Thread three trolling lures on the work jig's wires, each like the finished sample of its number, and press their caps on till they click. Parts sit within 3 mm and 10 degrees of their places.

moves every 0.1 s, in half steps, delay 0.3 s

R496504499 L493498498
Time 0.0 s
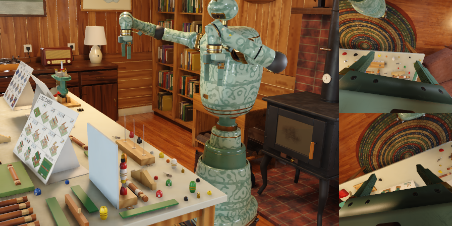C515 R441569822499600500538500407110e485537870 L553574649500600500537500407110e615551647

hold
L493498498500502500500
L491500499500508500500
L489502498500516500500
L486506496500522500500
L484508497500526500500e527476503
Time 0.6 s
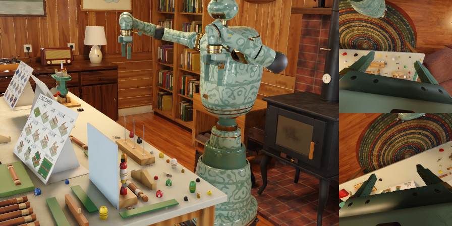C515 R441569822499600499538500407110e485537871 L553574648500600500533500406110e615551647

L483508495498530501500
L483510495496536501500
L482514496496542501500
L481516494496546501500e531476504
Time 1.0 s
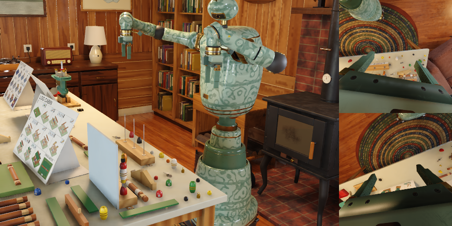C515 R441569822499600499538500407110e485537871 L551577648499600499511499401110e614551647

L478518493494552502500
L478518491493556505500
L476520491492558503500
L475520490491562503500e529476505
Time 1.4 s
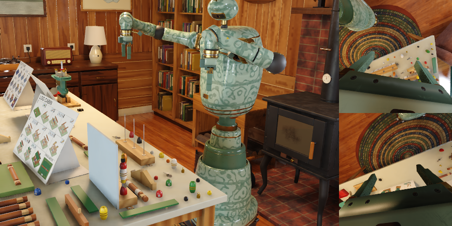C515 R441569822499600499538500407110e485537871 L549580647497600496479496402110e614551647

L473520488490566501500e531472504
L473520488488568502500
L473522488486568503500
L472522486484568501500
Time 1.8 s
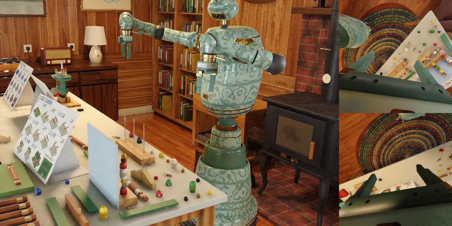C515 R441569822499600499538500407110e485537871 L544585645493599492436489424110e613552647

L471520485481570500500e529476503
L472518486481570500500
L472516486479566501500
L474516486478564499500
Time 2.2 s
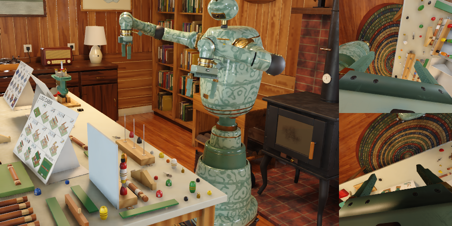C515 R441569822499600499538500407110e485537871 L538590642485598485405482476110e613552647

L475514488478562497500
L475514488478558497500
L477512489480554496500e529474503
L478510491480550496500
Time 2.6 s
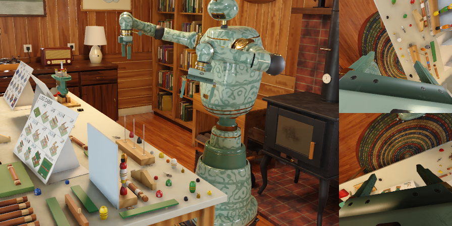C515 R441569822499600499538500407110e485537871 L534593640479596479404483521110e613553647

L482508489482544498500
L485510493484538497500
L485506493484532497500
L487506494489524498500
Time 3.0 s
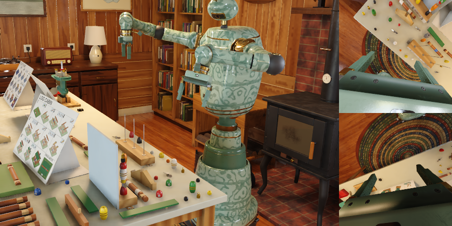C515 R441569822499600499538500407110e485537871 L529595638472592474421493561110e612553647

L490504495493518498500
L492504496496512499500
hold
hold
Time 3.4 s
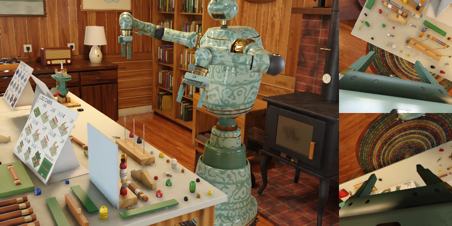C515 R441569822499600499538500407110e485537871 L527596637469591472433500574110e612553647

hold
hold
L495502498
L492502496
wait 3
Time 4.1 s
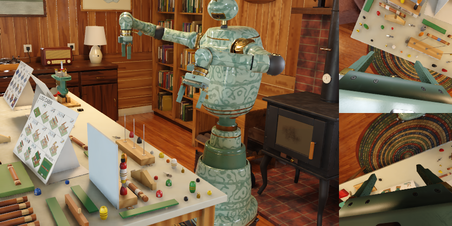C515 R441569822499600499538500407110e485537871 L527596637468591472434500575110e612553647

hold
R496502495499496498500
R497504492497490499500 L497504497
R500506487493482498500
R500510483491474499500
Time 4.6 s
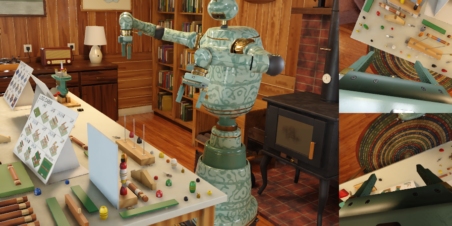C515 R441569822500600499539499408110e485537870 L527596637468591472434500575110e612553647

R503512478489466498500
R503512471485458499500e514504527
R505510466479452501500e514504529
R510510461475446500500e514504529
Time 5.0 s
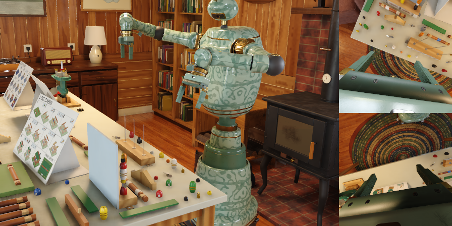C515 R443571817502600491559492420110e484539871 L527596637468591472434500575110e612553647

R512510456471440502500
R514506449468436505500
R516502443461434509500e514514529
R519496438454432514500e514512529
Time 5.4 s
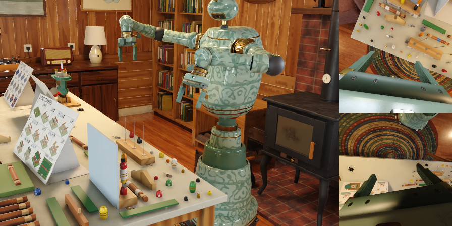C515 R446572808507596474588481456110e485541872 L527596637468591472434500575110e612553647

R522490435449432518500e514516529
R522480435445436524500e514516529
R521470433438438530500e518516534
R519460434432444534500e518516532
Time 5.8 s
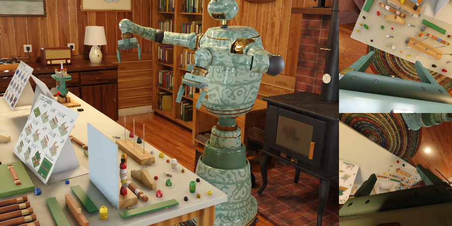C515 R450571796515586451599486505110e485544873 L527596637468591472434500575110e612553647

R516450437427452538500e521522535
R508440444426462543500e520520533
R498432452425474547500e520518533
R488424460423486552500e520516533
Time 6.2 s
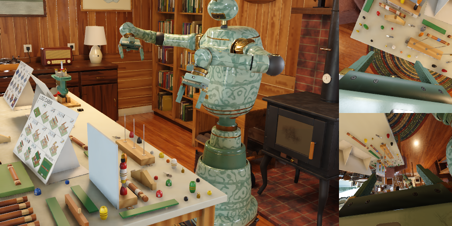C515 R456560780523555419582533546110e486549875 L527596637468591472434500575110e612553647

R476422472425500554500e523518534
R461424486432514553500e522518533
R448430497439526551500e525518536
R434442506449538549500e524514534
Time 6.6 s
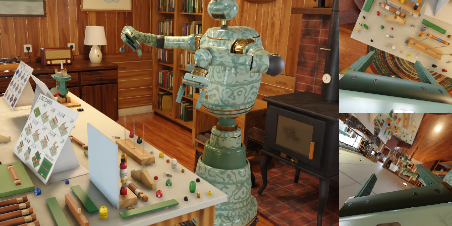C515 R454545773517518403558578525110e488554877 L527596637468591472434500575110e612553647

R422460512461550545500e524512532
R416484514477560538500e521510529
R416514514495564529500e521508529
R422544512514562521500e517506524
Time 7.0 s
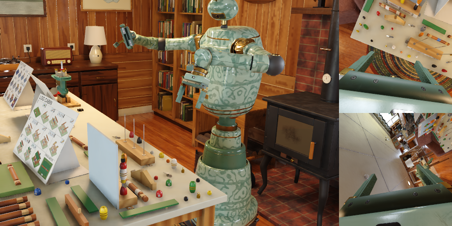C515 R439531774485480403518596477110e490558879 L527596637468591472434500575110e612553647

R432572511530556513500e516506522
R445594513543550508500e515506520
R460610518556540502500e515504520
R475618526563532497500e515502520
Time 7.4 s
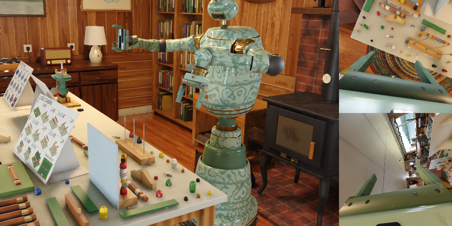C515 R424542777448488416494599489110e491560880 L527596637468591472434500575110e612554647

R488616532565524492500e516502522
R494600542562516489500e514496521
R499590551561512487500e514490523
R505578557559510486500e514486523
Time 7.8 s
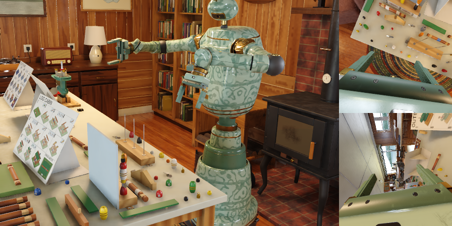C515 R420563783431521430498595531110e492562881 L527596637468591472434500575110e612553647

R513566561556506485500e514486523
R517558562554502483500e515488524
R520550559552498484500e512486521
R525542555547494484500e511484519
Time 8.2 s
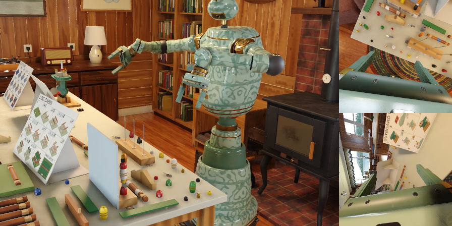C515 R423581795431555452510572569110e492561882 L527596637468591472434500575110e612553647

R527536552543490485500e514486521
R526528550542488486500e514486521
R526524544537488485500e513488519
R522520539533488486500e514490521
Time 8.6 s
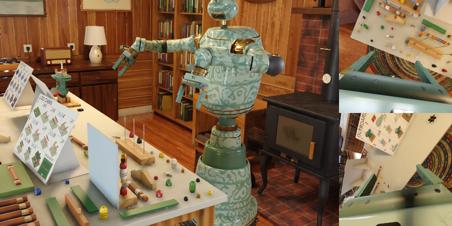C515 R431591809442578476512537592110e493560883 L527596637468591472434500575110e612553647

R519516536530488488500e514490521
R517510530524488490500
R513506525520490491500
R509506520517492494500
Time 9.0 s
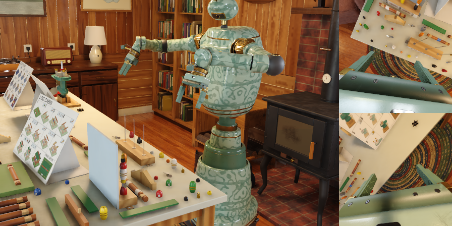C515 R436595817452587489505515599110e493560884 L527596637468591472434500575110e612553647

R505506515513494495500
R503506509509496495500
R499504504
hold
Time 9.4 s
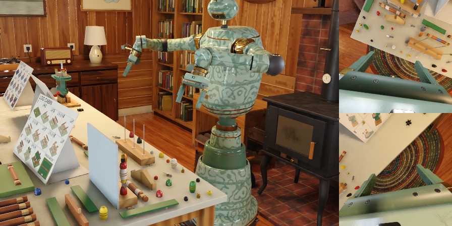C515 R440595822457590498498502600110e493559884 L527596637468591472434500575110e612553647

R496502501500500500500
hold
hold
hold
hold
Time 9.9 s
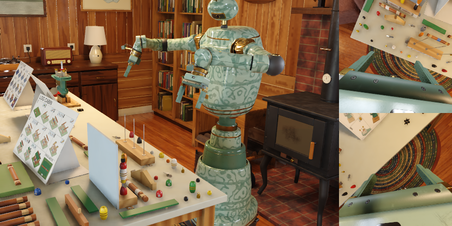C515 R440595823458591499497500600110e494558884 L527596637468591472434500575110e612553647

R493504498
R492506496
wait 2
R496504499
B501501500
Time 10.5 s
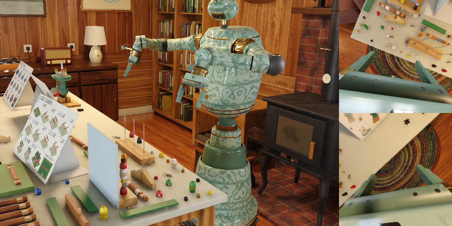C515 R440596822458591499497500600110e493559884 L527596637468591472434500575110e612553647

B503502501
B507503502
B510505503
B512507505
B515508506
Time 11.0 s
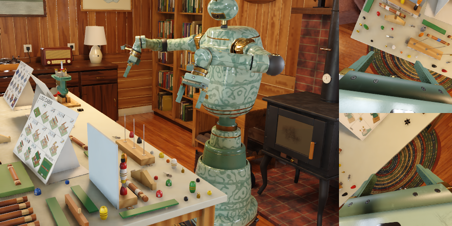C515 R439596821458591498497500600110e492559882 L526596635468591472433500575110e611553646

L497502497 B518510506
B521512507
B523512508
B525513508
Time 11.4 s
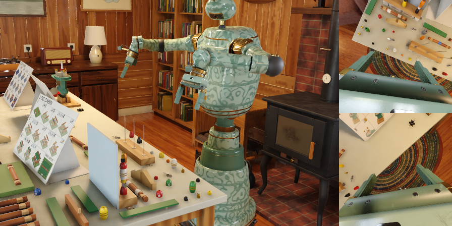C515 R433596812458591498496500600110e485559875 L524596628469591472432500573110e609553640

B527515509
B528516510
B530516510
L510500503498500501500 B533516510
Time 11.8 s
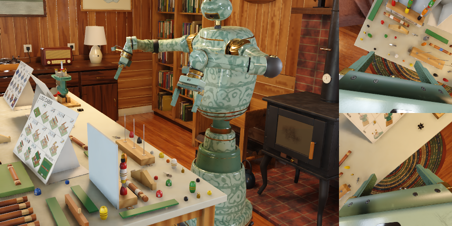C515 R426596800458591497493500600110e475559862 L520596619470591471431500572110e605553631

B531517510
B530517511
B530517511
B531517510
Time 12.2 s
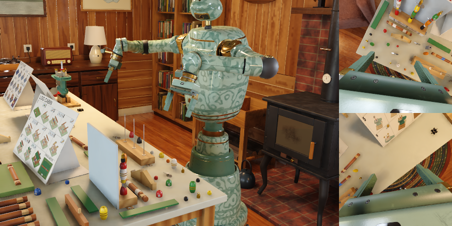C515 R415596783458591496490500600110e465558849 L515596604471591469428500570110e603551620

B530516510
B529516510
B528516509
B526515509
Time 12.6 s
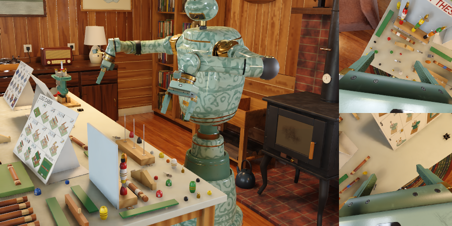C515 R405596765458591494487500599110e453558833 L511596589472591469426500567110e599551609

B524513508
B523512508
B520511507
B517509506
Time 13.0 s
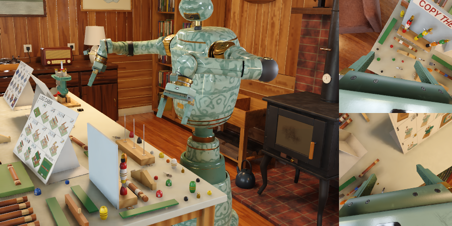C515 R397596747459591493484500599110e443558818 L508596575473591468424500565110e595551598

B515508505
B512507504
B509505503
B506503502
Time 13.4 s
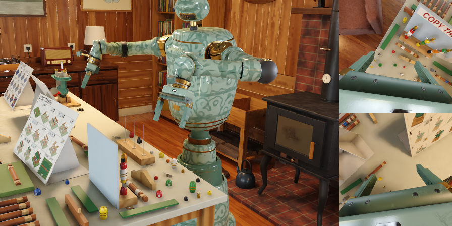C515 R392596736459591492482500598110e437558808 L506596567473591467423500563110e593551591

B503501501
hold
hold
hold
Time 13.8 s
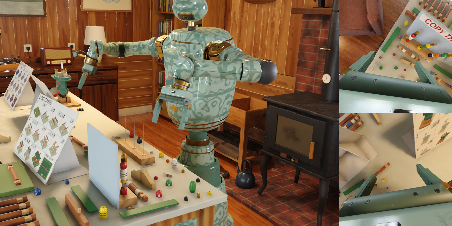C515 R390596732459591492481500598110e434558805 L506596563474591467422500563110e592551589

hold
R504494494
R510492486
R520518472500498500500
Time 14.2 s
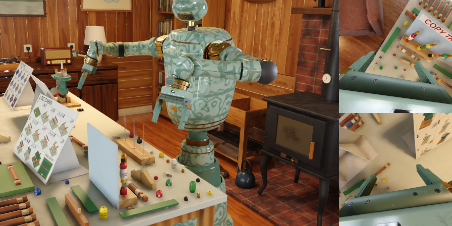C515 R390596732459591492481500598110e434558805 L506596564473591467422500563110e592551589

R528550459500496500500
R530570453500496500500
R530578453500496500460
R531580455500496500460
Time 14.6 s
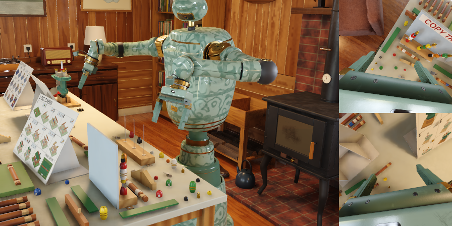C515 R393598728459591491480500598110e432560801 L506596564474591467422500563110e592551589

R531580455500496500460
R531582455498496501463
R530584458498496501500
R530586460500496500500
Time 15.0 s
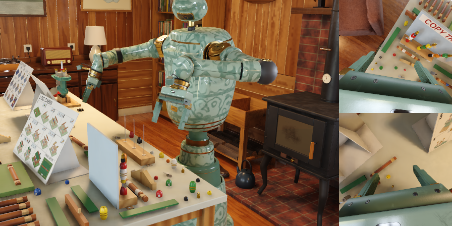C515 R400617716459591491477500597068e431570793 L506596564474591467422500563110e592551589

R529584460500496500500
R524586464498496501500
R521584469498496501500
R514566480
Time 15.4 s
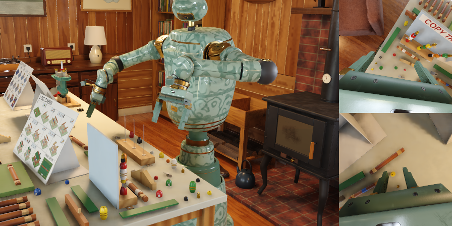C515 R405634707460591490475500597040e432580784 L506596564474591467422500563110e592551589

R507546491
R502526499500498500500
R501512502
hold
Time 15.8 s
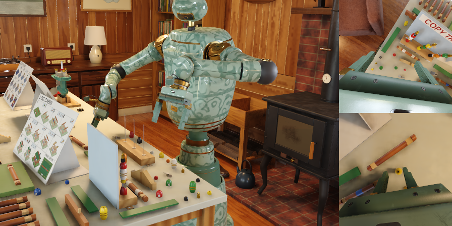C515 R409651701460591489473500596040e435588778 L506596564474591467422500563110e592551589

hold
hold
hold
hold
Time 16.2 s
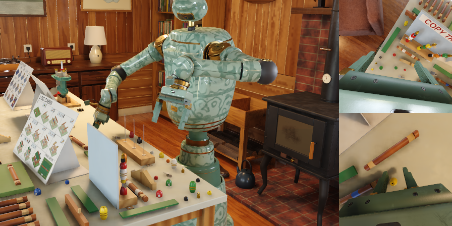C515 R409652702460591488472500596040e435588778 L506596564473591467422500563110e592551589

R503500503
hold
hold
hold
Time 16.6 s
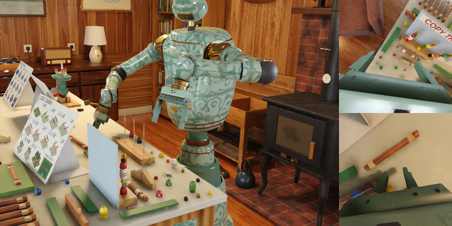C515 R409652702460591488472500596040e435588779 L506596564474591467422500563110e592551589

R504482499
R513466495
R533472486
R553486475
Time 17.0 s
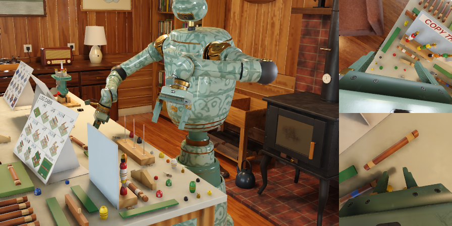C515 R409651702460591488472500596040e435588779 L506596564474591467422500563110e592551589

R564506471
R562522472
R542528481498500501500
R519526493
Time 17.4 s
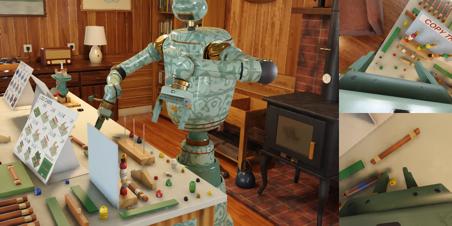C515 R418646698460591488472500596040e435589775 L506596564474591467422500563110e592551589

R506518500500500500500
R501512502
R500506500
hold
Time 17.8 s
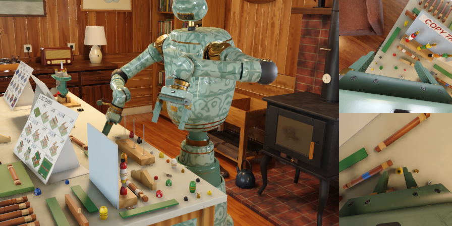C515 R426651694459591488472500596040e438593772 L506596564474591467422500563110e592551589

hold
R494508506
R488518513
R491538512
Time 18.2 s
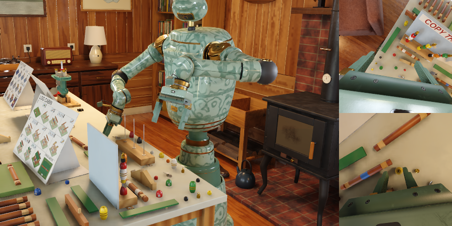C515 R426652694459591488472500596040e438593772 L506596564473591467422500563110e592551589

R498550505
R502538499
R502520499
hold
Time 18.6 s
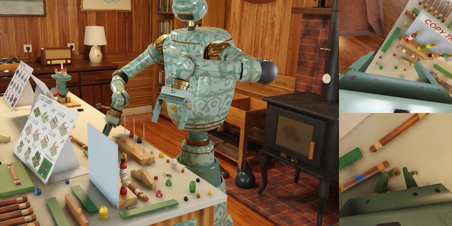C515 R424658696460591488472500596040e439595773 L506596564474591467422500563110e592551589

hold
R500502500500500500481
hold
hold
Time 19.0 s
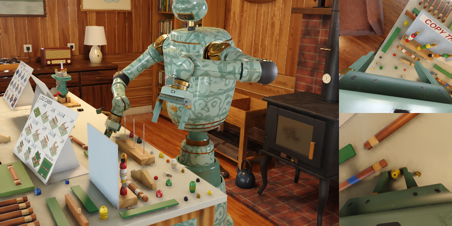C515 R424661696459591488472500596040e440596772 L506596564473591467422500563110e592551589

hold
hold
R500502500500500500495
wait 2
R501472502
R502440499
R507418495
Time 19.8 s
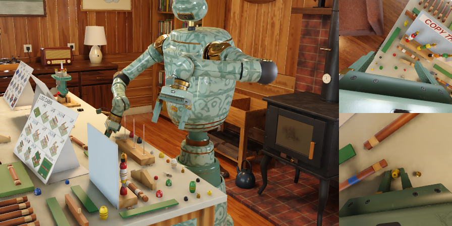C515 R424661696459591488472500596025e440596772 L506596564474591467422500563110e592551589

R516408490
R528410482
R539412474
R550418466
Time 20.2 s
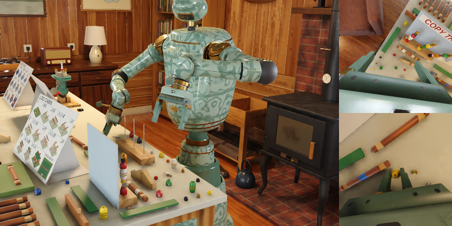C515 R425647695459591488472500596025e436591773 L506596564473591467422500563110e592551589

R558428461e481464428
R565434456
R569440455
R573444453
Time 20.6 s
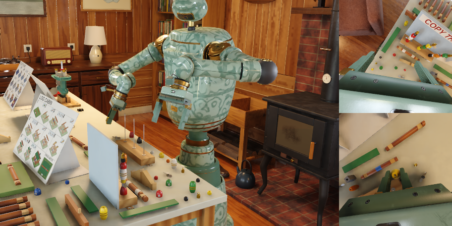C515 R435628689459591488472500596025e432585761 L506596564474591467422500563110e592551589

R577450452
R580456449
R580464449
R577476452e534458416
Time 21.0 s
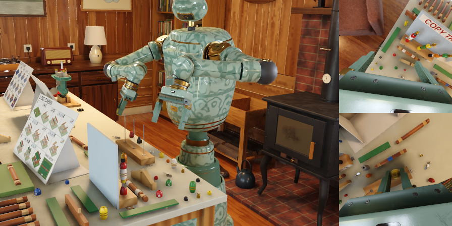C515 R450615679459590488472500596025e431573740 L506596564474591467422500563110e592551589

R568490457
R543510472
R521524488
R508524497
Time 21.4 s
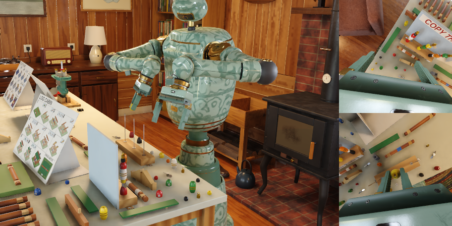C515 R467608667459590489472499596025e438563721 L506596564474591467422500563110e592551589

R500520500
R501514502
R501510502
hold
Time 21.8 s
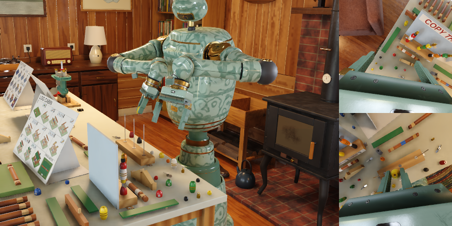C515 R471612665459591489472500596025e441567719 L506596564474591467422500563110e592551589

hold
hold
R480508505
R463512509
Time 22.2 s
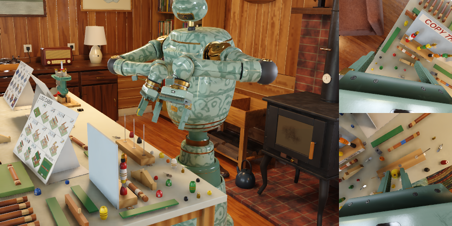C515 R471613665459591488472500596025e441567719 L506596564473591467422500563110e592551589

R467514509
R480516505e496520518
R492520503
R498522501
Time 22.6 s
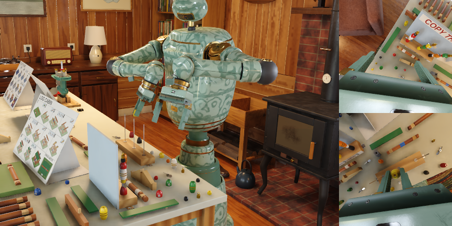C515 R466615666459591488472500596025e438571724 L506596564474591467422500563110e592551589

R500522500
R501522502
R503534501
R500550500
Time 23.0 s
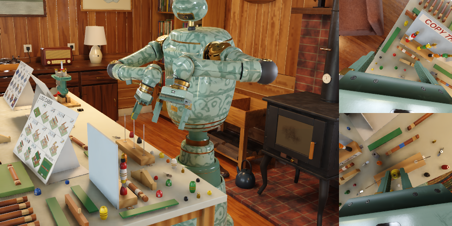C515 R464619666459591489472500596025e439575726 L506596564474591467422500563110e592551589

R500570500e520560521
R501588502
R503596501498500501500
R502594499
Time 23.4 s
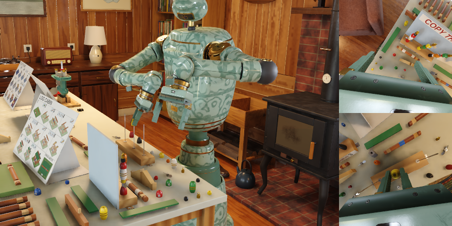C515 R465633666459591489472499596025e443585729 L506596564474591467422500563110e592551589

R503576501
R503554501
R503534501
R503520501499500498515
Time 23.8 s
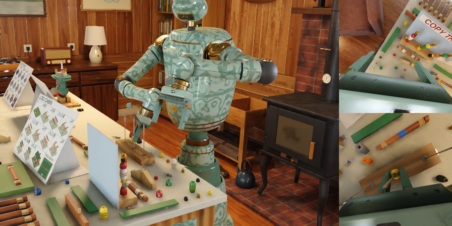C515 R464651666459590489472500596025e448595733 L506596564473591467422500563110e592551589

hold
R500504500500500500500
R500502500
hold
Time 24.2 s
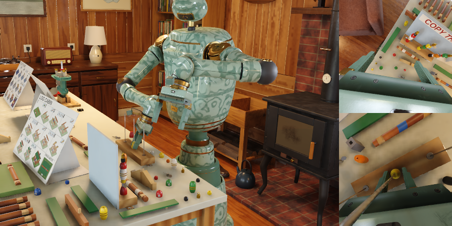C515 R465654666459591488472500596040e449597733 L506596564473591467422500563110e592551589

hold
R500472500
R500440500500502500500
R498418501500504500500
R498404501500506500500
R498400501500506500500
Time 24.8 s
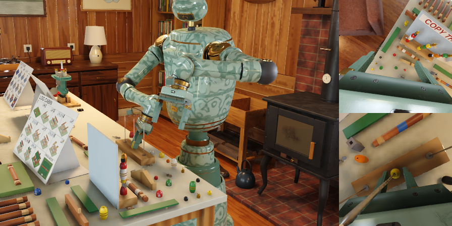C515 R465650666459591488472500596040e448595733 L506596564473591467422500563110e592551589

R500406500500506500500
R499420503502506499500
R493436509503506501500
R473452533e460422512
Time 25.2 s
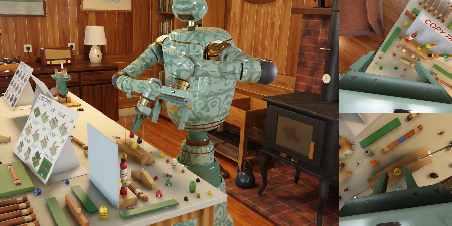C515 R465629667459591489476501597040e442583728 L506596564473591467422500563110e592551589

R456466562500506500500
R445476580500508500500 L506506500
R441482586502506499500 L513518495500498500500
R439488587502506499500e463484600 L524550490500494500500
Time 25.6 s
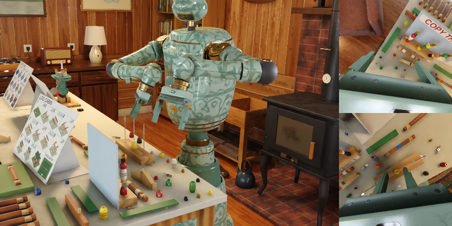C515 R460615674458590491481501598040e434569731 L506596563473591467422500563110e592551589

R437492588502508499500e474494607 L531578487500492500500
R438494589503508501500e482496612 L533590486501492502500
R438494589501506502500 L533590486501492502460
R438498589503506501500 L531592487500492500460
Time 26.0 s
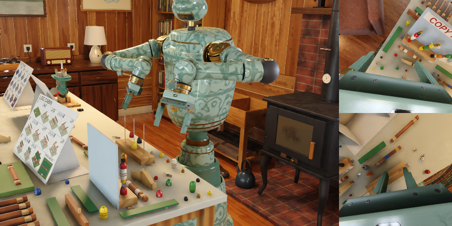C515 R448611691459591493485501599040e426566754 L510604562475591466420500561110e596550590

R438500589503508501500 L530594488500492500460
R438502589500508500500 L530594488500492500460
R438504589500508500500 L530594488500490500500
R438508589503508501500 L526592489500490500500
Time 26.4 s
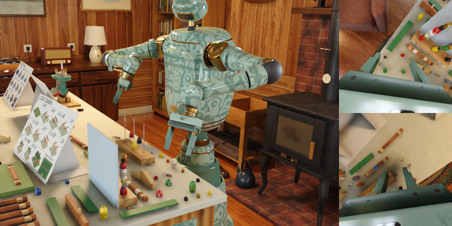C515 R434610713458591496490501600040e427566781 L518627558477591465416500555056e597552591

R441512586503506501500 L520590491501492502500
R448520575501504502500 L513572494
R460526561500504500500 L506548498500498500500
R476528536 L502528499
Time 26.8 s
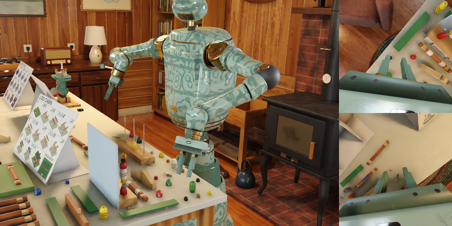C515 R422611730458591498495500600040e436563805 L523645555479591464413500550030e594559591

R490526514 L500514500
R498516505
hold
hold
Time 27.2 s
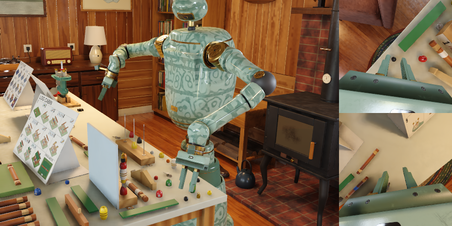C515 R415616741458591499497500600040e441562814 L524654555480591463413500549030e592563590

R502502499
hold
hold
L503502501
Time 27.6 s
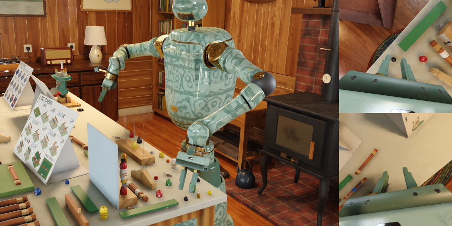C515 R415617741458591499498500600040e441562814 L524654555480591463413500549030e592563590

R500502500 L503502503
hold
hold
L504516499
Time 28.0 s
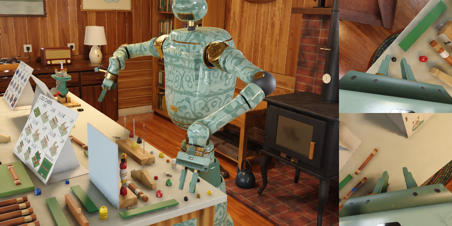C515 R415617741458591499498500600040e441562814 L525654555480591463413500548030e592563591

L506530498
L503534497
L500534500
L500524500
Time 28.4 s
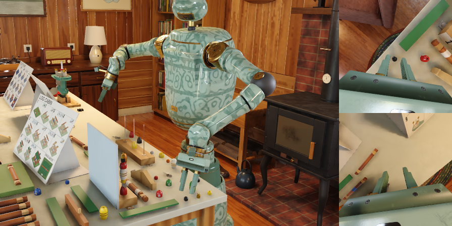C515 R415617741458591499498500600040e441562814 L526658555480591463413500548030e592564591

L500512500
hold
hold
L500502500498498501481
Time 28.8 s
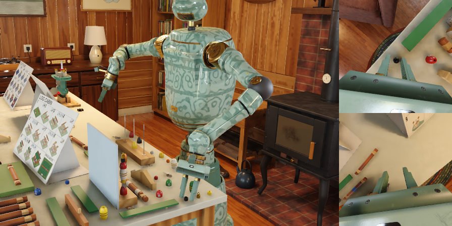C515 R415617741458591499498500600040e441562814 L526662555480591463413500548030e590567591

hold
L501502502500500500500
hold
L500500500
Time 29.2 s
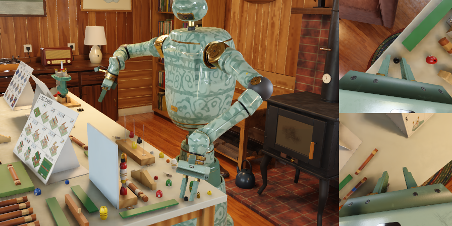C515 R415617741458591499498500600040e441562814 L526662554480590463412500548015e590567591

L500500500500500500496
L500502500500500500505
hold
hold
L497474510
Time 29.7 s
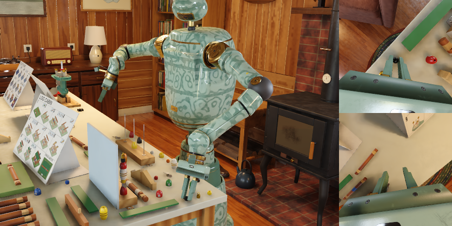C515 R415617741458591499498500600040e441562814 L526662555480591463412500548015e590567591

L491446522
L481436543
L471438563
L464442574
L461446577
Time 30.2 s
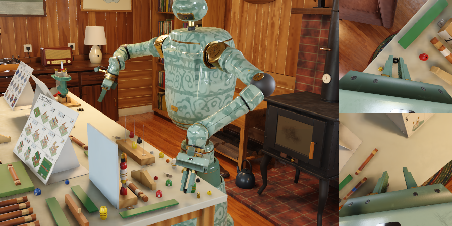C515 R415617741458591499498500600040e441562814 L522651562480590463412500548015e593562591

L461450581
L459452582
L459456582
L459458584e454524490
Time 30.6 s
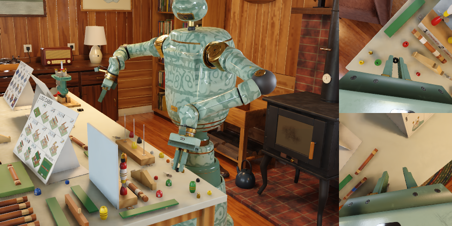C515 R415617741458591499498500600040e441562814 L515640577480590463412500548015e591562590

L459458584
L457458583
L458462585
L458464585
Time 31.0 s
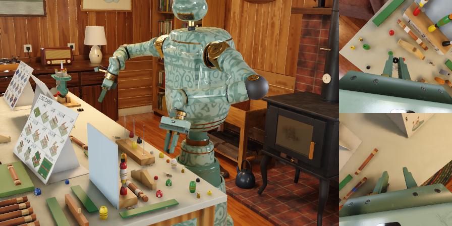C515 R415617741458591499498500600040e441562814 L504628598479591463412500548015e582567588

L458464585
L458464585497500499500
L458466585
L458468585
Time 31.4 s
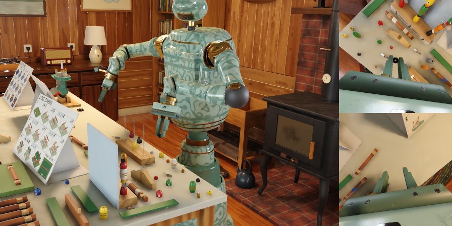C515 R415617741458591499498500600040e441562814 L494619617480591463412499548015e562575589

L459470584e370438522
L459472584e372422534
L458474585
L456476587501500497500
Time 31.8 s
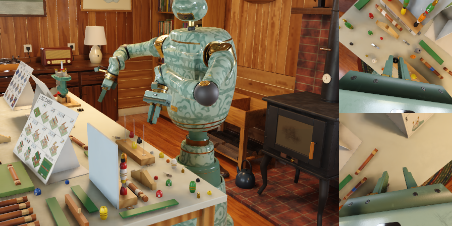C515 R415617741458591499498500600040e441562814 L486613634479590462412500548015e534569593

R502502499 L454480588500500500500
L454488588e418470575
L457502583e435492574
L462516573e449506566
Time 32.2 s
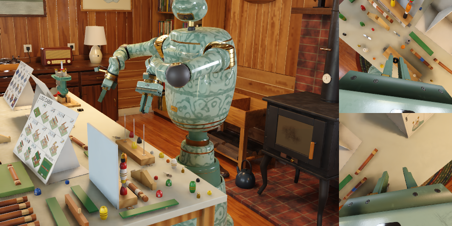C515 R415617741458591499498500600040e441562813 L474606657480590462412500548015e509555606

L476528546e473522543
L490534520e493532517
L498532505
L500524500
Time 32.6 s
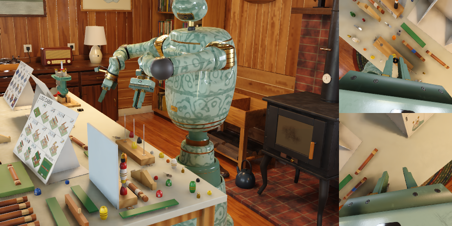C515 R415617741458591499498500600040e441562813 L468609670480590462412501548015e498557621

L500514500
L502508499
L502506499
hold
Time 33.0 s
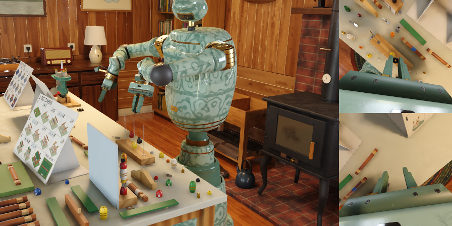C515 R415617741458591499498500600040e441562813 L467614670480591463412500548015e498562621

hold
hold
L495504487
L493506475
L495510479
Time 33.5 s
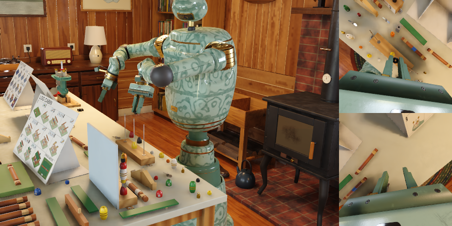C515 R415617741458591499498500600040e441562814 L468615670480591463412500548015e499562621

L496514489
L498518494
L499522498
L500522500
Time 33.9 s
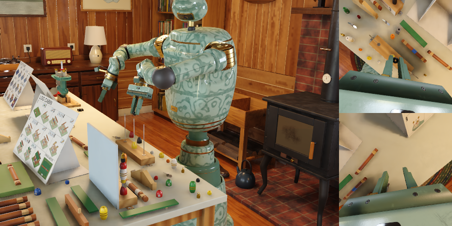C515 R415617741458591499498500600040e441562814 L466616666480591463412500548015e501565618

L501522502e507522502
L501530502
L501540502
L501554502
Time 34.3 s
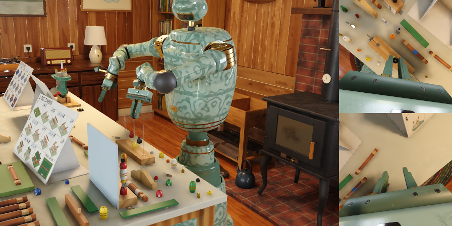C515 R415617741458591499498500600040e441562813 L466620666480591463412500548015e503570619

L499568503501502502500
L499574503e531568510
L499572503
L497560503503500501500
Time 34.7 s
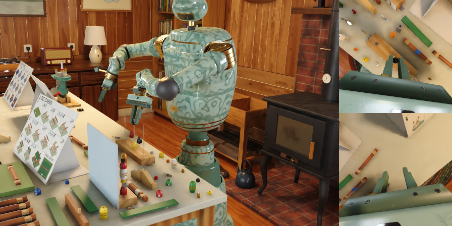C515 R415617741458591499498500600040e441562813 L466630665480591462412501548015e507581620

L497542503
L497526503
L497516503501500502516
hold
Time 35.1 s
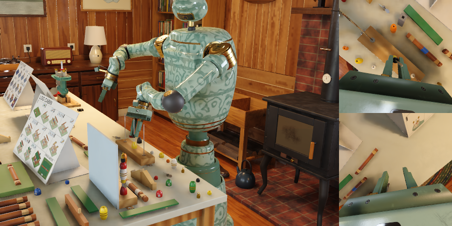C515 R415617741458591499497500600040e441562813 L466645665480591463412500548015e512591623

L500504500
L502502499
hold
hold
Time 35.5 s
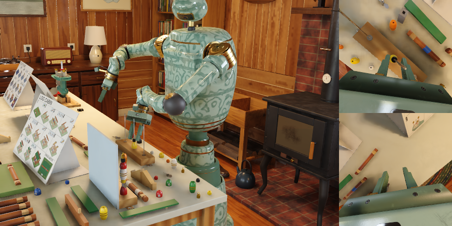C515 R414617741458591499498500600040e441562814 L466647666480591463412500548031e512592623

hold
L502472499
L502440499
L502420499499500498500
L501408497
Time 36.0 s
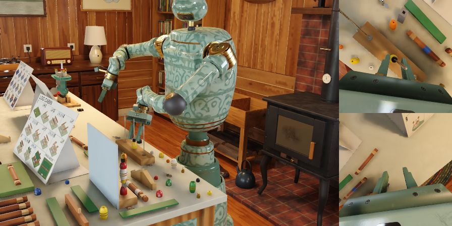C515 R415617741458591499498500600040e441562814 L466644666479591463412500548031e511590622

L503406497
L506414494e466392482
L510432473
L518454449
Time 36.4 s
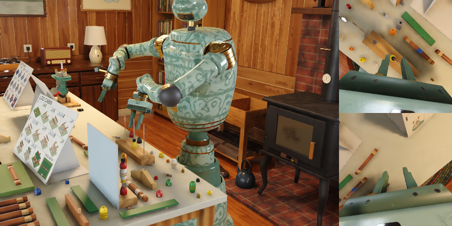C515 R415617741458591499498500600040e441562813 L466627666479591463412499548031e505575619

L527474427
L537490411e571494431
L542502409e586512432
L543508411499500498509e593520440
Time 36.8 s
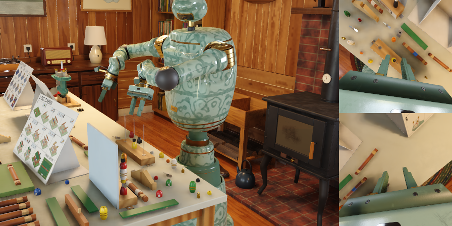C515 R415617741458591499498500600040e441562814 L469613658479591464412499548031e509562608

L546512412e600522446
L548516413
L551520415
L553522416
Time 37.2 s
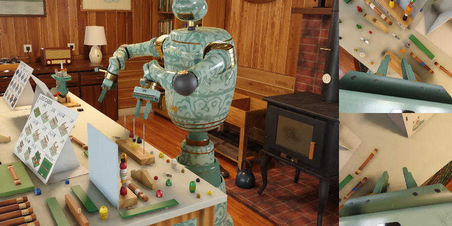C515 R415617741458591499498500600040e441562814 L478614637480591464413500548040e530567594

L554524418
L555526420501500502500
L557528421
L560528424500500500500
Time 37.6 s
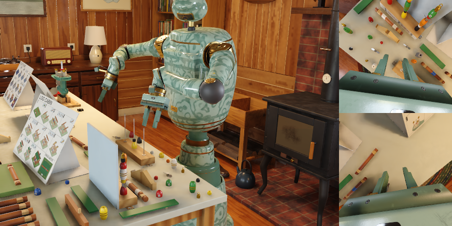C515 R415617741458591499498500600040e441562814 L489618617480591463412500548040e555570587

L563530425
L564532427
L565536431
L566540433
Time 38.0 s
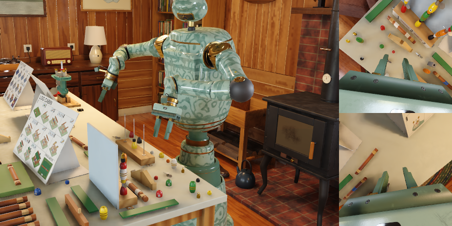C515 R415617741458591499498500600040e441562814 L503624599480591463412500548040e580564587

L567544436
L566548439503498501500
L562558447
L556564455
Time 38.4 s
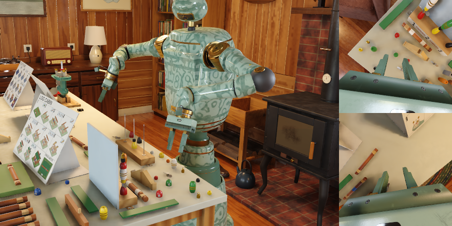C515 R415617741458591499498500600040e441562814 L519633582480590462413501548040e595555591

L535558473
L516546490
L504528501
L500512500
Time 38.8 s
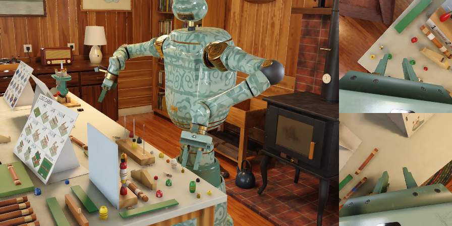C515 R415617741458591499498500600040e441562814 L531645571480591463412500548040e599553592

hold
L501504502
hold
hold
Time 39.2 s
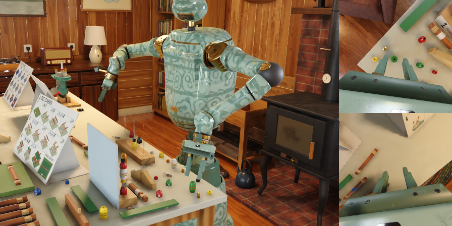C515 R415617741458591499498500600040e441562814 L531649571480591463412500548040e598554592

L499520498
L501540496
L501550496
L499546498
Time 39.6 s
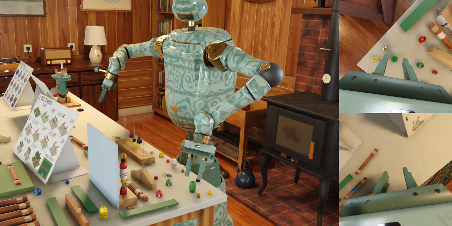C515 R415617741458591499498500600040e441562813 L531651571480591463412500548040e598556592

L500530500
L501514502
L501506502
hold
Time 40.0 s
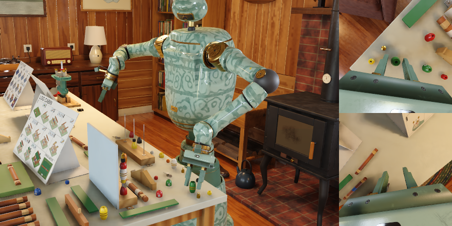C515 R415617741458591499498500600040e441562813 L531660570480591463412500548040e595561591

hold
L500502500500500500481
hold
hold
hold
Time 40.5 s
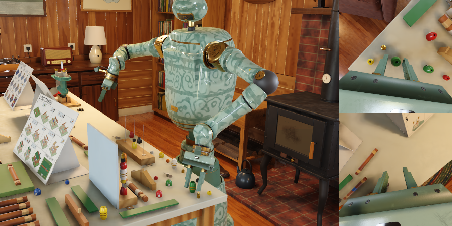C515 R415617741458591499498500600040e441562814 L531660571480591463412500548035e595561591

L502502499500500500495
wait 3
L492474507
L481446517
L465434533
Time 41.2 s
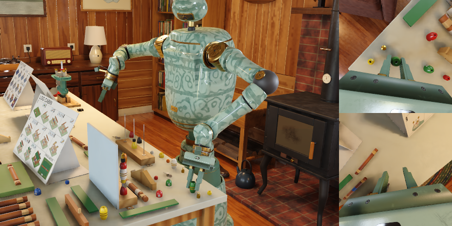C515 R415617741458591499498500600040e441562814 L531660570480591463412500548024e595561591

L449434547500502500500
L439438555
L437444562
L438448566
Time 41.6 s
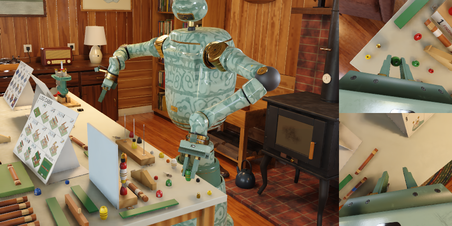C515 R415617741458591499498500600040e441562814 L524646577480591463412500548024e595558591

L441450567e447526487
L441452569497500499500e431528486
L440454572
L443456575
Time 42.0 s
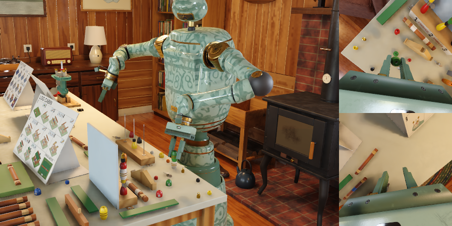C515 R415617741458591499498500600040e441562813 L508632594479591463412500548024e586564589

L444456577
L446460576
L449462577
L451462578
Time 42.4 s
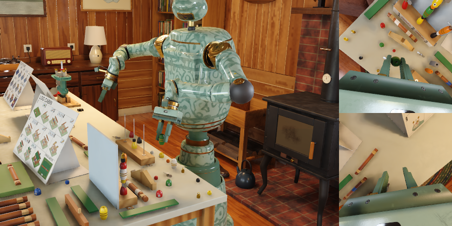C515 R415617741458591499498500600040e441562813 L495622611480591463412500548024e566571587

L452464580
L452466582497500499500
L455468583
L458470585
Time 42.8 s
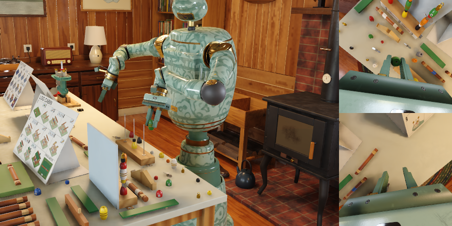C515 R415617741458591499498500600040e441562813 L485614628479591463413500548024e540570591

L459472588
L460476592
L463484593e416462576
L468500590e431480575
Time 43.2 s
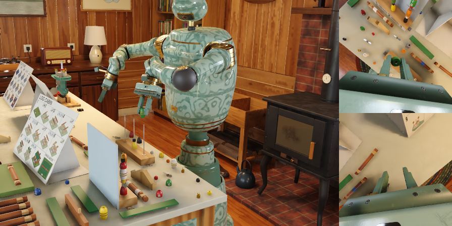C515 R415617741458591499498500600040e441562813 L475607648480590462413500548024e515558602

L474514579501500502500e446500570
L484528550501500502500
L493536522
L498532505
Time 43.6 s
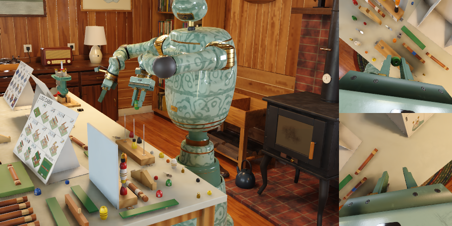C515 R415617741458591499498500600040e441562813 L468606668480590462412501548024e499553619

L500522500
L502514499
L503510501
hold
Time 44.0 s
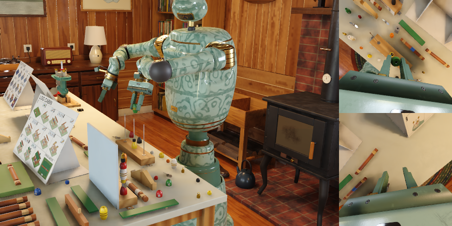C515 R415617741458591499498500600040e441562813 L467612670480591463412500548024e498559622

L500502500
hold
hold
L497504484
L495508472
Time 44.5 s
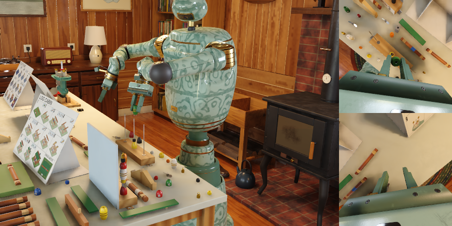C515 R415617741458591499498500600040e441562814 L467613671480591463412500548024e498560622

L496512476
L499514485
L500518494
L500522500e506522500
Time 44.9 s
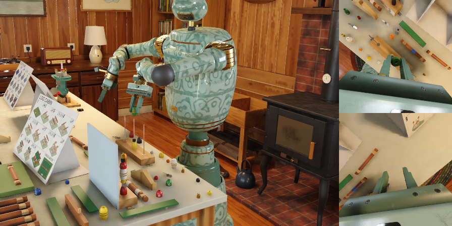C515 R415617741458591499498500600040e441562814 L466614666480591463412500548024e500562618

L500522500
L500522500
L501534502
L501548502
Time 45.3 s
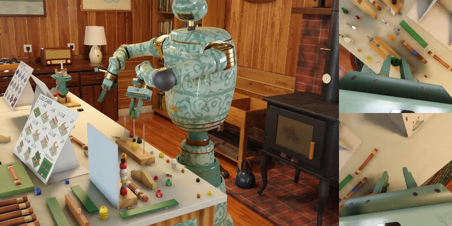C515 R415617741458591499498500600040e441562814 L466619665480590462412500548024e502567618

L499570503503500501500
L497584503e529576511
L499572503501502502500e527564512
L499552503
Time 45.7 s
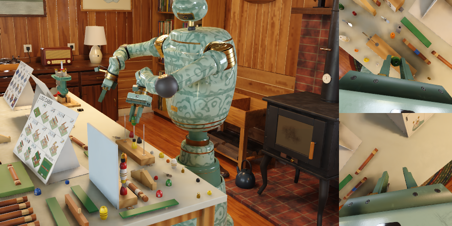C515 R415617741458591499498500600040e441562813 L466632665480591463412500548023e505576619

L497534503
L497520503500500500516
hold
hold
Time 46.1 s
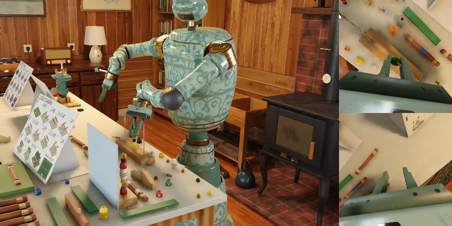C515 R415617741458591499498500600040e441562813 L466642665480590462412501548023e510587621

hold
L501502497
hold
L500502500
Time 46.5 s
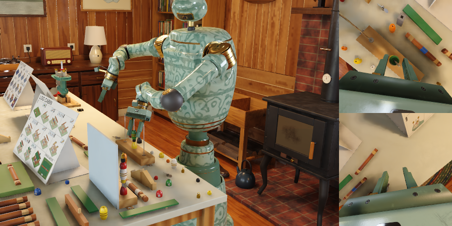C515 R415617741458591499498500600040e441562814 L466642666480591463412501548039e510587622

hold
hold
L502470499500496500500
L504438499500488500500
L504416499500480500500
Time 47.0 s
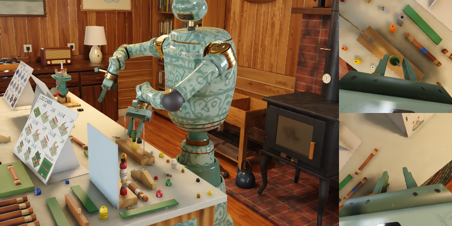C515 R415617741458591499498500600040e441562814 L466642665480591463412500548039e510587622

L505402496500474500500
L509396495499472498500
L516398490499470498500e473370495
L535406479499470498500e494378487
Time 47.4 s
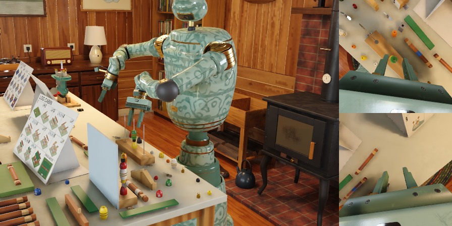C515 R415617741458591499498500600040e441562813 L466621665485591461406499534039e502570620

L555418470499470498491e513388476
L576444457499470498500e532414464
L590476449499470498500
L594510448499470498500
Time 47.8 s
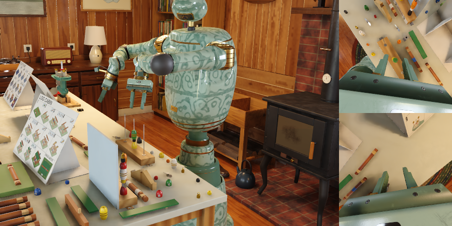C515 R415617741458591499498500600040e441562814 L475601660493591459401499513030e500545616

L590536449499470498500
L578560458501470497500e542534458
L567580466501470497500e536556464
L554592473499470498500e531570474
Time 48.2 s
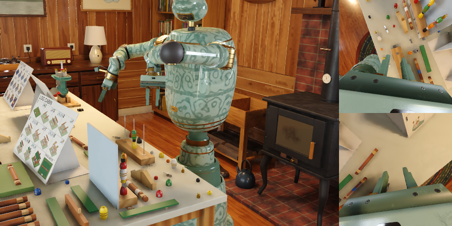C515 R415617741458591499498500600040e441562814 L494605649503591458400499491030e510539605

L541598479500472500500
L530602488500472500500
L523604492502472499500
L515604495503474501500e532582500
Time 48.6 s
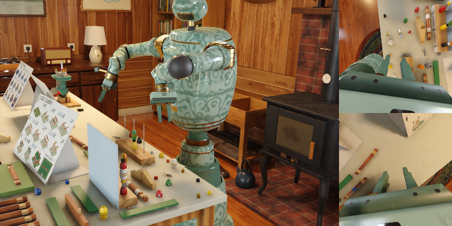C515 R415617741458591499498500600040e441562814 L504623643512591459404500471030e518555599

L510602499501476502500e530578507
L504582501501482502500e520558510
L501556502501490502500
L499532503
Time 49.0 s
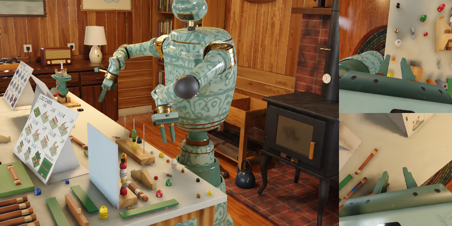C515 R415617741458591499498500600040e441562814 L508646642521590462412500452030e524573600

L498514501
L500506500
hold
hold
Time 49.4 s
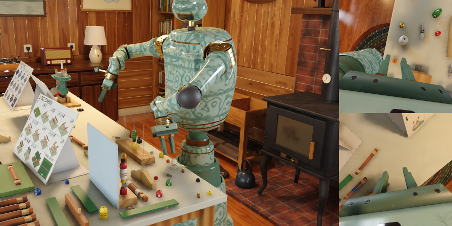C515 R415617741458591499498500600040e441562814 L508654642522590463415500448030e526579601

L496516501
L495532504
L497538503
L498534501
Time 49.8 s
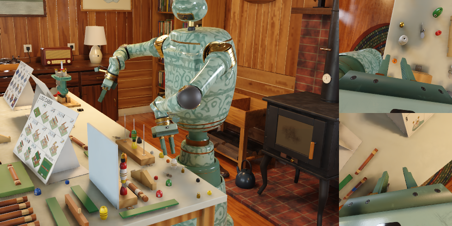C515 R415617741458591499498500600040e441562814 L508655642522590463415500448030e526580601

L500524500
L500512500
L500506500
hold
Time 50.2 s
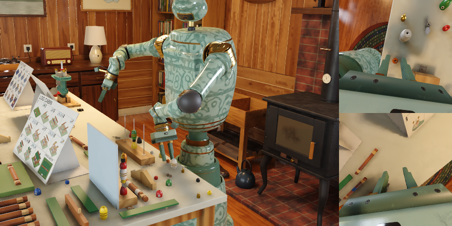C515 R415617741458591499498500600040e441562814 L507662642522590463415500448030e527584604

hold
L500502500503500501481
hold
L500502500500500500500
hold
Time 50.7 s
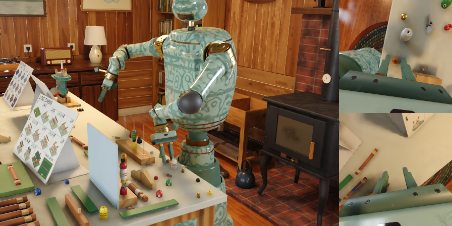C515 R415617741458591499498500600040e441562814 L507663642522591464415500448030e527585603

hold
L502502499500500500496
hold
hold
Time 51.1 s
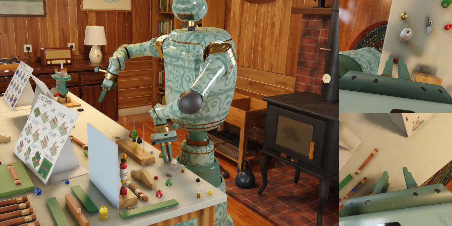C515 R415617741458591499498500600040e441562814 L507663642522591464414500448015e527585603

hold
L497476510
L491448522
L479432537
L468426549497500499500
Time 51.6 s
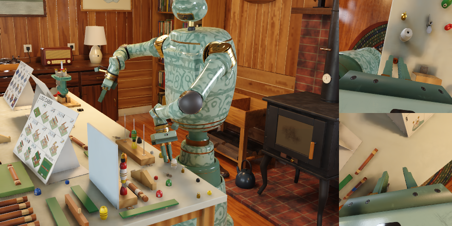C515 R415617741458591499498500600040e441562814 L507662642522591464415500448015e526583603

L459424552
L453424553e429438540
L447426548e438438541
L441428544e445434542
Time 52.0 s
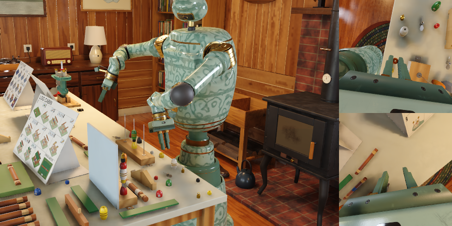C515 R415617741458591499498500600040e441562813 L500644653521591464414499448015e512572608

L435428539e452434544
L431430533498500501500e459436542
L426432526e466442542
L422436521
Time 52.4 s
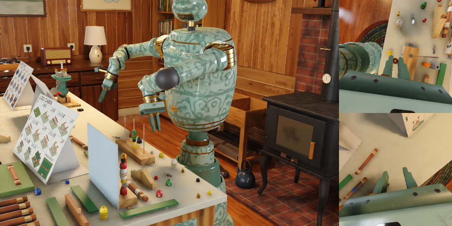C515 R415617741458591499498500600040e441562813 L489629662522591464414500448015e500559618

L421448511
L425464505
L449490501
L476514498
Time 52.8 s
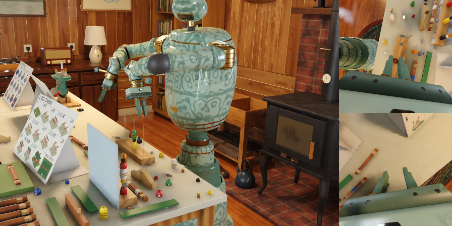C515 R415617741458591499498500600040e441562813 L472614668522591464414500448015e494548627

L490524497
L497522499
L500514500
L502510499
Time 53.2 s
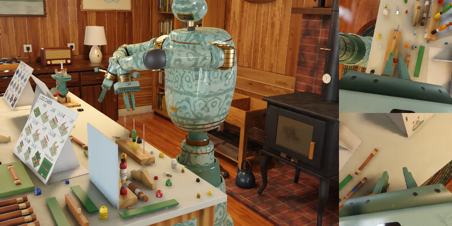C515 R415617741458591499498500600040e441562813 L462613668522591464414500448015e492549630

hold
hold
hold
L515504495
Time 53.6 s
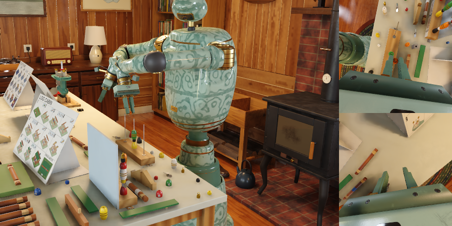C515 R415617741458591499498500600040e441562814 L462615668522591464414500448015e492551630

L528508488e511502477
L525512487e511506482
L514514493e507506489
L506518498
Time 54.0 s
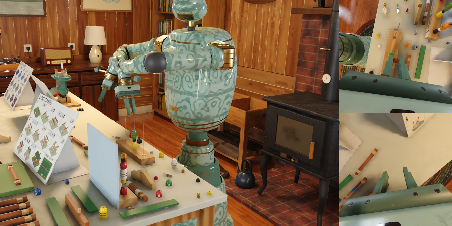C515 R415617741458591499498500600040e441562814 L465616667521591464414500449015e493551628

L502522499
L500522500
L500522500
L502534499
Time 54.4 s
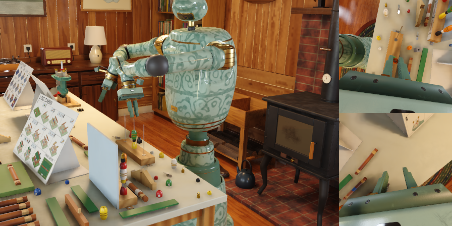C515 R415617741458591499498500600040e441562813 L467619666522591464414500448015e494554626

L501546502
L501550502
L500546500
L500532500e506528500
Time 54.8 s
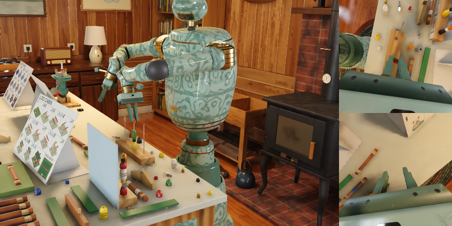C515 R415617741458591499498500600040e441562813 L467628666522591464414500448015e495560627

L501518502501500502516
hold
L500506500
hold
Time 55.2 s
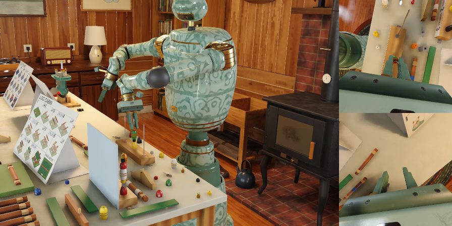C515 R415617741458591499498500600040e441562813 L467633666522591464415500448016e496566628

hold
hold
L502474499500504500500
L504444499499510498500
L509428497499514498500
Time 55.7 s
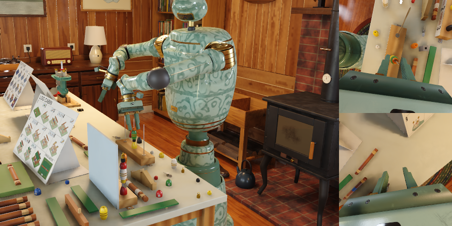C515 R415617741458591499498500600040e441562814 L467634666522591464415500448031e496567628

L519424493499516498500
L538444489499516498500e511448471
L556476485499516498508e520476466
L568514483499518498500
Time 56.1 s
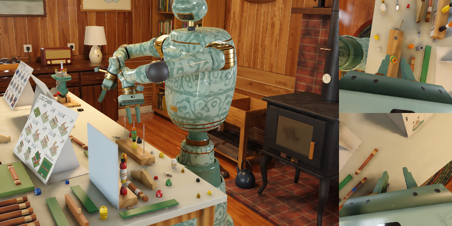C515 R415617741458591499498500600040e441562814 L468621665518591462410500456031e495554625

L574544483499520498500
L571566484499520498500
L561576485502520499500e531566474
L551582489502522499500e537578479
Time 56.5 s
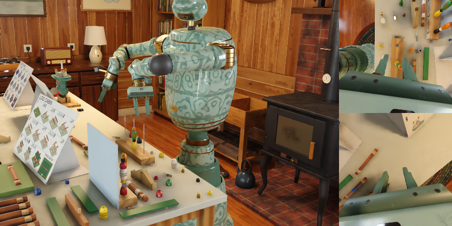C515 R415617741458591499498500600040e441562813 L483620662512591460404500471039e500555617

L545586491500522500500e540580486
L538588493500520500500e544580491
L530586494500520500500e549578494
L518568496500514500500
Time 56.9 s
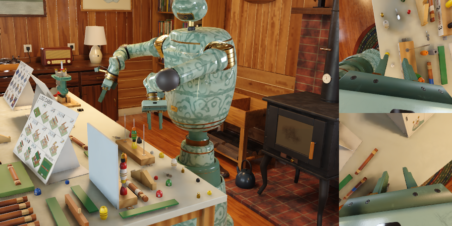C515 R415617741458591499498500600040e441562814 L493635659506591458401500485039e508572613

L508548499501508502500
L503528501
L500514500
L498506501502500499500
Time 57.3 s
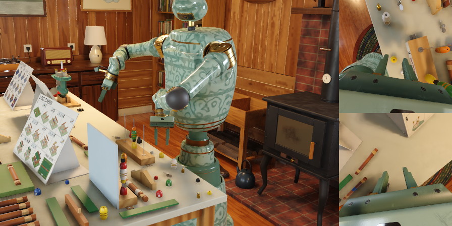C515 R415617741458591499498500600040e441562814 L499652657502590457400500497039e517586613

hold
hold
hold
L498516501
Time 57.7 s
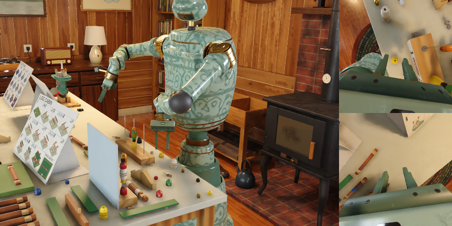C515 R415617741458591499498500600040e441562813 L499654657501591458400500498039e518587613

L496532501
L498538501
L498534501
L500524500
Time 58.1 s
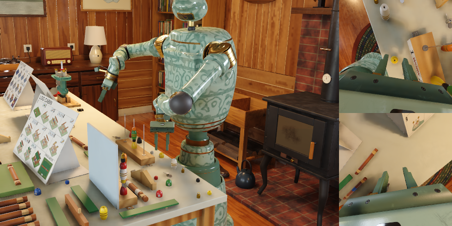C515 R415617741458591499498500600040e441562813 L499658657501591458400500498039e519589613

L501512502
L500506500
hold
hold
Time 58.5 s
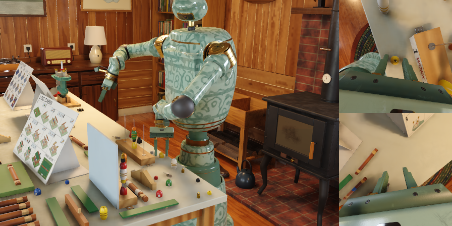C515 R415617741458591499498500600040e441562813 L499663657501591458400500498039e520592615

L500502500500500500481
hold
hold
hold
hold
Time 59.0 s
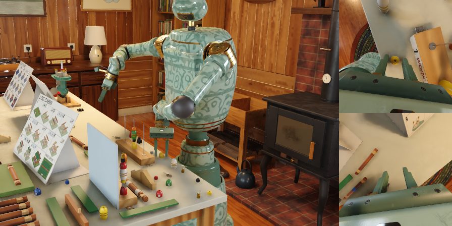C515 R415617741458591499498500600040e441562813 L499663657501591458400500498023e520592615

L500502500500500500495
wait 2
L500472500500504500500
L498440501498506501500
L492422503498508501500
L481412507499512498500e455432492
L470408511499512498500e451426500
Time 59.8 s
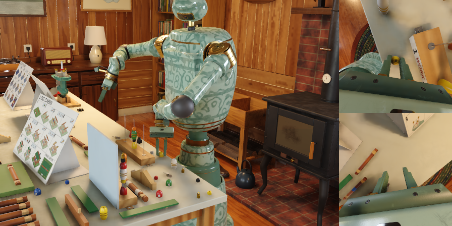C515 R415617741458591499498500600040e441562813 L498658657500591458400500500023e518588613

L460410514497512499500e448420510
L450416520497514499500e449422518
L442422522497514499500e455430522
L435428525498512501500
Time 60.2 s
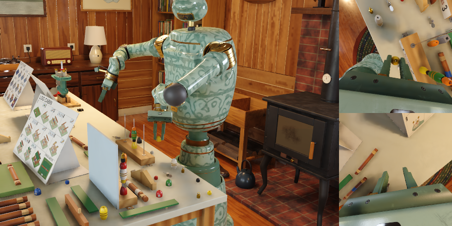C515 R415617741458591499498500600040e441562813 L493638660496591458400499509023e508573613

L430434529500512500500
L426440530500512500500
L430450529501512502500
L450476520501510502500
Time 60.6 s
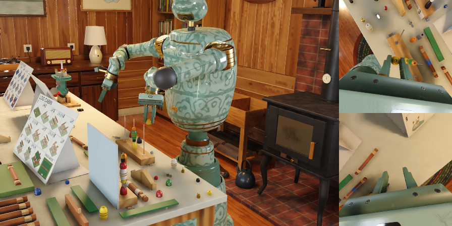C515 R415617741458591499498500600040e441562813 L479620665492591458402500519023e499560619

L472500510e495510515
L489514504e500518506
L498518501
L500514500
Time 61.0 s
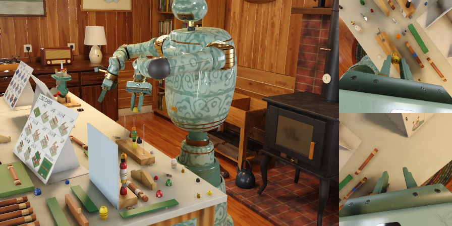C515 R415617741458591499498500600040e441562813 L466612670490591459403501526023e495557625

L500510500
hold
hold
hold
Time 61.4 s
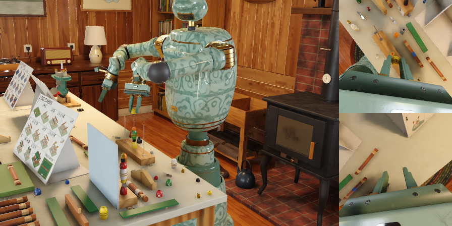C515 R415617741458591499498500600040e441562813 L465615671489591459403500526023e496560625

L504504486500510500500e509494482
L505508473500520500500e519498468
L507512477500514500500
L505514485
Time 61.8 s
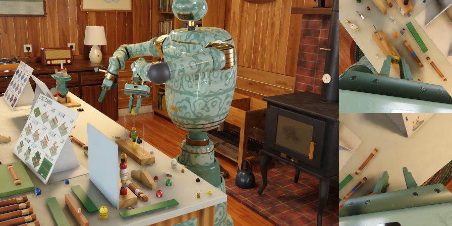C515 R415617741458591499498500600040e441562813 L465615670488591460404500529023e497560624

L502518495
L500522500
L500522500
L500522500
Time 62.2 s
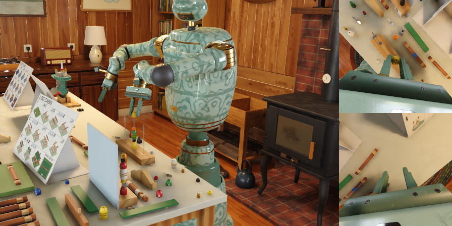C515 R415617741458591499498500600040e441562814 L466619666485591460406500535023e500563620

L501528502
L501534502
L500534500e511534500
L500532500e511532500
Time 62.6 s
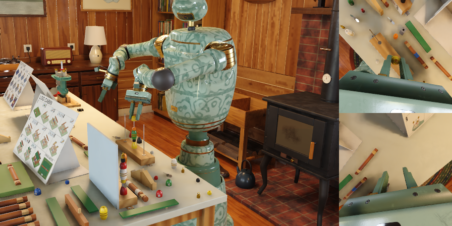C515 R415617741458591499498500600040e441562813 L466623666486591460406500535022e500567620

L500524500
L500514500501500502516
hold
hold
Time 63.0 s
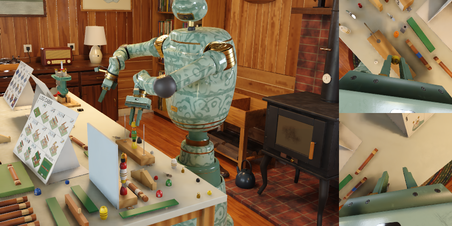C515 R415617741458591499498500600040e441562814 L466630665486591460406501535022e502574621

L501502502
hold
L500502500
hold
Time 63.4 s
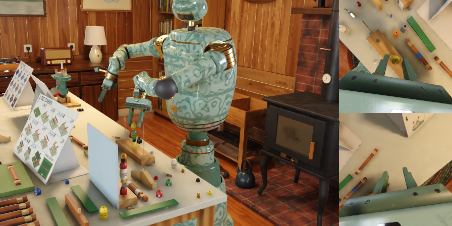C515 R415617741458591499498500600040e441562814 L466630666485591460406500535038e503575621

hold
L502474499500494500500
L503446497500486500500
L504434492500480500500
L503438484499476498500
L499462462499474498500
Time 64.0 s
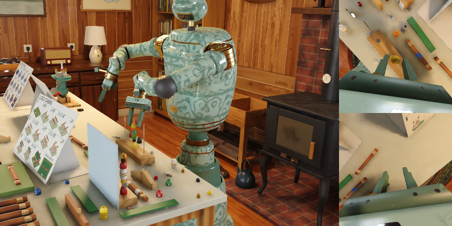C515 R415617741458591499498500600040e441562814 L466626666486591460405499532038e500568621

L494492441500472500500e520486467
L493520424500470500500
L492540416500468500488
L490550417500466500500
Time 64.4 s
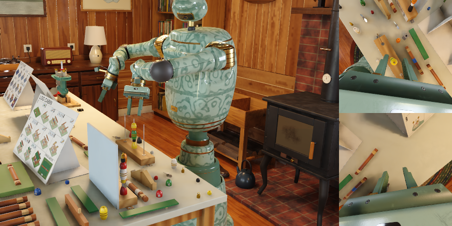C515 R415617741458591499498500600040e441562814 L466615660494591458401500514038e501557616

L491554420501466502500
L492558422501466502500
L491560425499468503500e528544488
L490564427499468503500
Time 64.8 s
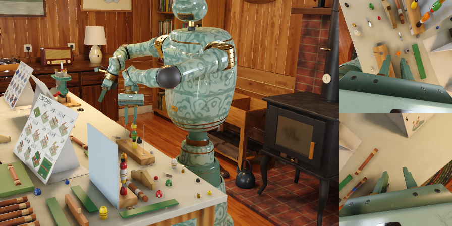C515 R415617741458591499498500600040e441562814 L464624641505591458401501488026e509565609

L490568429501466502500
L490570434501466502500
L491570444499470503500
L494560466499480503500
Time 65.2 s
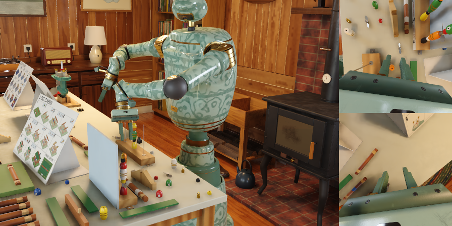C515 R415617741458591499498500600040e441562814 L462638624516591461407501463026e514575608

L497546484499490503500
L497526497
L498512501501500502500
hold
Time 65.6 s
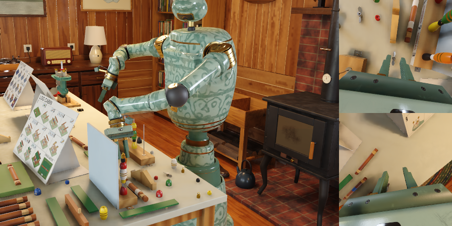C515 R415617741458591499498500600040e441562814 L462653614524590465417501445026e514581612

L500504500
hold
hold
L505508502500496500500
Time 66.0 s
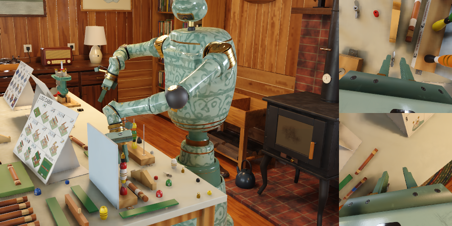C515 R415617741458591499498500600040e441562814 L461654614524591465417500444026e514582612

L508518504500492500500
L505534502
L503546501
L501536502
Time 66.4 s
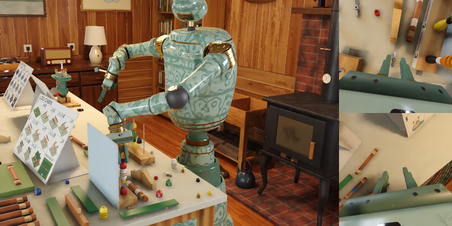C515 R415617741458591499498500600040e441562814 L462656614525591466419500442026e514583613

L498518501
hold
hold
L500502500501500502483
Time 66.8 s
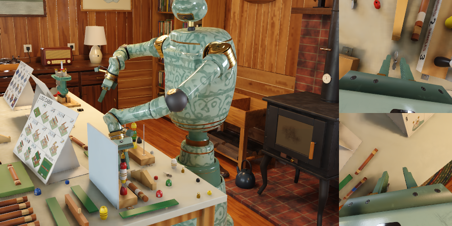C515 R415617741458591499498500600040e441562814 L463663614525591466419500441026e513586616

hold
hold
hold
L500502500500500500497
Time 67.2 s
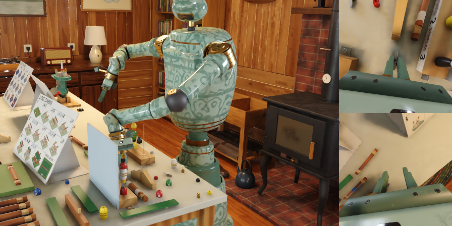C515 R415617741458591499498500600040e441562814 L462663614525591466419500442011e514586616

L500502500500500500504
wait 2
L501474510
L504446524
L504430541499502498500
L501424559
L503422569499502498500
L503426571499504498500
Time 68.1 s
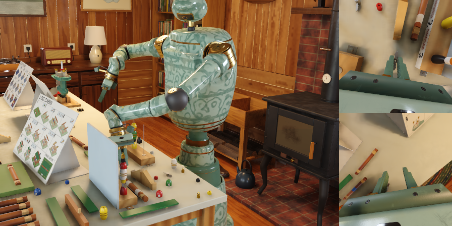C515 R415617741458591499498500600040e441562814 L463655618524591466419499442011e514582612

L502426573
L503428575499502496500
L501430576
L501430576499502498500
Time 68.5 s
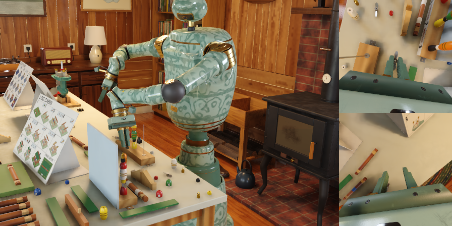C515 R415617741458591499498500600040e441562814 L462638633522591465417499444011e507571613

L502432580
L500436580499502498500
L500446578499504498500
L500458574
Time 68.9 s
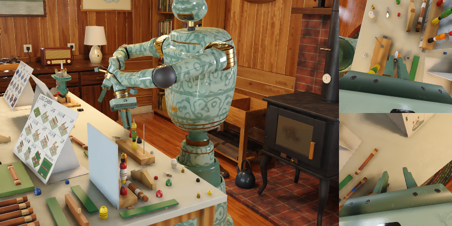C515 R415617741458591499498500600040e441562813 L462621650522591464416499446011e498557620

L500488549
L500514523e493512517
L501524508
L501520502
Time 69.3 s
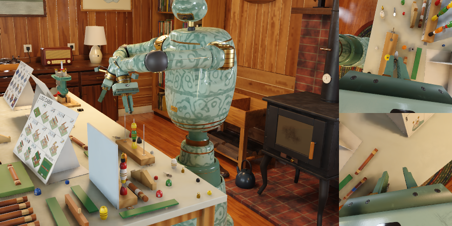C515 R415617741458591499498500600040e441562813 L462610667522590463415500448011e492548630

L500514500
L500508500
hold
hold
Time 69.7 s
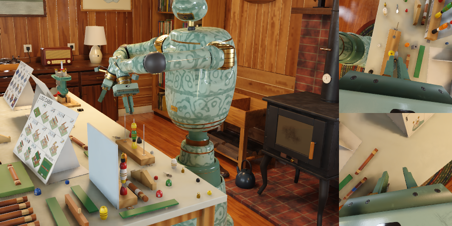C515 R415617741458591499498500600040e441562813 L462614668522590464415500448011e492552631

hold
L517506494
L530510488
L525512487
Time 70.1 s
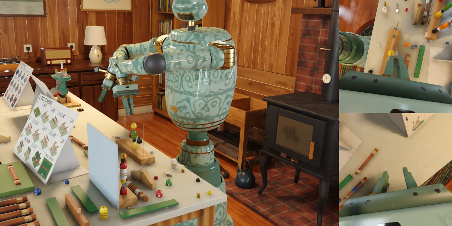C515 R415617741458591499498500600040e441562813 L462615668522590464415500448011e492552631

L516514492
L508518497
L502520499
L500520500
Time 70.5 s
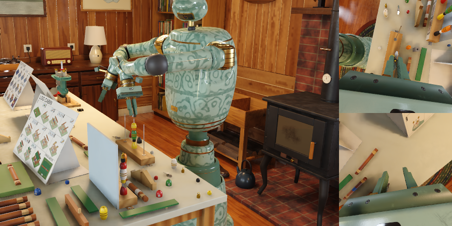C515 R415617741458591499498500600040e441562814 L467617666522590463415500448011e494553627

L501522502
L501522502
L500520500501502502500
L500516500
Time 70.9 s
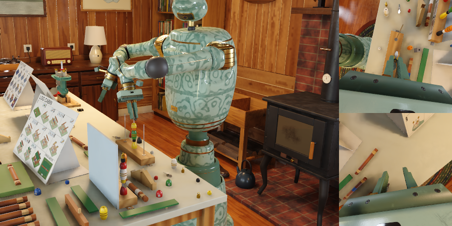C515 R415617741458591499498500600040e441562813 L467621666522590463415500448011e494556627

L500512500500500500515
hold
hold
hold
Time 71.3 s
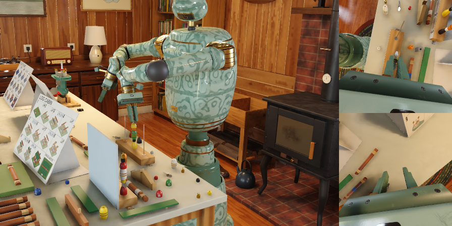C515 R415617741458591499498500600040e441562813 L467625666522590463415500448026e494559628

hold
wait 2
L505474496e502478489
L512446485500502500500e507454477
L529444460500504500500e520446455
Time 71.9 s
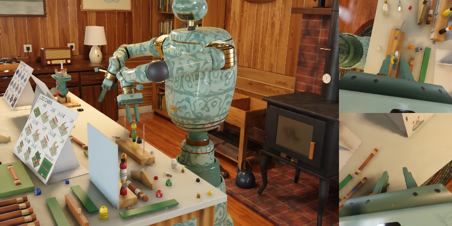C515 R415617741458591499498500600040e441562813 L467625666522590463415500448026e494559628

L546456437e538454434
L555476421501504497500e555474421
L561494413501506497500e567490419
L563508412499506498500e575504423
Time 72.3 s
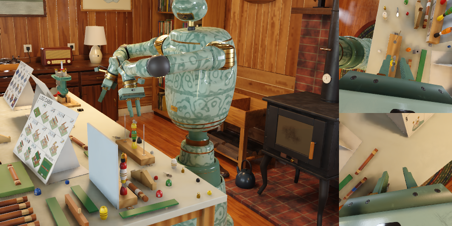C515 R415617741458591499498500600040e441562814 L471614660520591463413499450026e499550618

L563516412499506498500e583514429
L563522412499506498500e590518435
L561528415499506498500e596526441
L560532416500506500500e604534451
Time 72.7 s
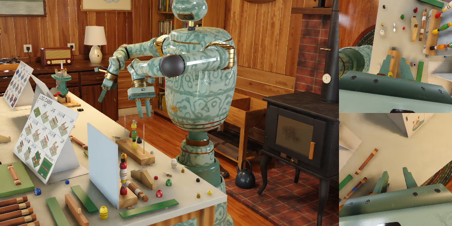C515 R415617741458591499498500600040e441562814 L484613641519591463411500454026e516552600

L558532416500506500500
L558534416500506500500
L556536417500506500500
L556536417500506500500
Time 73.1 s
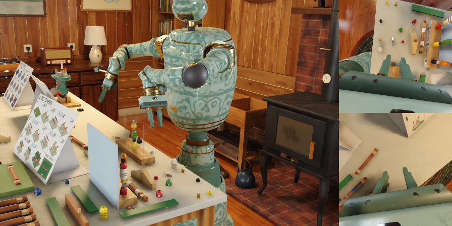C515 R415617741458591499498500600040e441562814 L497619621517591462409500458026e539559588

L556538419500506500500
L555540420500506500500
L554542418498506501500
L554544418498506501500
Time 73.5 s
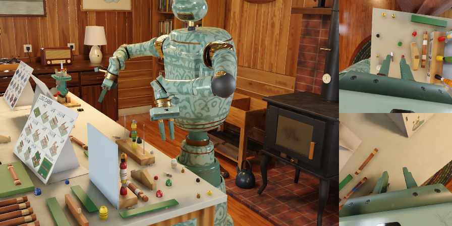C515 R415617741458591499498500600040e441562814 L511628599516591461407500463026e564564585

L555544420501506502500
L553546422501506502500
L551550423501506502500
L550554423501506502500
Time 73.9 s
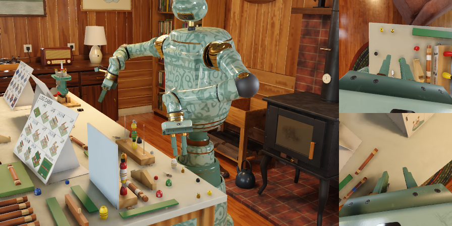C515 R415617741458591499498500600040e441562814 L522636583515591460406501466026e582562587

L545556429499506503500
L530552453
L516542478
L504526494500500500500
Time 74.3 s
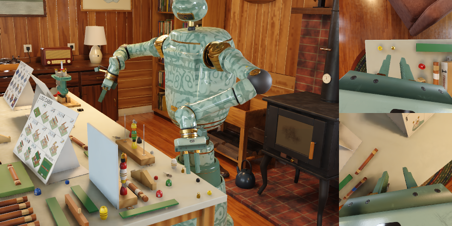C515 R415617741458591499498500600040e441562814 L535648563512591460404500472026e589560589

L500514500
hold
hold
hold
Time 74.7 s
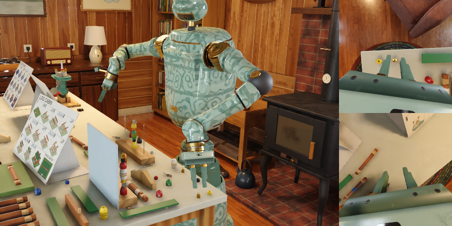C515 R415617741458591499498500600040e441562814 L537654560512591459404500472026e589562589

L498516501
L498530501
L498536501
L498536501
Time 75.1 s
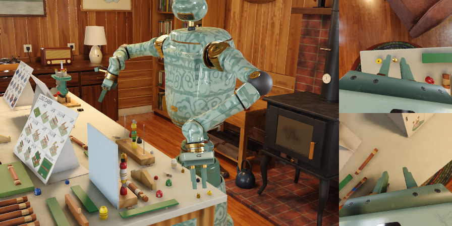C515 R415617741458591499498500600040e441562813 L537656560512591459404500472026e588563589

L500524500
L501512502
hold
hold
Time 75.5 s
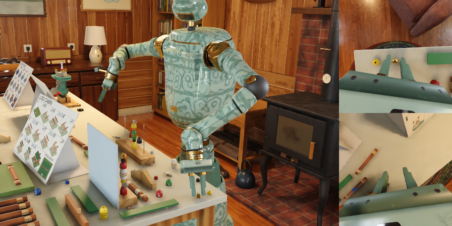C515 R415617741458591499498500600040e441562813 L537662560512591459404500472026e585566589

L500502500500500500474
hold
hold
hold
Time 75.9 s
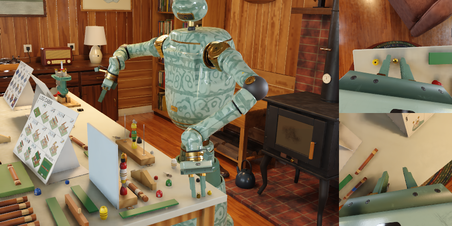C515 R415617741458591499498500600040e441562813 L537663560512591459404500472012e585567589

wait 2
L496474508500502500500
L488446521500504500500
L477438542500510500500
L463436559500514500500
L454440569500516500500
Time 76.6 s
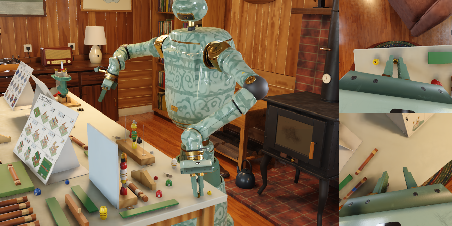C515 R415617741458591499498500600040e441562813 L536658562511591459404500473012e587564589

L452446574500516500500
L453450578500516500500
L451452578499518498500
L449456579501518497500e454510489
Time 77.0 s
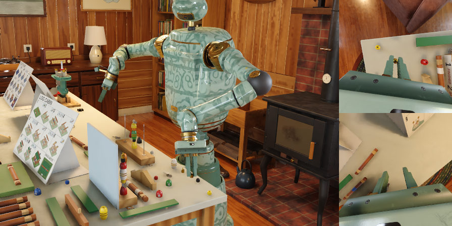C515 R415617741458591499498500600040e441562813 L526643577506591458401499485012e587562588

L449458579500516500500e441508489
L450458581500516500500
L449460579499516498500
L449462579499516498500
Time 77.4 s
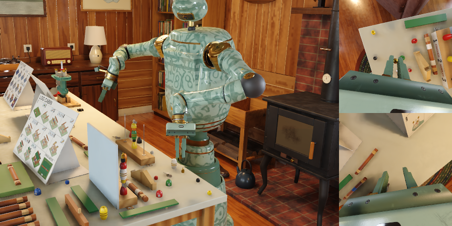C515 R415617741458591499498500600040e441562813 L515632595500591458400500498012e577564587

L449462579500516500500
L449464579500516500500
L449466579500516500500
L450466581500516500500
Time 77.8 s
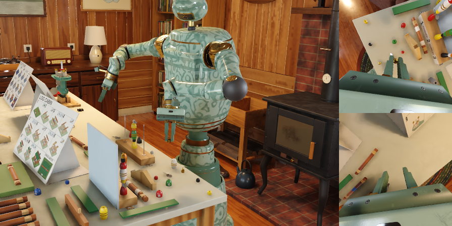C515 R415617741458591499498500600040e441562813 L505624611496591458400500509012e558567586

L448468582499516498500
L448470582499516498500
L448470582500516500500
L448474582500518500500e409470555
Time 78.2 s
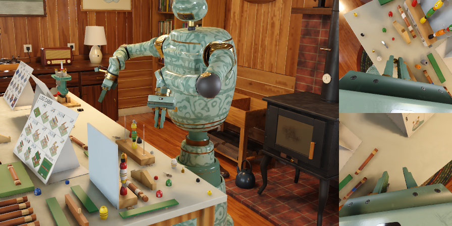C515 R415617741458591499498500600040e441562813 L491615632490590459403500523012e532561592

L444476583500518500500e417478561
L445480585501516502500e425480564
L445486585501516502500e433486568
L447502580501516502500e445504566
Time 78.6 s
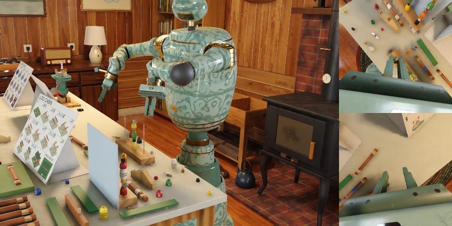C515 R415617741458591499498500600040e441562813 L481609648486590460406501534012e511555604

L453516571501514502500e458524561
L472528546503510501500
L488534519
L497532503
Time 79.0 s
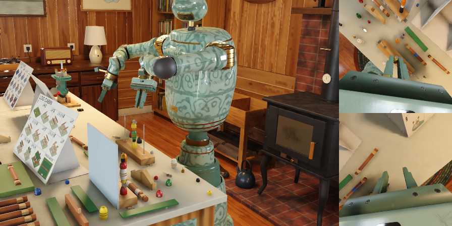C515 R415617741458591499498500600040e441562813 L469607667481590461411501545012e498556620

L500524500
L500514500
L500508500
L502506499
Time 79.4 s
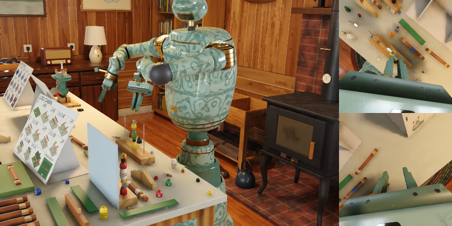C515 R415617741458591499498500600040e441562813 L466613671480591463412500548012e498562622

hold
hold
hold
L499504484500508500500e511498482
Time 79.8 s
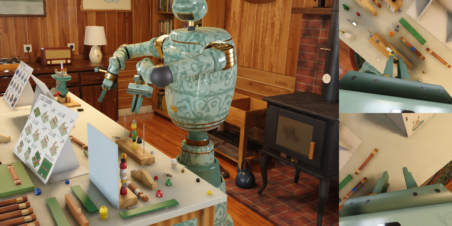C515 R415617741458591499498500600040e441562813 L466615671480591463412500547012e498563622

L497508467500514500500e522502467
L500512470500510500500
L500514483
L498518494
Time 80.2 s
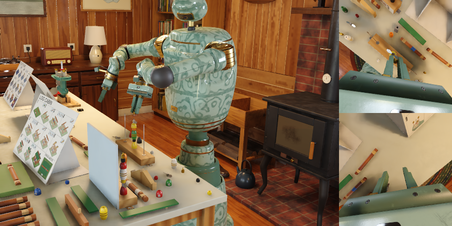C515 R415617741458591499498500600040e441562814 L466615668478591464415500552012e501564618

L499520498
L500520500
L502520499
L501516502
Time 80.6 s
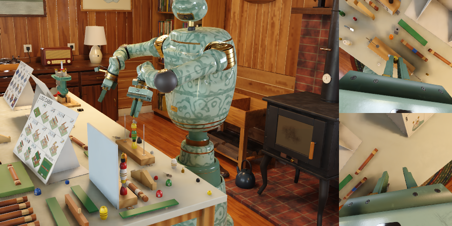C515 R415617741458591499498500600040e441562814 L466619665478591464415500553012e503568617

L503514501
hold
L503512501502500499500
hold
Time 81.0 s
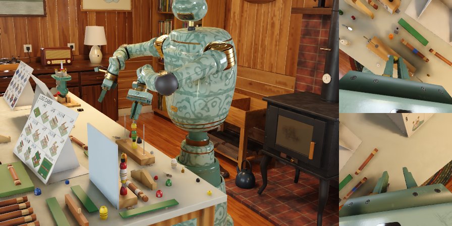C515 R415617741458591499498500600040e441562813 L466621665477590464415500553012e503570617

L503512501
hold
L503506501
L503500501
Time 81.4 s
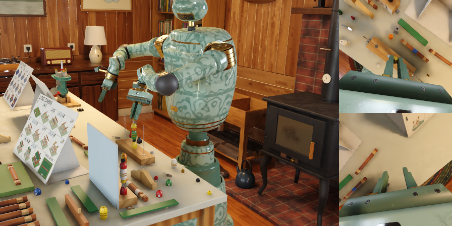C515 R415617741458591499498500600040e441562813 L466621665477590464415500553012e503570617

hold
L503498501
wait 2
L503500501500500500515
hold
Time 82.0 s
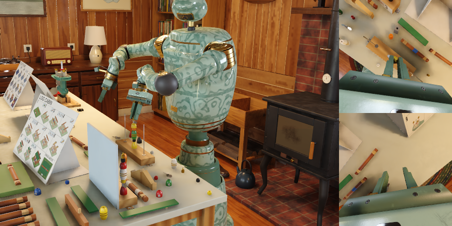C515 R414617741458591499498500600040e441562814 L466621665477591464415500553012e504570617

hold
hold
hold
hold
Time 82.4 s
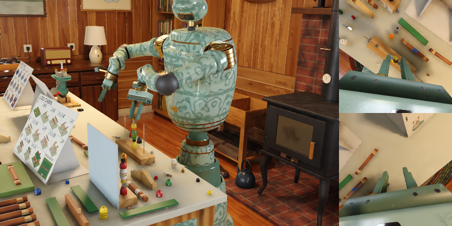C515 R415617741458591499498500600040e441562814 L466621665477591464415500553027e504569617

R506480498501506502500 L502480499
R516460490501512502500 L503460497
R538468476500522500500 L511458482499498498500e500456483
R560490460499530498500 L520464466e517464469
R572510452500534500500 L531474443500498500500e539474448
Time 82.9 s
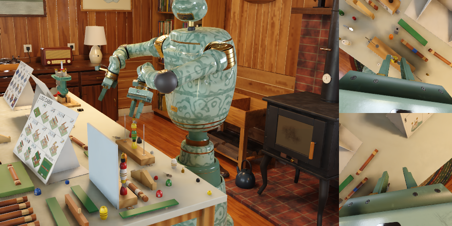C515 R416612740457590501502500600040e440561812 L466616665477591464416499554027e503565616

R579524447500536500500 L541482424500498500500e562484434
R579534447500536500500 L547490416e576494431
R578540452502536499500 L546494414500498500500e587500434
R577544454502536499500 L547498416500496500500e594506442
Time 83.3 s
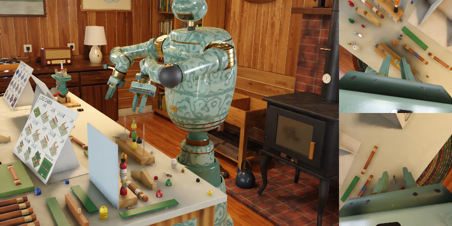C515 R431613730459591510527501596040e430565792 L472609653478591464415500552027e511560605

R575546455499536498500 L547498416e599508451
R574552457499536498500 L547502416499498498500e606512457
R572556458499538498500 L545504417
R568560457499538498500 L544506415500498500500
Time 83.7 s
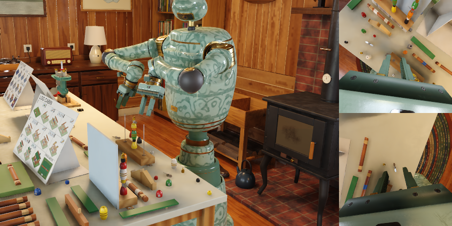C515 R449624718464590523555500584040e425566765 L484608631478591464414500551027e532562592

R565566461499536498500 L545508417500496500500
R558574467497536499500e535556450 L545514417
R548578475497534499500e536564470 L542518420
R529566486499524498500e528552490 L534524433501498502500
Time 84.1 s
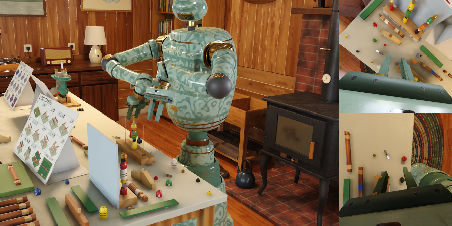C515 R464638709472590533576500565040e430572744 L494609612479591464413500549027e558564586

R513550494499512498500 L525530451
R504530499497504499500 L514528474
R501514502 L506522492
L502514499
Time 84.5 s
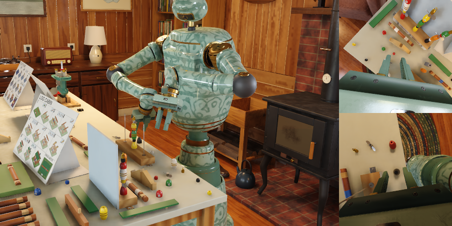C515 R469650706478590537585500552040e437584739 L501614598479591464412500548027e576563586

hold
R500502500
hold
R498506501
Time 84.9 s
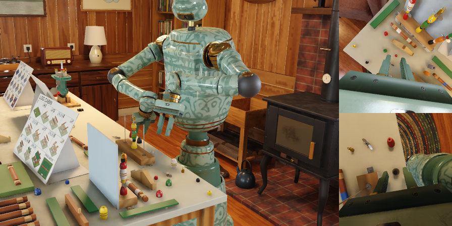C515 R469651706478591536585500552040e437586740 L502617597479591463412500548027e578563586

R496520501
R496536501
R496544501
R498542501
R500528500
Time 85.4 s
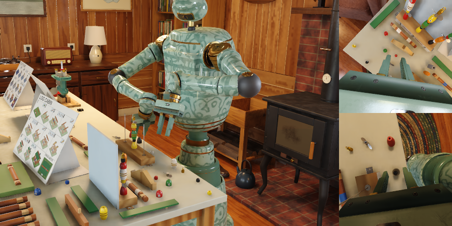C515 R468655706478591536585500552040e439588741 L501617597479591463412500548027e578563586

R502514499
hold
R500504500
R498502501500500500481
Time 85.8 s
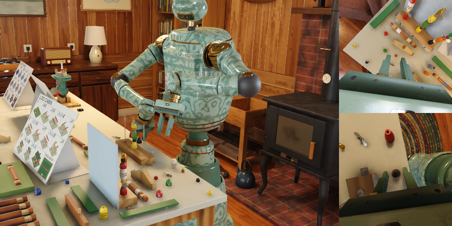C515 R468662706478591536585500552040e441592743 L501617597479591463413500548027e578563586

hold
R500502500
hold
hold
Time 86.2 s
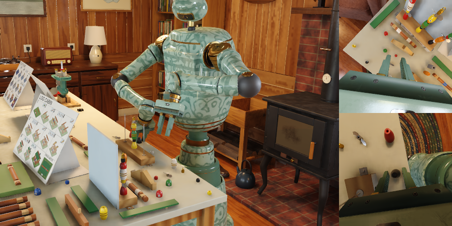C515 R468662706478591536585500552025e441593743 L501617597479591463412500548027e578563586

R500502500500500500495
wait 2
R503476497500506500500
R506450492500514500500
R512442481500524500500e483454470
R519440470500532500500e488452460
R522442460502536499500e494448451
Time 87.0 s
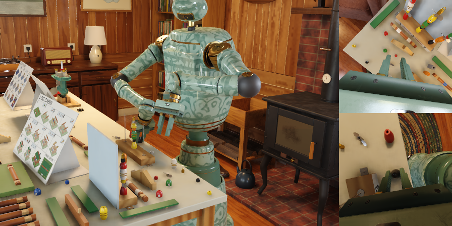C515 R468658705479591537587500549025e439588741 L501617597479591463412500548027e578563586

R523446456502536499500e500448451
R523448452500534500500e504452452
R525448449500534500500
R522450448501534497500
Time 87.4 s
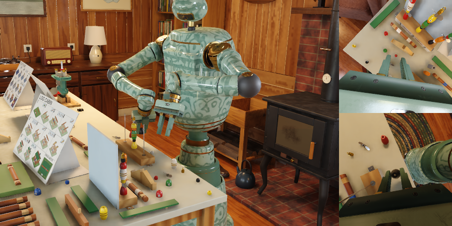C515 R472644698489591541596500526025e438578731 L501617597479591463412500548027e578563586

R520452447499536498500
R516450448500536500500
R512448449500534500500
R504446450500534500500e507458478
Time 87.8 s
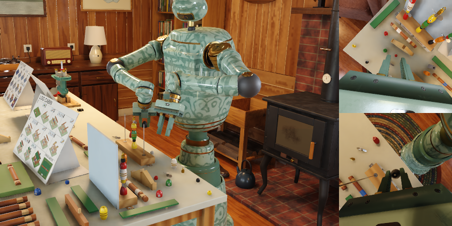C515 R478631685502591542600500496025e440568721 L501617597479591463412500548027e578563586

R493444456500534500500
R479444469500534500500
R466444480500536500500
R453452497500536500500
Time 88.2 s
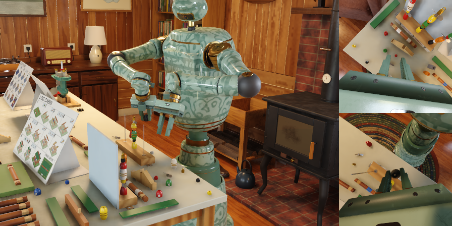C515 R479620675511591541596500473025e441559716 L501617597479591463412500548027e578563586

R444462515500534500500
R440474527500534500500
R440482536500534500500
R440492540502534499500e465492565
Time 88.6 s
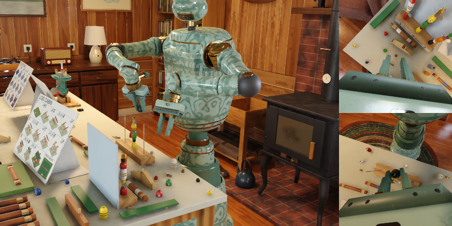C515 R470608672522591536585500448025e436549722 L501617597479591463413500548027e578563586

R442500541502534499500e469500568
R447514542500534500500
R452526540501532502500
R471534525503520501500
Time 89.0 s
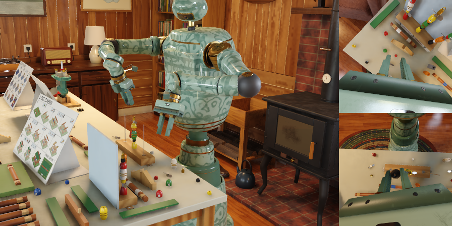C515 R457604680531591528568500427025e428548737 L501617597479591463413500548027e578563586

R487534511500508500500
R497530503500502500500
R501522502
R501514502
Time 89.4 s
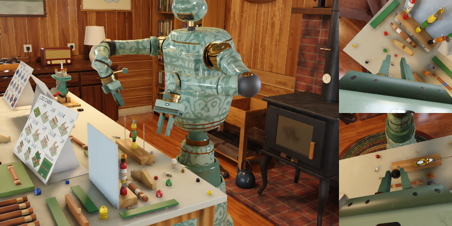C515 R449609687536591522553500415025e425551746 L501616597479591463412500548027e578563586

R500508500
hold
hold
hold
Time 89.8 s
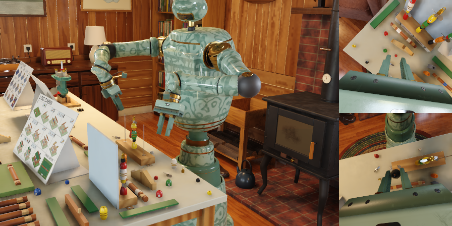C515 R448613687536591522552500415025e425553746 L501617597479591463412500548027e578563586

R517504505
R532508508
R529510505
R518514502
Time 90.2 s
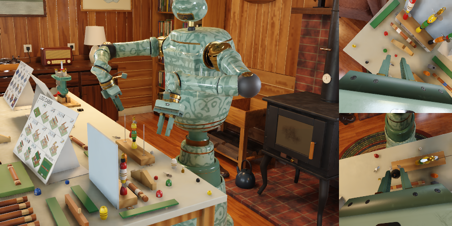C515 R450614687536591522552500415025e425554746 L501617597479591463413500548027e578563586

R507518502
R503522501
R501522502
R501522502
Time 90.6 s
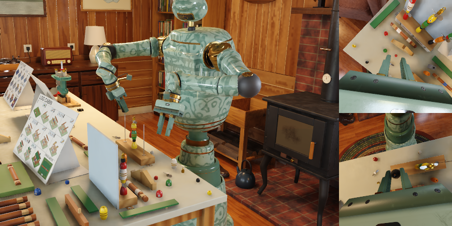C515 R454617688536591522552500415025e425555746 L501617597479591463412500548027e578563586

R500534500
R502550499
R503572501
R503590501
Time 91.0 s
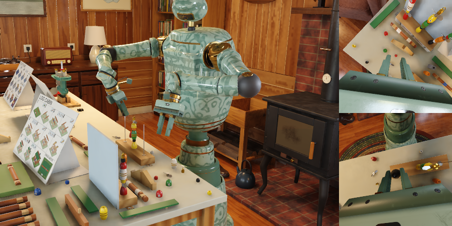C515 R454622688536591522552500415025e426559746 L501617597479591463412500548027e578563586

R502596499498502501500e518564498
R502594499
R503578501
R503556501
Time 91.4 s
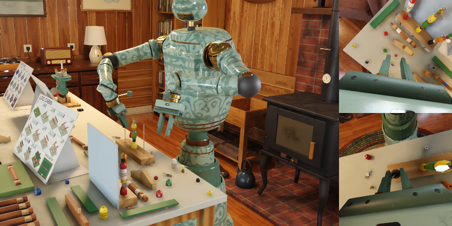C515 R454643688537590522552500414024e429571745 L501617597479591463413500548027e578563586

R503534501
R502520499500500500516
hold
hold
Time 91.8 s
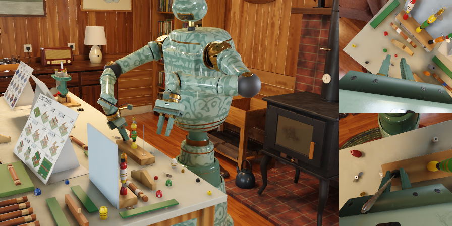C515 R454653688536591522552500414024e433579744 L501617597479591463412500548027e578563586

R500502500
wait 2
R501472502
R500440500
R500414500
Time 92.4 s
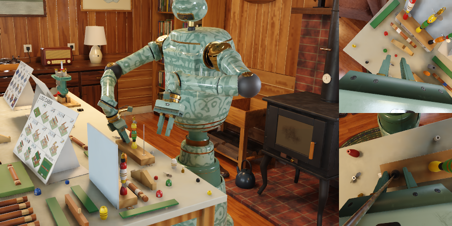C515 R454654688536591522552500414040e433580743 L501617597479591463412500548027e578563586

R498402501
R500396500
R499396503500498500500 L501500502
R493406511502488499500 L499490509
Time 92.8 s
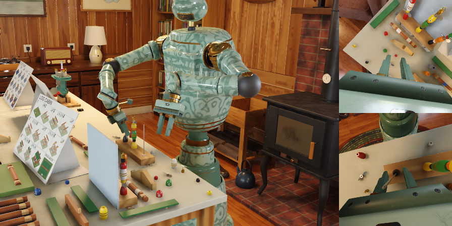C515 R454639688536591521552500414040e428568745 L501617597479591463413500548027e578563586

R486418522501478497500 L497484522500498500500
R475438538501470497500 L492496549497494499500
R466458554502464499500 L486516575497492499500
R459476565502462499500e492480543 L482530587500492500500
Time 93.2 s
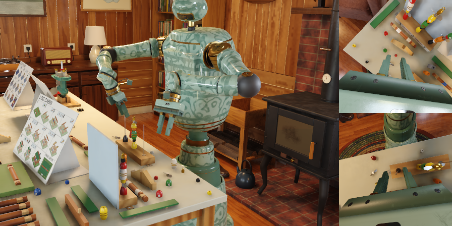C515 R453617690534591524557500418040e425554748 L501615599479591463412500548027e576563586

R456484568502462499500e492490551 L482538589500490500500
R456490568502462499500 L482542589500490500500
R456496568500462500500 L482544587500490500503
R456500568500462500500 L483546584500490500500
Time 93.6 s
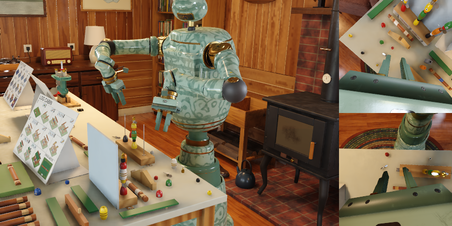C515 R445608702527591532576500436040e423550757 L498619615482591462410500543027e557572588

R454502569502462499500 L483546584502490499500
R454504569503462501500 L483548584502490499500e403514549
R456506568503462501500 L483550584500492500500e405508554
R456510568502462499500 L484554582500492500500
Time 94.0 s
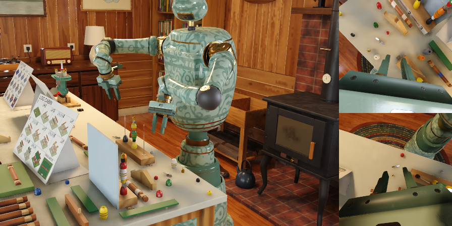C515 R436607717517591538592499460040e423549769 L494629635485590460407500536030e536579596

R455512566500464500500 L483556580502490499500
R457514564501464502500 L485560577503490501500
R458520563503464501500 L486562570503492501500
R463526553502468499500 L490554546
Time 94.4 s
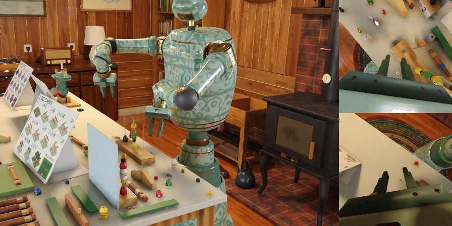C515 R424609734504591541600500491040e425551783 L489641657489590459404501528030e518584611

R473530539500472500500 L495542521503498501500
R486530522501484502500 L498528507
R494526508501494502500 L501514502
R499516503 L500506500500500500500
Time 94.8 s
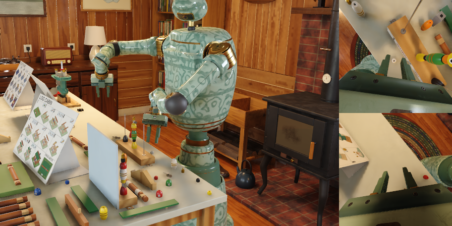C515 R417614746494591541599499516040e429557794 L487653667490590459403501524030e514593622

hold
hold
hold
L501516497e512512498
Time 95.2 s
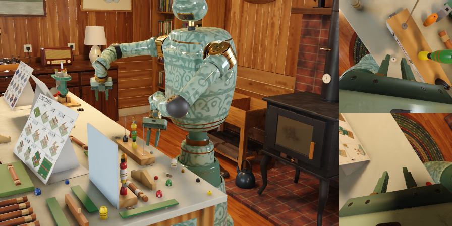C515 R416617747492591541598500519040e430559795 L487655668490590459403500524030e515594622

L502530495
L502534495
L499532498501500502500
L501524502
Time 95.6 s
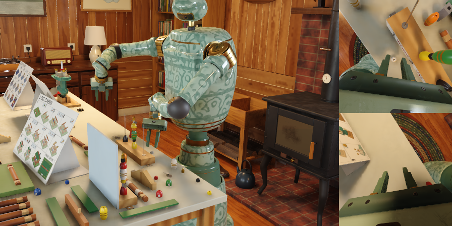C515 R416617747492591541598500519040e430559795 L487658667491591459403501523030e517597623

L500514500
L500506500
hold
L501502502500500500481
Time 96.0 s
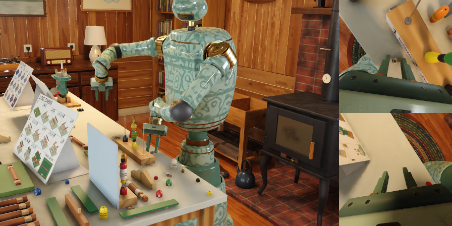C515 R416617747492591541598500519040e430559795 L487663667490591459403500523030e519599623

hold
hold
hold
hold
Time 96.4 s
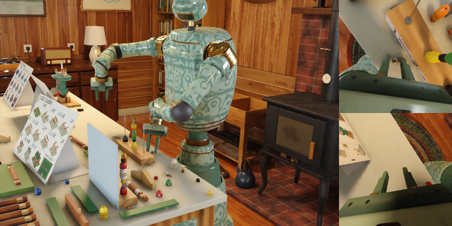C515 R416617747492591542598500519040e430559795 L487663667490591459403500523015e519599624

L500502500500500500495
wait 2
L495474504500508500500
L486446509500518500500
L472430518500526500500
L461424528497532499500
L455422535497534499500
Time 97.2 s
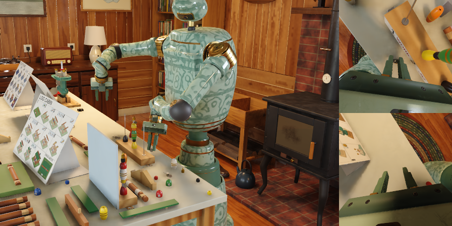C515 R416617747492591542598500519040e430559795 L486656668487591460405500530015e517596622

L454422537498534501500
L452424538498536501500e450438515
L450426539500536500500e455440518
L448428539500536500500e464452519
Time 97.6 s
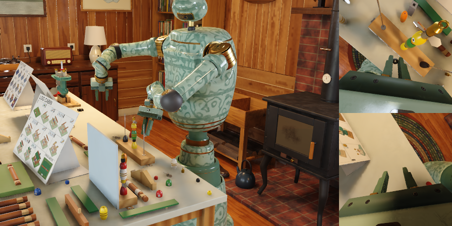C515 R416617747492591542598500519040e430559795 L476638676477591464416500553015e506586625

L449428541500534500500e470462523
L447428544500534500500e473470526
L451436541498532501500e479478526
L463464528499522503500e488490521
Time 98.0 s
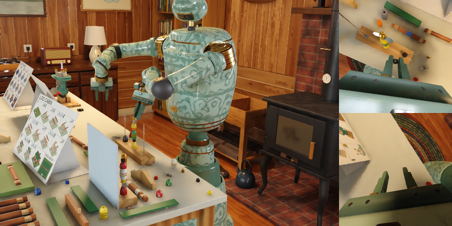C515 R416617747492591542598500519040e430559795 L464621685469591472433500575015e498575630

L479492518501512502500e496504514
L490508508e500512506
L498514501e503512501
L502514499
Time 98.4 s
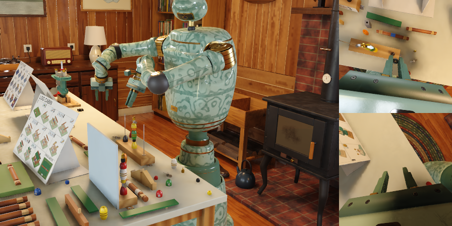C515 R416617747492591542598500519040e430559795 L456612691464591478448500585015e495574635

L503510501
hold
hold
L500502500
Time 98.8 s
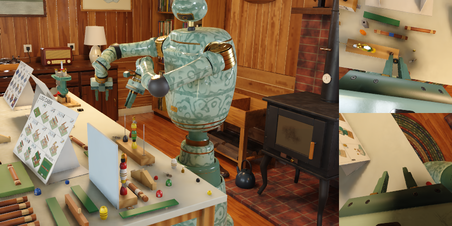C515 R416617747492591542598500519040e429559795 L456614692464591478448500585015e496576635

hold
L499502498
L491504486
L483508474
L486512477
L491514486
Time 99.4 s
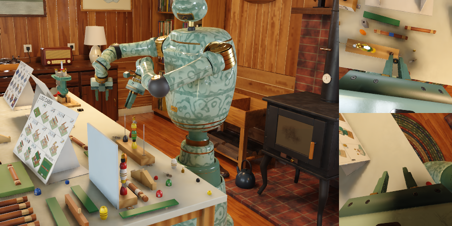C515 R416617747492591541598500519040e429559795 L455615690464591478448500585015e496577634

L496518495
L499520498
L500520500
L500522500
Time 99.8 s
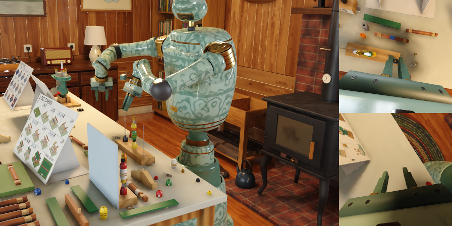C515 R416617747492591541598500519040e430559795 L453618687464591478448500585015e499580633

L501530502
L499540503501502502500e518532504
L499556503e523540507
L499570503e522538507
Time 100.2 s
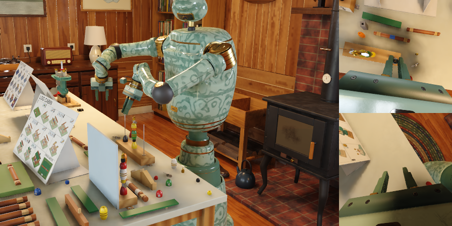C515 R416617747492591542598500519040e429559795 L453624686464591478448500585015e500584633

L499576503e520534508
L499572503
L497558503503500501500
L497542503
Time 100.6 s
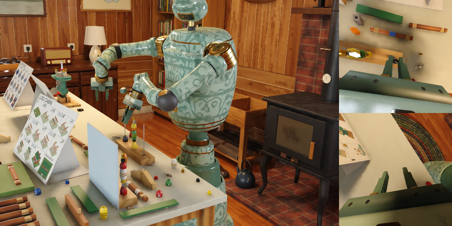C515 R416617747492591542598500519040e430559795 L453639686464591478448501586015e506593635

L497526503
L499516503500500500515
hold
L499504503
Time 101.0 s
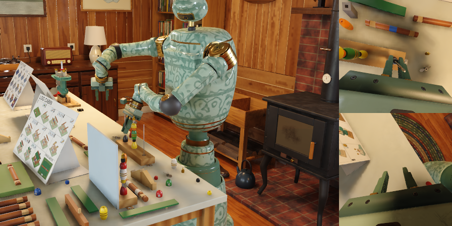C515 R416617747492591542598500519040e430559795 L453646686464591478448500586015e508596635

L500502500
hold
hold
hold
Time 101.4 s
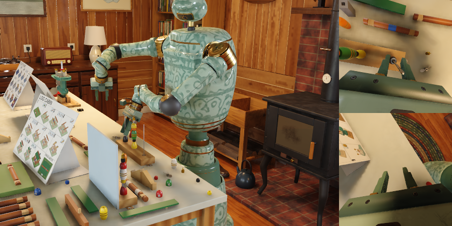C515 R416617747492591542598500519040e430559795 L452647687464591478448500585030e508596636

L502470499
L502436499
L502416499
L502404499
L501400497
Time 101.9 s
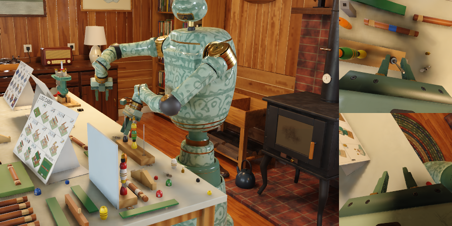C515 R416617747492591542598500519040e430559795 L453642687464591478448500586030e507594635

L502404495497498499500
L503428484497488499500
L503456471499476498500e474424481
L503476465499468498500e480422479
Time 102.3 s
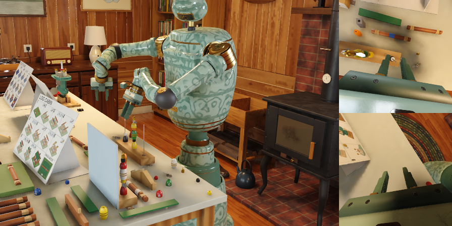C515 R416617747492591542598500519040e430559795 L453618686463590478448499585030e500582633

L505488465500464500500
L505494466500462500500
L505496466500462500500
L505498465500462500500
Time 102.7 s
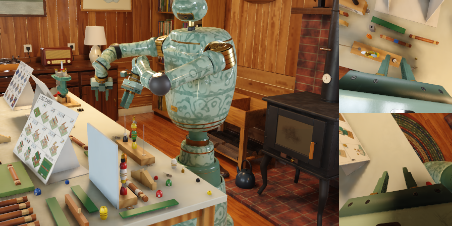C515 R416617747492591542598500519040e430559795 L453611680468590472433500574030e496568629

L505502465499462498500
L505504466500462500500
L505504466500464500500
L505506466500464500500e501480491
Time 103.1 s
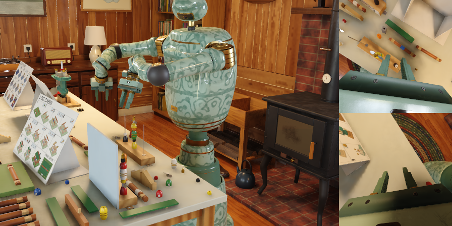C515 R416617747492591542598500519040e430559795 L454610673478590464414500552030e495560627

L506506468500464500510e502484493
L506508468500464500500
L505510471500464500500
L505512471500462500500
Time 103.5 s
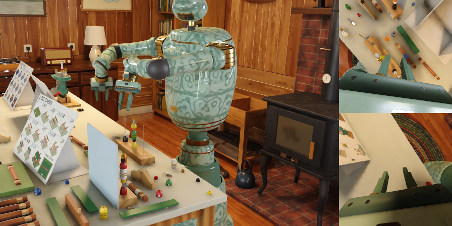C515 R416617747492591542598500519040e430559795 L455611665491591459402500522040e495556625

L507512470500462500500
L507512470501464502500
L505514473501464502500
L505516473500464500500
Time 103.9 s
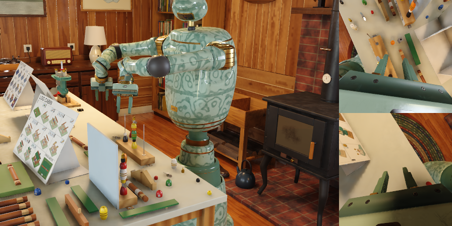C515 R416617747492591542598500519040e430559795 L456613658503590457400500493040e496552623

L505516473500464500500e506500492
L504516475501464502500e506504492
L504518475501462502500
L505520477500462500500
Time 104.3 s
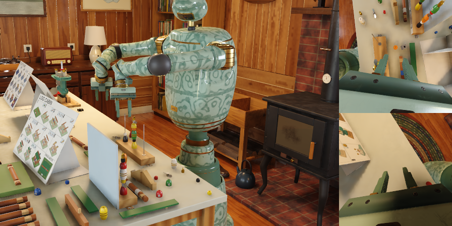C515 R416617747492591541598500519040e430559795 L457616653513590459405500469040e497552621

L505522479500464500500
L505522479502464499500
L504522480501464502500
L504524482501464502500
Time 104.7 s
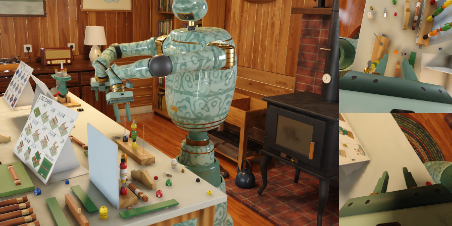C515 R416617747492591541598500519040e430559795 L458620647524590465418500443040e498553620

L503526484501464502500
L502528487500464500500
L502528489500464500500
L502528489501464502500
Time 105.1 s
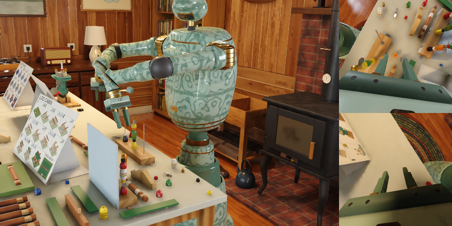C515 R416617747492591541598500519040e430559795 L459625643533591474438500422040e499555619

L502528489501462502500
L504530492501464502500
L502532493501464502500
L501532496500464500500
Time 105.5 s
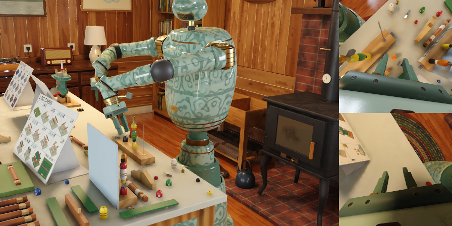C515 R416617747492591541598500519040e430559795 L459632640540591486466500406040e499559619

L501532497500464500500
L499532498501464502500
L500532500501464502500
L500532500501464502500
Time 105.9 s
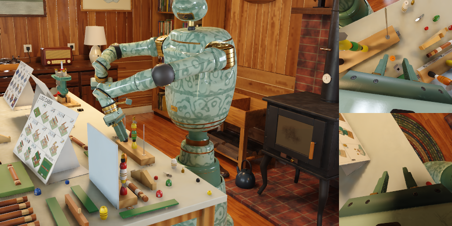C515 R416617747492591541598500519040e430559795 L459639639543590497494500400040e500563619

L499532503501468502500
L499530503501476502500
L500528500500484500500
L500518500
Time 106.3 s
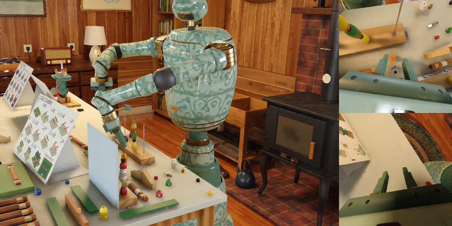C515 R416617747492591541598500519040e430559795 L459645638542591508518500402040e501567619

L499510503
hold
hold
hold
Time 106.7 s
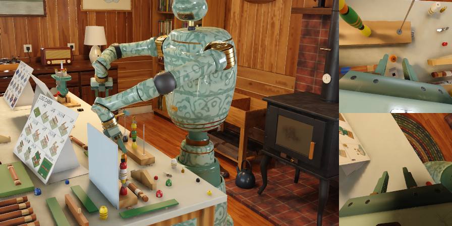C515 R416617747492591542598500519040e430559795 L459649639541590512528500404040e501570620

L503508503
L505518507
L502528506
L499536503
L498540501501498502500
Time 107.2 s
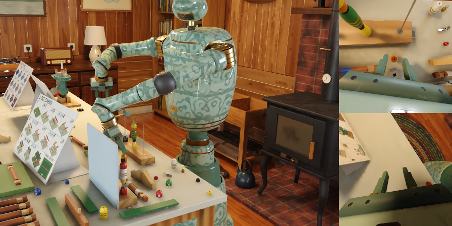C515 R416617747492591542598500519040e430559795 L460651640541590512528500404040e501571621

L498538501
L500528500
L500516500
hold
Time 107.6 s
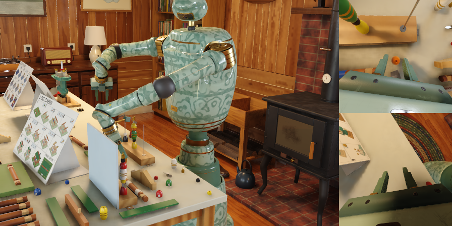C515 R416617747492591542598500519040e430559795 L460658640541590513529500404040e501576625

hold
L500502500498502501480
hold
L500500500500500500500
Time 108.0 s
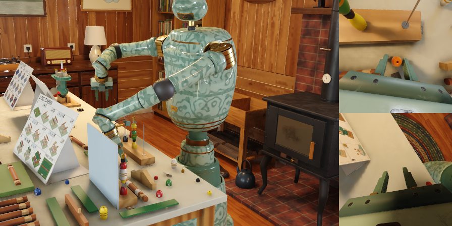C515 R416617747492591542598500519040e430559795 L460661640541591512529500404040e501578627

hold
hold
hold
L500478506500498500500
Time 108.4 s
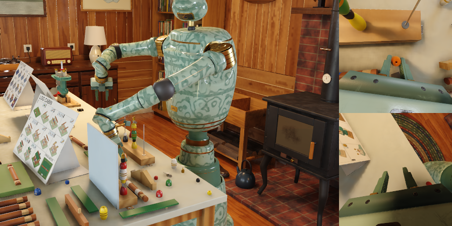C515 R416617747492591542598500519040e430559795 L460661640541591512528500404023e501577626

L500450517500494500500
L497432533500492500500
L495424546502490499500
L494422555501490497500
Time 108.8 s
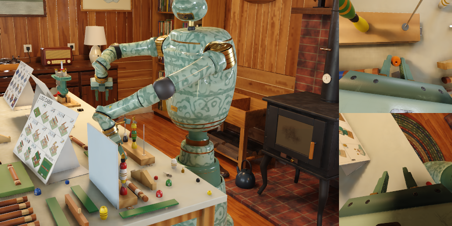C515 R416617747492591542598500519040e430559795 L459653643540591512531500405023e501574623

L491424560501490497500
L489426561499488498500
L489426561500488500500
L491428565502488499500
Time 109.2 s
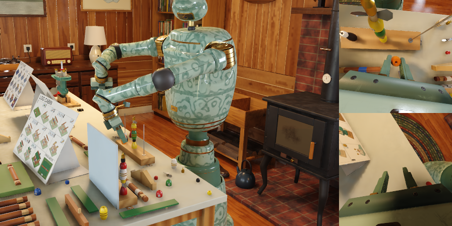C515 R416617747492591542598500519040e430559795 L457638653539591515537500407023e499563621

L491430565502490499500
L489430565500490500500
L487434566500490500500
L488446563500490500500
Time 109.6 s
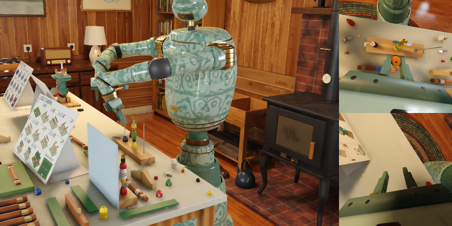C515 R416617747492591542598500519040e430559795 L454619669537591519545500411023e496553624

L490462556500492500500
L494490536500494500500
L498516518
L500524506
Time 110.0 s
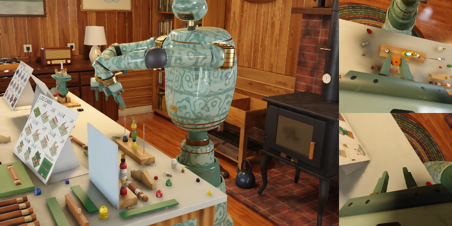C515 R416617747492591542598500519040e430559795 L452608681536591521551500414023e492545631

L500520500
L500514500
L500508500
L502504499
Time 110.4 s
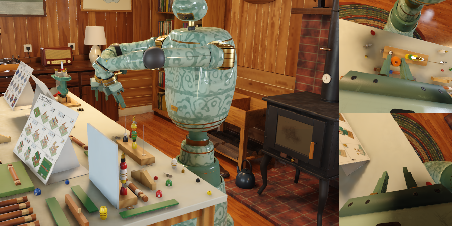C515 R416617747492591542598500519040e430559795 L451612683536591522552500415023e491547633

hold
hold
L500502500
L501502504
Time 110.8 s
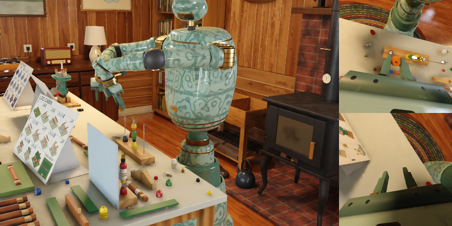C515 R416617747492591542598500519040e430559795 L451613683536591522552500415023e491548633

L512506515
L518508528
L515510524
L510514516502500499500
L505520507
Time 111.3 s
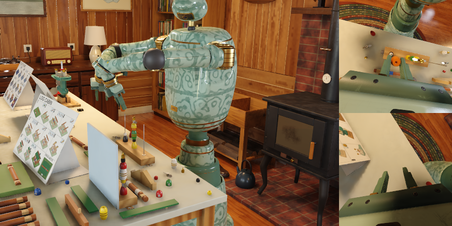C515 R416617747492591542598500519040e430559795 L454614687536591521552500415023e491548633

L503522501
L502522499
L500522500
L500534500
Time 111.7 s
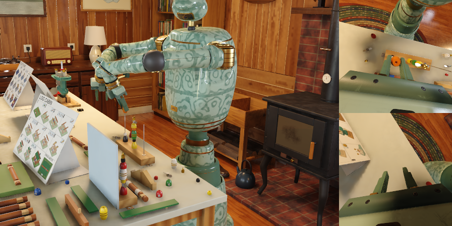C515 R416617747492591542598500519040e430559795 L454617689536590522552500415023e491551634

L500548500
L501568502
L500584500
L500574500
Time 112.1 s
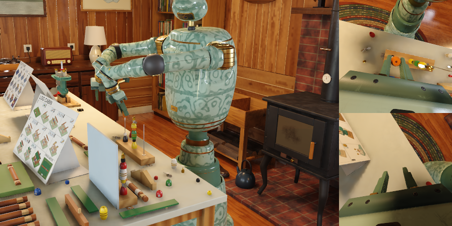C515 R416617747492591542598500519040e430559795 L454624689537590522552500415023e491556635

L500554500
L498532501
L500518500501500502516
hold
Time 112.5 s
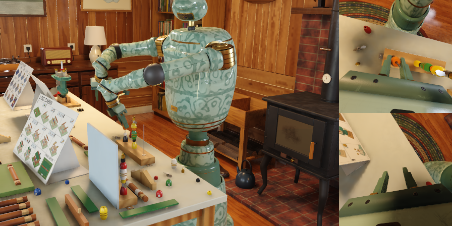C515 R416617747492591541598500519040e430559795 L455640689537590522552500415023e491566639

L500504500
hold
hold
hold
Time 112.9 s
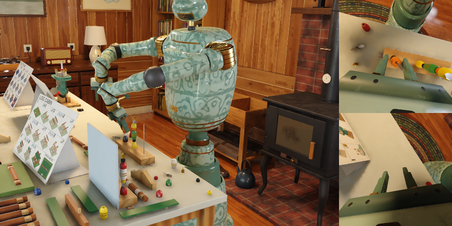C515 R416617747492591542598500519040e430559795 L454642689536591522552500415039e492567639

L503472501498504501500e494470494
L502440499498510501500e492448488
L503418497500518500500
L505408496499524498500
L507414491499526498500
L513426483499524498500
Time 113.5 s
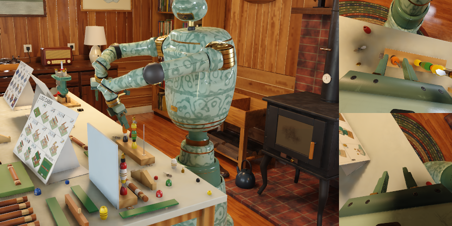C515 R416617747492591542598500519040e430559795 L455630689537591519545500411039e490559637

L527442457499526498500
R502500499500498500500 L543454430499528498500
R506490494500494500500 L553470416501528496500
R510482486500488500500 L556480411501530496500
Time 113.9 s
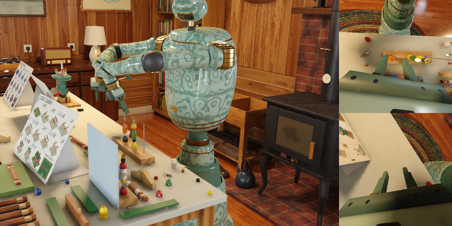C515 R416617747492591541598500519040e430559795 L458613683540591511527500404039e491547633

R521502476500480500500 L557488408499530498500
R530528464500472500500 L557492408499530498500
R534542458500468500500 L557496408499530496500
R535548460498466501486 L557498408499530496500e557498440
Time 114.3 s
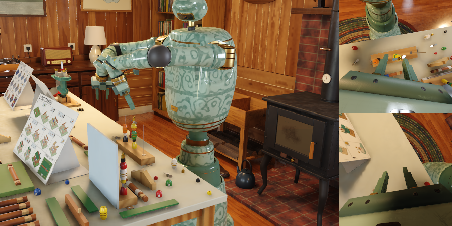C515 R417615745489591541597500526040e429559793 L467608666541591503507500400039e500542616

R533552461498464501500 L557502408499530498500
R533552461499464498500 L557504408499530498500
R532554464499466498500 L555504409499530498500
R531556466498466501500 L553506409499530498500
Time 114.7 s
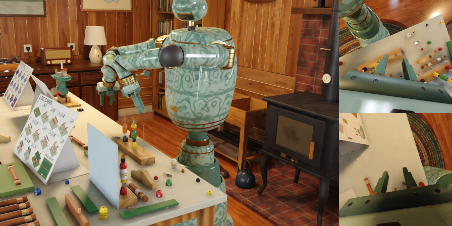C515 R425625735477591536585500552026e428568786 L481607643540591492482500402039e513542602

R529556467498466501500 L555510409499530498500e578514458
R527558467498466501500 L555512409499530498500e582520463
R526560470498466501500 L553516409499530498500e584522469
R521560476500468500500 L551520415499530498500
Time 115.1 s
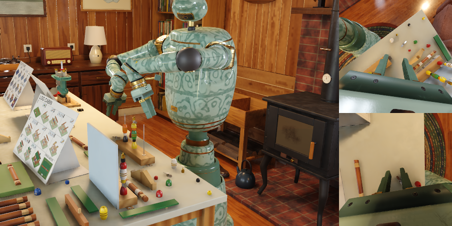C515 R431636728470591530571500571026e431579780 L491607625538591484462500407039e530544591

R512552485500476500500 L544528425499526498500
R506540494498486501500 L534532439499520498500
R501524497498494501500 L520530466
R500512500 L508526487498504501500
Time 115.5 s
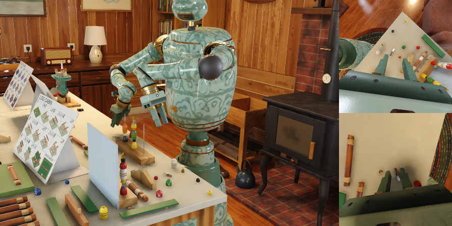C515 R436649721464591522551499586026e436589777 L503611606534591476443500418039e549550585

L501516497
hold
hold
R502516499
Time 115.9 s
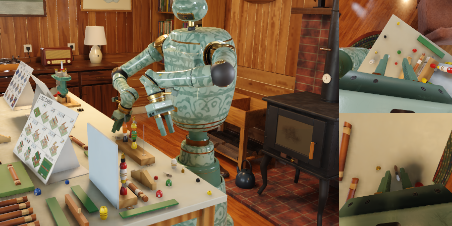C515 R436653721463591520547500588026e437591778 L506617599533591473437500422039e553554585

R502532499
R503538501
R501534502
R501524502
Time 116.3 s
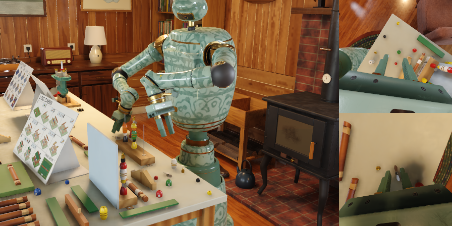C515 R436655721463591520547500588026e438592777 L506617599533591473437500422039e553554585

R501512502
R500506500
hold
R502502499
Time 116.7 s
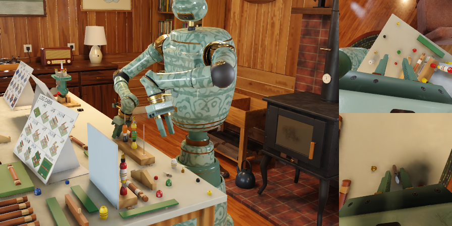C515 R436661721463591520547500588026e439594777 L506617599533591473437500422039e553554585

R502500499500500500483
hold
R500502500
hold
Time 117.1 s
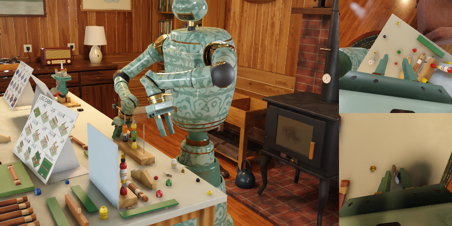C515 R436661721463591520547500588026e439594777 L506617599533591473437500422039e553554585

hold
R500502500500500500497
R500502500500500500504
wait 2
R500472500500504500500
R501442497500508500500
R505422490500516500500
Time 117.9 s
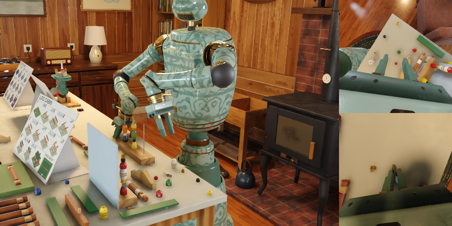C515 R436661721463591520547500588011e439594777 L506617599533591473437500422039e553554585

R509410482500520500500
R513408470502522499500
R518412460502522499500
R521418450502522499500
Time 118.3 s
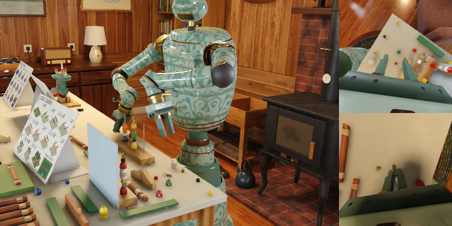C515 R437647719464591522555501584011e434587774 L506617599533591473437500422039e553554585

R525422445502522499500
R530426439502524499500
R530430434501524497500
R533436429499522498500
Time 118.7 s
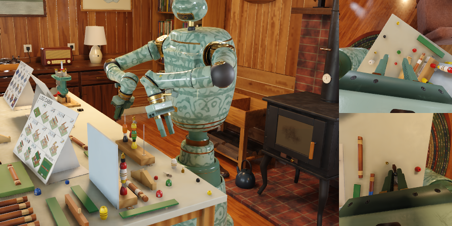C515 R441628709468591528567501574011e427570756 L506617599533591473437500422039e553554585

R534444427500520500500e520436419
R531460430500518500500e527454425
R528478440500516500500e528472440
R518502462500510500500
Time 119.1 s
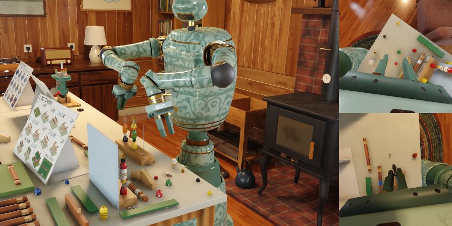C515 R448612694474591533579500561011e429554736 L506617599533591473437500422039e553554585

R509520482498504501500
R503526497
R500522500
R501514502
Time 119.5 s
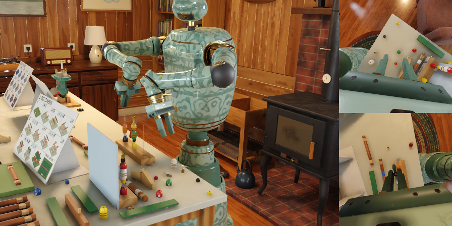C515 R453609683478590537585500553011e433552726 L507617599533591473437500422039e553554585

R501508502
R501506502
hold
hold
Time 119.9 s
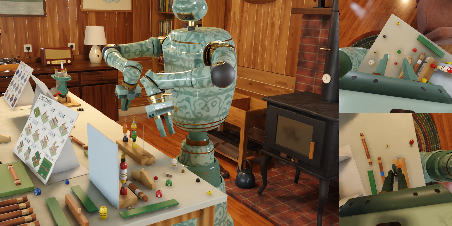C515 R453613683477591536585500552011e433555726 L506617599533591473437500422039e553554585

hold
R500504519
R497508535
R497512533
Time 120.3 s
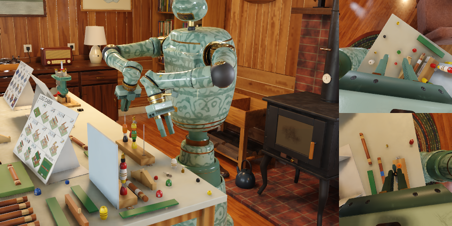C515 R453613683478591536585500552011e433555727 L506617599533591473437500422039e553554585

R498514520
R501518508
R501522502
R501522502500502500500
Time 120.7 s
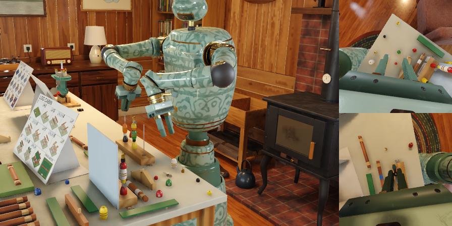C515 R452616689478591536585500552011e431556731 L506617599533591473437500422039e553554585

R503522501e501522504
R500534500
R501546502
R503550501
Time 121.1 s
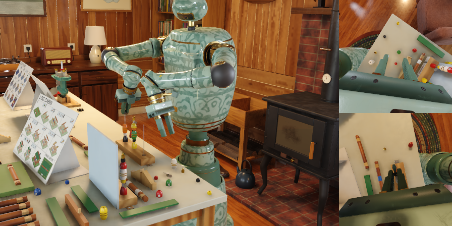C515 R452620689478591536586500552011e431560732 L506617599533591473437500422039e553554585

R502546499
R502534499
R501520502498500501515
hold
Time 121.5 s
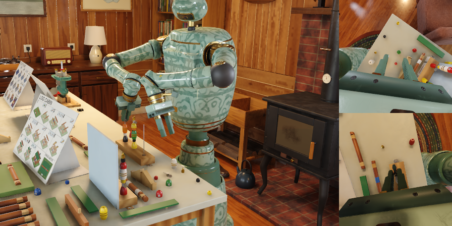C515 R452630689478590537586500552011e433569732 L506617599533591473437500422039e553554585

hold
hold
hold
hold
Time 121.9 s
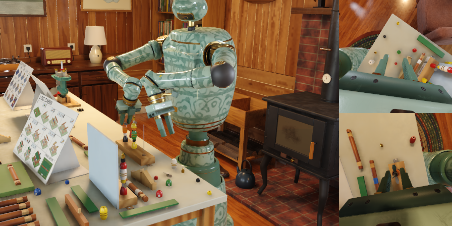C515 R452632689478591536586501552026e434571733 L506617599533591473437500422039e553554585

R501482502
R496462508
R480456528e476460528
R465458552e468464555
R456464568e466464573
R451470578502500499500e470468585 L500502500
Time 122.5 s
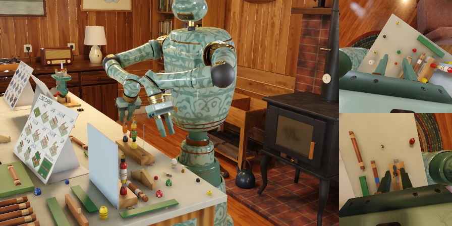C515 R452626690478591536586501552026e431565736 L507617599533591473437500422039e553554585

R450476581e475474591 L496506499500502500500
R450478581e482478595 L489516500500508500500
R447480584 L478546499500516500500
R447484584 L471576497500522500491
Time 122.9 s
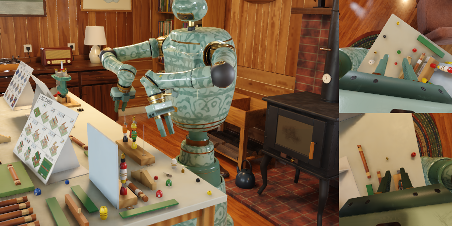C515 R442618706478591535585500552026e424559754 L506617599533591473437500423039e553554585

R449488584 L471592495501524502500
R449488584 L471596495501524502500
R449494584e521502592 L474594498499526503500
R450500581e527508590 L478590499499524503500
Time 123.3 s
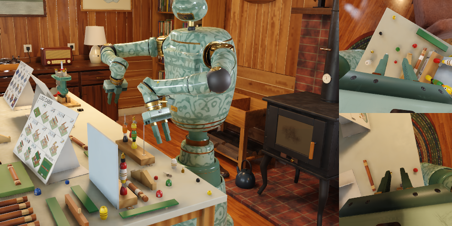C515 R431614725478591535585500552026e424557777 L501629598530590470427501431030e549564587

R458510568e527510571 L487572498499518503500
R469520551 L494550500501512502500
R483524529 L498530501501506502500
R495522510 L500514500
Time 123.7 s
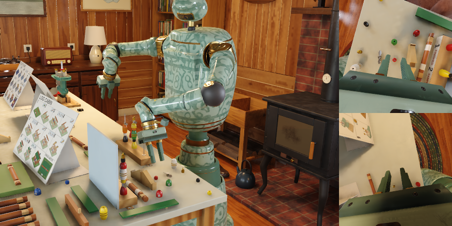C515 R419613744479591535585500552026e430558796 L496650597524590464416501446030e546576591

R501514502
hold
L500502500
hold
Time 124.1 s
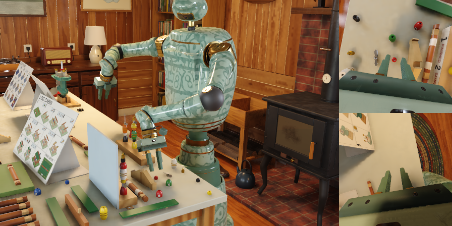C515 R417617748479591536585500552026e432561800 L496654597522591464415500448030e546578592

L500504500
L502516499
L502530499
L501536502
L498534501
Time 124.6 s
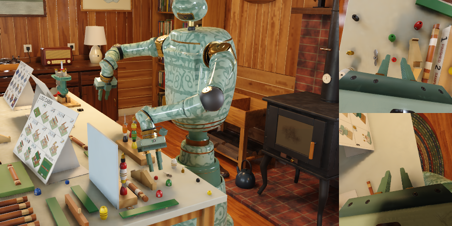C515 R417617748478591536586500552026e432561800 L496656597522591464415500448030e546579592

L500524500
L500512500
hold
L500502500
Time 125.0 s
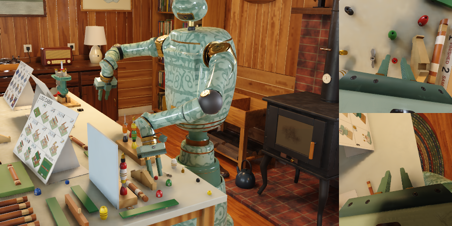C515 R417617748478591536586500552026e432561800 L496662597522591464415500448030e545582594

L501502502501500502481
hold
L502502499
hold
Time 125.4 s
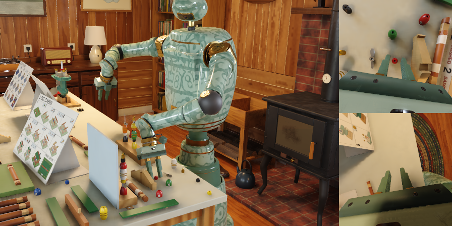C515 R417617748478591536586500552026e432561800 L496663597522591464415500448015e545582594

L500502500500500500495
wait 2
L499474503500506500500
L498444507499512498500
L494426519499522498500
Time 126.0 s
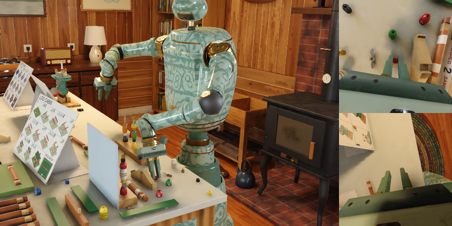C515 R417617748478591536586500552026e432561800 L496663597522591464415500448015e546582594

L487420530499530498500
L484422539499534498500
L481426549499536498500
L475430557499536498500
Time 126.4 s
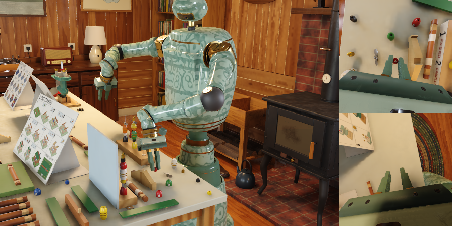C515 R417617748478591536586500552026e432561800 L495649600516591462408500460015e546575591

L473434562499536498500
L472440567499536498500
L472444571499534498500
L468450573500534500500
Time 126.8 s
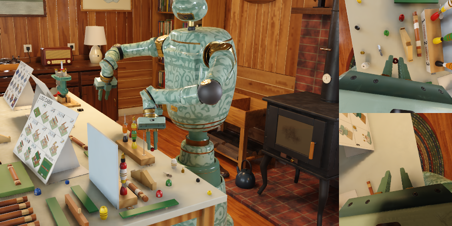C515 R417617748478591536586500552026e432561800 L488631614504591458401500490015e540569590

L467454575500536500500e436474524
L468458577498536501500e436476529
L466462580498534501500e434474536
L465466582499534498500e432476543
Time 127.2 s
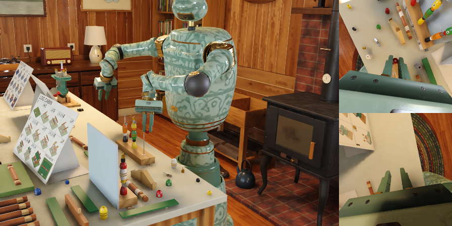C515 R417617748478591536586500552026e432561800 L481618630493591458402500517015e527563594

L464470585499536498500
L462474585500536500500
R500502500 L463478587501536502500
L463484589501536502500e450506556
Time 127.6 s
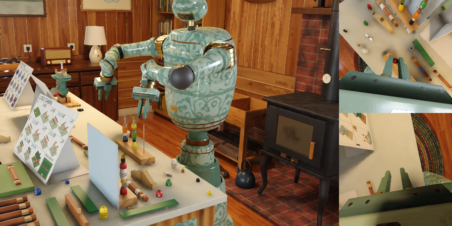C515 R417617748478591536586500552026e432561799 L474611647484590461408501540015e512558604

L461490590500536500500e455516558
L461496590500536500500e460522563
L462502592503536501500e465528565
L465514588503534501500e470526561
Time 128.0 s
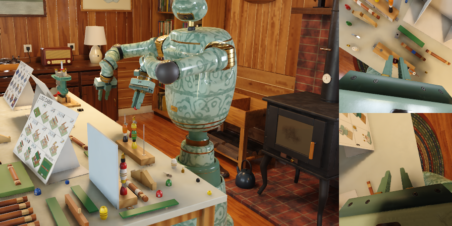C515 R417617748478591536586500552026e432561799 L465606669472590467425501566015e500559617

L466524580501532502500e480534558
L478532552501522502500e493540541
L490534527
L496530508503502501500
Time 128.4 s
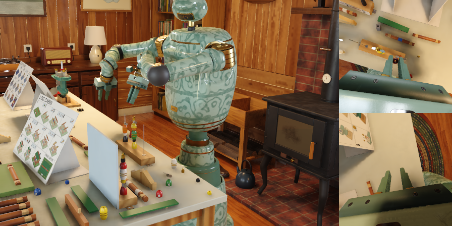C515 R417617748478591536586500552026e432561799 L458607686466591475442501582015e494565632

L500522500
L502514499
L500510500
L500506500
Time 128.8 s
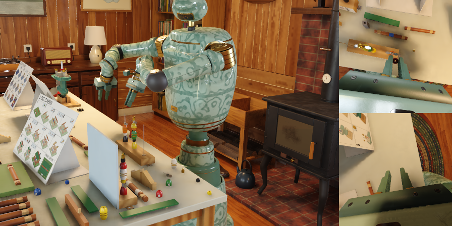C515 R417617748478591536586500552026e432561799 L456614692464591478448500585015e495572635

hold
hold
L491504486
L483508474
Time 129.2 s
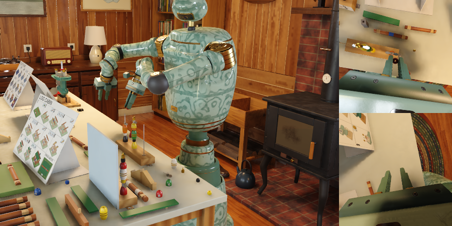C515 R417617748478591536586500552026e432561800 L456615692464591478448500585015e495573635

L485510476
L491514486
L496518495
L500520500e509520501
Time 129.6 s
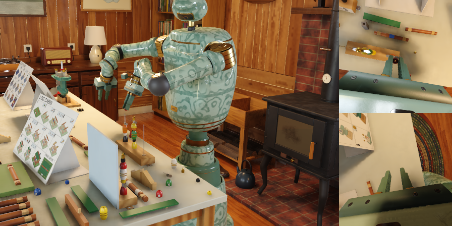C515 R417617748478591536586500552026e432561800 L453616687464591478448500585015e497575632

L500522500e508520504
L500524500501500502500
L499532503
L499534503
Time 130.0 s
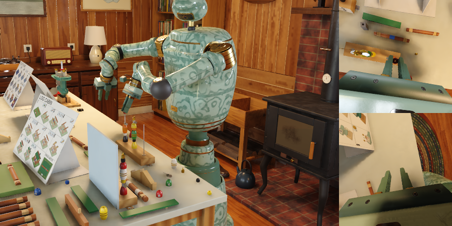C515 R417617748478591536586500552026e432561800 L453620687464591477448501585015e498579632

L499536503
L499534503500500500504
L499526503
L499516503500500500515
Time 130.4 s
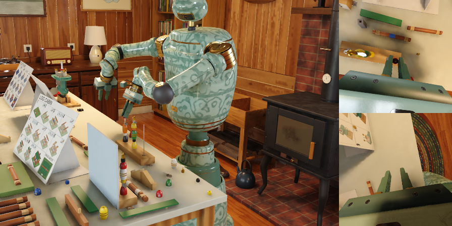C515 R417617747478591536585500552026e432561799 L453627687464591478448500585016e501584633

hold
hold
hold
hold
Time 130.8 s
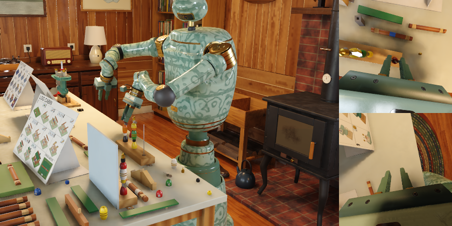C515 R417617748478591536586500552026e432561800 L452631687464591478448500585031e502586633

hold
hold
L502472499500496500500
L503440497500490500500
L509428488500484500500
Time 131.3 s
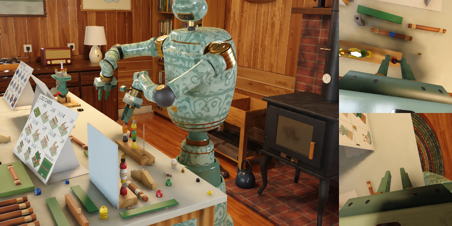C515 R417617748478591536586500552026e432561800 L452631687464591478448500585031e502586633

L516432473500480500500
L530446447500478500500
L546464420499476498500e517440433
L554482405499474498500e535454424
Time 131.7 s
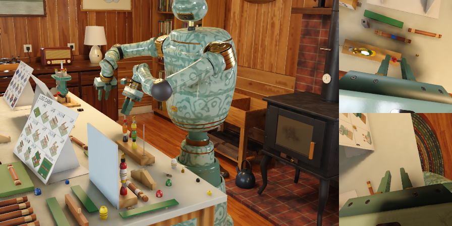C515 R417617748478591536586500552026e432561800 L453618685466591475441499580031e497574630

L555496402499472498500e545464423
L556506404499472498500e555476426
L556514404499474498508e563488431
L556520404499474498500e572496435
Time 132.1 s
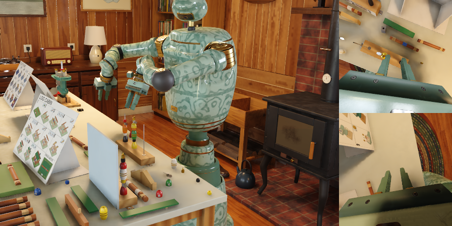C515 R417617748478591536586500552026e432561800 L463610668470590470427499568031e504564614

L556526406499472498500e578504439
L555530409499472498500
L552534412500474500500
L552538412500474500500
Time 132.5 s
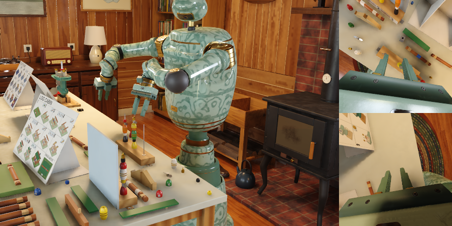C515 R417617748478591536586500552026e432561800 L476614644478591464413499550039e520565599

L552540412500474500500
L548544413500478500500
L547546416500484500500
L546550418500490500500
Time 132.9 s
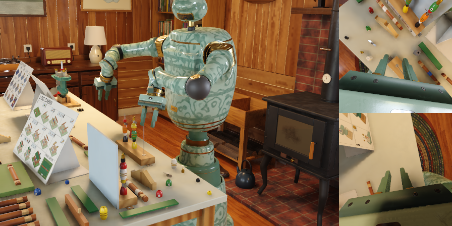C515 R417617748478591536586500552026e432561800 L486621626485591460406499534039e541569590

L544554421
L541558424
L540562427
L539566429
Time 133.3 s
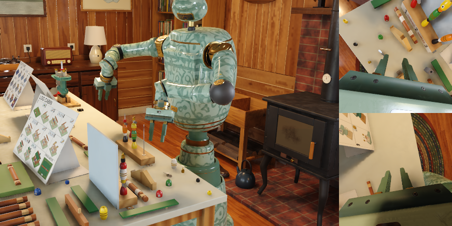C515 R417617748478591536586500552026e432561800 L497632607490591459403500523039e562571587

L535568435
L523562456
L512548481
L504530494501500502500
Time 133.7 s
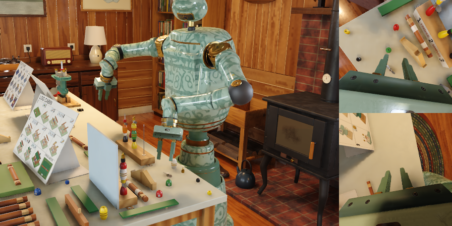C515 R417617748478591536586500552026e432561800 L506645590491590458403501523039e575570588

L500514500
hold
hold
hold
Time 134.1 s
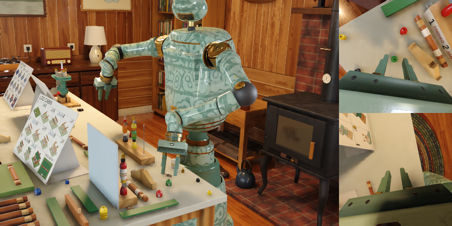C515 R417617748478591536586500552026e432561800 L509654585490590459403500523039e575572588

L499518498
L499534496
L501540497
L502538499
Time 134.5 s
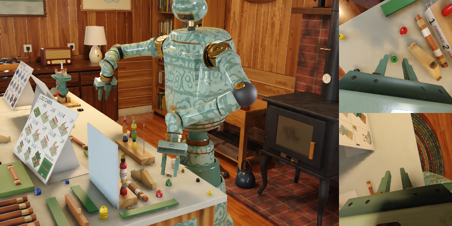C515 R417617748478591536586500552026e432561800 L509656585490590459403500523039e575573589

L500526500
L500512500
L500506500
hold
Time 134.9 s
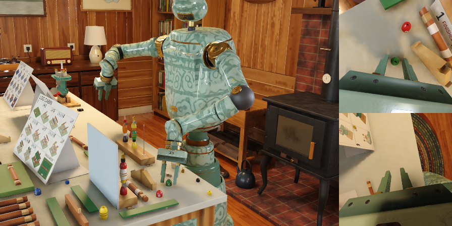C515 R417617748478591536586500552026e432561800 L509663585490590459403500523039e573576590

hold
L500506500502502499481
hold
L496506499501500502500
hold
L500506500
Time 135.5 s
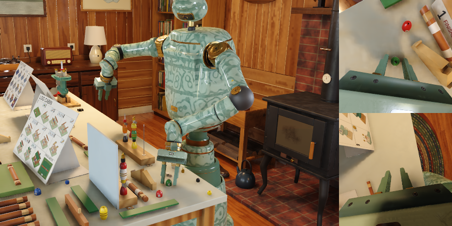C515 R417617748478591536586500552026e432561800 L509663585491591459403501524021e573576590

L500506500501500502496
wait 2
L494478506500504500500
L486448515500508500500
L474430530500516500500
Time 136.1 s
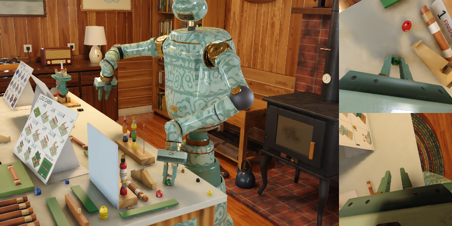C515 R417617748478591536586500552026e432561800 L509663585490591459403500524022e573576590

L460426544500524500500
L453430554500526500500
L450434562500526500500
L449438566499526498500
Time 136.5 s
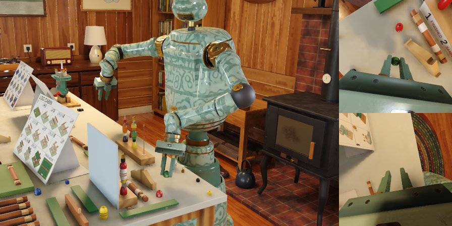C515 R417617748478591536586500552026e432561800 L504651590486591460406500533022e573572588

L452442568499526498500
L452446570498526501500
L452448574498526501500
L451450578500526500500
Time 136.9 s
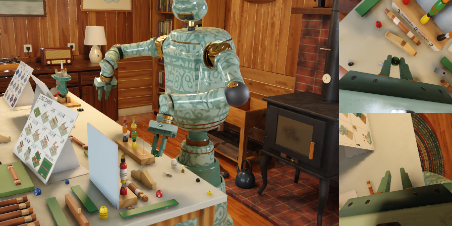C515 R417617748478591536586500552026e432561799 L493636604479591464414500551022e564572587

L454454580500526500500
L456458581500526500500
L458460585500526500500
L458464587500526500500
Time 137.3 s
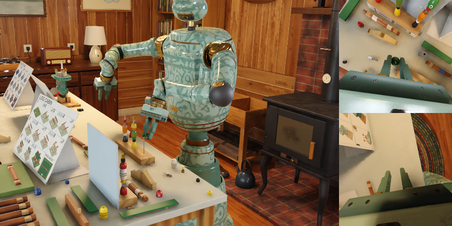C515 R417617748478591536586500552026e432561799 L481624621471591469426500568022e548572589

L459468588500526500500
L461472590500526500500
L465474593500526500500
L466476597500526500500
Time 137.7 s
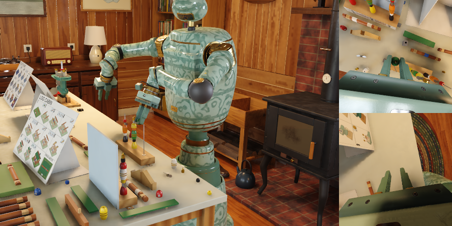C515 R417617748478591536586500552026e432561799 L470614643465591476443500582022e528570596

L468482598500526500500
L471488599500526500500
L473494598501526502500
L477504599501526502500e452512568
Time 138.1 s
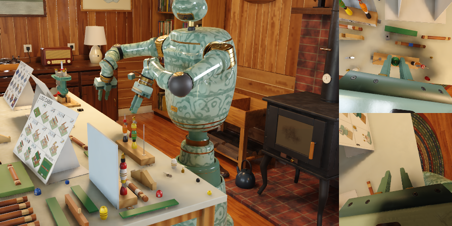C515 R417617748478591536586500552026e432561799 L463609662462591482459500591022e511566607

L484514593501524502500e462524566
L489522561501516502500
L495530529
L499526509
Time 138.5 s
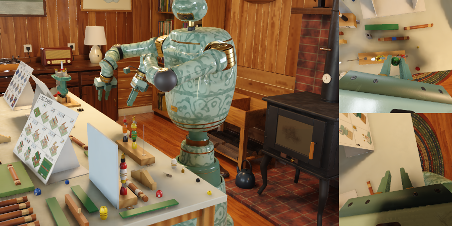C515 R417617748478591536586500552026e432561799 L458608684459591490477501597022e499568623

L501520502
L500514500
L502510499
L502506499
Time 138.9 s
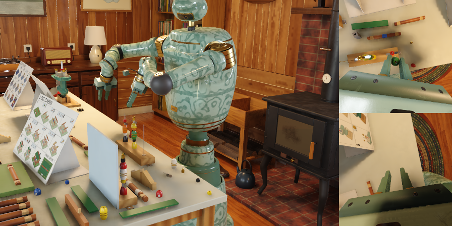C515 R417617748478591536586500552026e432561799 L457613691458591492482500598022e499572626

hold
hold
L486508490
L474514479
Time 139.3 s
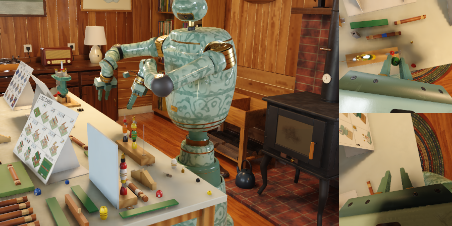C515 R417617748478591536586500552026e432561800 L457614691458590492482500598022e499573626

L476514481
L485514488
L494518496
L499522498
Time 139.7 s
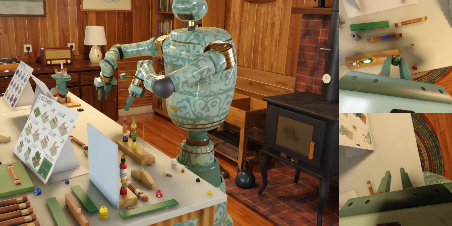C515 R417617748478591536586500552026e432561800 L453617687458591492482500598022e501575625

L500522500
L500520500
L501522502
L501524502e509518501
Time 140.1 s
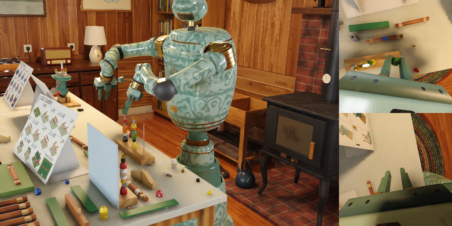C515 R417617748478591536586500552026e432561800 L452621687458591492482501598022e502578624

L500524500503500501500
L500522500
L500516500500500500500
L500510500499500498516
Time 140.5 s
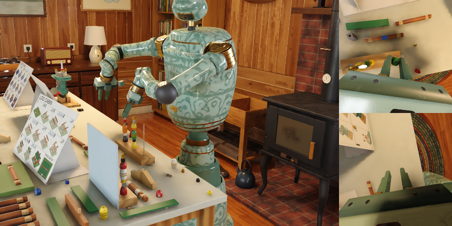C515 R417617748478591536586500552026e432561800 L452626687458591492482500598022e504582625

hold
hold
hold
hold
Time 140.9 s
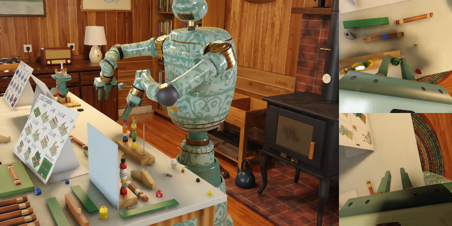C515 R417617748478591536586500552026e432561800 L452628687459591492482500598038e504583625

hold
L502474499500496500500
L503446497500492500500
L508438487500488500500
L515442471500484500500
L530454447500480500500
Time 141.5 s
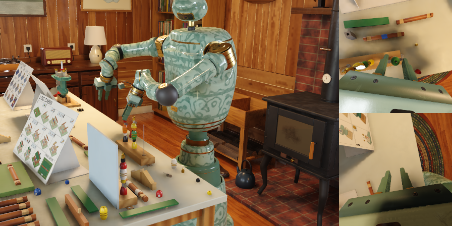C515 R417617748478591536586500552026e432561800 L452621686459591491479500598038e503579625

L544466425499476498500e526456440
L550476413499476498500e539462436
L551484410499476498500e550466432
L551492408499476498500
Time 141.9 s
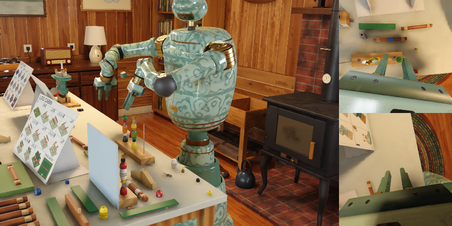C515 R417617748478591536586500552026e432561800 L457611678460590487467499594038e504569616

L551496408499476498500
R502500489 L553498409499476498500
R507504472 L553500409500474500500
R512526449 L551504410500474500500e585492453
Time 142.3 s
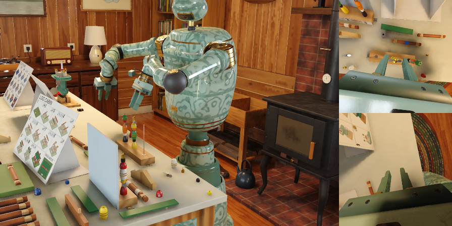C515 R417617748478591536586500552026e432561800 L469607655463591479449499586038e518564601

R515550429 L551506410499476498500e590496460
R517562422 L551508410499476498500e596494465
R518568424 L551508410500476500500
R519572426 L552510412500476500500
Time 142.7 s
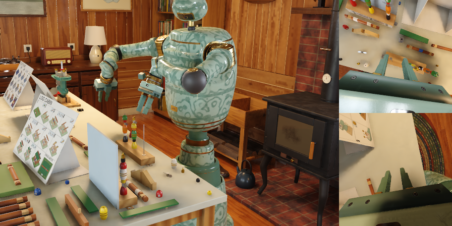C515 R418620739478591536586500552026e428565788 L479607638467591473436499576038e537562590

R517574428 L550512413500476500500
R515578433 L548516413499476498500
R514578442 L547520416500478500500
R511566464e524548466 L541526429500480500500
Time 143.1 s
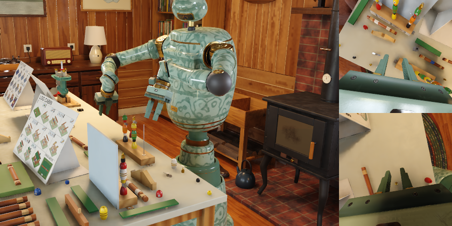C515 R422635722478590537586499552026e428576771 L490608618473591468423499563038e560561585

R505548483 L532528446500484500500
R501530496 L517528471
R500516500 L507524489
hold
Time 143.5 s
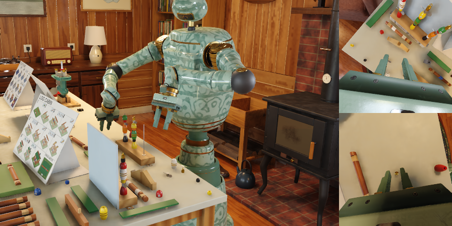C515 R424651711478590537586499552026e433586761 L501614599479591464413500549038e576559585

L500504500
hold
hold
R498516501
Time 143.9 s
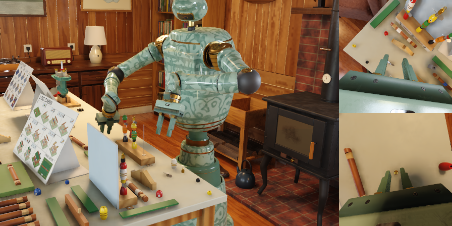C515 R424653711478591536585500552026e434587761 L502617597479591463413500548038e577560586

R497530503
R499536503
R500532500
R500522500
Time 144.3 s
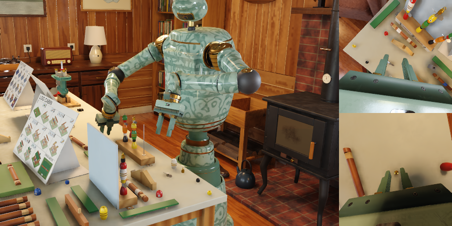C515 R423657712478591536585500552026e435589761 L501617597479591463413500548038e577560586

R501512502
hold
hold
R500502500500500500474
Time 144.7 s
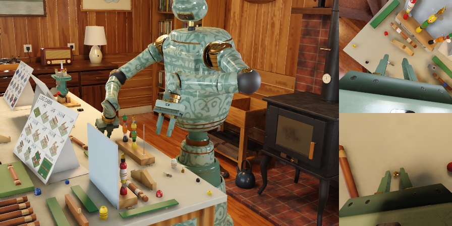C515 R423661712478591536586500552026e436591761 L501617597479591463413500548038e577560586

hold
hold
hold
hold
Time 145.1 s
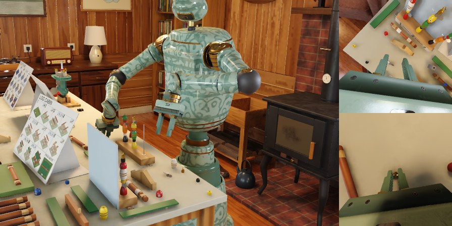C515 R423661712478591536586500552012e436591761 L501617597479591463413500548038e577560586

hold
R505478496
R511450490
R521434480500502500500
R530426470502504499500
R536422464502504499500
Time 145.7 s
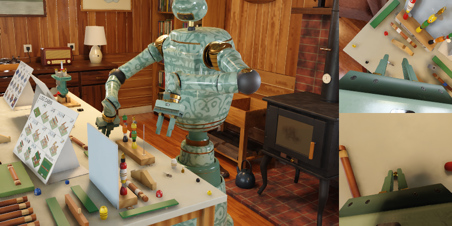C515 R424655711478591536585501552012e434589761 L501617597479591463413500548038e577560586

R539422461502504499500
R541424460502504499500
R543426460499504498500
R545426459499504498500
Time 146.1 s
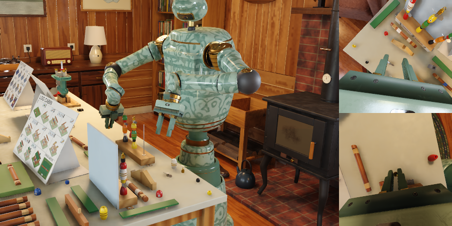C515 R433636702479591536587501550012e430578753 L501617597479591463413500548038e577560586

R545428459502504499500
R546428456502504499500e509430440
R546432456e514436442
R544444457500504500500e518444447
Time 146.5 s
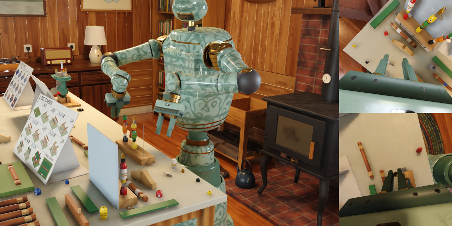C515 R441621694480591537588500548012e428562740 L501617597479591463413500548038e577560586

R540462463
R528490476
R514516491
R504522499 L501502502
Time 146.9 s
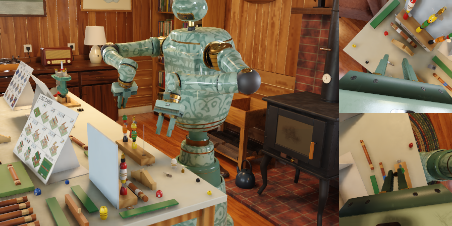C515 R452608684480590538589500546012e432551728 L501617597479591463413500548038e577559586

R500520500
R500514500
R502510499
hold
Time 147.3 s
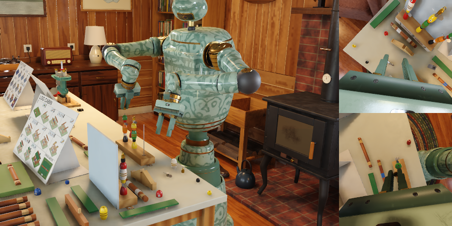C515 R453612683481591538589500545012e433553727 L502617597479591463413500549038e577560586

hold
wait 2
R498504520500514500500
R497508535500524500500
R498510530499516498500
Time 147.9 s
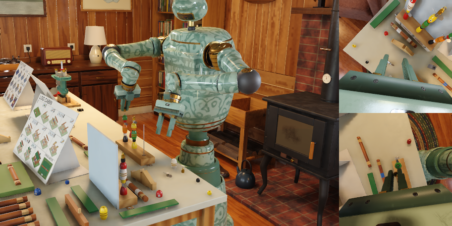C515 R453613683481591538589500545012e433554727 L502617597479591463413500548038e577559586

R498514520
R501518508
R501522502
R500522500
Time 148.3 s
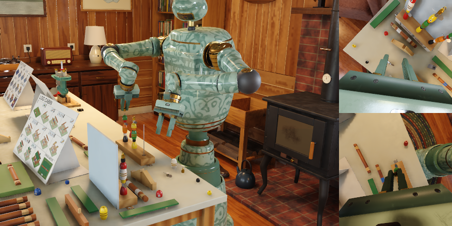C515 R452615689486591539594500535012e431555732 L502617597479591463413500549038e577559586

R500520500
R501516502e502514499
R501514502e501512502
R501514502500500500500e501508502
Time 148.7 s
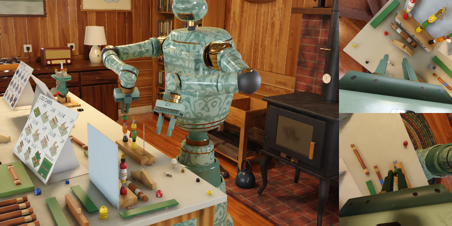C515 R452619689486591540594500535012e431558732 L502617597479591463413500548038e577559586

hold
hold
hold
R499506503
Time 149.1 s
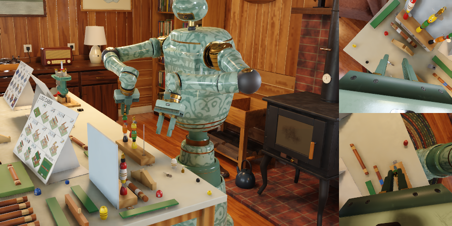C515 R452620689485591540594500535012e431559732 L502617597479591463413500548038e577559586

R499500503
R499498503
hold
hold
R501498502500500500515
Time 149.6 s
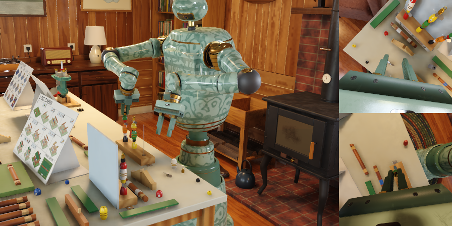C515 R452620689485591540594500535012e431559732 L502617597479591463413500548038e577560586

R501500502
hold
R500502500
hold
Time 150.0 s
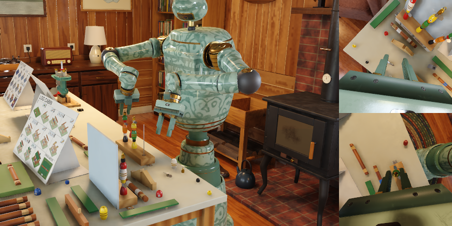C515 R452619689485591539594500535027e431559732 L502617597479591463413500549038e577559586

R500502500
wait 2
R495484510 L496486508500496500500
R486468522 L490470520500494500500
R470466547 L477468548497488499500
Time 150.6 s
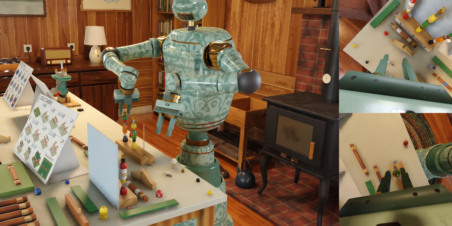C515 R452619689485591539594500535027e431559732 L502617597479591463413500548038e577559586

R455472571e469474576 L464474572497482499500
R447482584e471482593 L455480583499480498500
R446488587e478486595 L455488583499480498500
R446490587e484492601 L456492585500480500500
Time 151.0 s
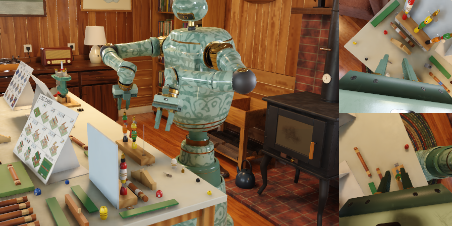C515 R446612699485591539594500535027e426553743 L496610607483591461409500540038e563560585

R446494587 L456494585500480500504
R444498589503500501500 L456496585500478500500
R446502589 L456498585500478500500
R447508586 L456502587500480500500
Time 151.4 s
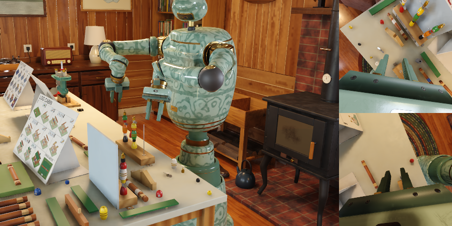C515 R434609718486591539594500535027e423552766 L486607627489591459403500526041e533555590

R449512584e521518592 L454504588500480500500
R457520570 L454508586500480500500
R466530554 L457514583501482502500e430494579
R481530532 L464522572501484502500e446508570
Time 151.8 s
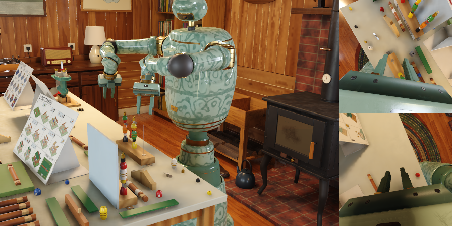C515 R424610735486591539594500535027e426554787 L477607645495590458401500512042e509546606

R495524510 L470528555503488501500
R501514502 L481528532503492501500
L493524511
R502502499 L501516502
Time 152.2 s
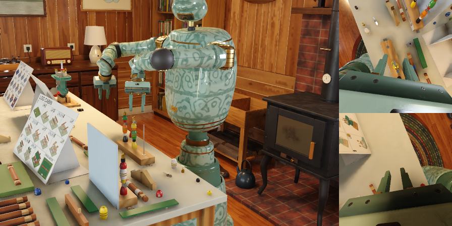C515 R418616745486591539594499535027e429559795 L468610662501590457400501498042e496547623

hold
hold
hold
L501518502501498502500
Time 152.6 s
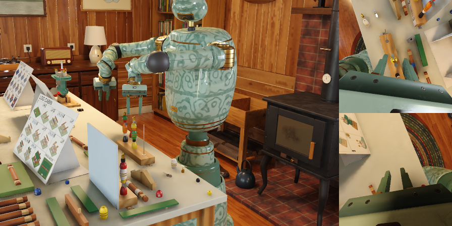C515 R418617745485591540594500535027e429559795 L467614665502591458400500496042e495550624

L499534504501496502500
L499544503500496500500
L501550502
L501548502e505542502
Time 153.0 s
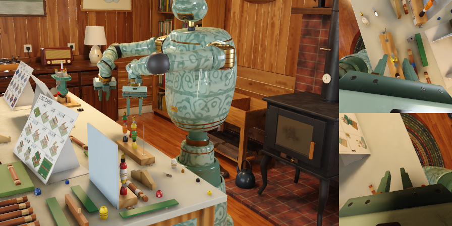C515 R418617745485591540594500535027e429559795 L466618666502591458400500494042e495553625

L500540500
L500528500
L501516502
L501508502
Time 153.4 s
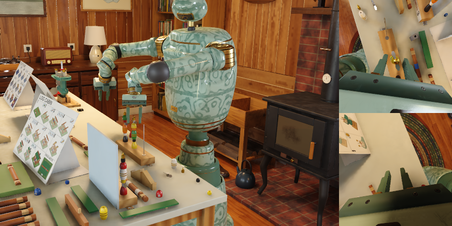C515 R418617745485591540594500535027e429559795 L466629666503590458400500493042e496562626

hold
hold
L500502500500500500479
hold
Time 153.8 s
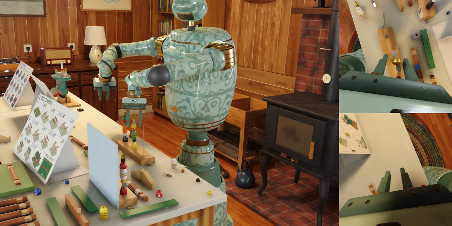C515 R418617745485591540594500535027e429559795 L466630666503591458400500493042e496563626

hold
L502500499
hold
L502502499500488500496
L502502499501474502500
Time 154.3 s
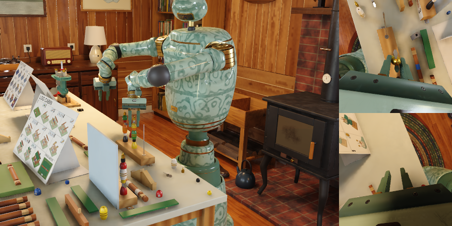C515 R418617745485591540594500535027e429559795 L466630666503591458400500493024e496563626

L500502500501468502500
L501502502500466500500
L502502499500466500500
L502502499500468500500
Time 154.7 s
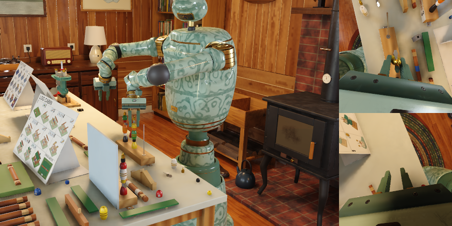C515 R418617745485591540594500535027e429559795 L467630666509591459403499477024e495561627

L503500501502470499500
L503500501500476500500
L502502499500486500500
L500502500501496502515
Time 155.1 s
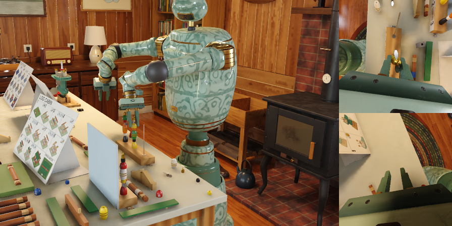C515 R418617745485591540594500535027e429559795 L467630666520591463411500453024e494559629

L500502500501500502508
L500502500500500500500
hold
hold
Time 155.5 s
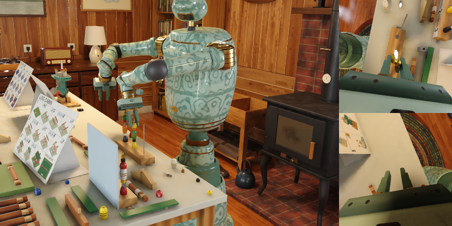C515 R418617745485591540594500535027e429559795 L467630666521591464415500448032e494558628

L502502499
hold
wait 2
L500502500500514500500e503506497
L500502500500530500500
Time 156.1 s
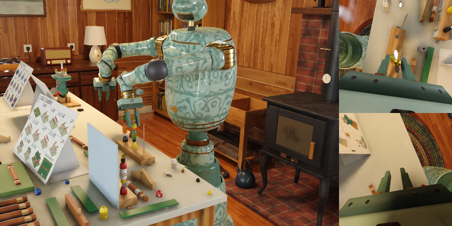C515 R418617745485591540594500535027e429559795 L467630666522591464415500448032e494558629

L502502499500534500500
L500502500500534500500
L500502500500530500500
L500502500499528498500
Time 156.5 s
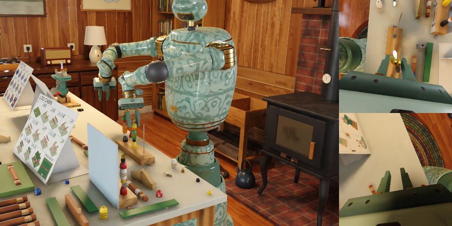C515 R418617745485591540594500535027e429559795 L467630666514591460406500467032e495560628

L500502500499526498500
L500502500500522500500
L500502500501518502500
R500502500 L501502502500514500500
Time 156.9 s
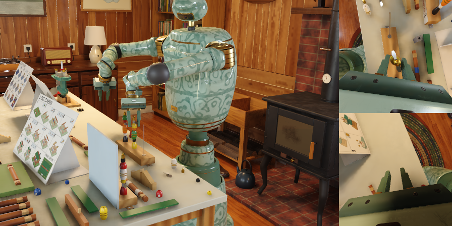C515 R418617745485591540594500535027e429559795 L467630666506591458401500488032e495562626

hold
hold
hold
hold
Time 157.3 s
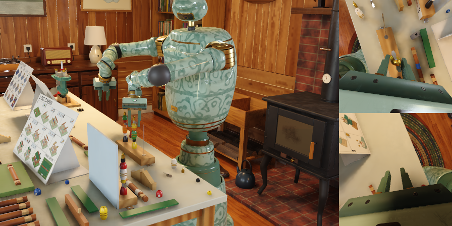C515 R418617745485591540594500535027e429559795 L467630666502591458400500496032e496563625

hold
hold
hold
L500502500500500500513
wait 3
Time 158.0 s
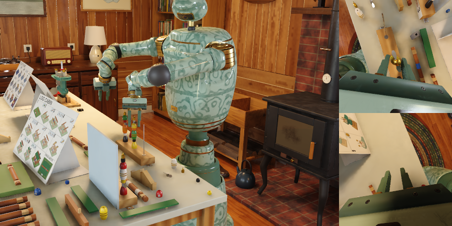C515 R418617745485591540594500535027e429559795 L467630666502591458400500496032e496563626

L502490499e501492496
L502470499e498476494
L502450499e494452496
L502434499e494436496
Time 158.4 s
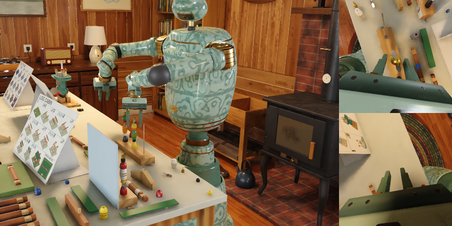C515 R418617745485591540594500535027e429559795 L467630666502591458400500496045e496562625

L500430500498500501500e496434495
L502436499
L505448485499502498500
L512456462499504498500
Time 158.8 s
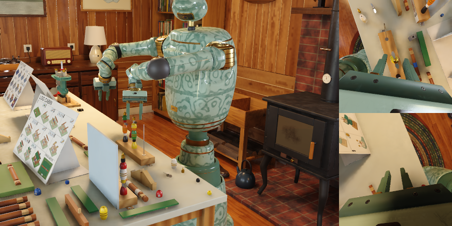C515 R418617745485591540594500535027e429559795 L467617666501591458400500496045e495551624

L523464439500506500500
L534472420500508500500e558482425
L541476412499508498500e570490421
L546480412499508498500e577492424
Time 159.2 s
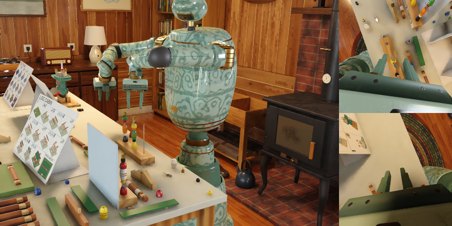C515 R418617745485591540594500535027e429559795 L469604658500591458400499500045e500542617

L548482413499508498500e584496431
L553484414499508498500e593500434
L558486416500508500500e600506442
L558488418500508500500e607506450
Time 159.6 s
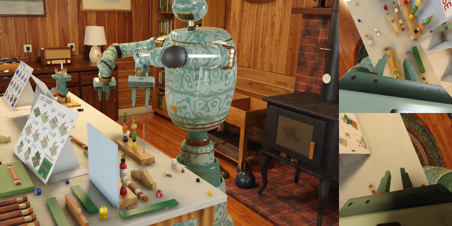C515 R418617745485591540594500535027e429559795 L478599638497591458400500506045e517541599

L562490421499506498500e611508459
L567490424499506498500e620518467
L569492425498508501500e629520476
L571496429498508501500
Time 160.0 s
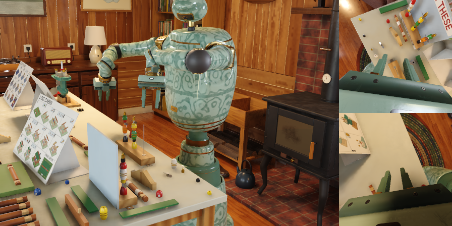C515 R418617745485591540594500535027e429559795 L489595621494591459401499512045e541544587

L574498432499508498500
L577500435499508498500
L576506440500508500500
L573514447500506500500
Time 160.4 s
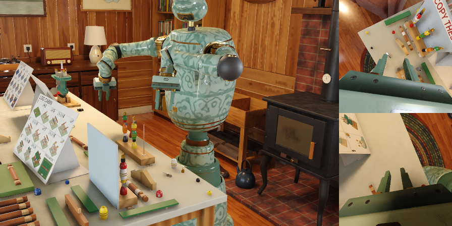C515 R418617745485591540594500535027e429559795 L507593602492591459402499519045e571549584

L555520462500504500500
L527526480
L510522492500502500500
hold
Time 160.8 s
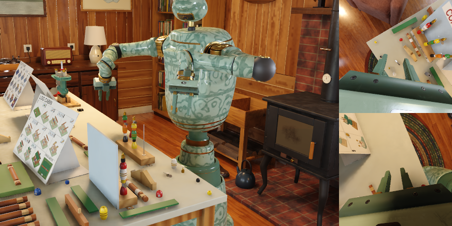C515 R418617745485591540594500535027e429559795 L522595591490591459403499523045e597548591

L503504501
hold
hold
hold
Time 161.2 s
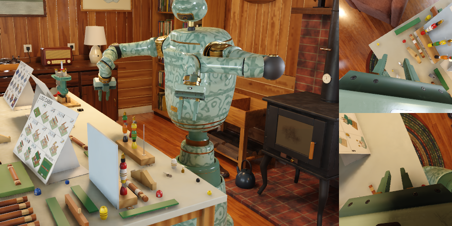C515 R418617745485591540594500535027e429559795 L524598589490591460403500524045e599547592

R500484500
R500464500
R500448500
R501442502
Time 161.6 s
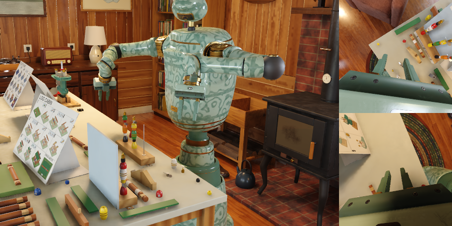C515 R418614745485591539594500535027e429558795 L524598589490591460403500524045e599548592

R498454501
R500472500
R500488500
hold
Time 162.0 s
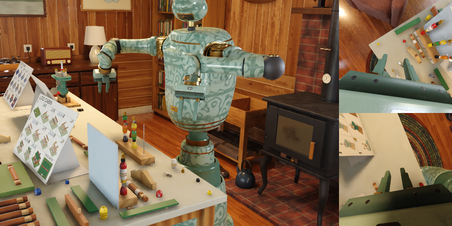C515 R418603745485591539594500535027e429550796 L524598589490591460403500524045e599548592

hold
hold
B500503500
B499508500
B498513500
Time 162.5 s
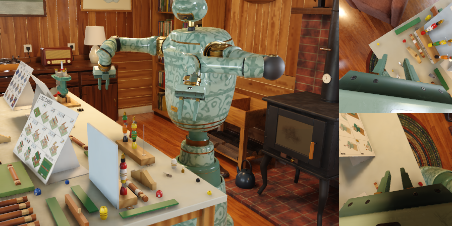C515 R418602745485591539594500535027e429549795 L524598589490591460403500524045e599548592

B497519500
B496524500
B496529500
B495534500
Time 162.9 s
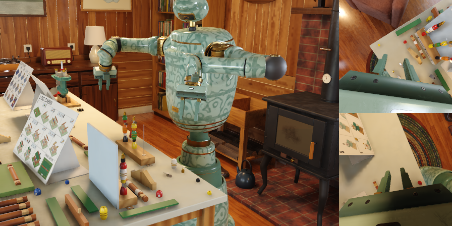C515 R421602742486591539594500535027e432549791 L527598586490591460403500524045e603548588

L501504497 B494538500
B494541501
B493544501
B492547500
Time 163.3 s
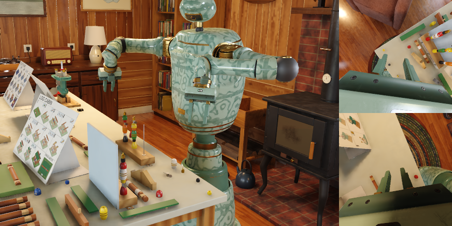C515 R430602731486591539594500535027e442549779 L536598575490591460403500524045e613548576

B492549500
B493550500
B493551500
B492552501
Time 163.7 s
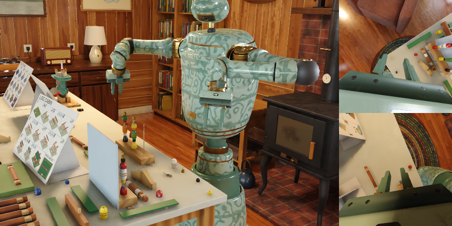C515 R445602713485591539594500535027e455549763 L551598557490591459403500524045e626548560

B492551501
B492550500
B493547500
B493545500
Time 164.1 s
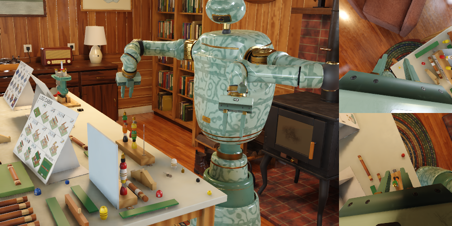C515 R460602695485591539594500535027e470549745 L566598540490591459403500524045e641548543

B493543500
B494539500
B495535501
B495531501
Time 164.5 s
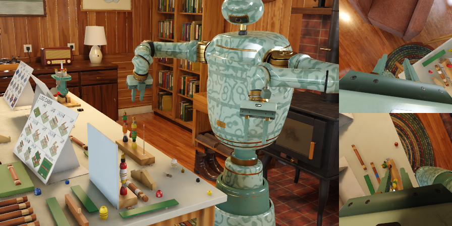C515 R473602679485591540594500535027e484549730 L579598524490591460403500524045e655548527

B496526500
B497521500
B498515501
B499510500
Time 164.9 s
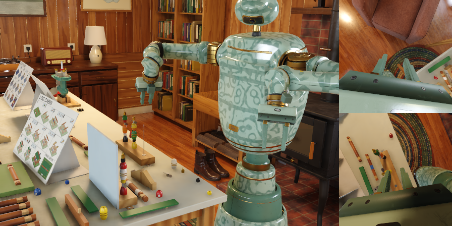C515 R483601670485591539593500535027e493549718 L589598515489591459403499524045e664548516

hold
hold
hold
hold
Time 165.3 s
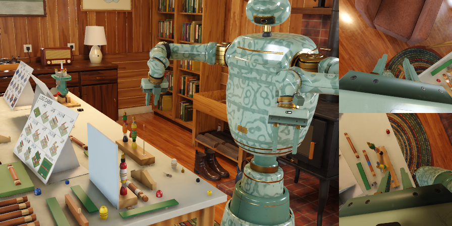C515 R485602665486591540594499535027e495550713 L592598509490591460403500524045e664548511

hold
hold
hold
R493494509
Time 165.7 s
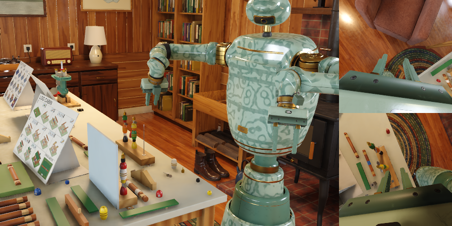C515 R486602665485591539593500535027e495550713 L592598509490591460403499524045e664548511

R484488522500498500500e516472541
R473508545500496500500
R464534568500494500500
R458548580500494500500
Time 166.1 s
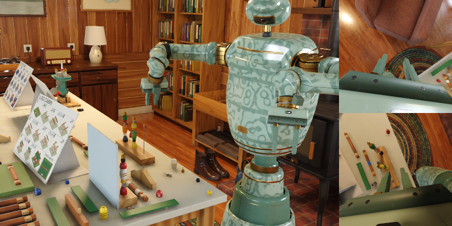C515 R485600668485591539593500536027e496548716 L592598510490591459403499524045e664548511

R456554581500494500500
R457558578500494500500
R459560578500494500513
R460562580501492502500 L497504499
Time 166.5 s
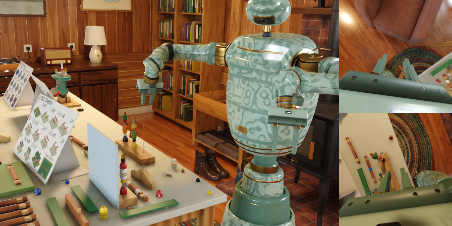C515 R477609685484591538592500540027e504553730 L592598510490591459403499524045e664548511

R459562578501492502500
R461564575500494500500
R460566573500494500500
R460568573500492500500
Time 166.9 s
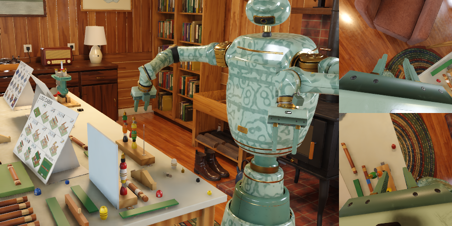C515 R470620700482591538590500544040e511555739 L592598510490591460403499524045e664548511

R462570573498492501500
R465574569499494503500
R469574562501494502500
R478564540
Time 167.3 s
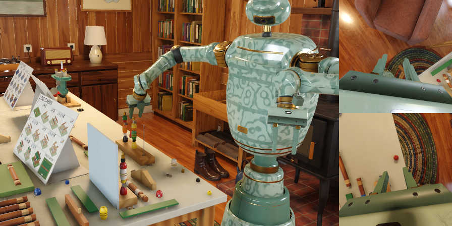C515 R462634717480591537587499549040e515556742 L592598510490591460403499524045e664548511

R489552518498498501500
R496532506
R496516499
hold
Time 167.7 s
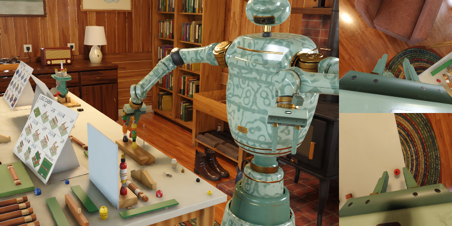C515 R456648728479591536586499551040e514560740 L592598510490591460403499524045e664548511

hold
hold
hold
hold
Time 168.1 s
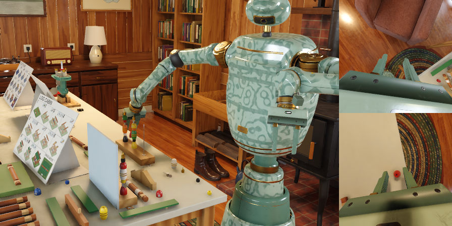C515 R456651729478591536586500552040e513561740 L592598510490591460403499524045e664548511

R496504499
R494506500
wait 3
R499510496
R502518493
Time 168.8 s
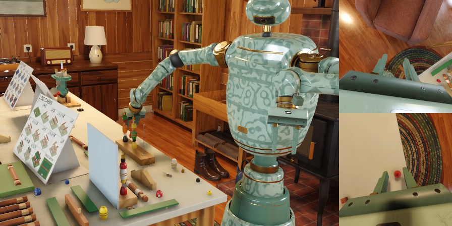C515 R456652729478591536586500552040e513561739 L592598510490591460403499524045e664548511

R500526494
R497534497
R497538499
R498534501
R497524499
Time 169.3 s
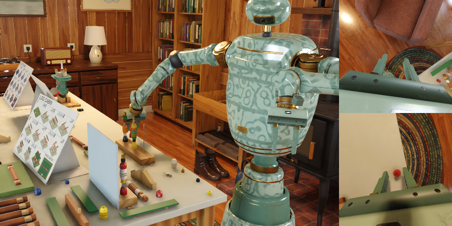C515 R456656728478591536586500552040e512563737 L592598510490591460403499524045e664548511

R496514499
R497508499
hold
hold
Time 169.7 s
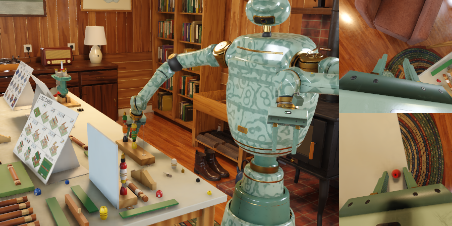C515 R456661728478591536586500552040e511566736 L592598510490591460403499524045e664548511

R496506501502498499481
hold
R498506501
hold
hold
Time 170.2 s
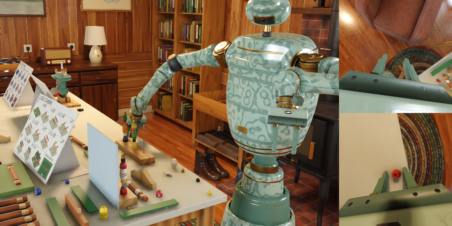C515 R456661728478591536585500552025e511566736 L592598510490591460403499524045e664548511

R498506501499500498495
hold
hold
R502478493
R509448484
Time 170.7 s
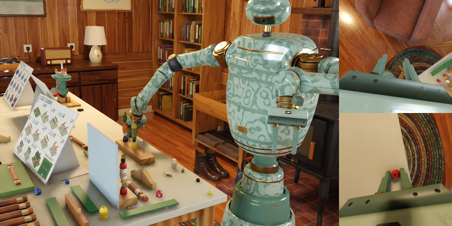C515 R456661728478591536585500552025e511566736 L592598510490591460403499524045e664548511

R520434466
R530434447
R535436435
R534442429502502499500
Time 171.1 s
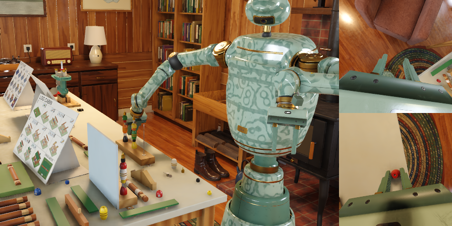C515 R459652724478591536585500553025e513561739 L592598510490591459403499524045e664548511

R533444425
R534448420
R531450417500500500500
R527454414e481490483
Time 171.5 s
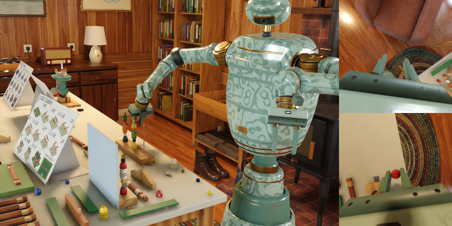C515 R467639710478591536585500552025e513558740 L592598510490591459403500524045e664548511

R524454411
R522454410
R517458409
R515460408
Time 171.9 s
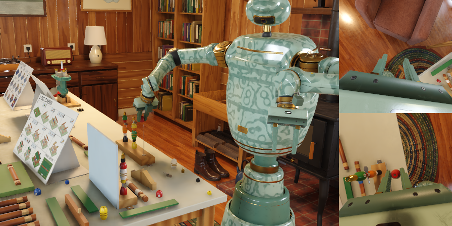C515 R474627692477591536585500552025e507559733 L592598510490591459403500524045e664548511

R512462407
R509464406
R505466405
R500470403
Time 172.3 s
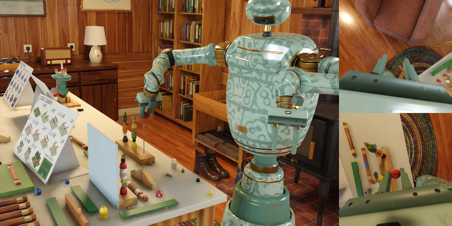C515 R479616669478591536585500552025e498558718 L592598510490591459403500524045e664548511

R494478405
R493490413
R493508443
R493522473
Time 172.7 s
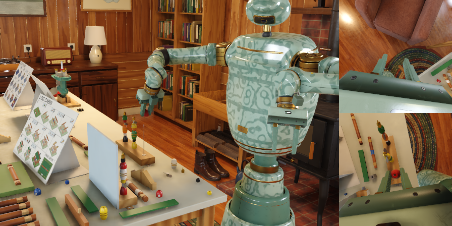C515 R480609651478590537585499552025e491554697 L592598510490591459403500524045e664548511

R494524489
R496522495
R497516497
R497510497
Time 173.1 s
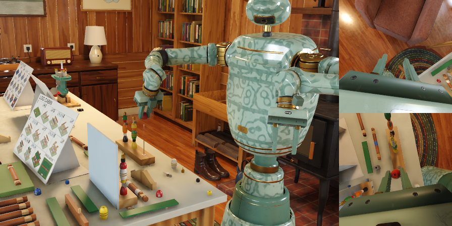C515 R479611641478590537585499552025e490556690 L592598510490591459403500524045e664548511

hold
R496506499
hold
hold
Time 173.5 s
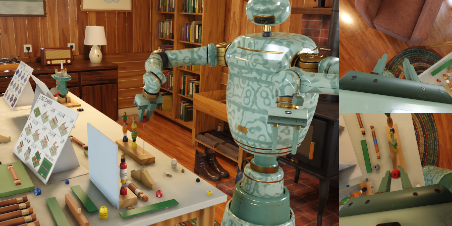C515 R479613640478590536585500552025e491557690 L592598510490591459403499524045e664548511

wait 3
R494502496
hold
hold
R497504497
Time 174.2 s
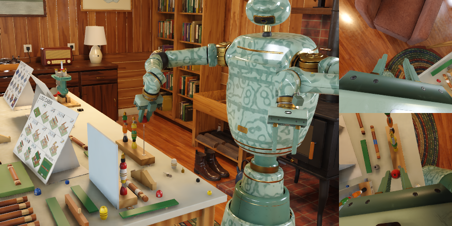C515 R479613641478590536585500552025e491557690 L592598510490591459403499524045e664548511

hold
R496506506
R493508523
R493512528
R494514519
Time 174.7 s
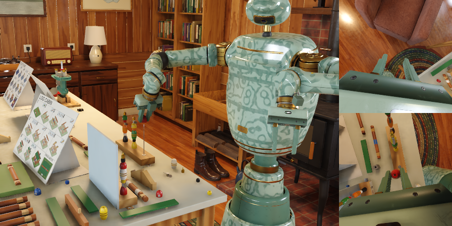C515 R479613642478590536585500552025e491557690 L592598510490591460403499524045e664548511

R493518511
R494524502
R495524498
R497522497
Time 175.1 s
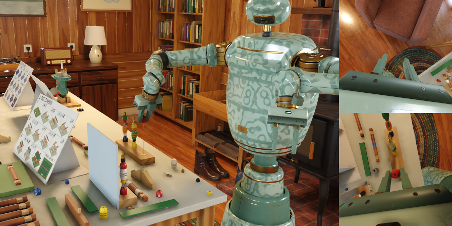C515 R478616646478591536585500552025e491559695 L592598510490591459403499524045e664548511

R497530499
R495544498
R497562497
R497584497
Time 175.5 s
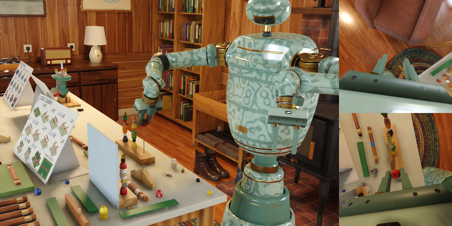C515 R478621646478590537585500552025e492562695 L592598510490591459403499524045e664548511

R497596499498500501500
R497600499e518556511
R497588499
R497568499
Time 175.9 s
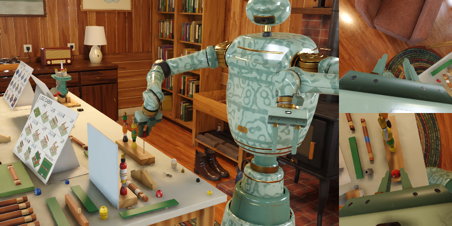C515 R478637646478590537586499552025e494572693 L592598510490591459403499524045e664548511

R497546497
R497528497
R497516497500500500515
hold
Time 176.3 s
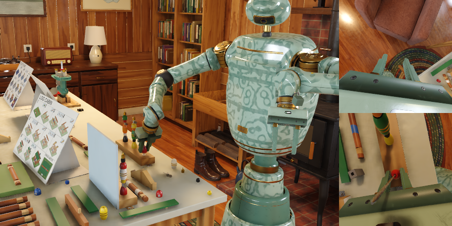C515 R478652646478590536585500552025e498581692 L592598510490591459403499524045e664548511

R497506499
hold
hold
hold
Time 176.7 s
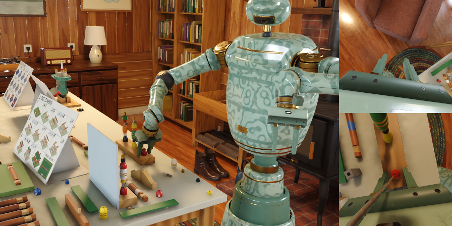C515 R478653646478591536585500552040e498582691 L592598510490591459403499524045e664548511

R495476498
R495444498
R495422498500498500500
R496408499
R493400498502498499500
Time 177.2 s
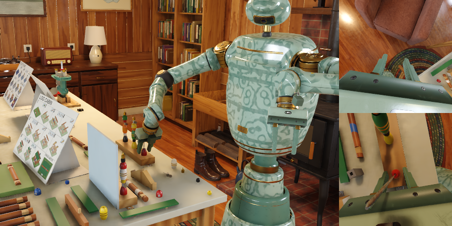C515 R478647646478591536585500552040e497579693 L592598510490591459403499524045e664548511

R493400498502496499500
R495402498
R496402495502498499500
R497400492502498499500
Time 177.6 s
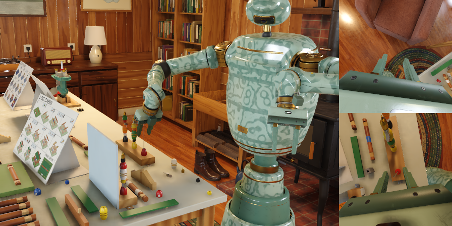C515 R478622646476591535584501555040e493566696 L592598510490591459403499524045e664548511

R500400489502498499500
R505402485502496499500
R508402480502496499486
R512404475e511388490
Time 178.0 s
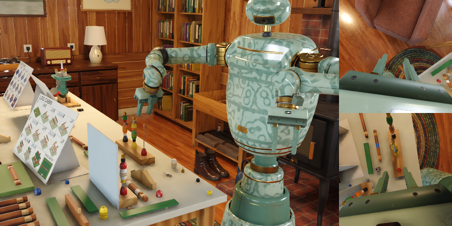C515 R479602645476591535583500556040e490550695 L592598510490591459403500524045e664548511

R518408466500498500500e522382484
R527416457500498500500e529388473
R535434448501498497500e532406464
R540468437499498498500e527438455
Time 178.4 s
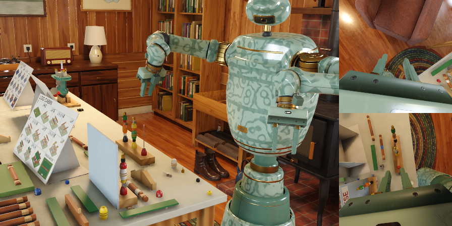C515 R483580640475591534581501558026e492529690 L592598510490591459403500524045e664548511

R543506434500496500500e518470449
R542542439500496500500e510500450
R538572444
R530590453499496498500
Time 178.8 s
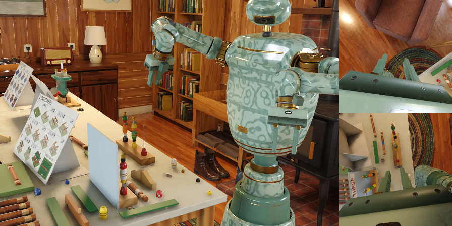C515 R492572627474590534580500560026e496519677 L592598510490591459403500524045e664548511

R525596462
R522598467497496499500
R519600470e493560473
R517602475497496499500
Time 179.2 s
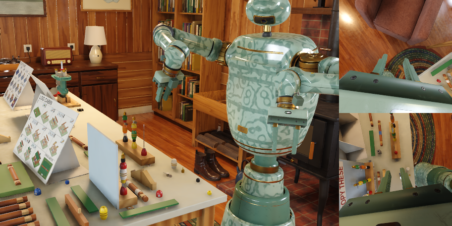C515 R499590617474590534579499562026e495529665 L592598510490591459403499524045e664548511

R512604479
R510606480498496501500
R509606482498496501500e505572490
R507606485497496499500e508582497
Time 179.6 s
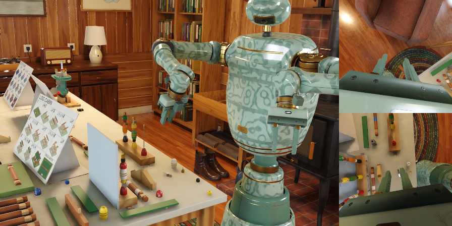C515 R503611612474590534577499563026e495546658 L592598510490591459403499524045e664548511

R506606487497496499500e513578500
R503604490498496501500
R500600494
R501582496498498501500
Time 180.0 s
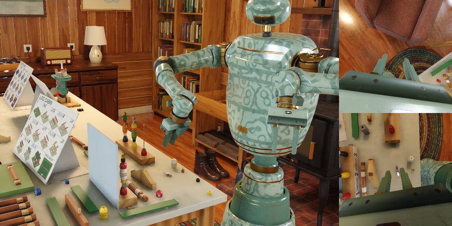C515 R506637609473591533575499566026e498565654 L592598510490591459403499524045e664548511

R499560496
R497534497
R497516497
R495510498
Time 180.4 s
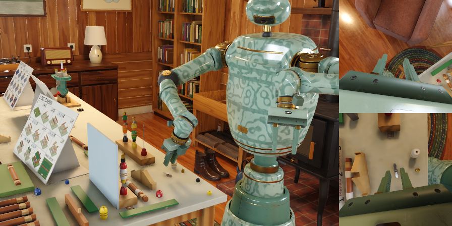C515 R506652608472590532575499566026e503577653 L592598510490591459403499524045e664548511

hold
R497504497
hold
hold
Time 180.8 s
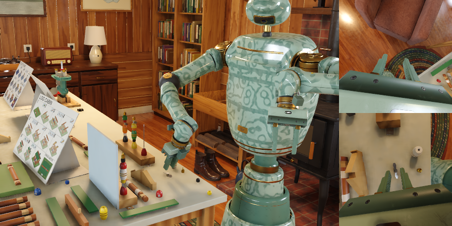C515 R506653608472591532575500567026e503578653 L592598510490591459403499524045e664548511

hold
R490512501500504500500
R485520505500506500500
R489534504
R496544499
R499534496
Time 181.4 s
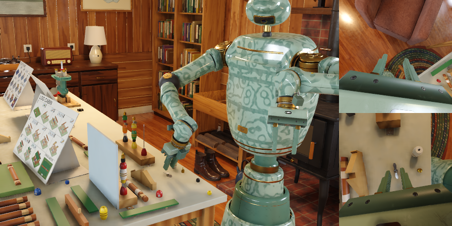C515 R505654609472591532576500565026e503579654 L592598510490591459403499524045e664548511

R499518496
R497510497
hold
hold
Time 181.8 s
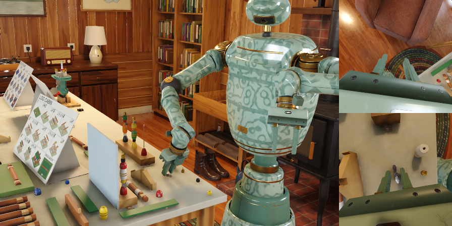C515 R504661609473591533576500565026e506583654 L592598510490591460403499524045e664548511

R497504497500500500483
hold
hold
R497504497500500500497
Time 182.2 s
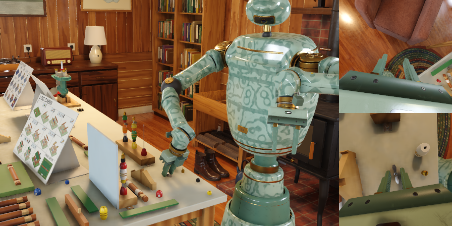C515 R504661609473591532576500565018e506583654 L592598510490591459403499524045e664548511

hold
R497504497500500500497
R497506497500502500497
R497506497500502500504
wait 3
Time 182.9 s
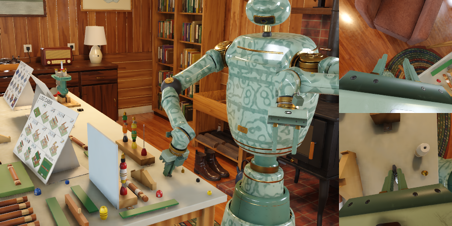C515 R504661609473591533577500564011e506583654 L592598510490591459403499524045e664548511

hold
hold
R499504496
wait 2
R497506497
hold
R497500497
R492478503
R485452512500502500500
R472434524499506498500
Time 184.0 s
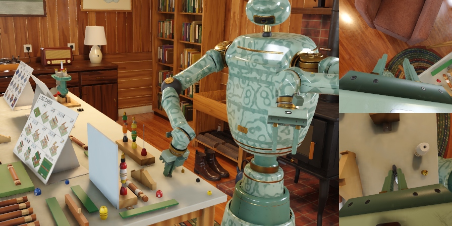C515 R504661609473591532577500564011e506583654 L592598510490591459403499524045e664548511

R462424537501508497500
R456422543502508499500
R454424546502506499500
R453426548504506499500
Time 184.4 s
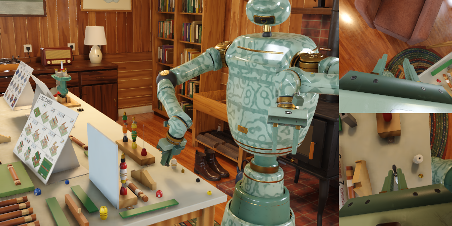C515 R500646615474591532579501561011e498573661 L592598510490591460403499524045e664548511

R451428549504508499500
R451428549502508499500
R451428549502508499500
R450432551502508499500
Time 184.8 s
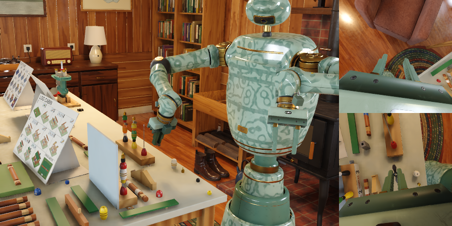C515 R490628626476591534582500557011e492560673 L592598510490591460403499524045e664548511

R453440548502506499500
R465464533502504499500
R477492519
R486510507e498500524
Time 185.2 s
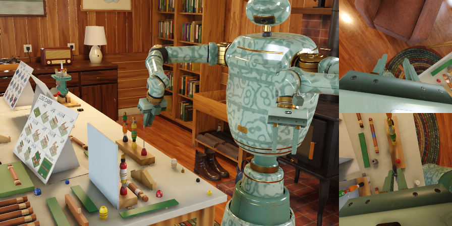C515 R481612637478591535585500553011e490549686 L592598510490591459403499524045e664548511

R494516500
R497516497
R497512497
hold
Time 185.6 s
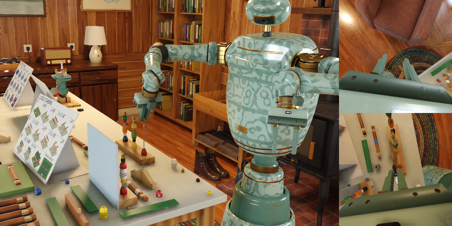C515 R478612640478591536585500552011e490550689 L592598510490591460403499524045e664548511

hold
hold
R496506514
R496510531
R497514527
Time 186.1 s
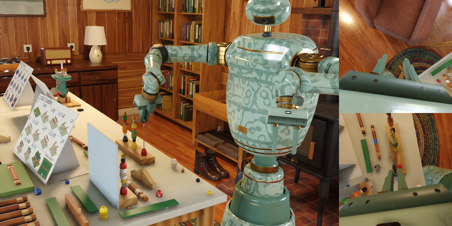C515 R478613640478591536585500552011e490550688 L592598510490591459403499524045e664548511

R496516514
R496520506
R496522499
R497524499
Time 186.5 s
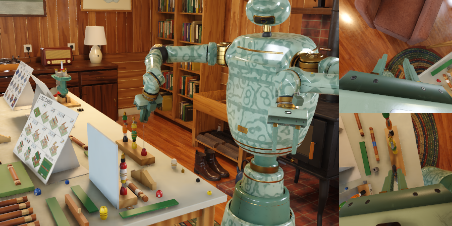C515 R478615646478591536585500552011e490552694 L592598510490591459403499524045e664548511

R497524499
R497530497
R497542497
R497558497
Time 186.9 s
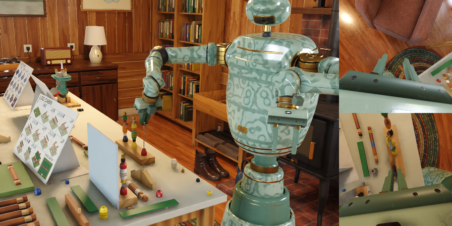C515 R478619646478591536585500552011e491554694 L592598510490591459403499524045e664548511

R497572499
R497576499
R497574497
R497562497
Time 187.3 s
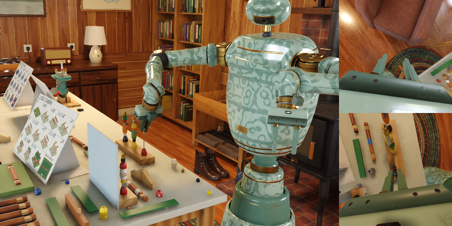C515 R478632646478591536585499552011e491561692 L592598510490591460403499524045e664548511

R497544499
R499528498
R497518499500500500515
hold
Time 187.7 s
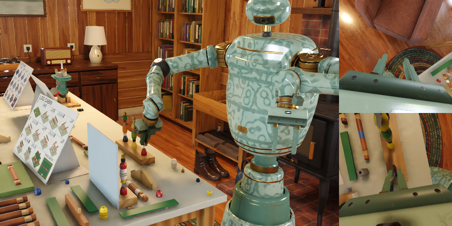C515 R478643646478591536585499552011e493569690 L592598510490591460403499524045e664548511

R497508499
hold
hold
hold
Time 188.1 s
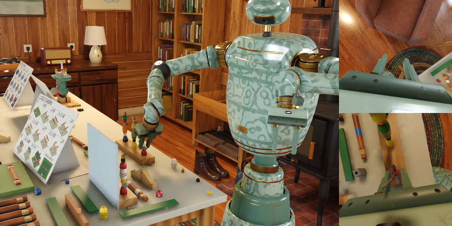C515 R478646646478591536585500552026e493570690 L592598510490591460403499524045e664548511

R495472498
R495438498
R495414498
R495404498
R497408497
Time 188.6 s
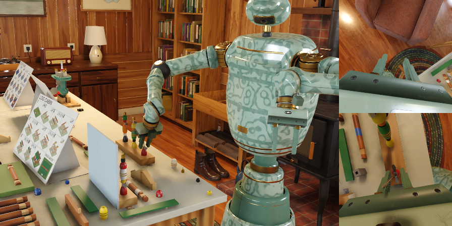C515 R478641646478591536585500552026e492566691 L592598510490591460403499524045e664548511

R503418490
R523442469
R545468446
R555488434500492500500
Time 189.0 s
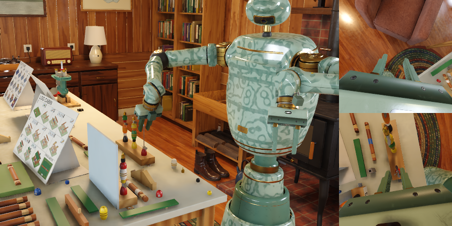C515 R479618645478591535585500552026e490553693 L592598510490591459403499524045e664548511

R558502429500482500500
R555512434500472500500
R549516439499466498504e504508452
R547518439499464498500
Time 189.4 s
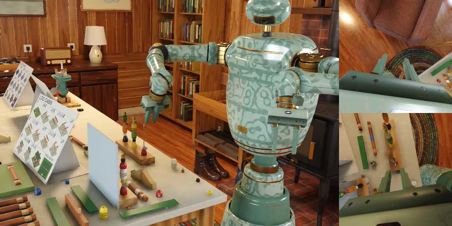C515 R491614632475591534581500558026e490549680 L592598510490591459403500524045e664548511

R546520437499462498500
R549522439500462500500
R549524439498462501500
R547524439497462499500
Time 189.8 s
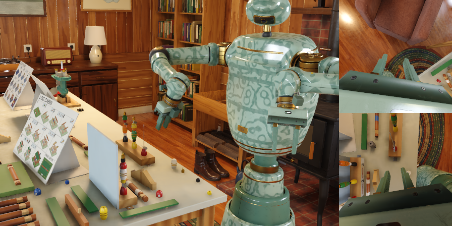C515 R502617619467591527562500578030e492554667 L592598510490591459403500524045e664548511

R547526439497462499500e521524450
R549526439497464499500e525528451
R549528439500464500500e528528452
R549530439500462500500
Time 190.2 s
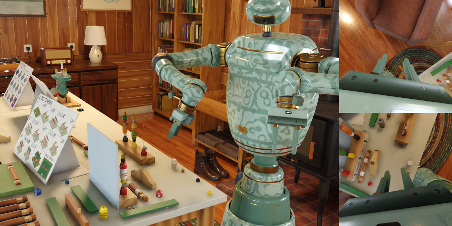C515 R512621607461591517540500591030e497560656 L592598510490591459403500524045e664548511

R547530439497462499500
R547532441497462499500
R547534441497462499500
R545536442498462501500
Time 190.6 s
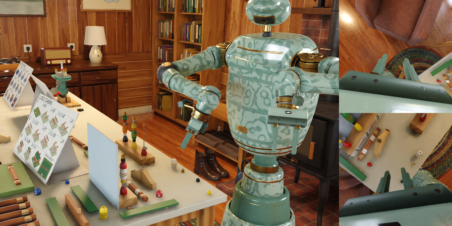C515 R523627594458591506513499599030e504569646 L592598510490591459403499524045e664548511

R545540442498462501500
R544544444497464499500
R543548447497464499500e538538481
R539554453497462499500e536536487
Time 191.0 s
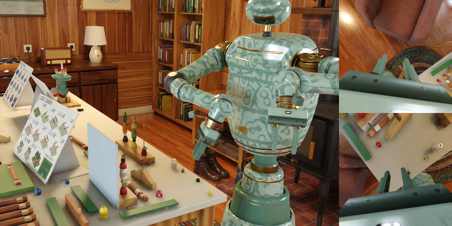C515 R533634581458591494484499599030e512578639 L592598510490591459403499524045e664548511

R532558459498464501500e530530489
R519556474498474501500e521524495
R508548487499486498500e513518500
R501532496499494498500
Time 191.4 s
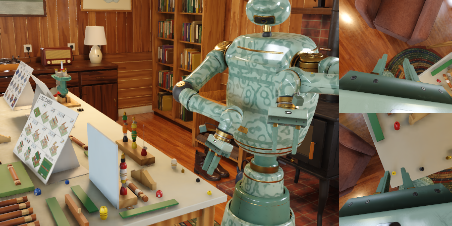C515 R543644570462591482457500590030e521586636 L592598510490591459403499524045e664548511

R497516497
hold
R497506499
hold
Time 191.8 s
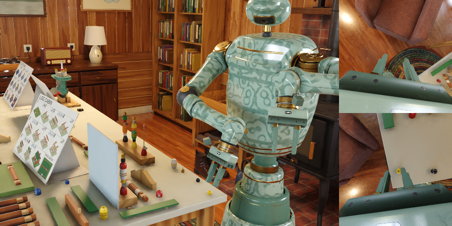C515 R545652568464591478448500585030e523589636 L592598510490591460403499524045e664548511

hold
R490512501
R483520506
R487536505
R496548499
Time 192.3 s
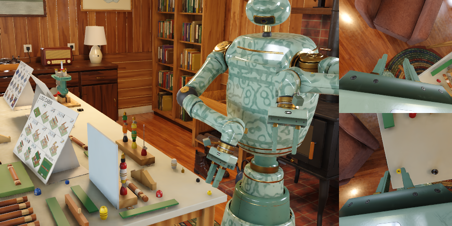C515 R545653568464591478448500585030e522589637 L592598510490591460403499524045e664548511

R499536496
R499520498
R499510498
hold
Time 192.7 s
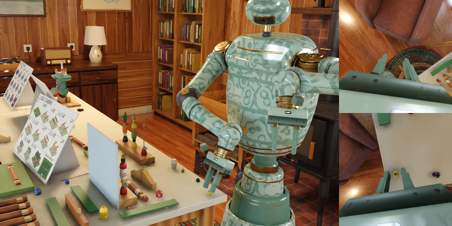C515 R543661569464591478448500586030e524592638 L592598510490591460403499524045e664548511

hold
R497504497500500500481
hold
R497504499
hold
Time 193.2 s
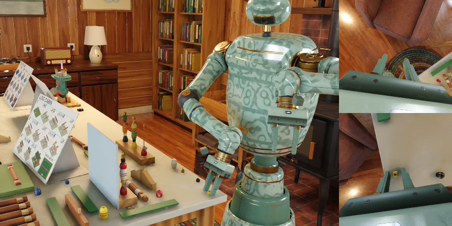C515 R543661569464591478448500586030e524592638 L592598510490591460403499524045e664548511

hold
R499504496500500500495
R499504496500500500504
hold
R497506499
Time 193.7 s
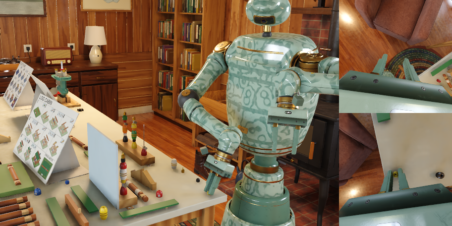C515 R543661569464590478448500586015e524592638 L592598510490591460403499524045e664548511

R496500501
R491476505
R484450514
R469438532502500499500
R453434548
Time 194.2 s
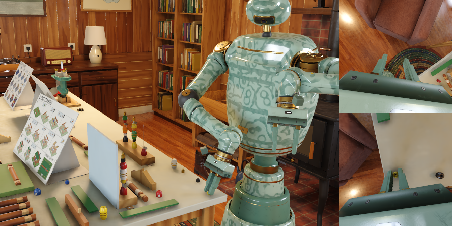C515 R542658570464590477448501585015e522591639 L592598510490591460403499524045e664548511

R445440560
R440444565
R439448568
R439452568
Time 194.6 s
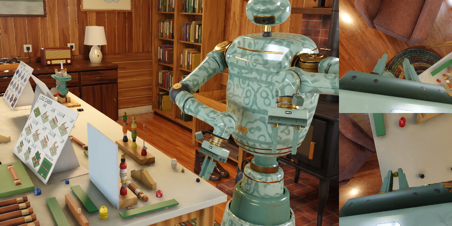C515 R534643580464590477448501585015e509584648 L592598510490591460403499524045e664548511

R436456571
R436458571
R436458573
R435458574
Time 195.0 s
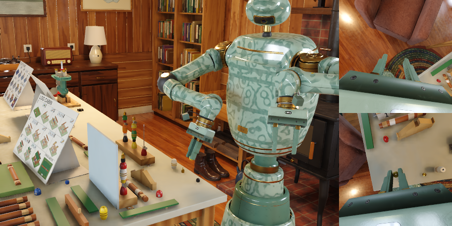C515 R523632594464590477448501585015e498575665 L592598510490591460403499524045e664548511

R434460572
R435462574
R433464574
R433466576
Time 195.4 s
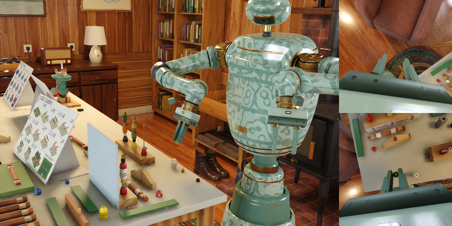C515 R510622610464590477448501585015e492567687 L592598510490591460403499524045e664548511

R433466576
R433470576503500501500
R436478573
R441488567
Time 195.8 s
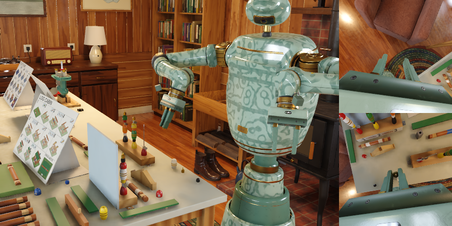C515 R495612630464591477448501585015e495559710 L592598510490591460403499524045e664548511

R458506544
R478522521
R489526506
R496520501
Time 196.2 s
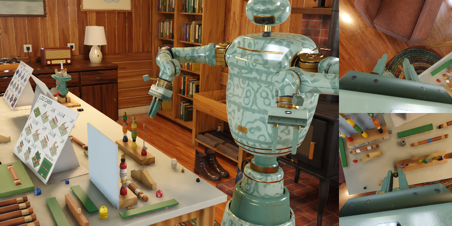C515 R484609644464591478448500585015e502555726 L592598510490591459403499524045e664548511

R497514499
R497510499
R497508499
hold
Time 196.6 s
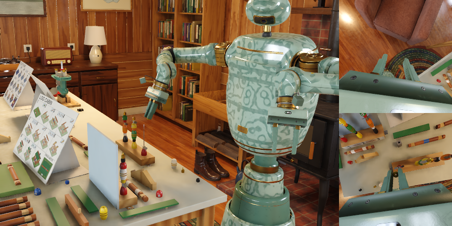C515 R483612645464591478448500585015e502557727 L592598510490591460403499524045e664548511

hold
hold
hold
R482506496
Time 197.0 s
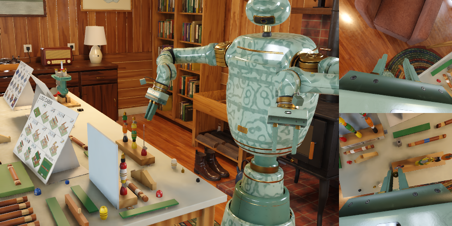C515 R483613645464591478448500585015e502557727 L592598510490591459403499524045e664548511

R468510494
R473514495
R482516496
R490518497
R496522499
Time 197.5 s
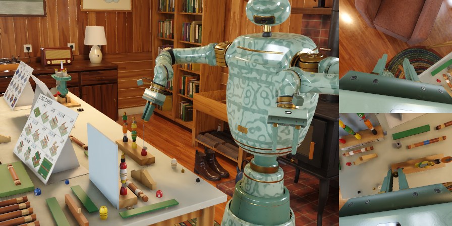C515 R479614644464591478448500585015e502558725 L592598510490591460403499524045e664548511

R497524499
R497524499
R497536499
R497552499
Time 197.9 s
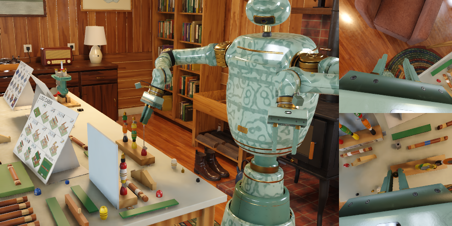C515 R478618644464591478448500586015e502559725 L592598510490591459403499524045e664548511

R497574499
R497588499
R499576498
R500556500
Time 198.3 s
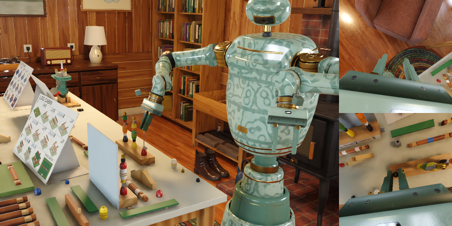C515 R478629644464591478448500586015e502564724 L592598510490591459403499524045e664548511

R500536500
R499522498500500500515
hold
hold
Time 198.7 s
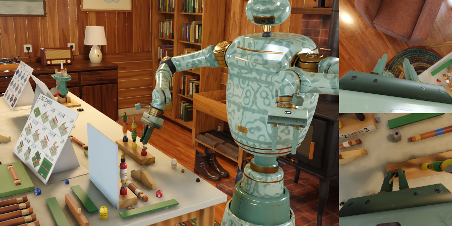C515 R478642644463590478448500586016e502569722 L592598510490591459403499524045e664548511

hold
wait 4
R496504501
hold
hold
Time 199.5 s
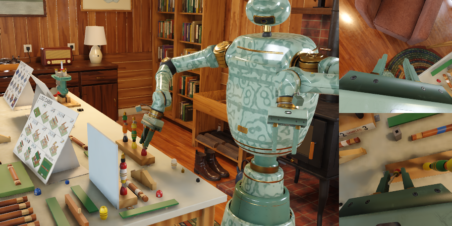C515 R478643644464591478448500586030e502569721 L592598510490591459403499524045e664548511

hold
R496476499500504500500
R496446499500508500500
R496426499499512498500
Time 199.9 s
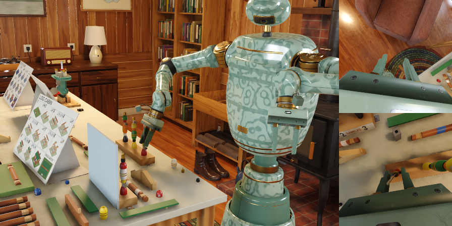C515 R478643645464591478448500586030e502569722 L592598510490591459403499524045e664548511

R494416500501516497500
R496414499502518499500
R501424496502518499500
R517450488500516500500
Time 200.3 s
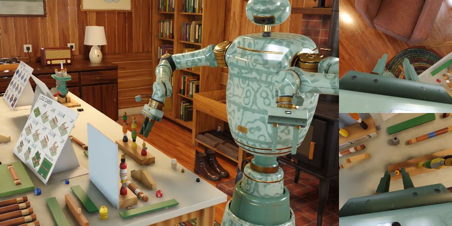C515 R478626645462591481456501590030e502563723 L592598510490591459403499524045e664548511

R534482477500514500509e488484483
R553514469502514499500
R565540462502516499500
R568556464500520500500
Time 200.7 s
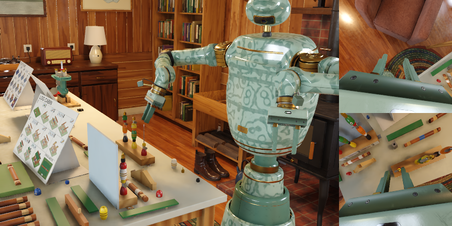C515 R484615642460591486469500595039e499559720 L592598510490591459403499524045e664548511

R566564464500520500500
R562568466500518500500
R557572470499518498500
R552578473499520498500
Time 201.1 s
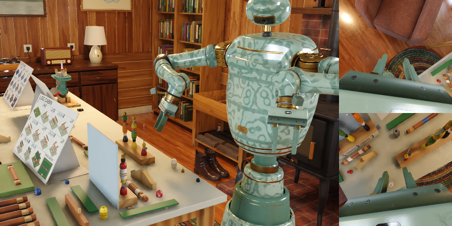C515 R499627634458591493483500598039e495567704 L592598510490591459403500524045e664548511

R545578478500518500500
R529564486500512500500
R513546494
R503530497499502498500
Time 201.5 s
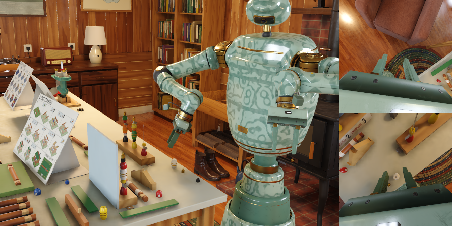C515 R510643628458591499496500600039e496579690 L592598510490591459403500524045e664548511

R497516499
hold
hold
hold
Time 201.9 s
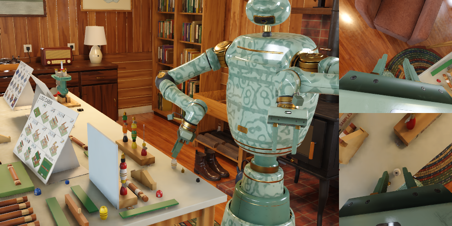C515 R511648628458591499498500600039e498583688 L592598510490591459403499524045e664548511

R496524499
R494544500
R496552501
R498548501
R497534499500498500500
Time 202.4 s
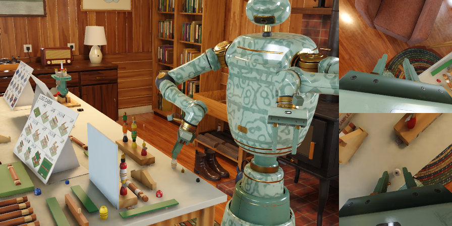C515 R511652628458591499498500600039e499585688 L592598510490591459403499524045e664548511

R497518499
R497508499
hold
R497504499500500500481
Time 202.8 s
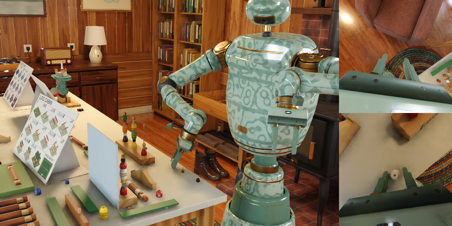C515 R511659628458591499498500600039e501588688 L592598510490591459403499524045e664548511

hold
hold
hold
R497506499500500500495
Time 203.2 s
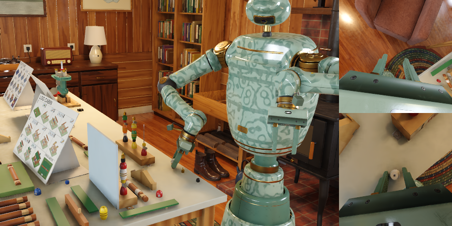C515 R511659628458591499498500600024e501588688 L592598510490591459403499524045e664548511

hold
R497504499
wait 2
R492478501
R485450505
R472434512
R462428518
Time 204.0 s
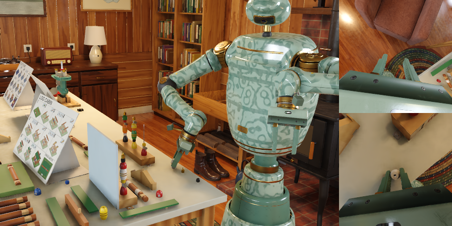C515 R510657628458591498498501600024e500586688 L592598510490591459403499524045e664548511

R454424520
R450424522
R448424522
R448426522
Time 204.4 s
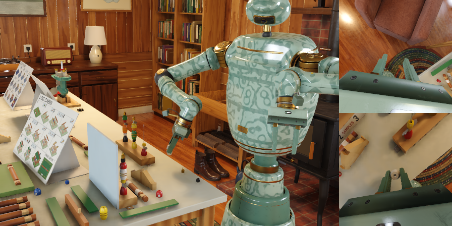C515 R504640632458591498498501600024e496576696 L592598510490591459403499524045e664548511

R447426523
R447426523503500501500
R447430523
R448440522
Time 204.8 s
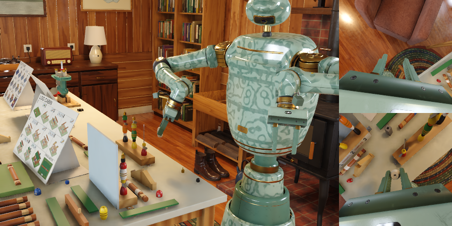C515 R493622637458591498498501600024e494564705 L592598510490591459403499524045e664548511

R462466518
R477494508
R488510502
R496518499
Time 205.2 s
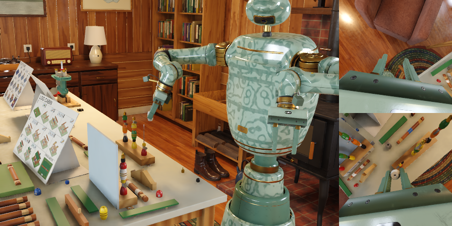C515 R484609643458591499497500600024e495557712 L592598510490591459403499524045e664548511

R497516499
R497512499
hold
hold
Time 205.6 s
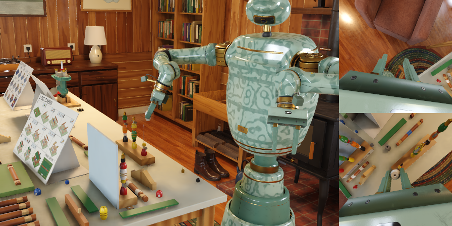C515 R483611643458591499498500600024e496558713 L592598510490591459403499524045e664548511

hold
R482506504
R469510509
R473514507
R481516507
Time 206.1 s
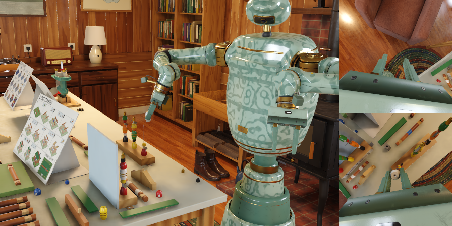C515 R482611643458591499497500600024e496558714 L592598510490591459403499524045e664548511

R491520503
R496522499
R497524497
R497526499
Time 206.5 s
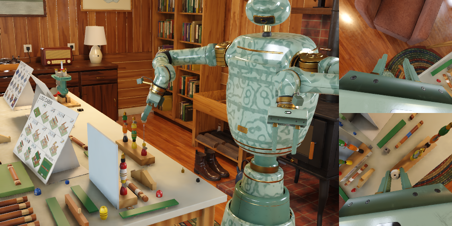C515 R478614645458591499498500600024e497559715 L592598510490591459403499524045e664548511

R497532499
R497544499
R497562499
R497576499
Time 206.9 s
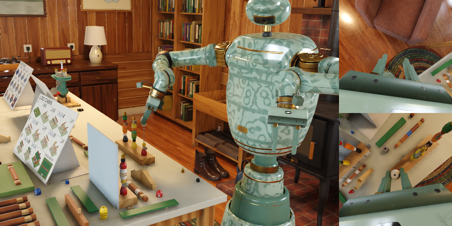C515 R478619645458591499498500600024e497562715 L592598510490591459403499524045e664548511

R499566498
R499548498
R497530499
R497518499500500500515
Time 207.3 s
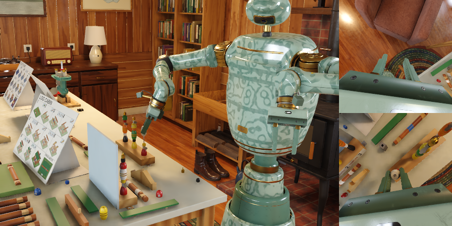C515 R478633645458591499498500600024e498568713 L592598510490591459403499524045e664548511

R497510499
hold
hold
hold
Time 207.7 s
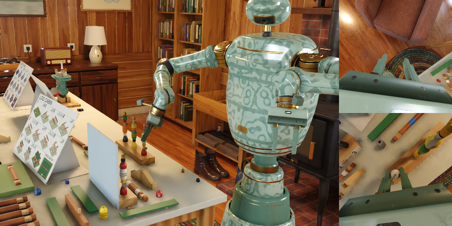C515 R478637645458591499498500600039e498570713 L592598510490591459403499524045e664548511

hold
R497474499500496500500
R497442499500492500500
R497420497501486497500
R495414493501482497500
R500432475500482500500
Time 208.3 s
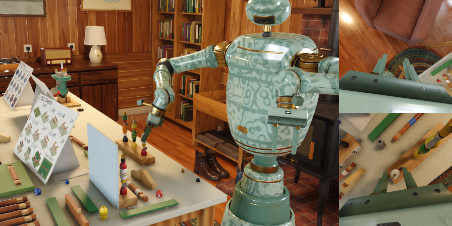C515 R478632645457590498496500600039e498567715 L592598510490591459403499524045e664548511

R507458453500484500500e487474481
R514488425500482500500e479488452
R520512404500480500500e478506431
R523526397500478500500e482518424
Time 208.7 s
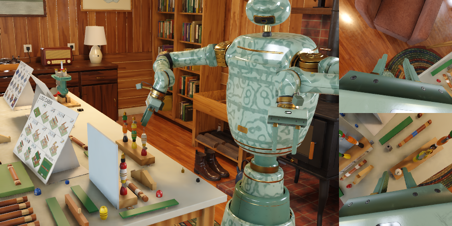C515 R479616641458591492483500599039e496560714 L592598510490591459403499524045e664548511

R524534398500478500500
R523540401499478498500
R525542400499478498500
R523544401498478501500
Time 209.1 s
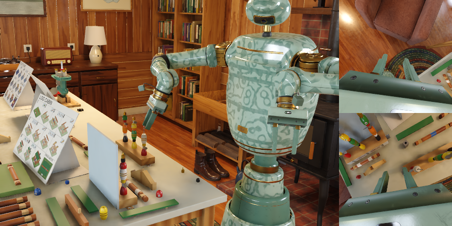C515 R484619618460591486466499594039e492564695 L592598510490591459403500524045e664548511

R523548401498478501500
R523550403498478501500
R524554405497476499500
R522556405497476499500
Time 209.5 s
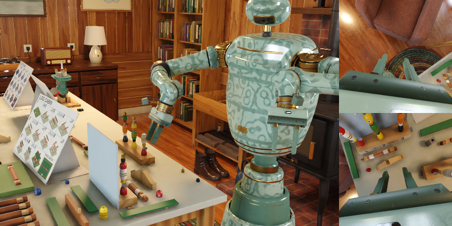C515 R489627599463591481452499588039e494572676 L592598510490591459403500524045e664548511

R523558407498478501500
R522564410498478501500
R519566419498478501500
R513560445498486501500
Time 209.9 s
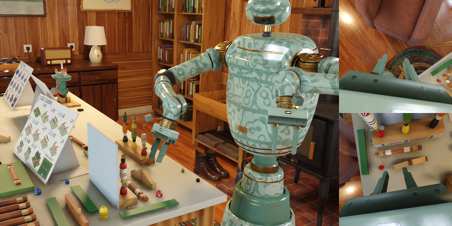C515 R495639576468591474436500577039e501579659 L592598510490591459403500524045e664548511

R505548471498494501500
R498532488
R496518495
hold
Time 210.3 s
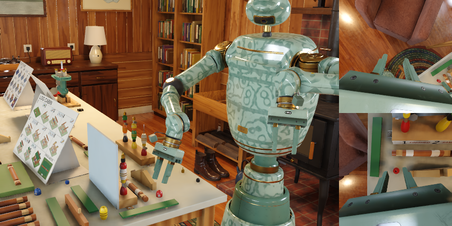C515 R498650564471591471429500570039e510584648 L592598510490591460403500524045e664548511

hold
hold
R492514501
R488524502
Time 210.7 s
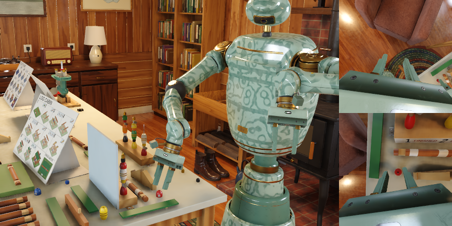C515 R498653563470591470428500570039e510585647 L592598510490591460403499524045e664548511

R489540500
R495552498
R499542496
R496522495
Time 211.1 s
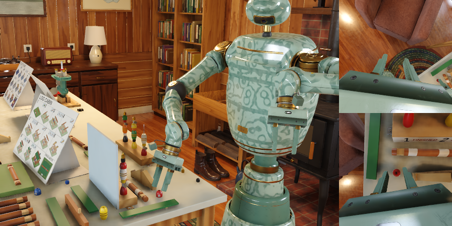C515 R496657564470591470428500570039e512587647 L592598510490591459403499524045e664548511

R496512495
hold
R496512495499498498480
hold
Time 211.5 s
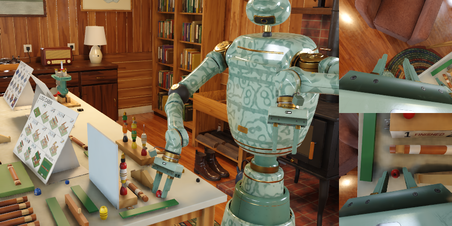C515 R497661564470591470428499570039e514588646 L592598510490591459403499524045e664548511

hold
hold
R496512495499500498494
hold
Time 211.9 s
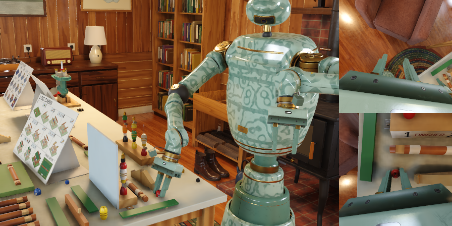C515 R497661564470591469428500569023e514588647 L592598510490591459403499524045e664548511

hold
R494484502501506497500
R492456513501512497500
R484434533500520500500
R483428555500528500500
R479430567502532499500
R477438574502532499500
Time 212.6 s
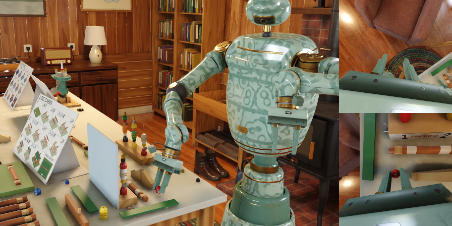C515 R496654567469591471432500574023e508585652 L592598510490591460403499524045e664548511

R476440578502532499500
R478442582502532499500e461456564
R478446582502532499500
R476448584504532499500
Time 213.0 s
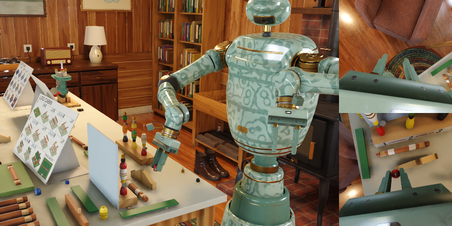C515 R493639583463591479451501587023e499579665 L592598510490591460403499524045e664548511

R477450586504532499500
R478450588503534501500
R476452589503534501500
R477454591502532499500
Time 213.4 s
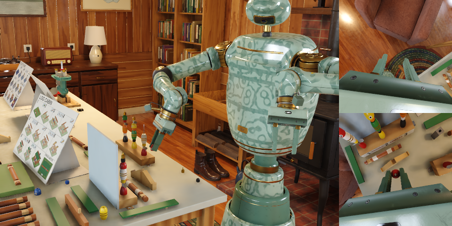C515 R489626602460591488473501596023e494571678 L592598510490591460403499524045e664548511

R477458593502532499500
R477462593504532499500
R480470588504530499500
R481482581502526499500
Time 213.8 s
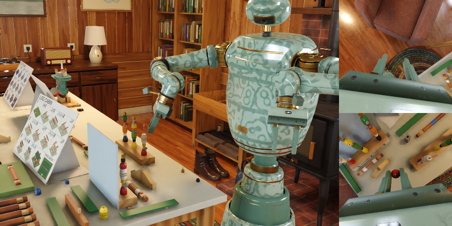C515 R486615622458591498498501600023e491562693 L592598510490591460403499524045e664548511

R487502553502516499500
R491520524502508499500
R494524506
R496520499
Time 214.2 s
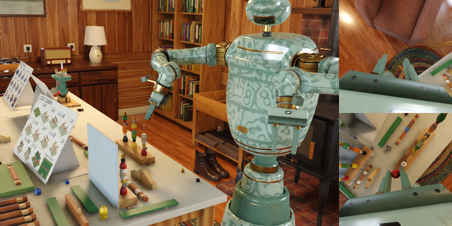C515 R482609640459591507518500598023e493556706 L592598510490591459403499524045e664548511

R497516499
R497510499
R497506499
hold
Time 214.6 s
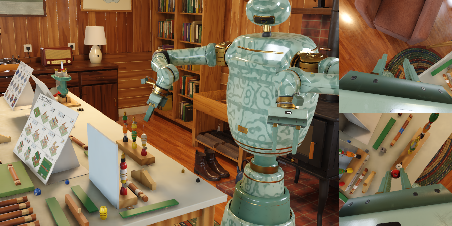C515 R482613642459591509520499598023e493558706 L592598510490591459403499524045e664548511

hold
R483508506500486500500
R473510514500474500500
R476512515498482501500
R484516508
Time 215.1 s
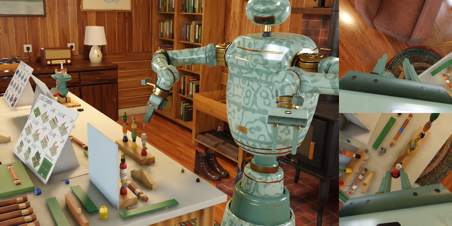C515 R482614642459591508518500598023e494559708 L592598510490591459403499524045e664548511

R490520501
R496524499
R498524501
R497524499
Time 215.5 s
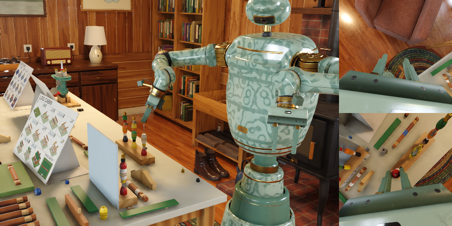C515 R478617645458591503508500600023e496561713 L592598510490591459403499524045e664548511

R497532499
R497538499
R497540499
R497536499
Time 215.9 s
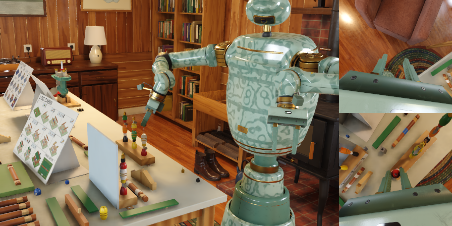C515 R478621645458591503508500600023e496563712 L592598510490591459403499524045e664548511

R497526499
R497516499500498500515
R497510499
hold
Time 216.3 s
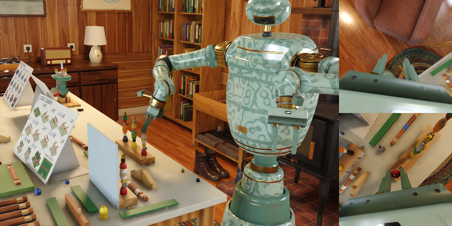C515 R478628645458591503508500600023e497566712 L592598510490591459403499524045e664548511

hold
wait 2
R496476499
R499450496
R514450493
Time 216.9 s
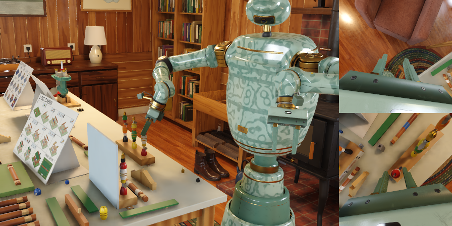C515 R478629645458591503507500600038e497567712 L592598510490591459403499524045e664548511

R534462488502498499500
R559482475
R579504464500498500500
R585520458500496500500
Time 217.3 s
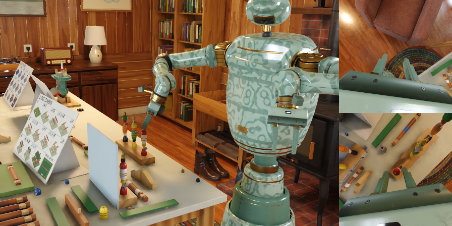C515 R482619644458591503506500600038e496562712 L592598510490591459403499524045e664548511

R583530452499496498492
R577536448
R575540442501498497500
R572542439502496499500
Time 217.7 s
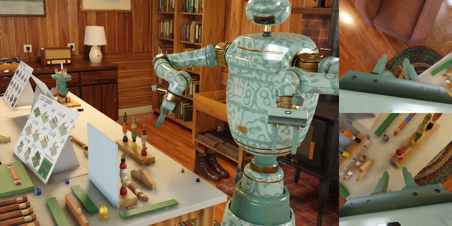C515 R499620636458591502504500600034e493565698 L592598510490591459403500524045e664548511

R567544438500496500500
R562546434
R559548431499498498500
R553552428499496498500
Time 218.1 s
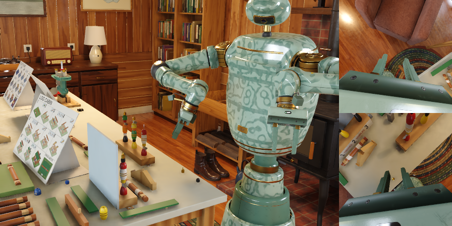C515 R515629623458591502502499600030e494572676 L592598510490591459403500524045e664548511

R549554428497496499500e546540425
R543556428497496499500e550544436
R536558432
R520552453
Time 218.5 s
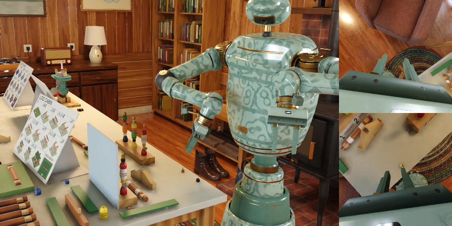C515 R529641606458591501500499600030e503580657 L592598510490591459403500524045e664548511

R507544477
R500528489
R497514497499498498500
hold
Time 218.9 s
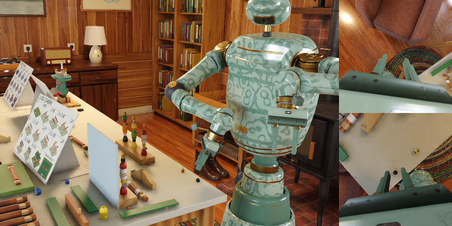C515 R535651596458591500499499600030e512588649 L592598510490591460403499524045e664548511

hold
R497506497
hold
R497508499
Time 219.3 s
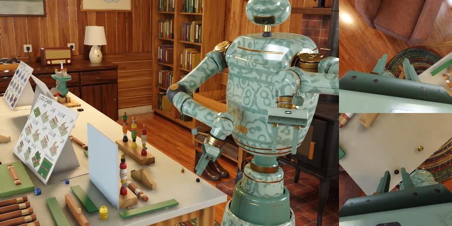C515 R535652596458591500498500600030e512589650 L592598510490591460403499524045e664548511

R494518500
R491532499
R495540498
R497538499
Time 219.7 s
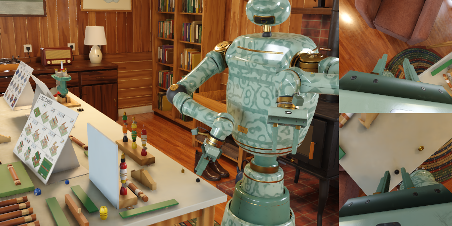C515 R535653596458591499498500600030e512590650 L592598510490591460403499524045e664548511

R497526499
R499516498
hold
hold
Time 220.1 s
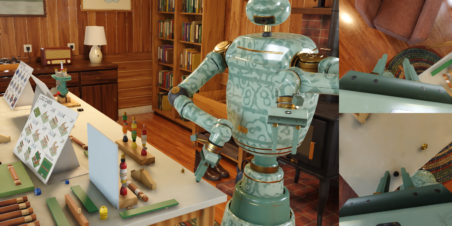C515 R534660596458591500498500600030e514593651 L592598510490591460403499524045e664548511

R497504499500500500481
hold
hold
hold
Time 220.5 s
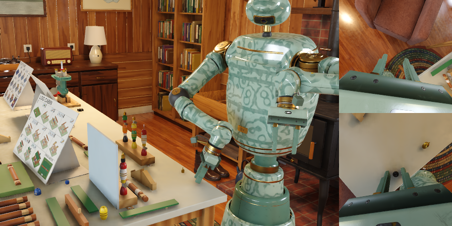C515 R534661596458591499498500600030e514593651 L592598510490591460403499524045e664548511

hold
R497504497500500500495
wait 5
R499506498
hold
hold
hold
R489480506
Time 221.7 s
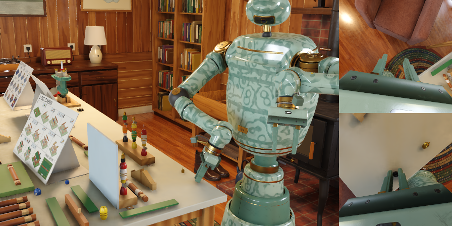C515 R534661596458591499498500600015e514593650 L592598510490591460403499524045e664548511

R477452514
R461438528
R445434542
R437434550
R436436552
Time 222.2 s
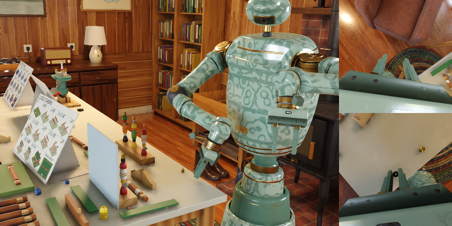C515 R530652600458591499498501600015e508588655 L592598510490591460403499524045e664548511

R434440555503500501500
R432440555
R430440554e468448579
R430442554
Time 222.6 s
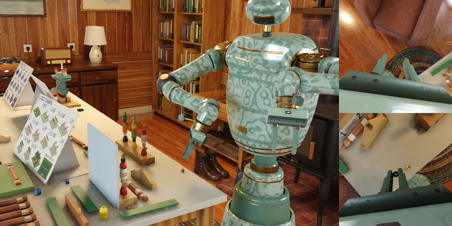C515 R519638610458591498498501600015e497576669 L592598510490591460403499524045e664548511

R431444556
R431444556
R429446557
R429450559
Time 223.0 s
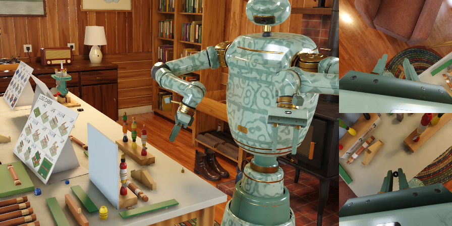C515 R505624623458591499498500600015e492567688 L592598510490591460403499524045e664548511

R431458556
R437470551
R455496535
R477518514
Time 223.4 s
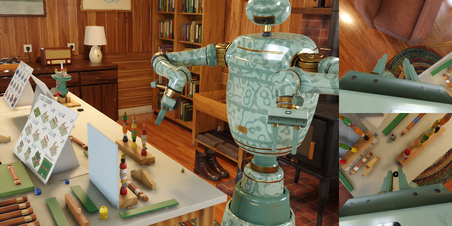C515 R490611636458591499498500600015e494558707 L592598510490591460403499524045e664548511

R489524504
R494520500
R497516499
R497512499
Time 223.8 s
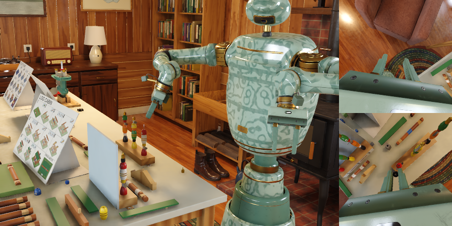C515 R483611643458591499498500600015e496559713 L592598510490591459403499524045e664548511

hold
hold
hold
R482506504
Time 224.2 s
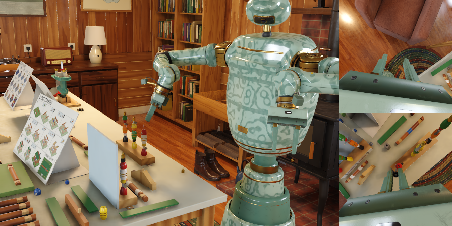C515 R483613643458591499498500600015e496560713 L592598510490591459403499524045e664548511

R469510509
R471514508
R481516507
R490520501
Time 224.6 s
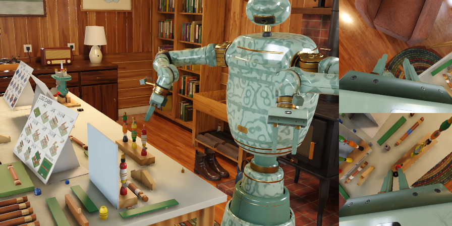C515 R480614644458591499498500600015e496560714 L592598510490591459403499524045e664548511

R496522499
R497524499
R497524499
R497524499
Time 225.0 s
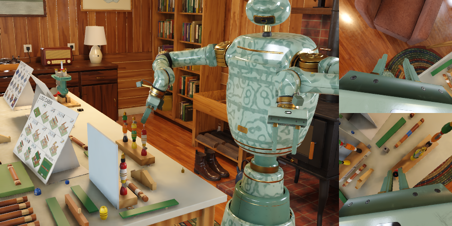C515 R478617645458591499498500600015e497561715 L592598510490591459403499524045e664548511

R497524499
R497520499
R497514499500500500515
R497510499
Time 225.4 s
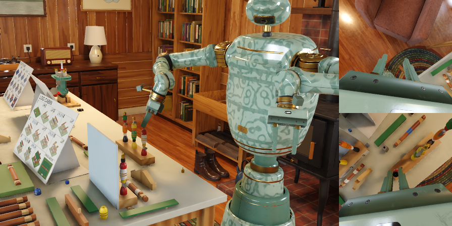C515 R478622645458591499498500600015e497564715 L592598510490591459403499524045e664548511

hold
hold
hold
hold
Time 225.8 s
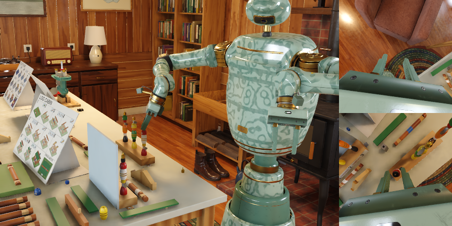C515 R478623645458591499498500600030e498564715 L592598510490591459403499524045e664548511

R501482496
R509462490
R529468479
R550484466
R563506455
R570528452502500499497
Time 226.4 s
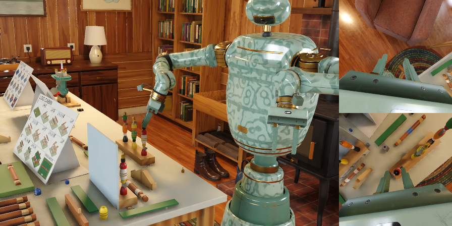C515 R480618644458591499498500600030e496562713 L592598510490591459403499524045e664548511

R572540452
R573546453500500500500
R569552455
R565558456
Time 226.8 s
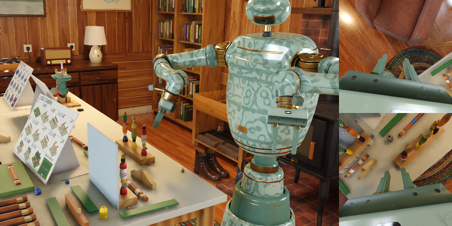C515 R495620634458591500498500600027e493566698 L592598510490591459403500524045e664548511

R562566459499500498500
R555570464
R546578469
R536582477
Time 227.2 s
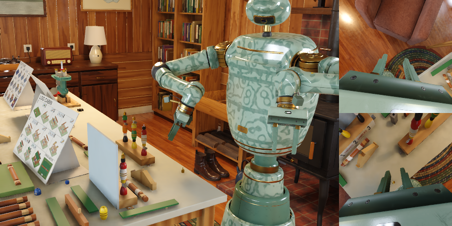C515 R511632624457590500498499600027e495575681 L592598510490591459403500524045e664548511

R521570486
R506548494
R497528499
R496516499
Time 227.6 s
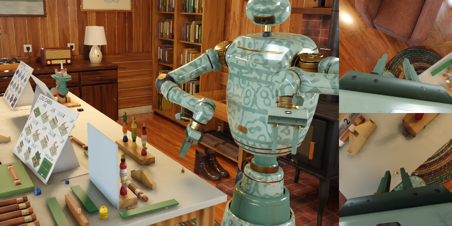C515 R521649618458591500498499600027e501586673 L592598510490591459403499524045e664548511

hold
hold
R497504499
hold
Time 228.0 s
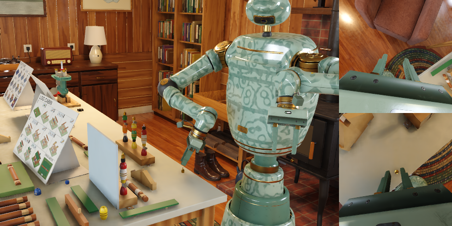C515 R521653618458591500498500600027e502587674 L592598510490591459403499524045e664548511

R497508499
R494520500
R492532501
R496538499
R497538499
R497526499
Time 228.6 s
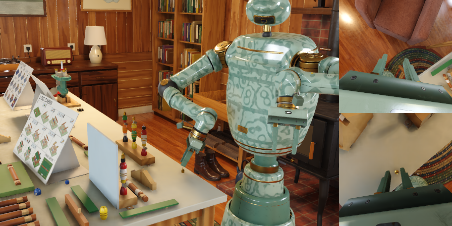C515 R520655618458591500498500600027e502589674 L592598510490591459403499524045e664548511

R497514499
R497508499
hold
hold
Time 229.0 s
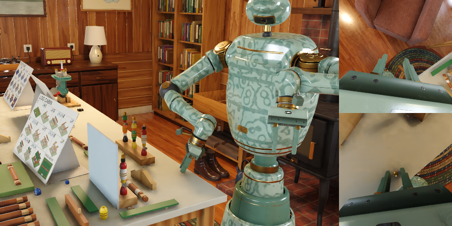C515 R520661618458591500498500600027e504591674 L592598510490591459403499524045e664548511

R497504499500500500473
hold
hold
hold
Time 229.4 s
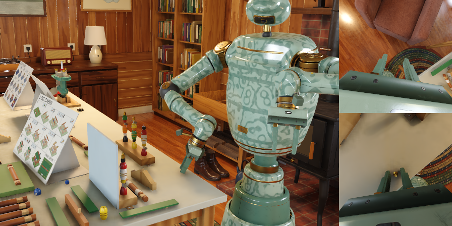C515 R520661618458591499498500600013e504591674 L592598510490591459403499524045e664548511

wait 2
R491478503500498500500
R482450508500494500500
R468436518500490500500
R456428526502488499500
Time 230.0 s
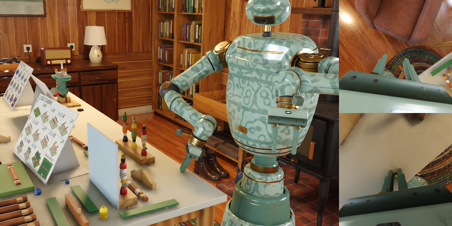C515 R519657619458591498496500600012e503590675 L592598510490591460403499524045e664548511

R447426531502488499500
R444428532500486500500
R444430534502486499500
R443430537502488499500
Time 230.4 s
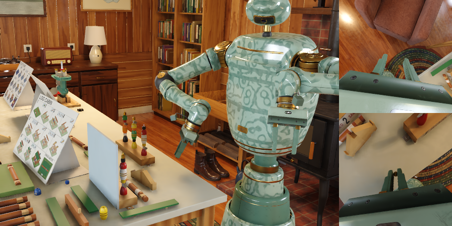C515 R512642624458591495488500599012e496578685 L592598510490591459403499524045e664548511

R441432537503488501500
R440432536501486502500
R440434536500486500500
R439436538502488499500
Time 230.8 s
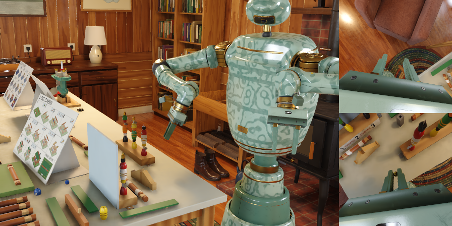C515 R498623633459591490477500597012e494566702 L592598510490591459403499524045e664548511

R441448537502488499500
R446464534500490500500
R463492521500494500500
R482516508
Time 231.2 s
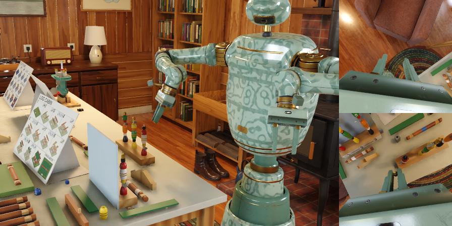C515 R488611641460591487468500595012e497556717 L592598510490591459403499524045e664548511

R492524501
R496522499
R497516499
R497510499
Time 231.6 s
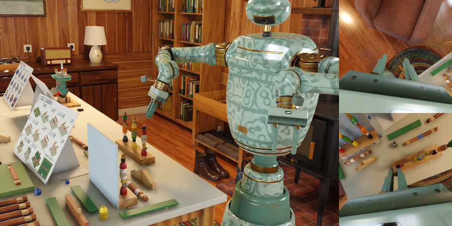C515 R483612644461591486465500594012e499556722 L592598510490591459403499524045e664548511

hold
hold
hold
R481506500500502500500
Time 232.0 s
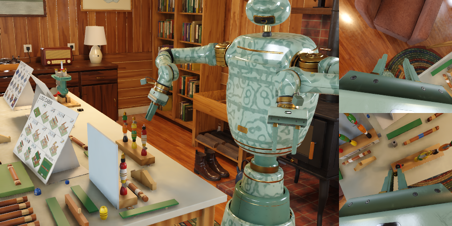C515 R483613644460591486465500594012e499557722 L592598510490591459403499524045e664548511

R468510500500506500500
R472514499
R482516498
R491520499
R496522499
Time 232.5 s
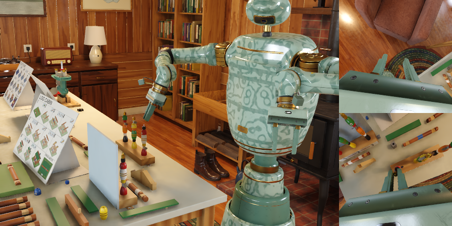C515 R479614645460591487468500595012e499557721 L592598510490591459403499524045e664548511

R496524499
R497522499
R497518499
R497518499
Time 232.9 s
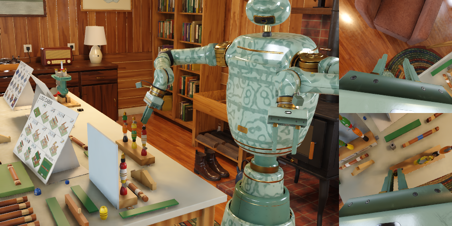C515 R478618645460591487468500595012e499559721 L592598510490591459403499524045e664548511

hold
R497518499
L495502498
hold
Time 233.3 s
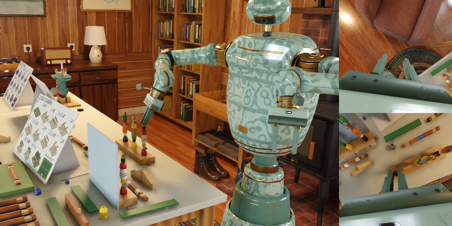C515 R478619645459590486468500595012e500560721 L592598510490591459403499524045e664548511

hold
R497510499
R497504499
R499502496
hold
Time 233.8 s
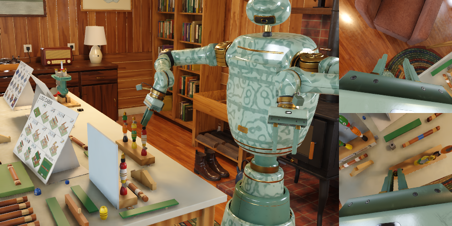C515 R478619645460590486468500595012e500560721 L592598510490591459403499524045e664548511

hold
hold
R497502499500500500515
hold
R497504499
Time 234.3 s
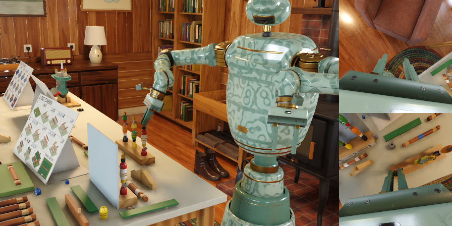C515 R478619645460591487468500595012e499559721 L592598510490591459403499524045e664548511

hold
hold
R497504497
hold
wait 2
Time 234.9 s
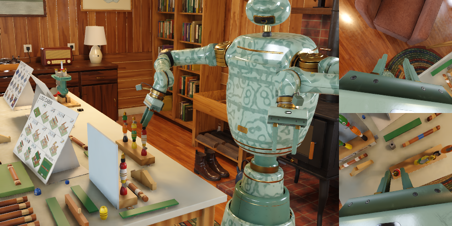C515 R478619645460591487468500595027e499560721 L592598510490591459403499524045e664548511

hold
R497476499
R498444501
R506424504
R514414510500500500540
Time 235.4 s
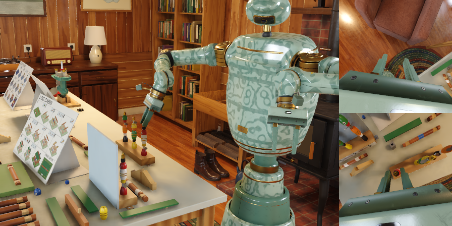C515 R478617645460591486468500595027e499559721 L592598510490591459403499524045e664548511

R520410516502500499540
R523412517501500497540
R527420518501500497540
R526432519502502499538
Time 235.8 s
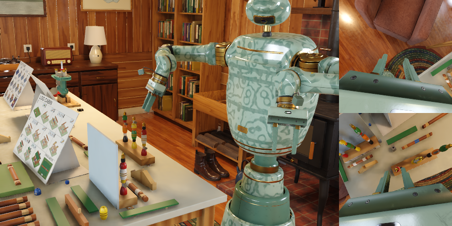C515 R482597647459590486468500595063e500551724 L592598510490591459403499524045e664548511

R517462513
R508492506
R501504502
hold
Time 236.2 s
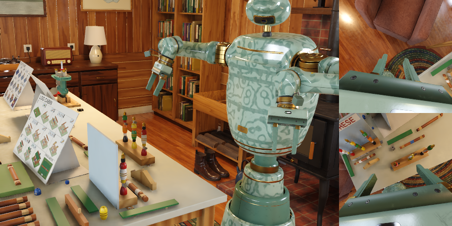C515 R488583651460590487468500595110e502544727 L592598510490591459403499524045e664548511

R497504499
hold
hold
hold
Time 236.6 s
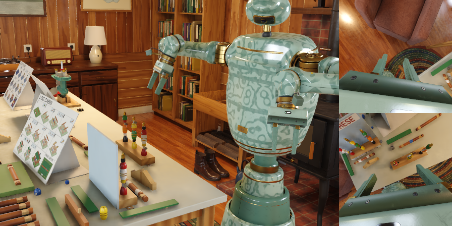C515 R489583651460591487468500595110e502544727 L592598510490591459403499524045e664548511

hold
hold
hold
hold
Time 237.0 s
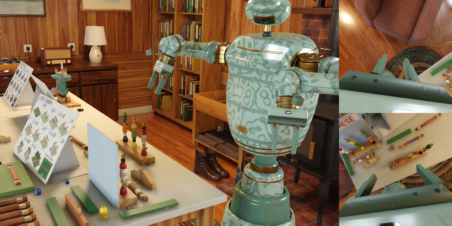C515 R489583651460591487468500595110e502544727 L592598510490591459403499524045e664548511

hold
hold
hold
hold
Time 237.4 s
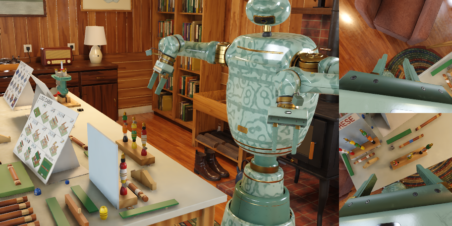C515 R489583651460591487468500595110e502544727 L592598510490591459403499524045e664548511

done
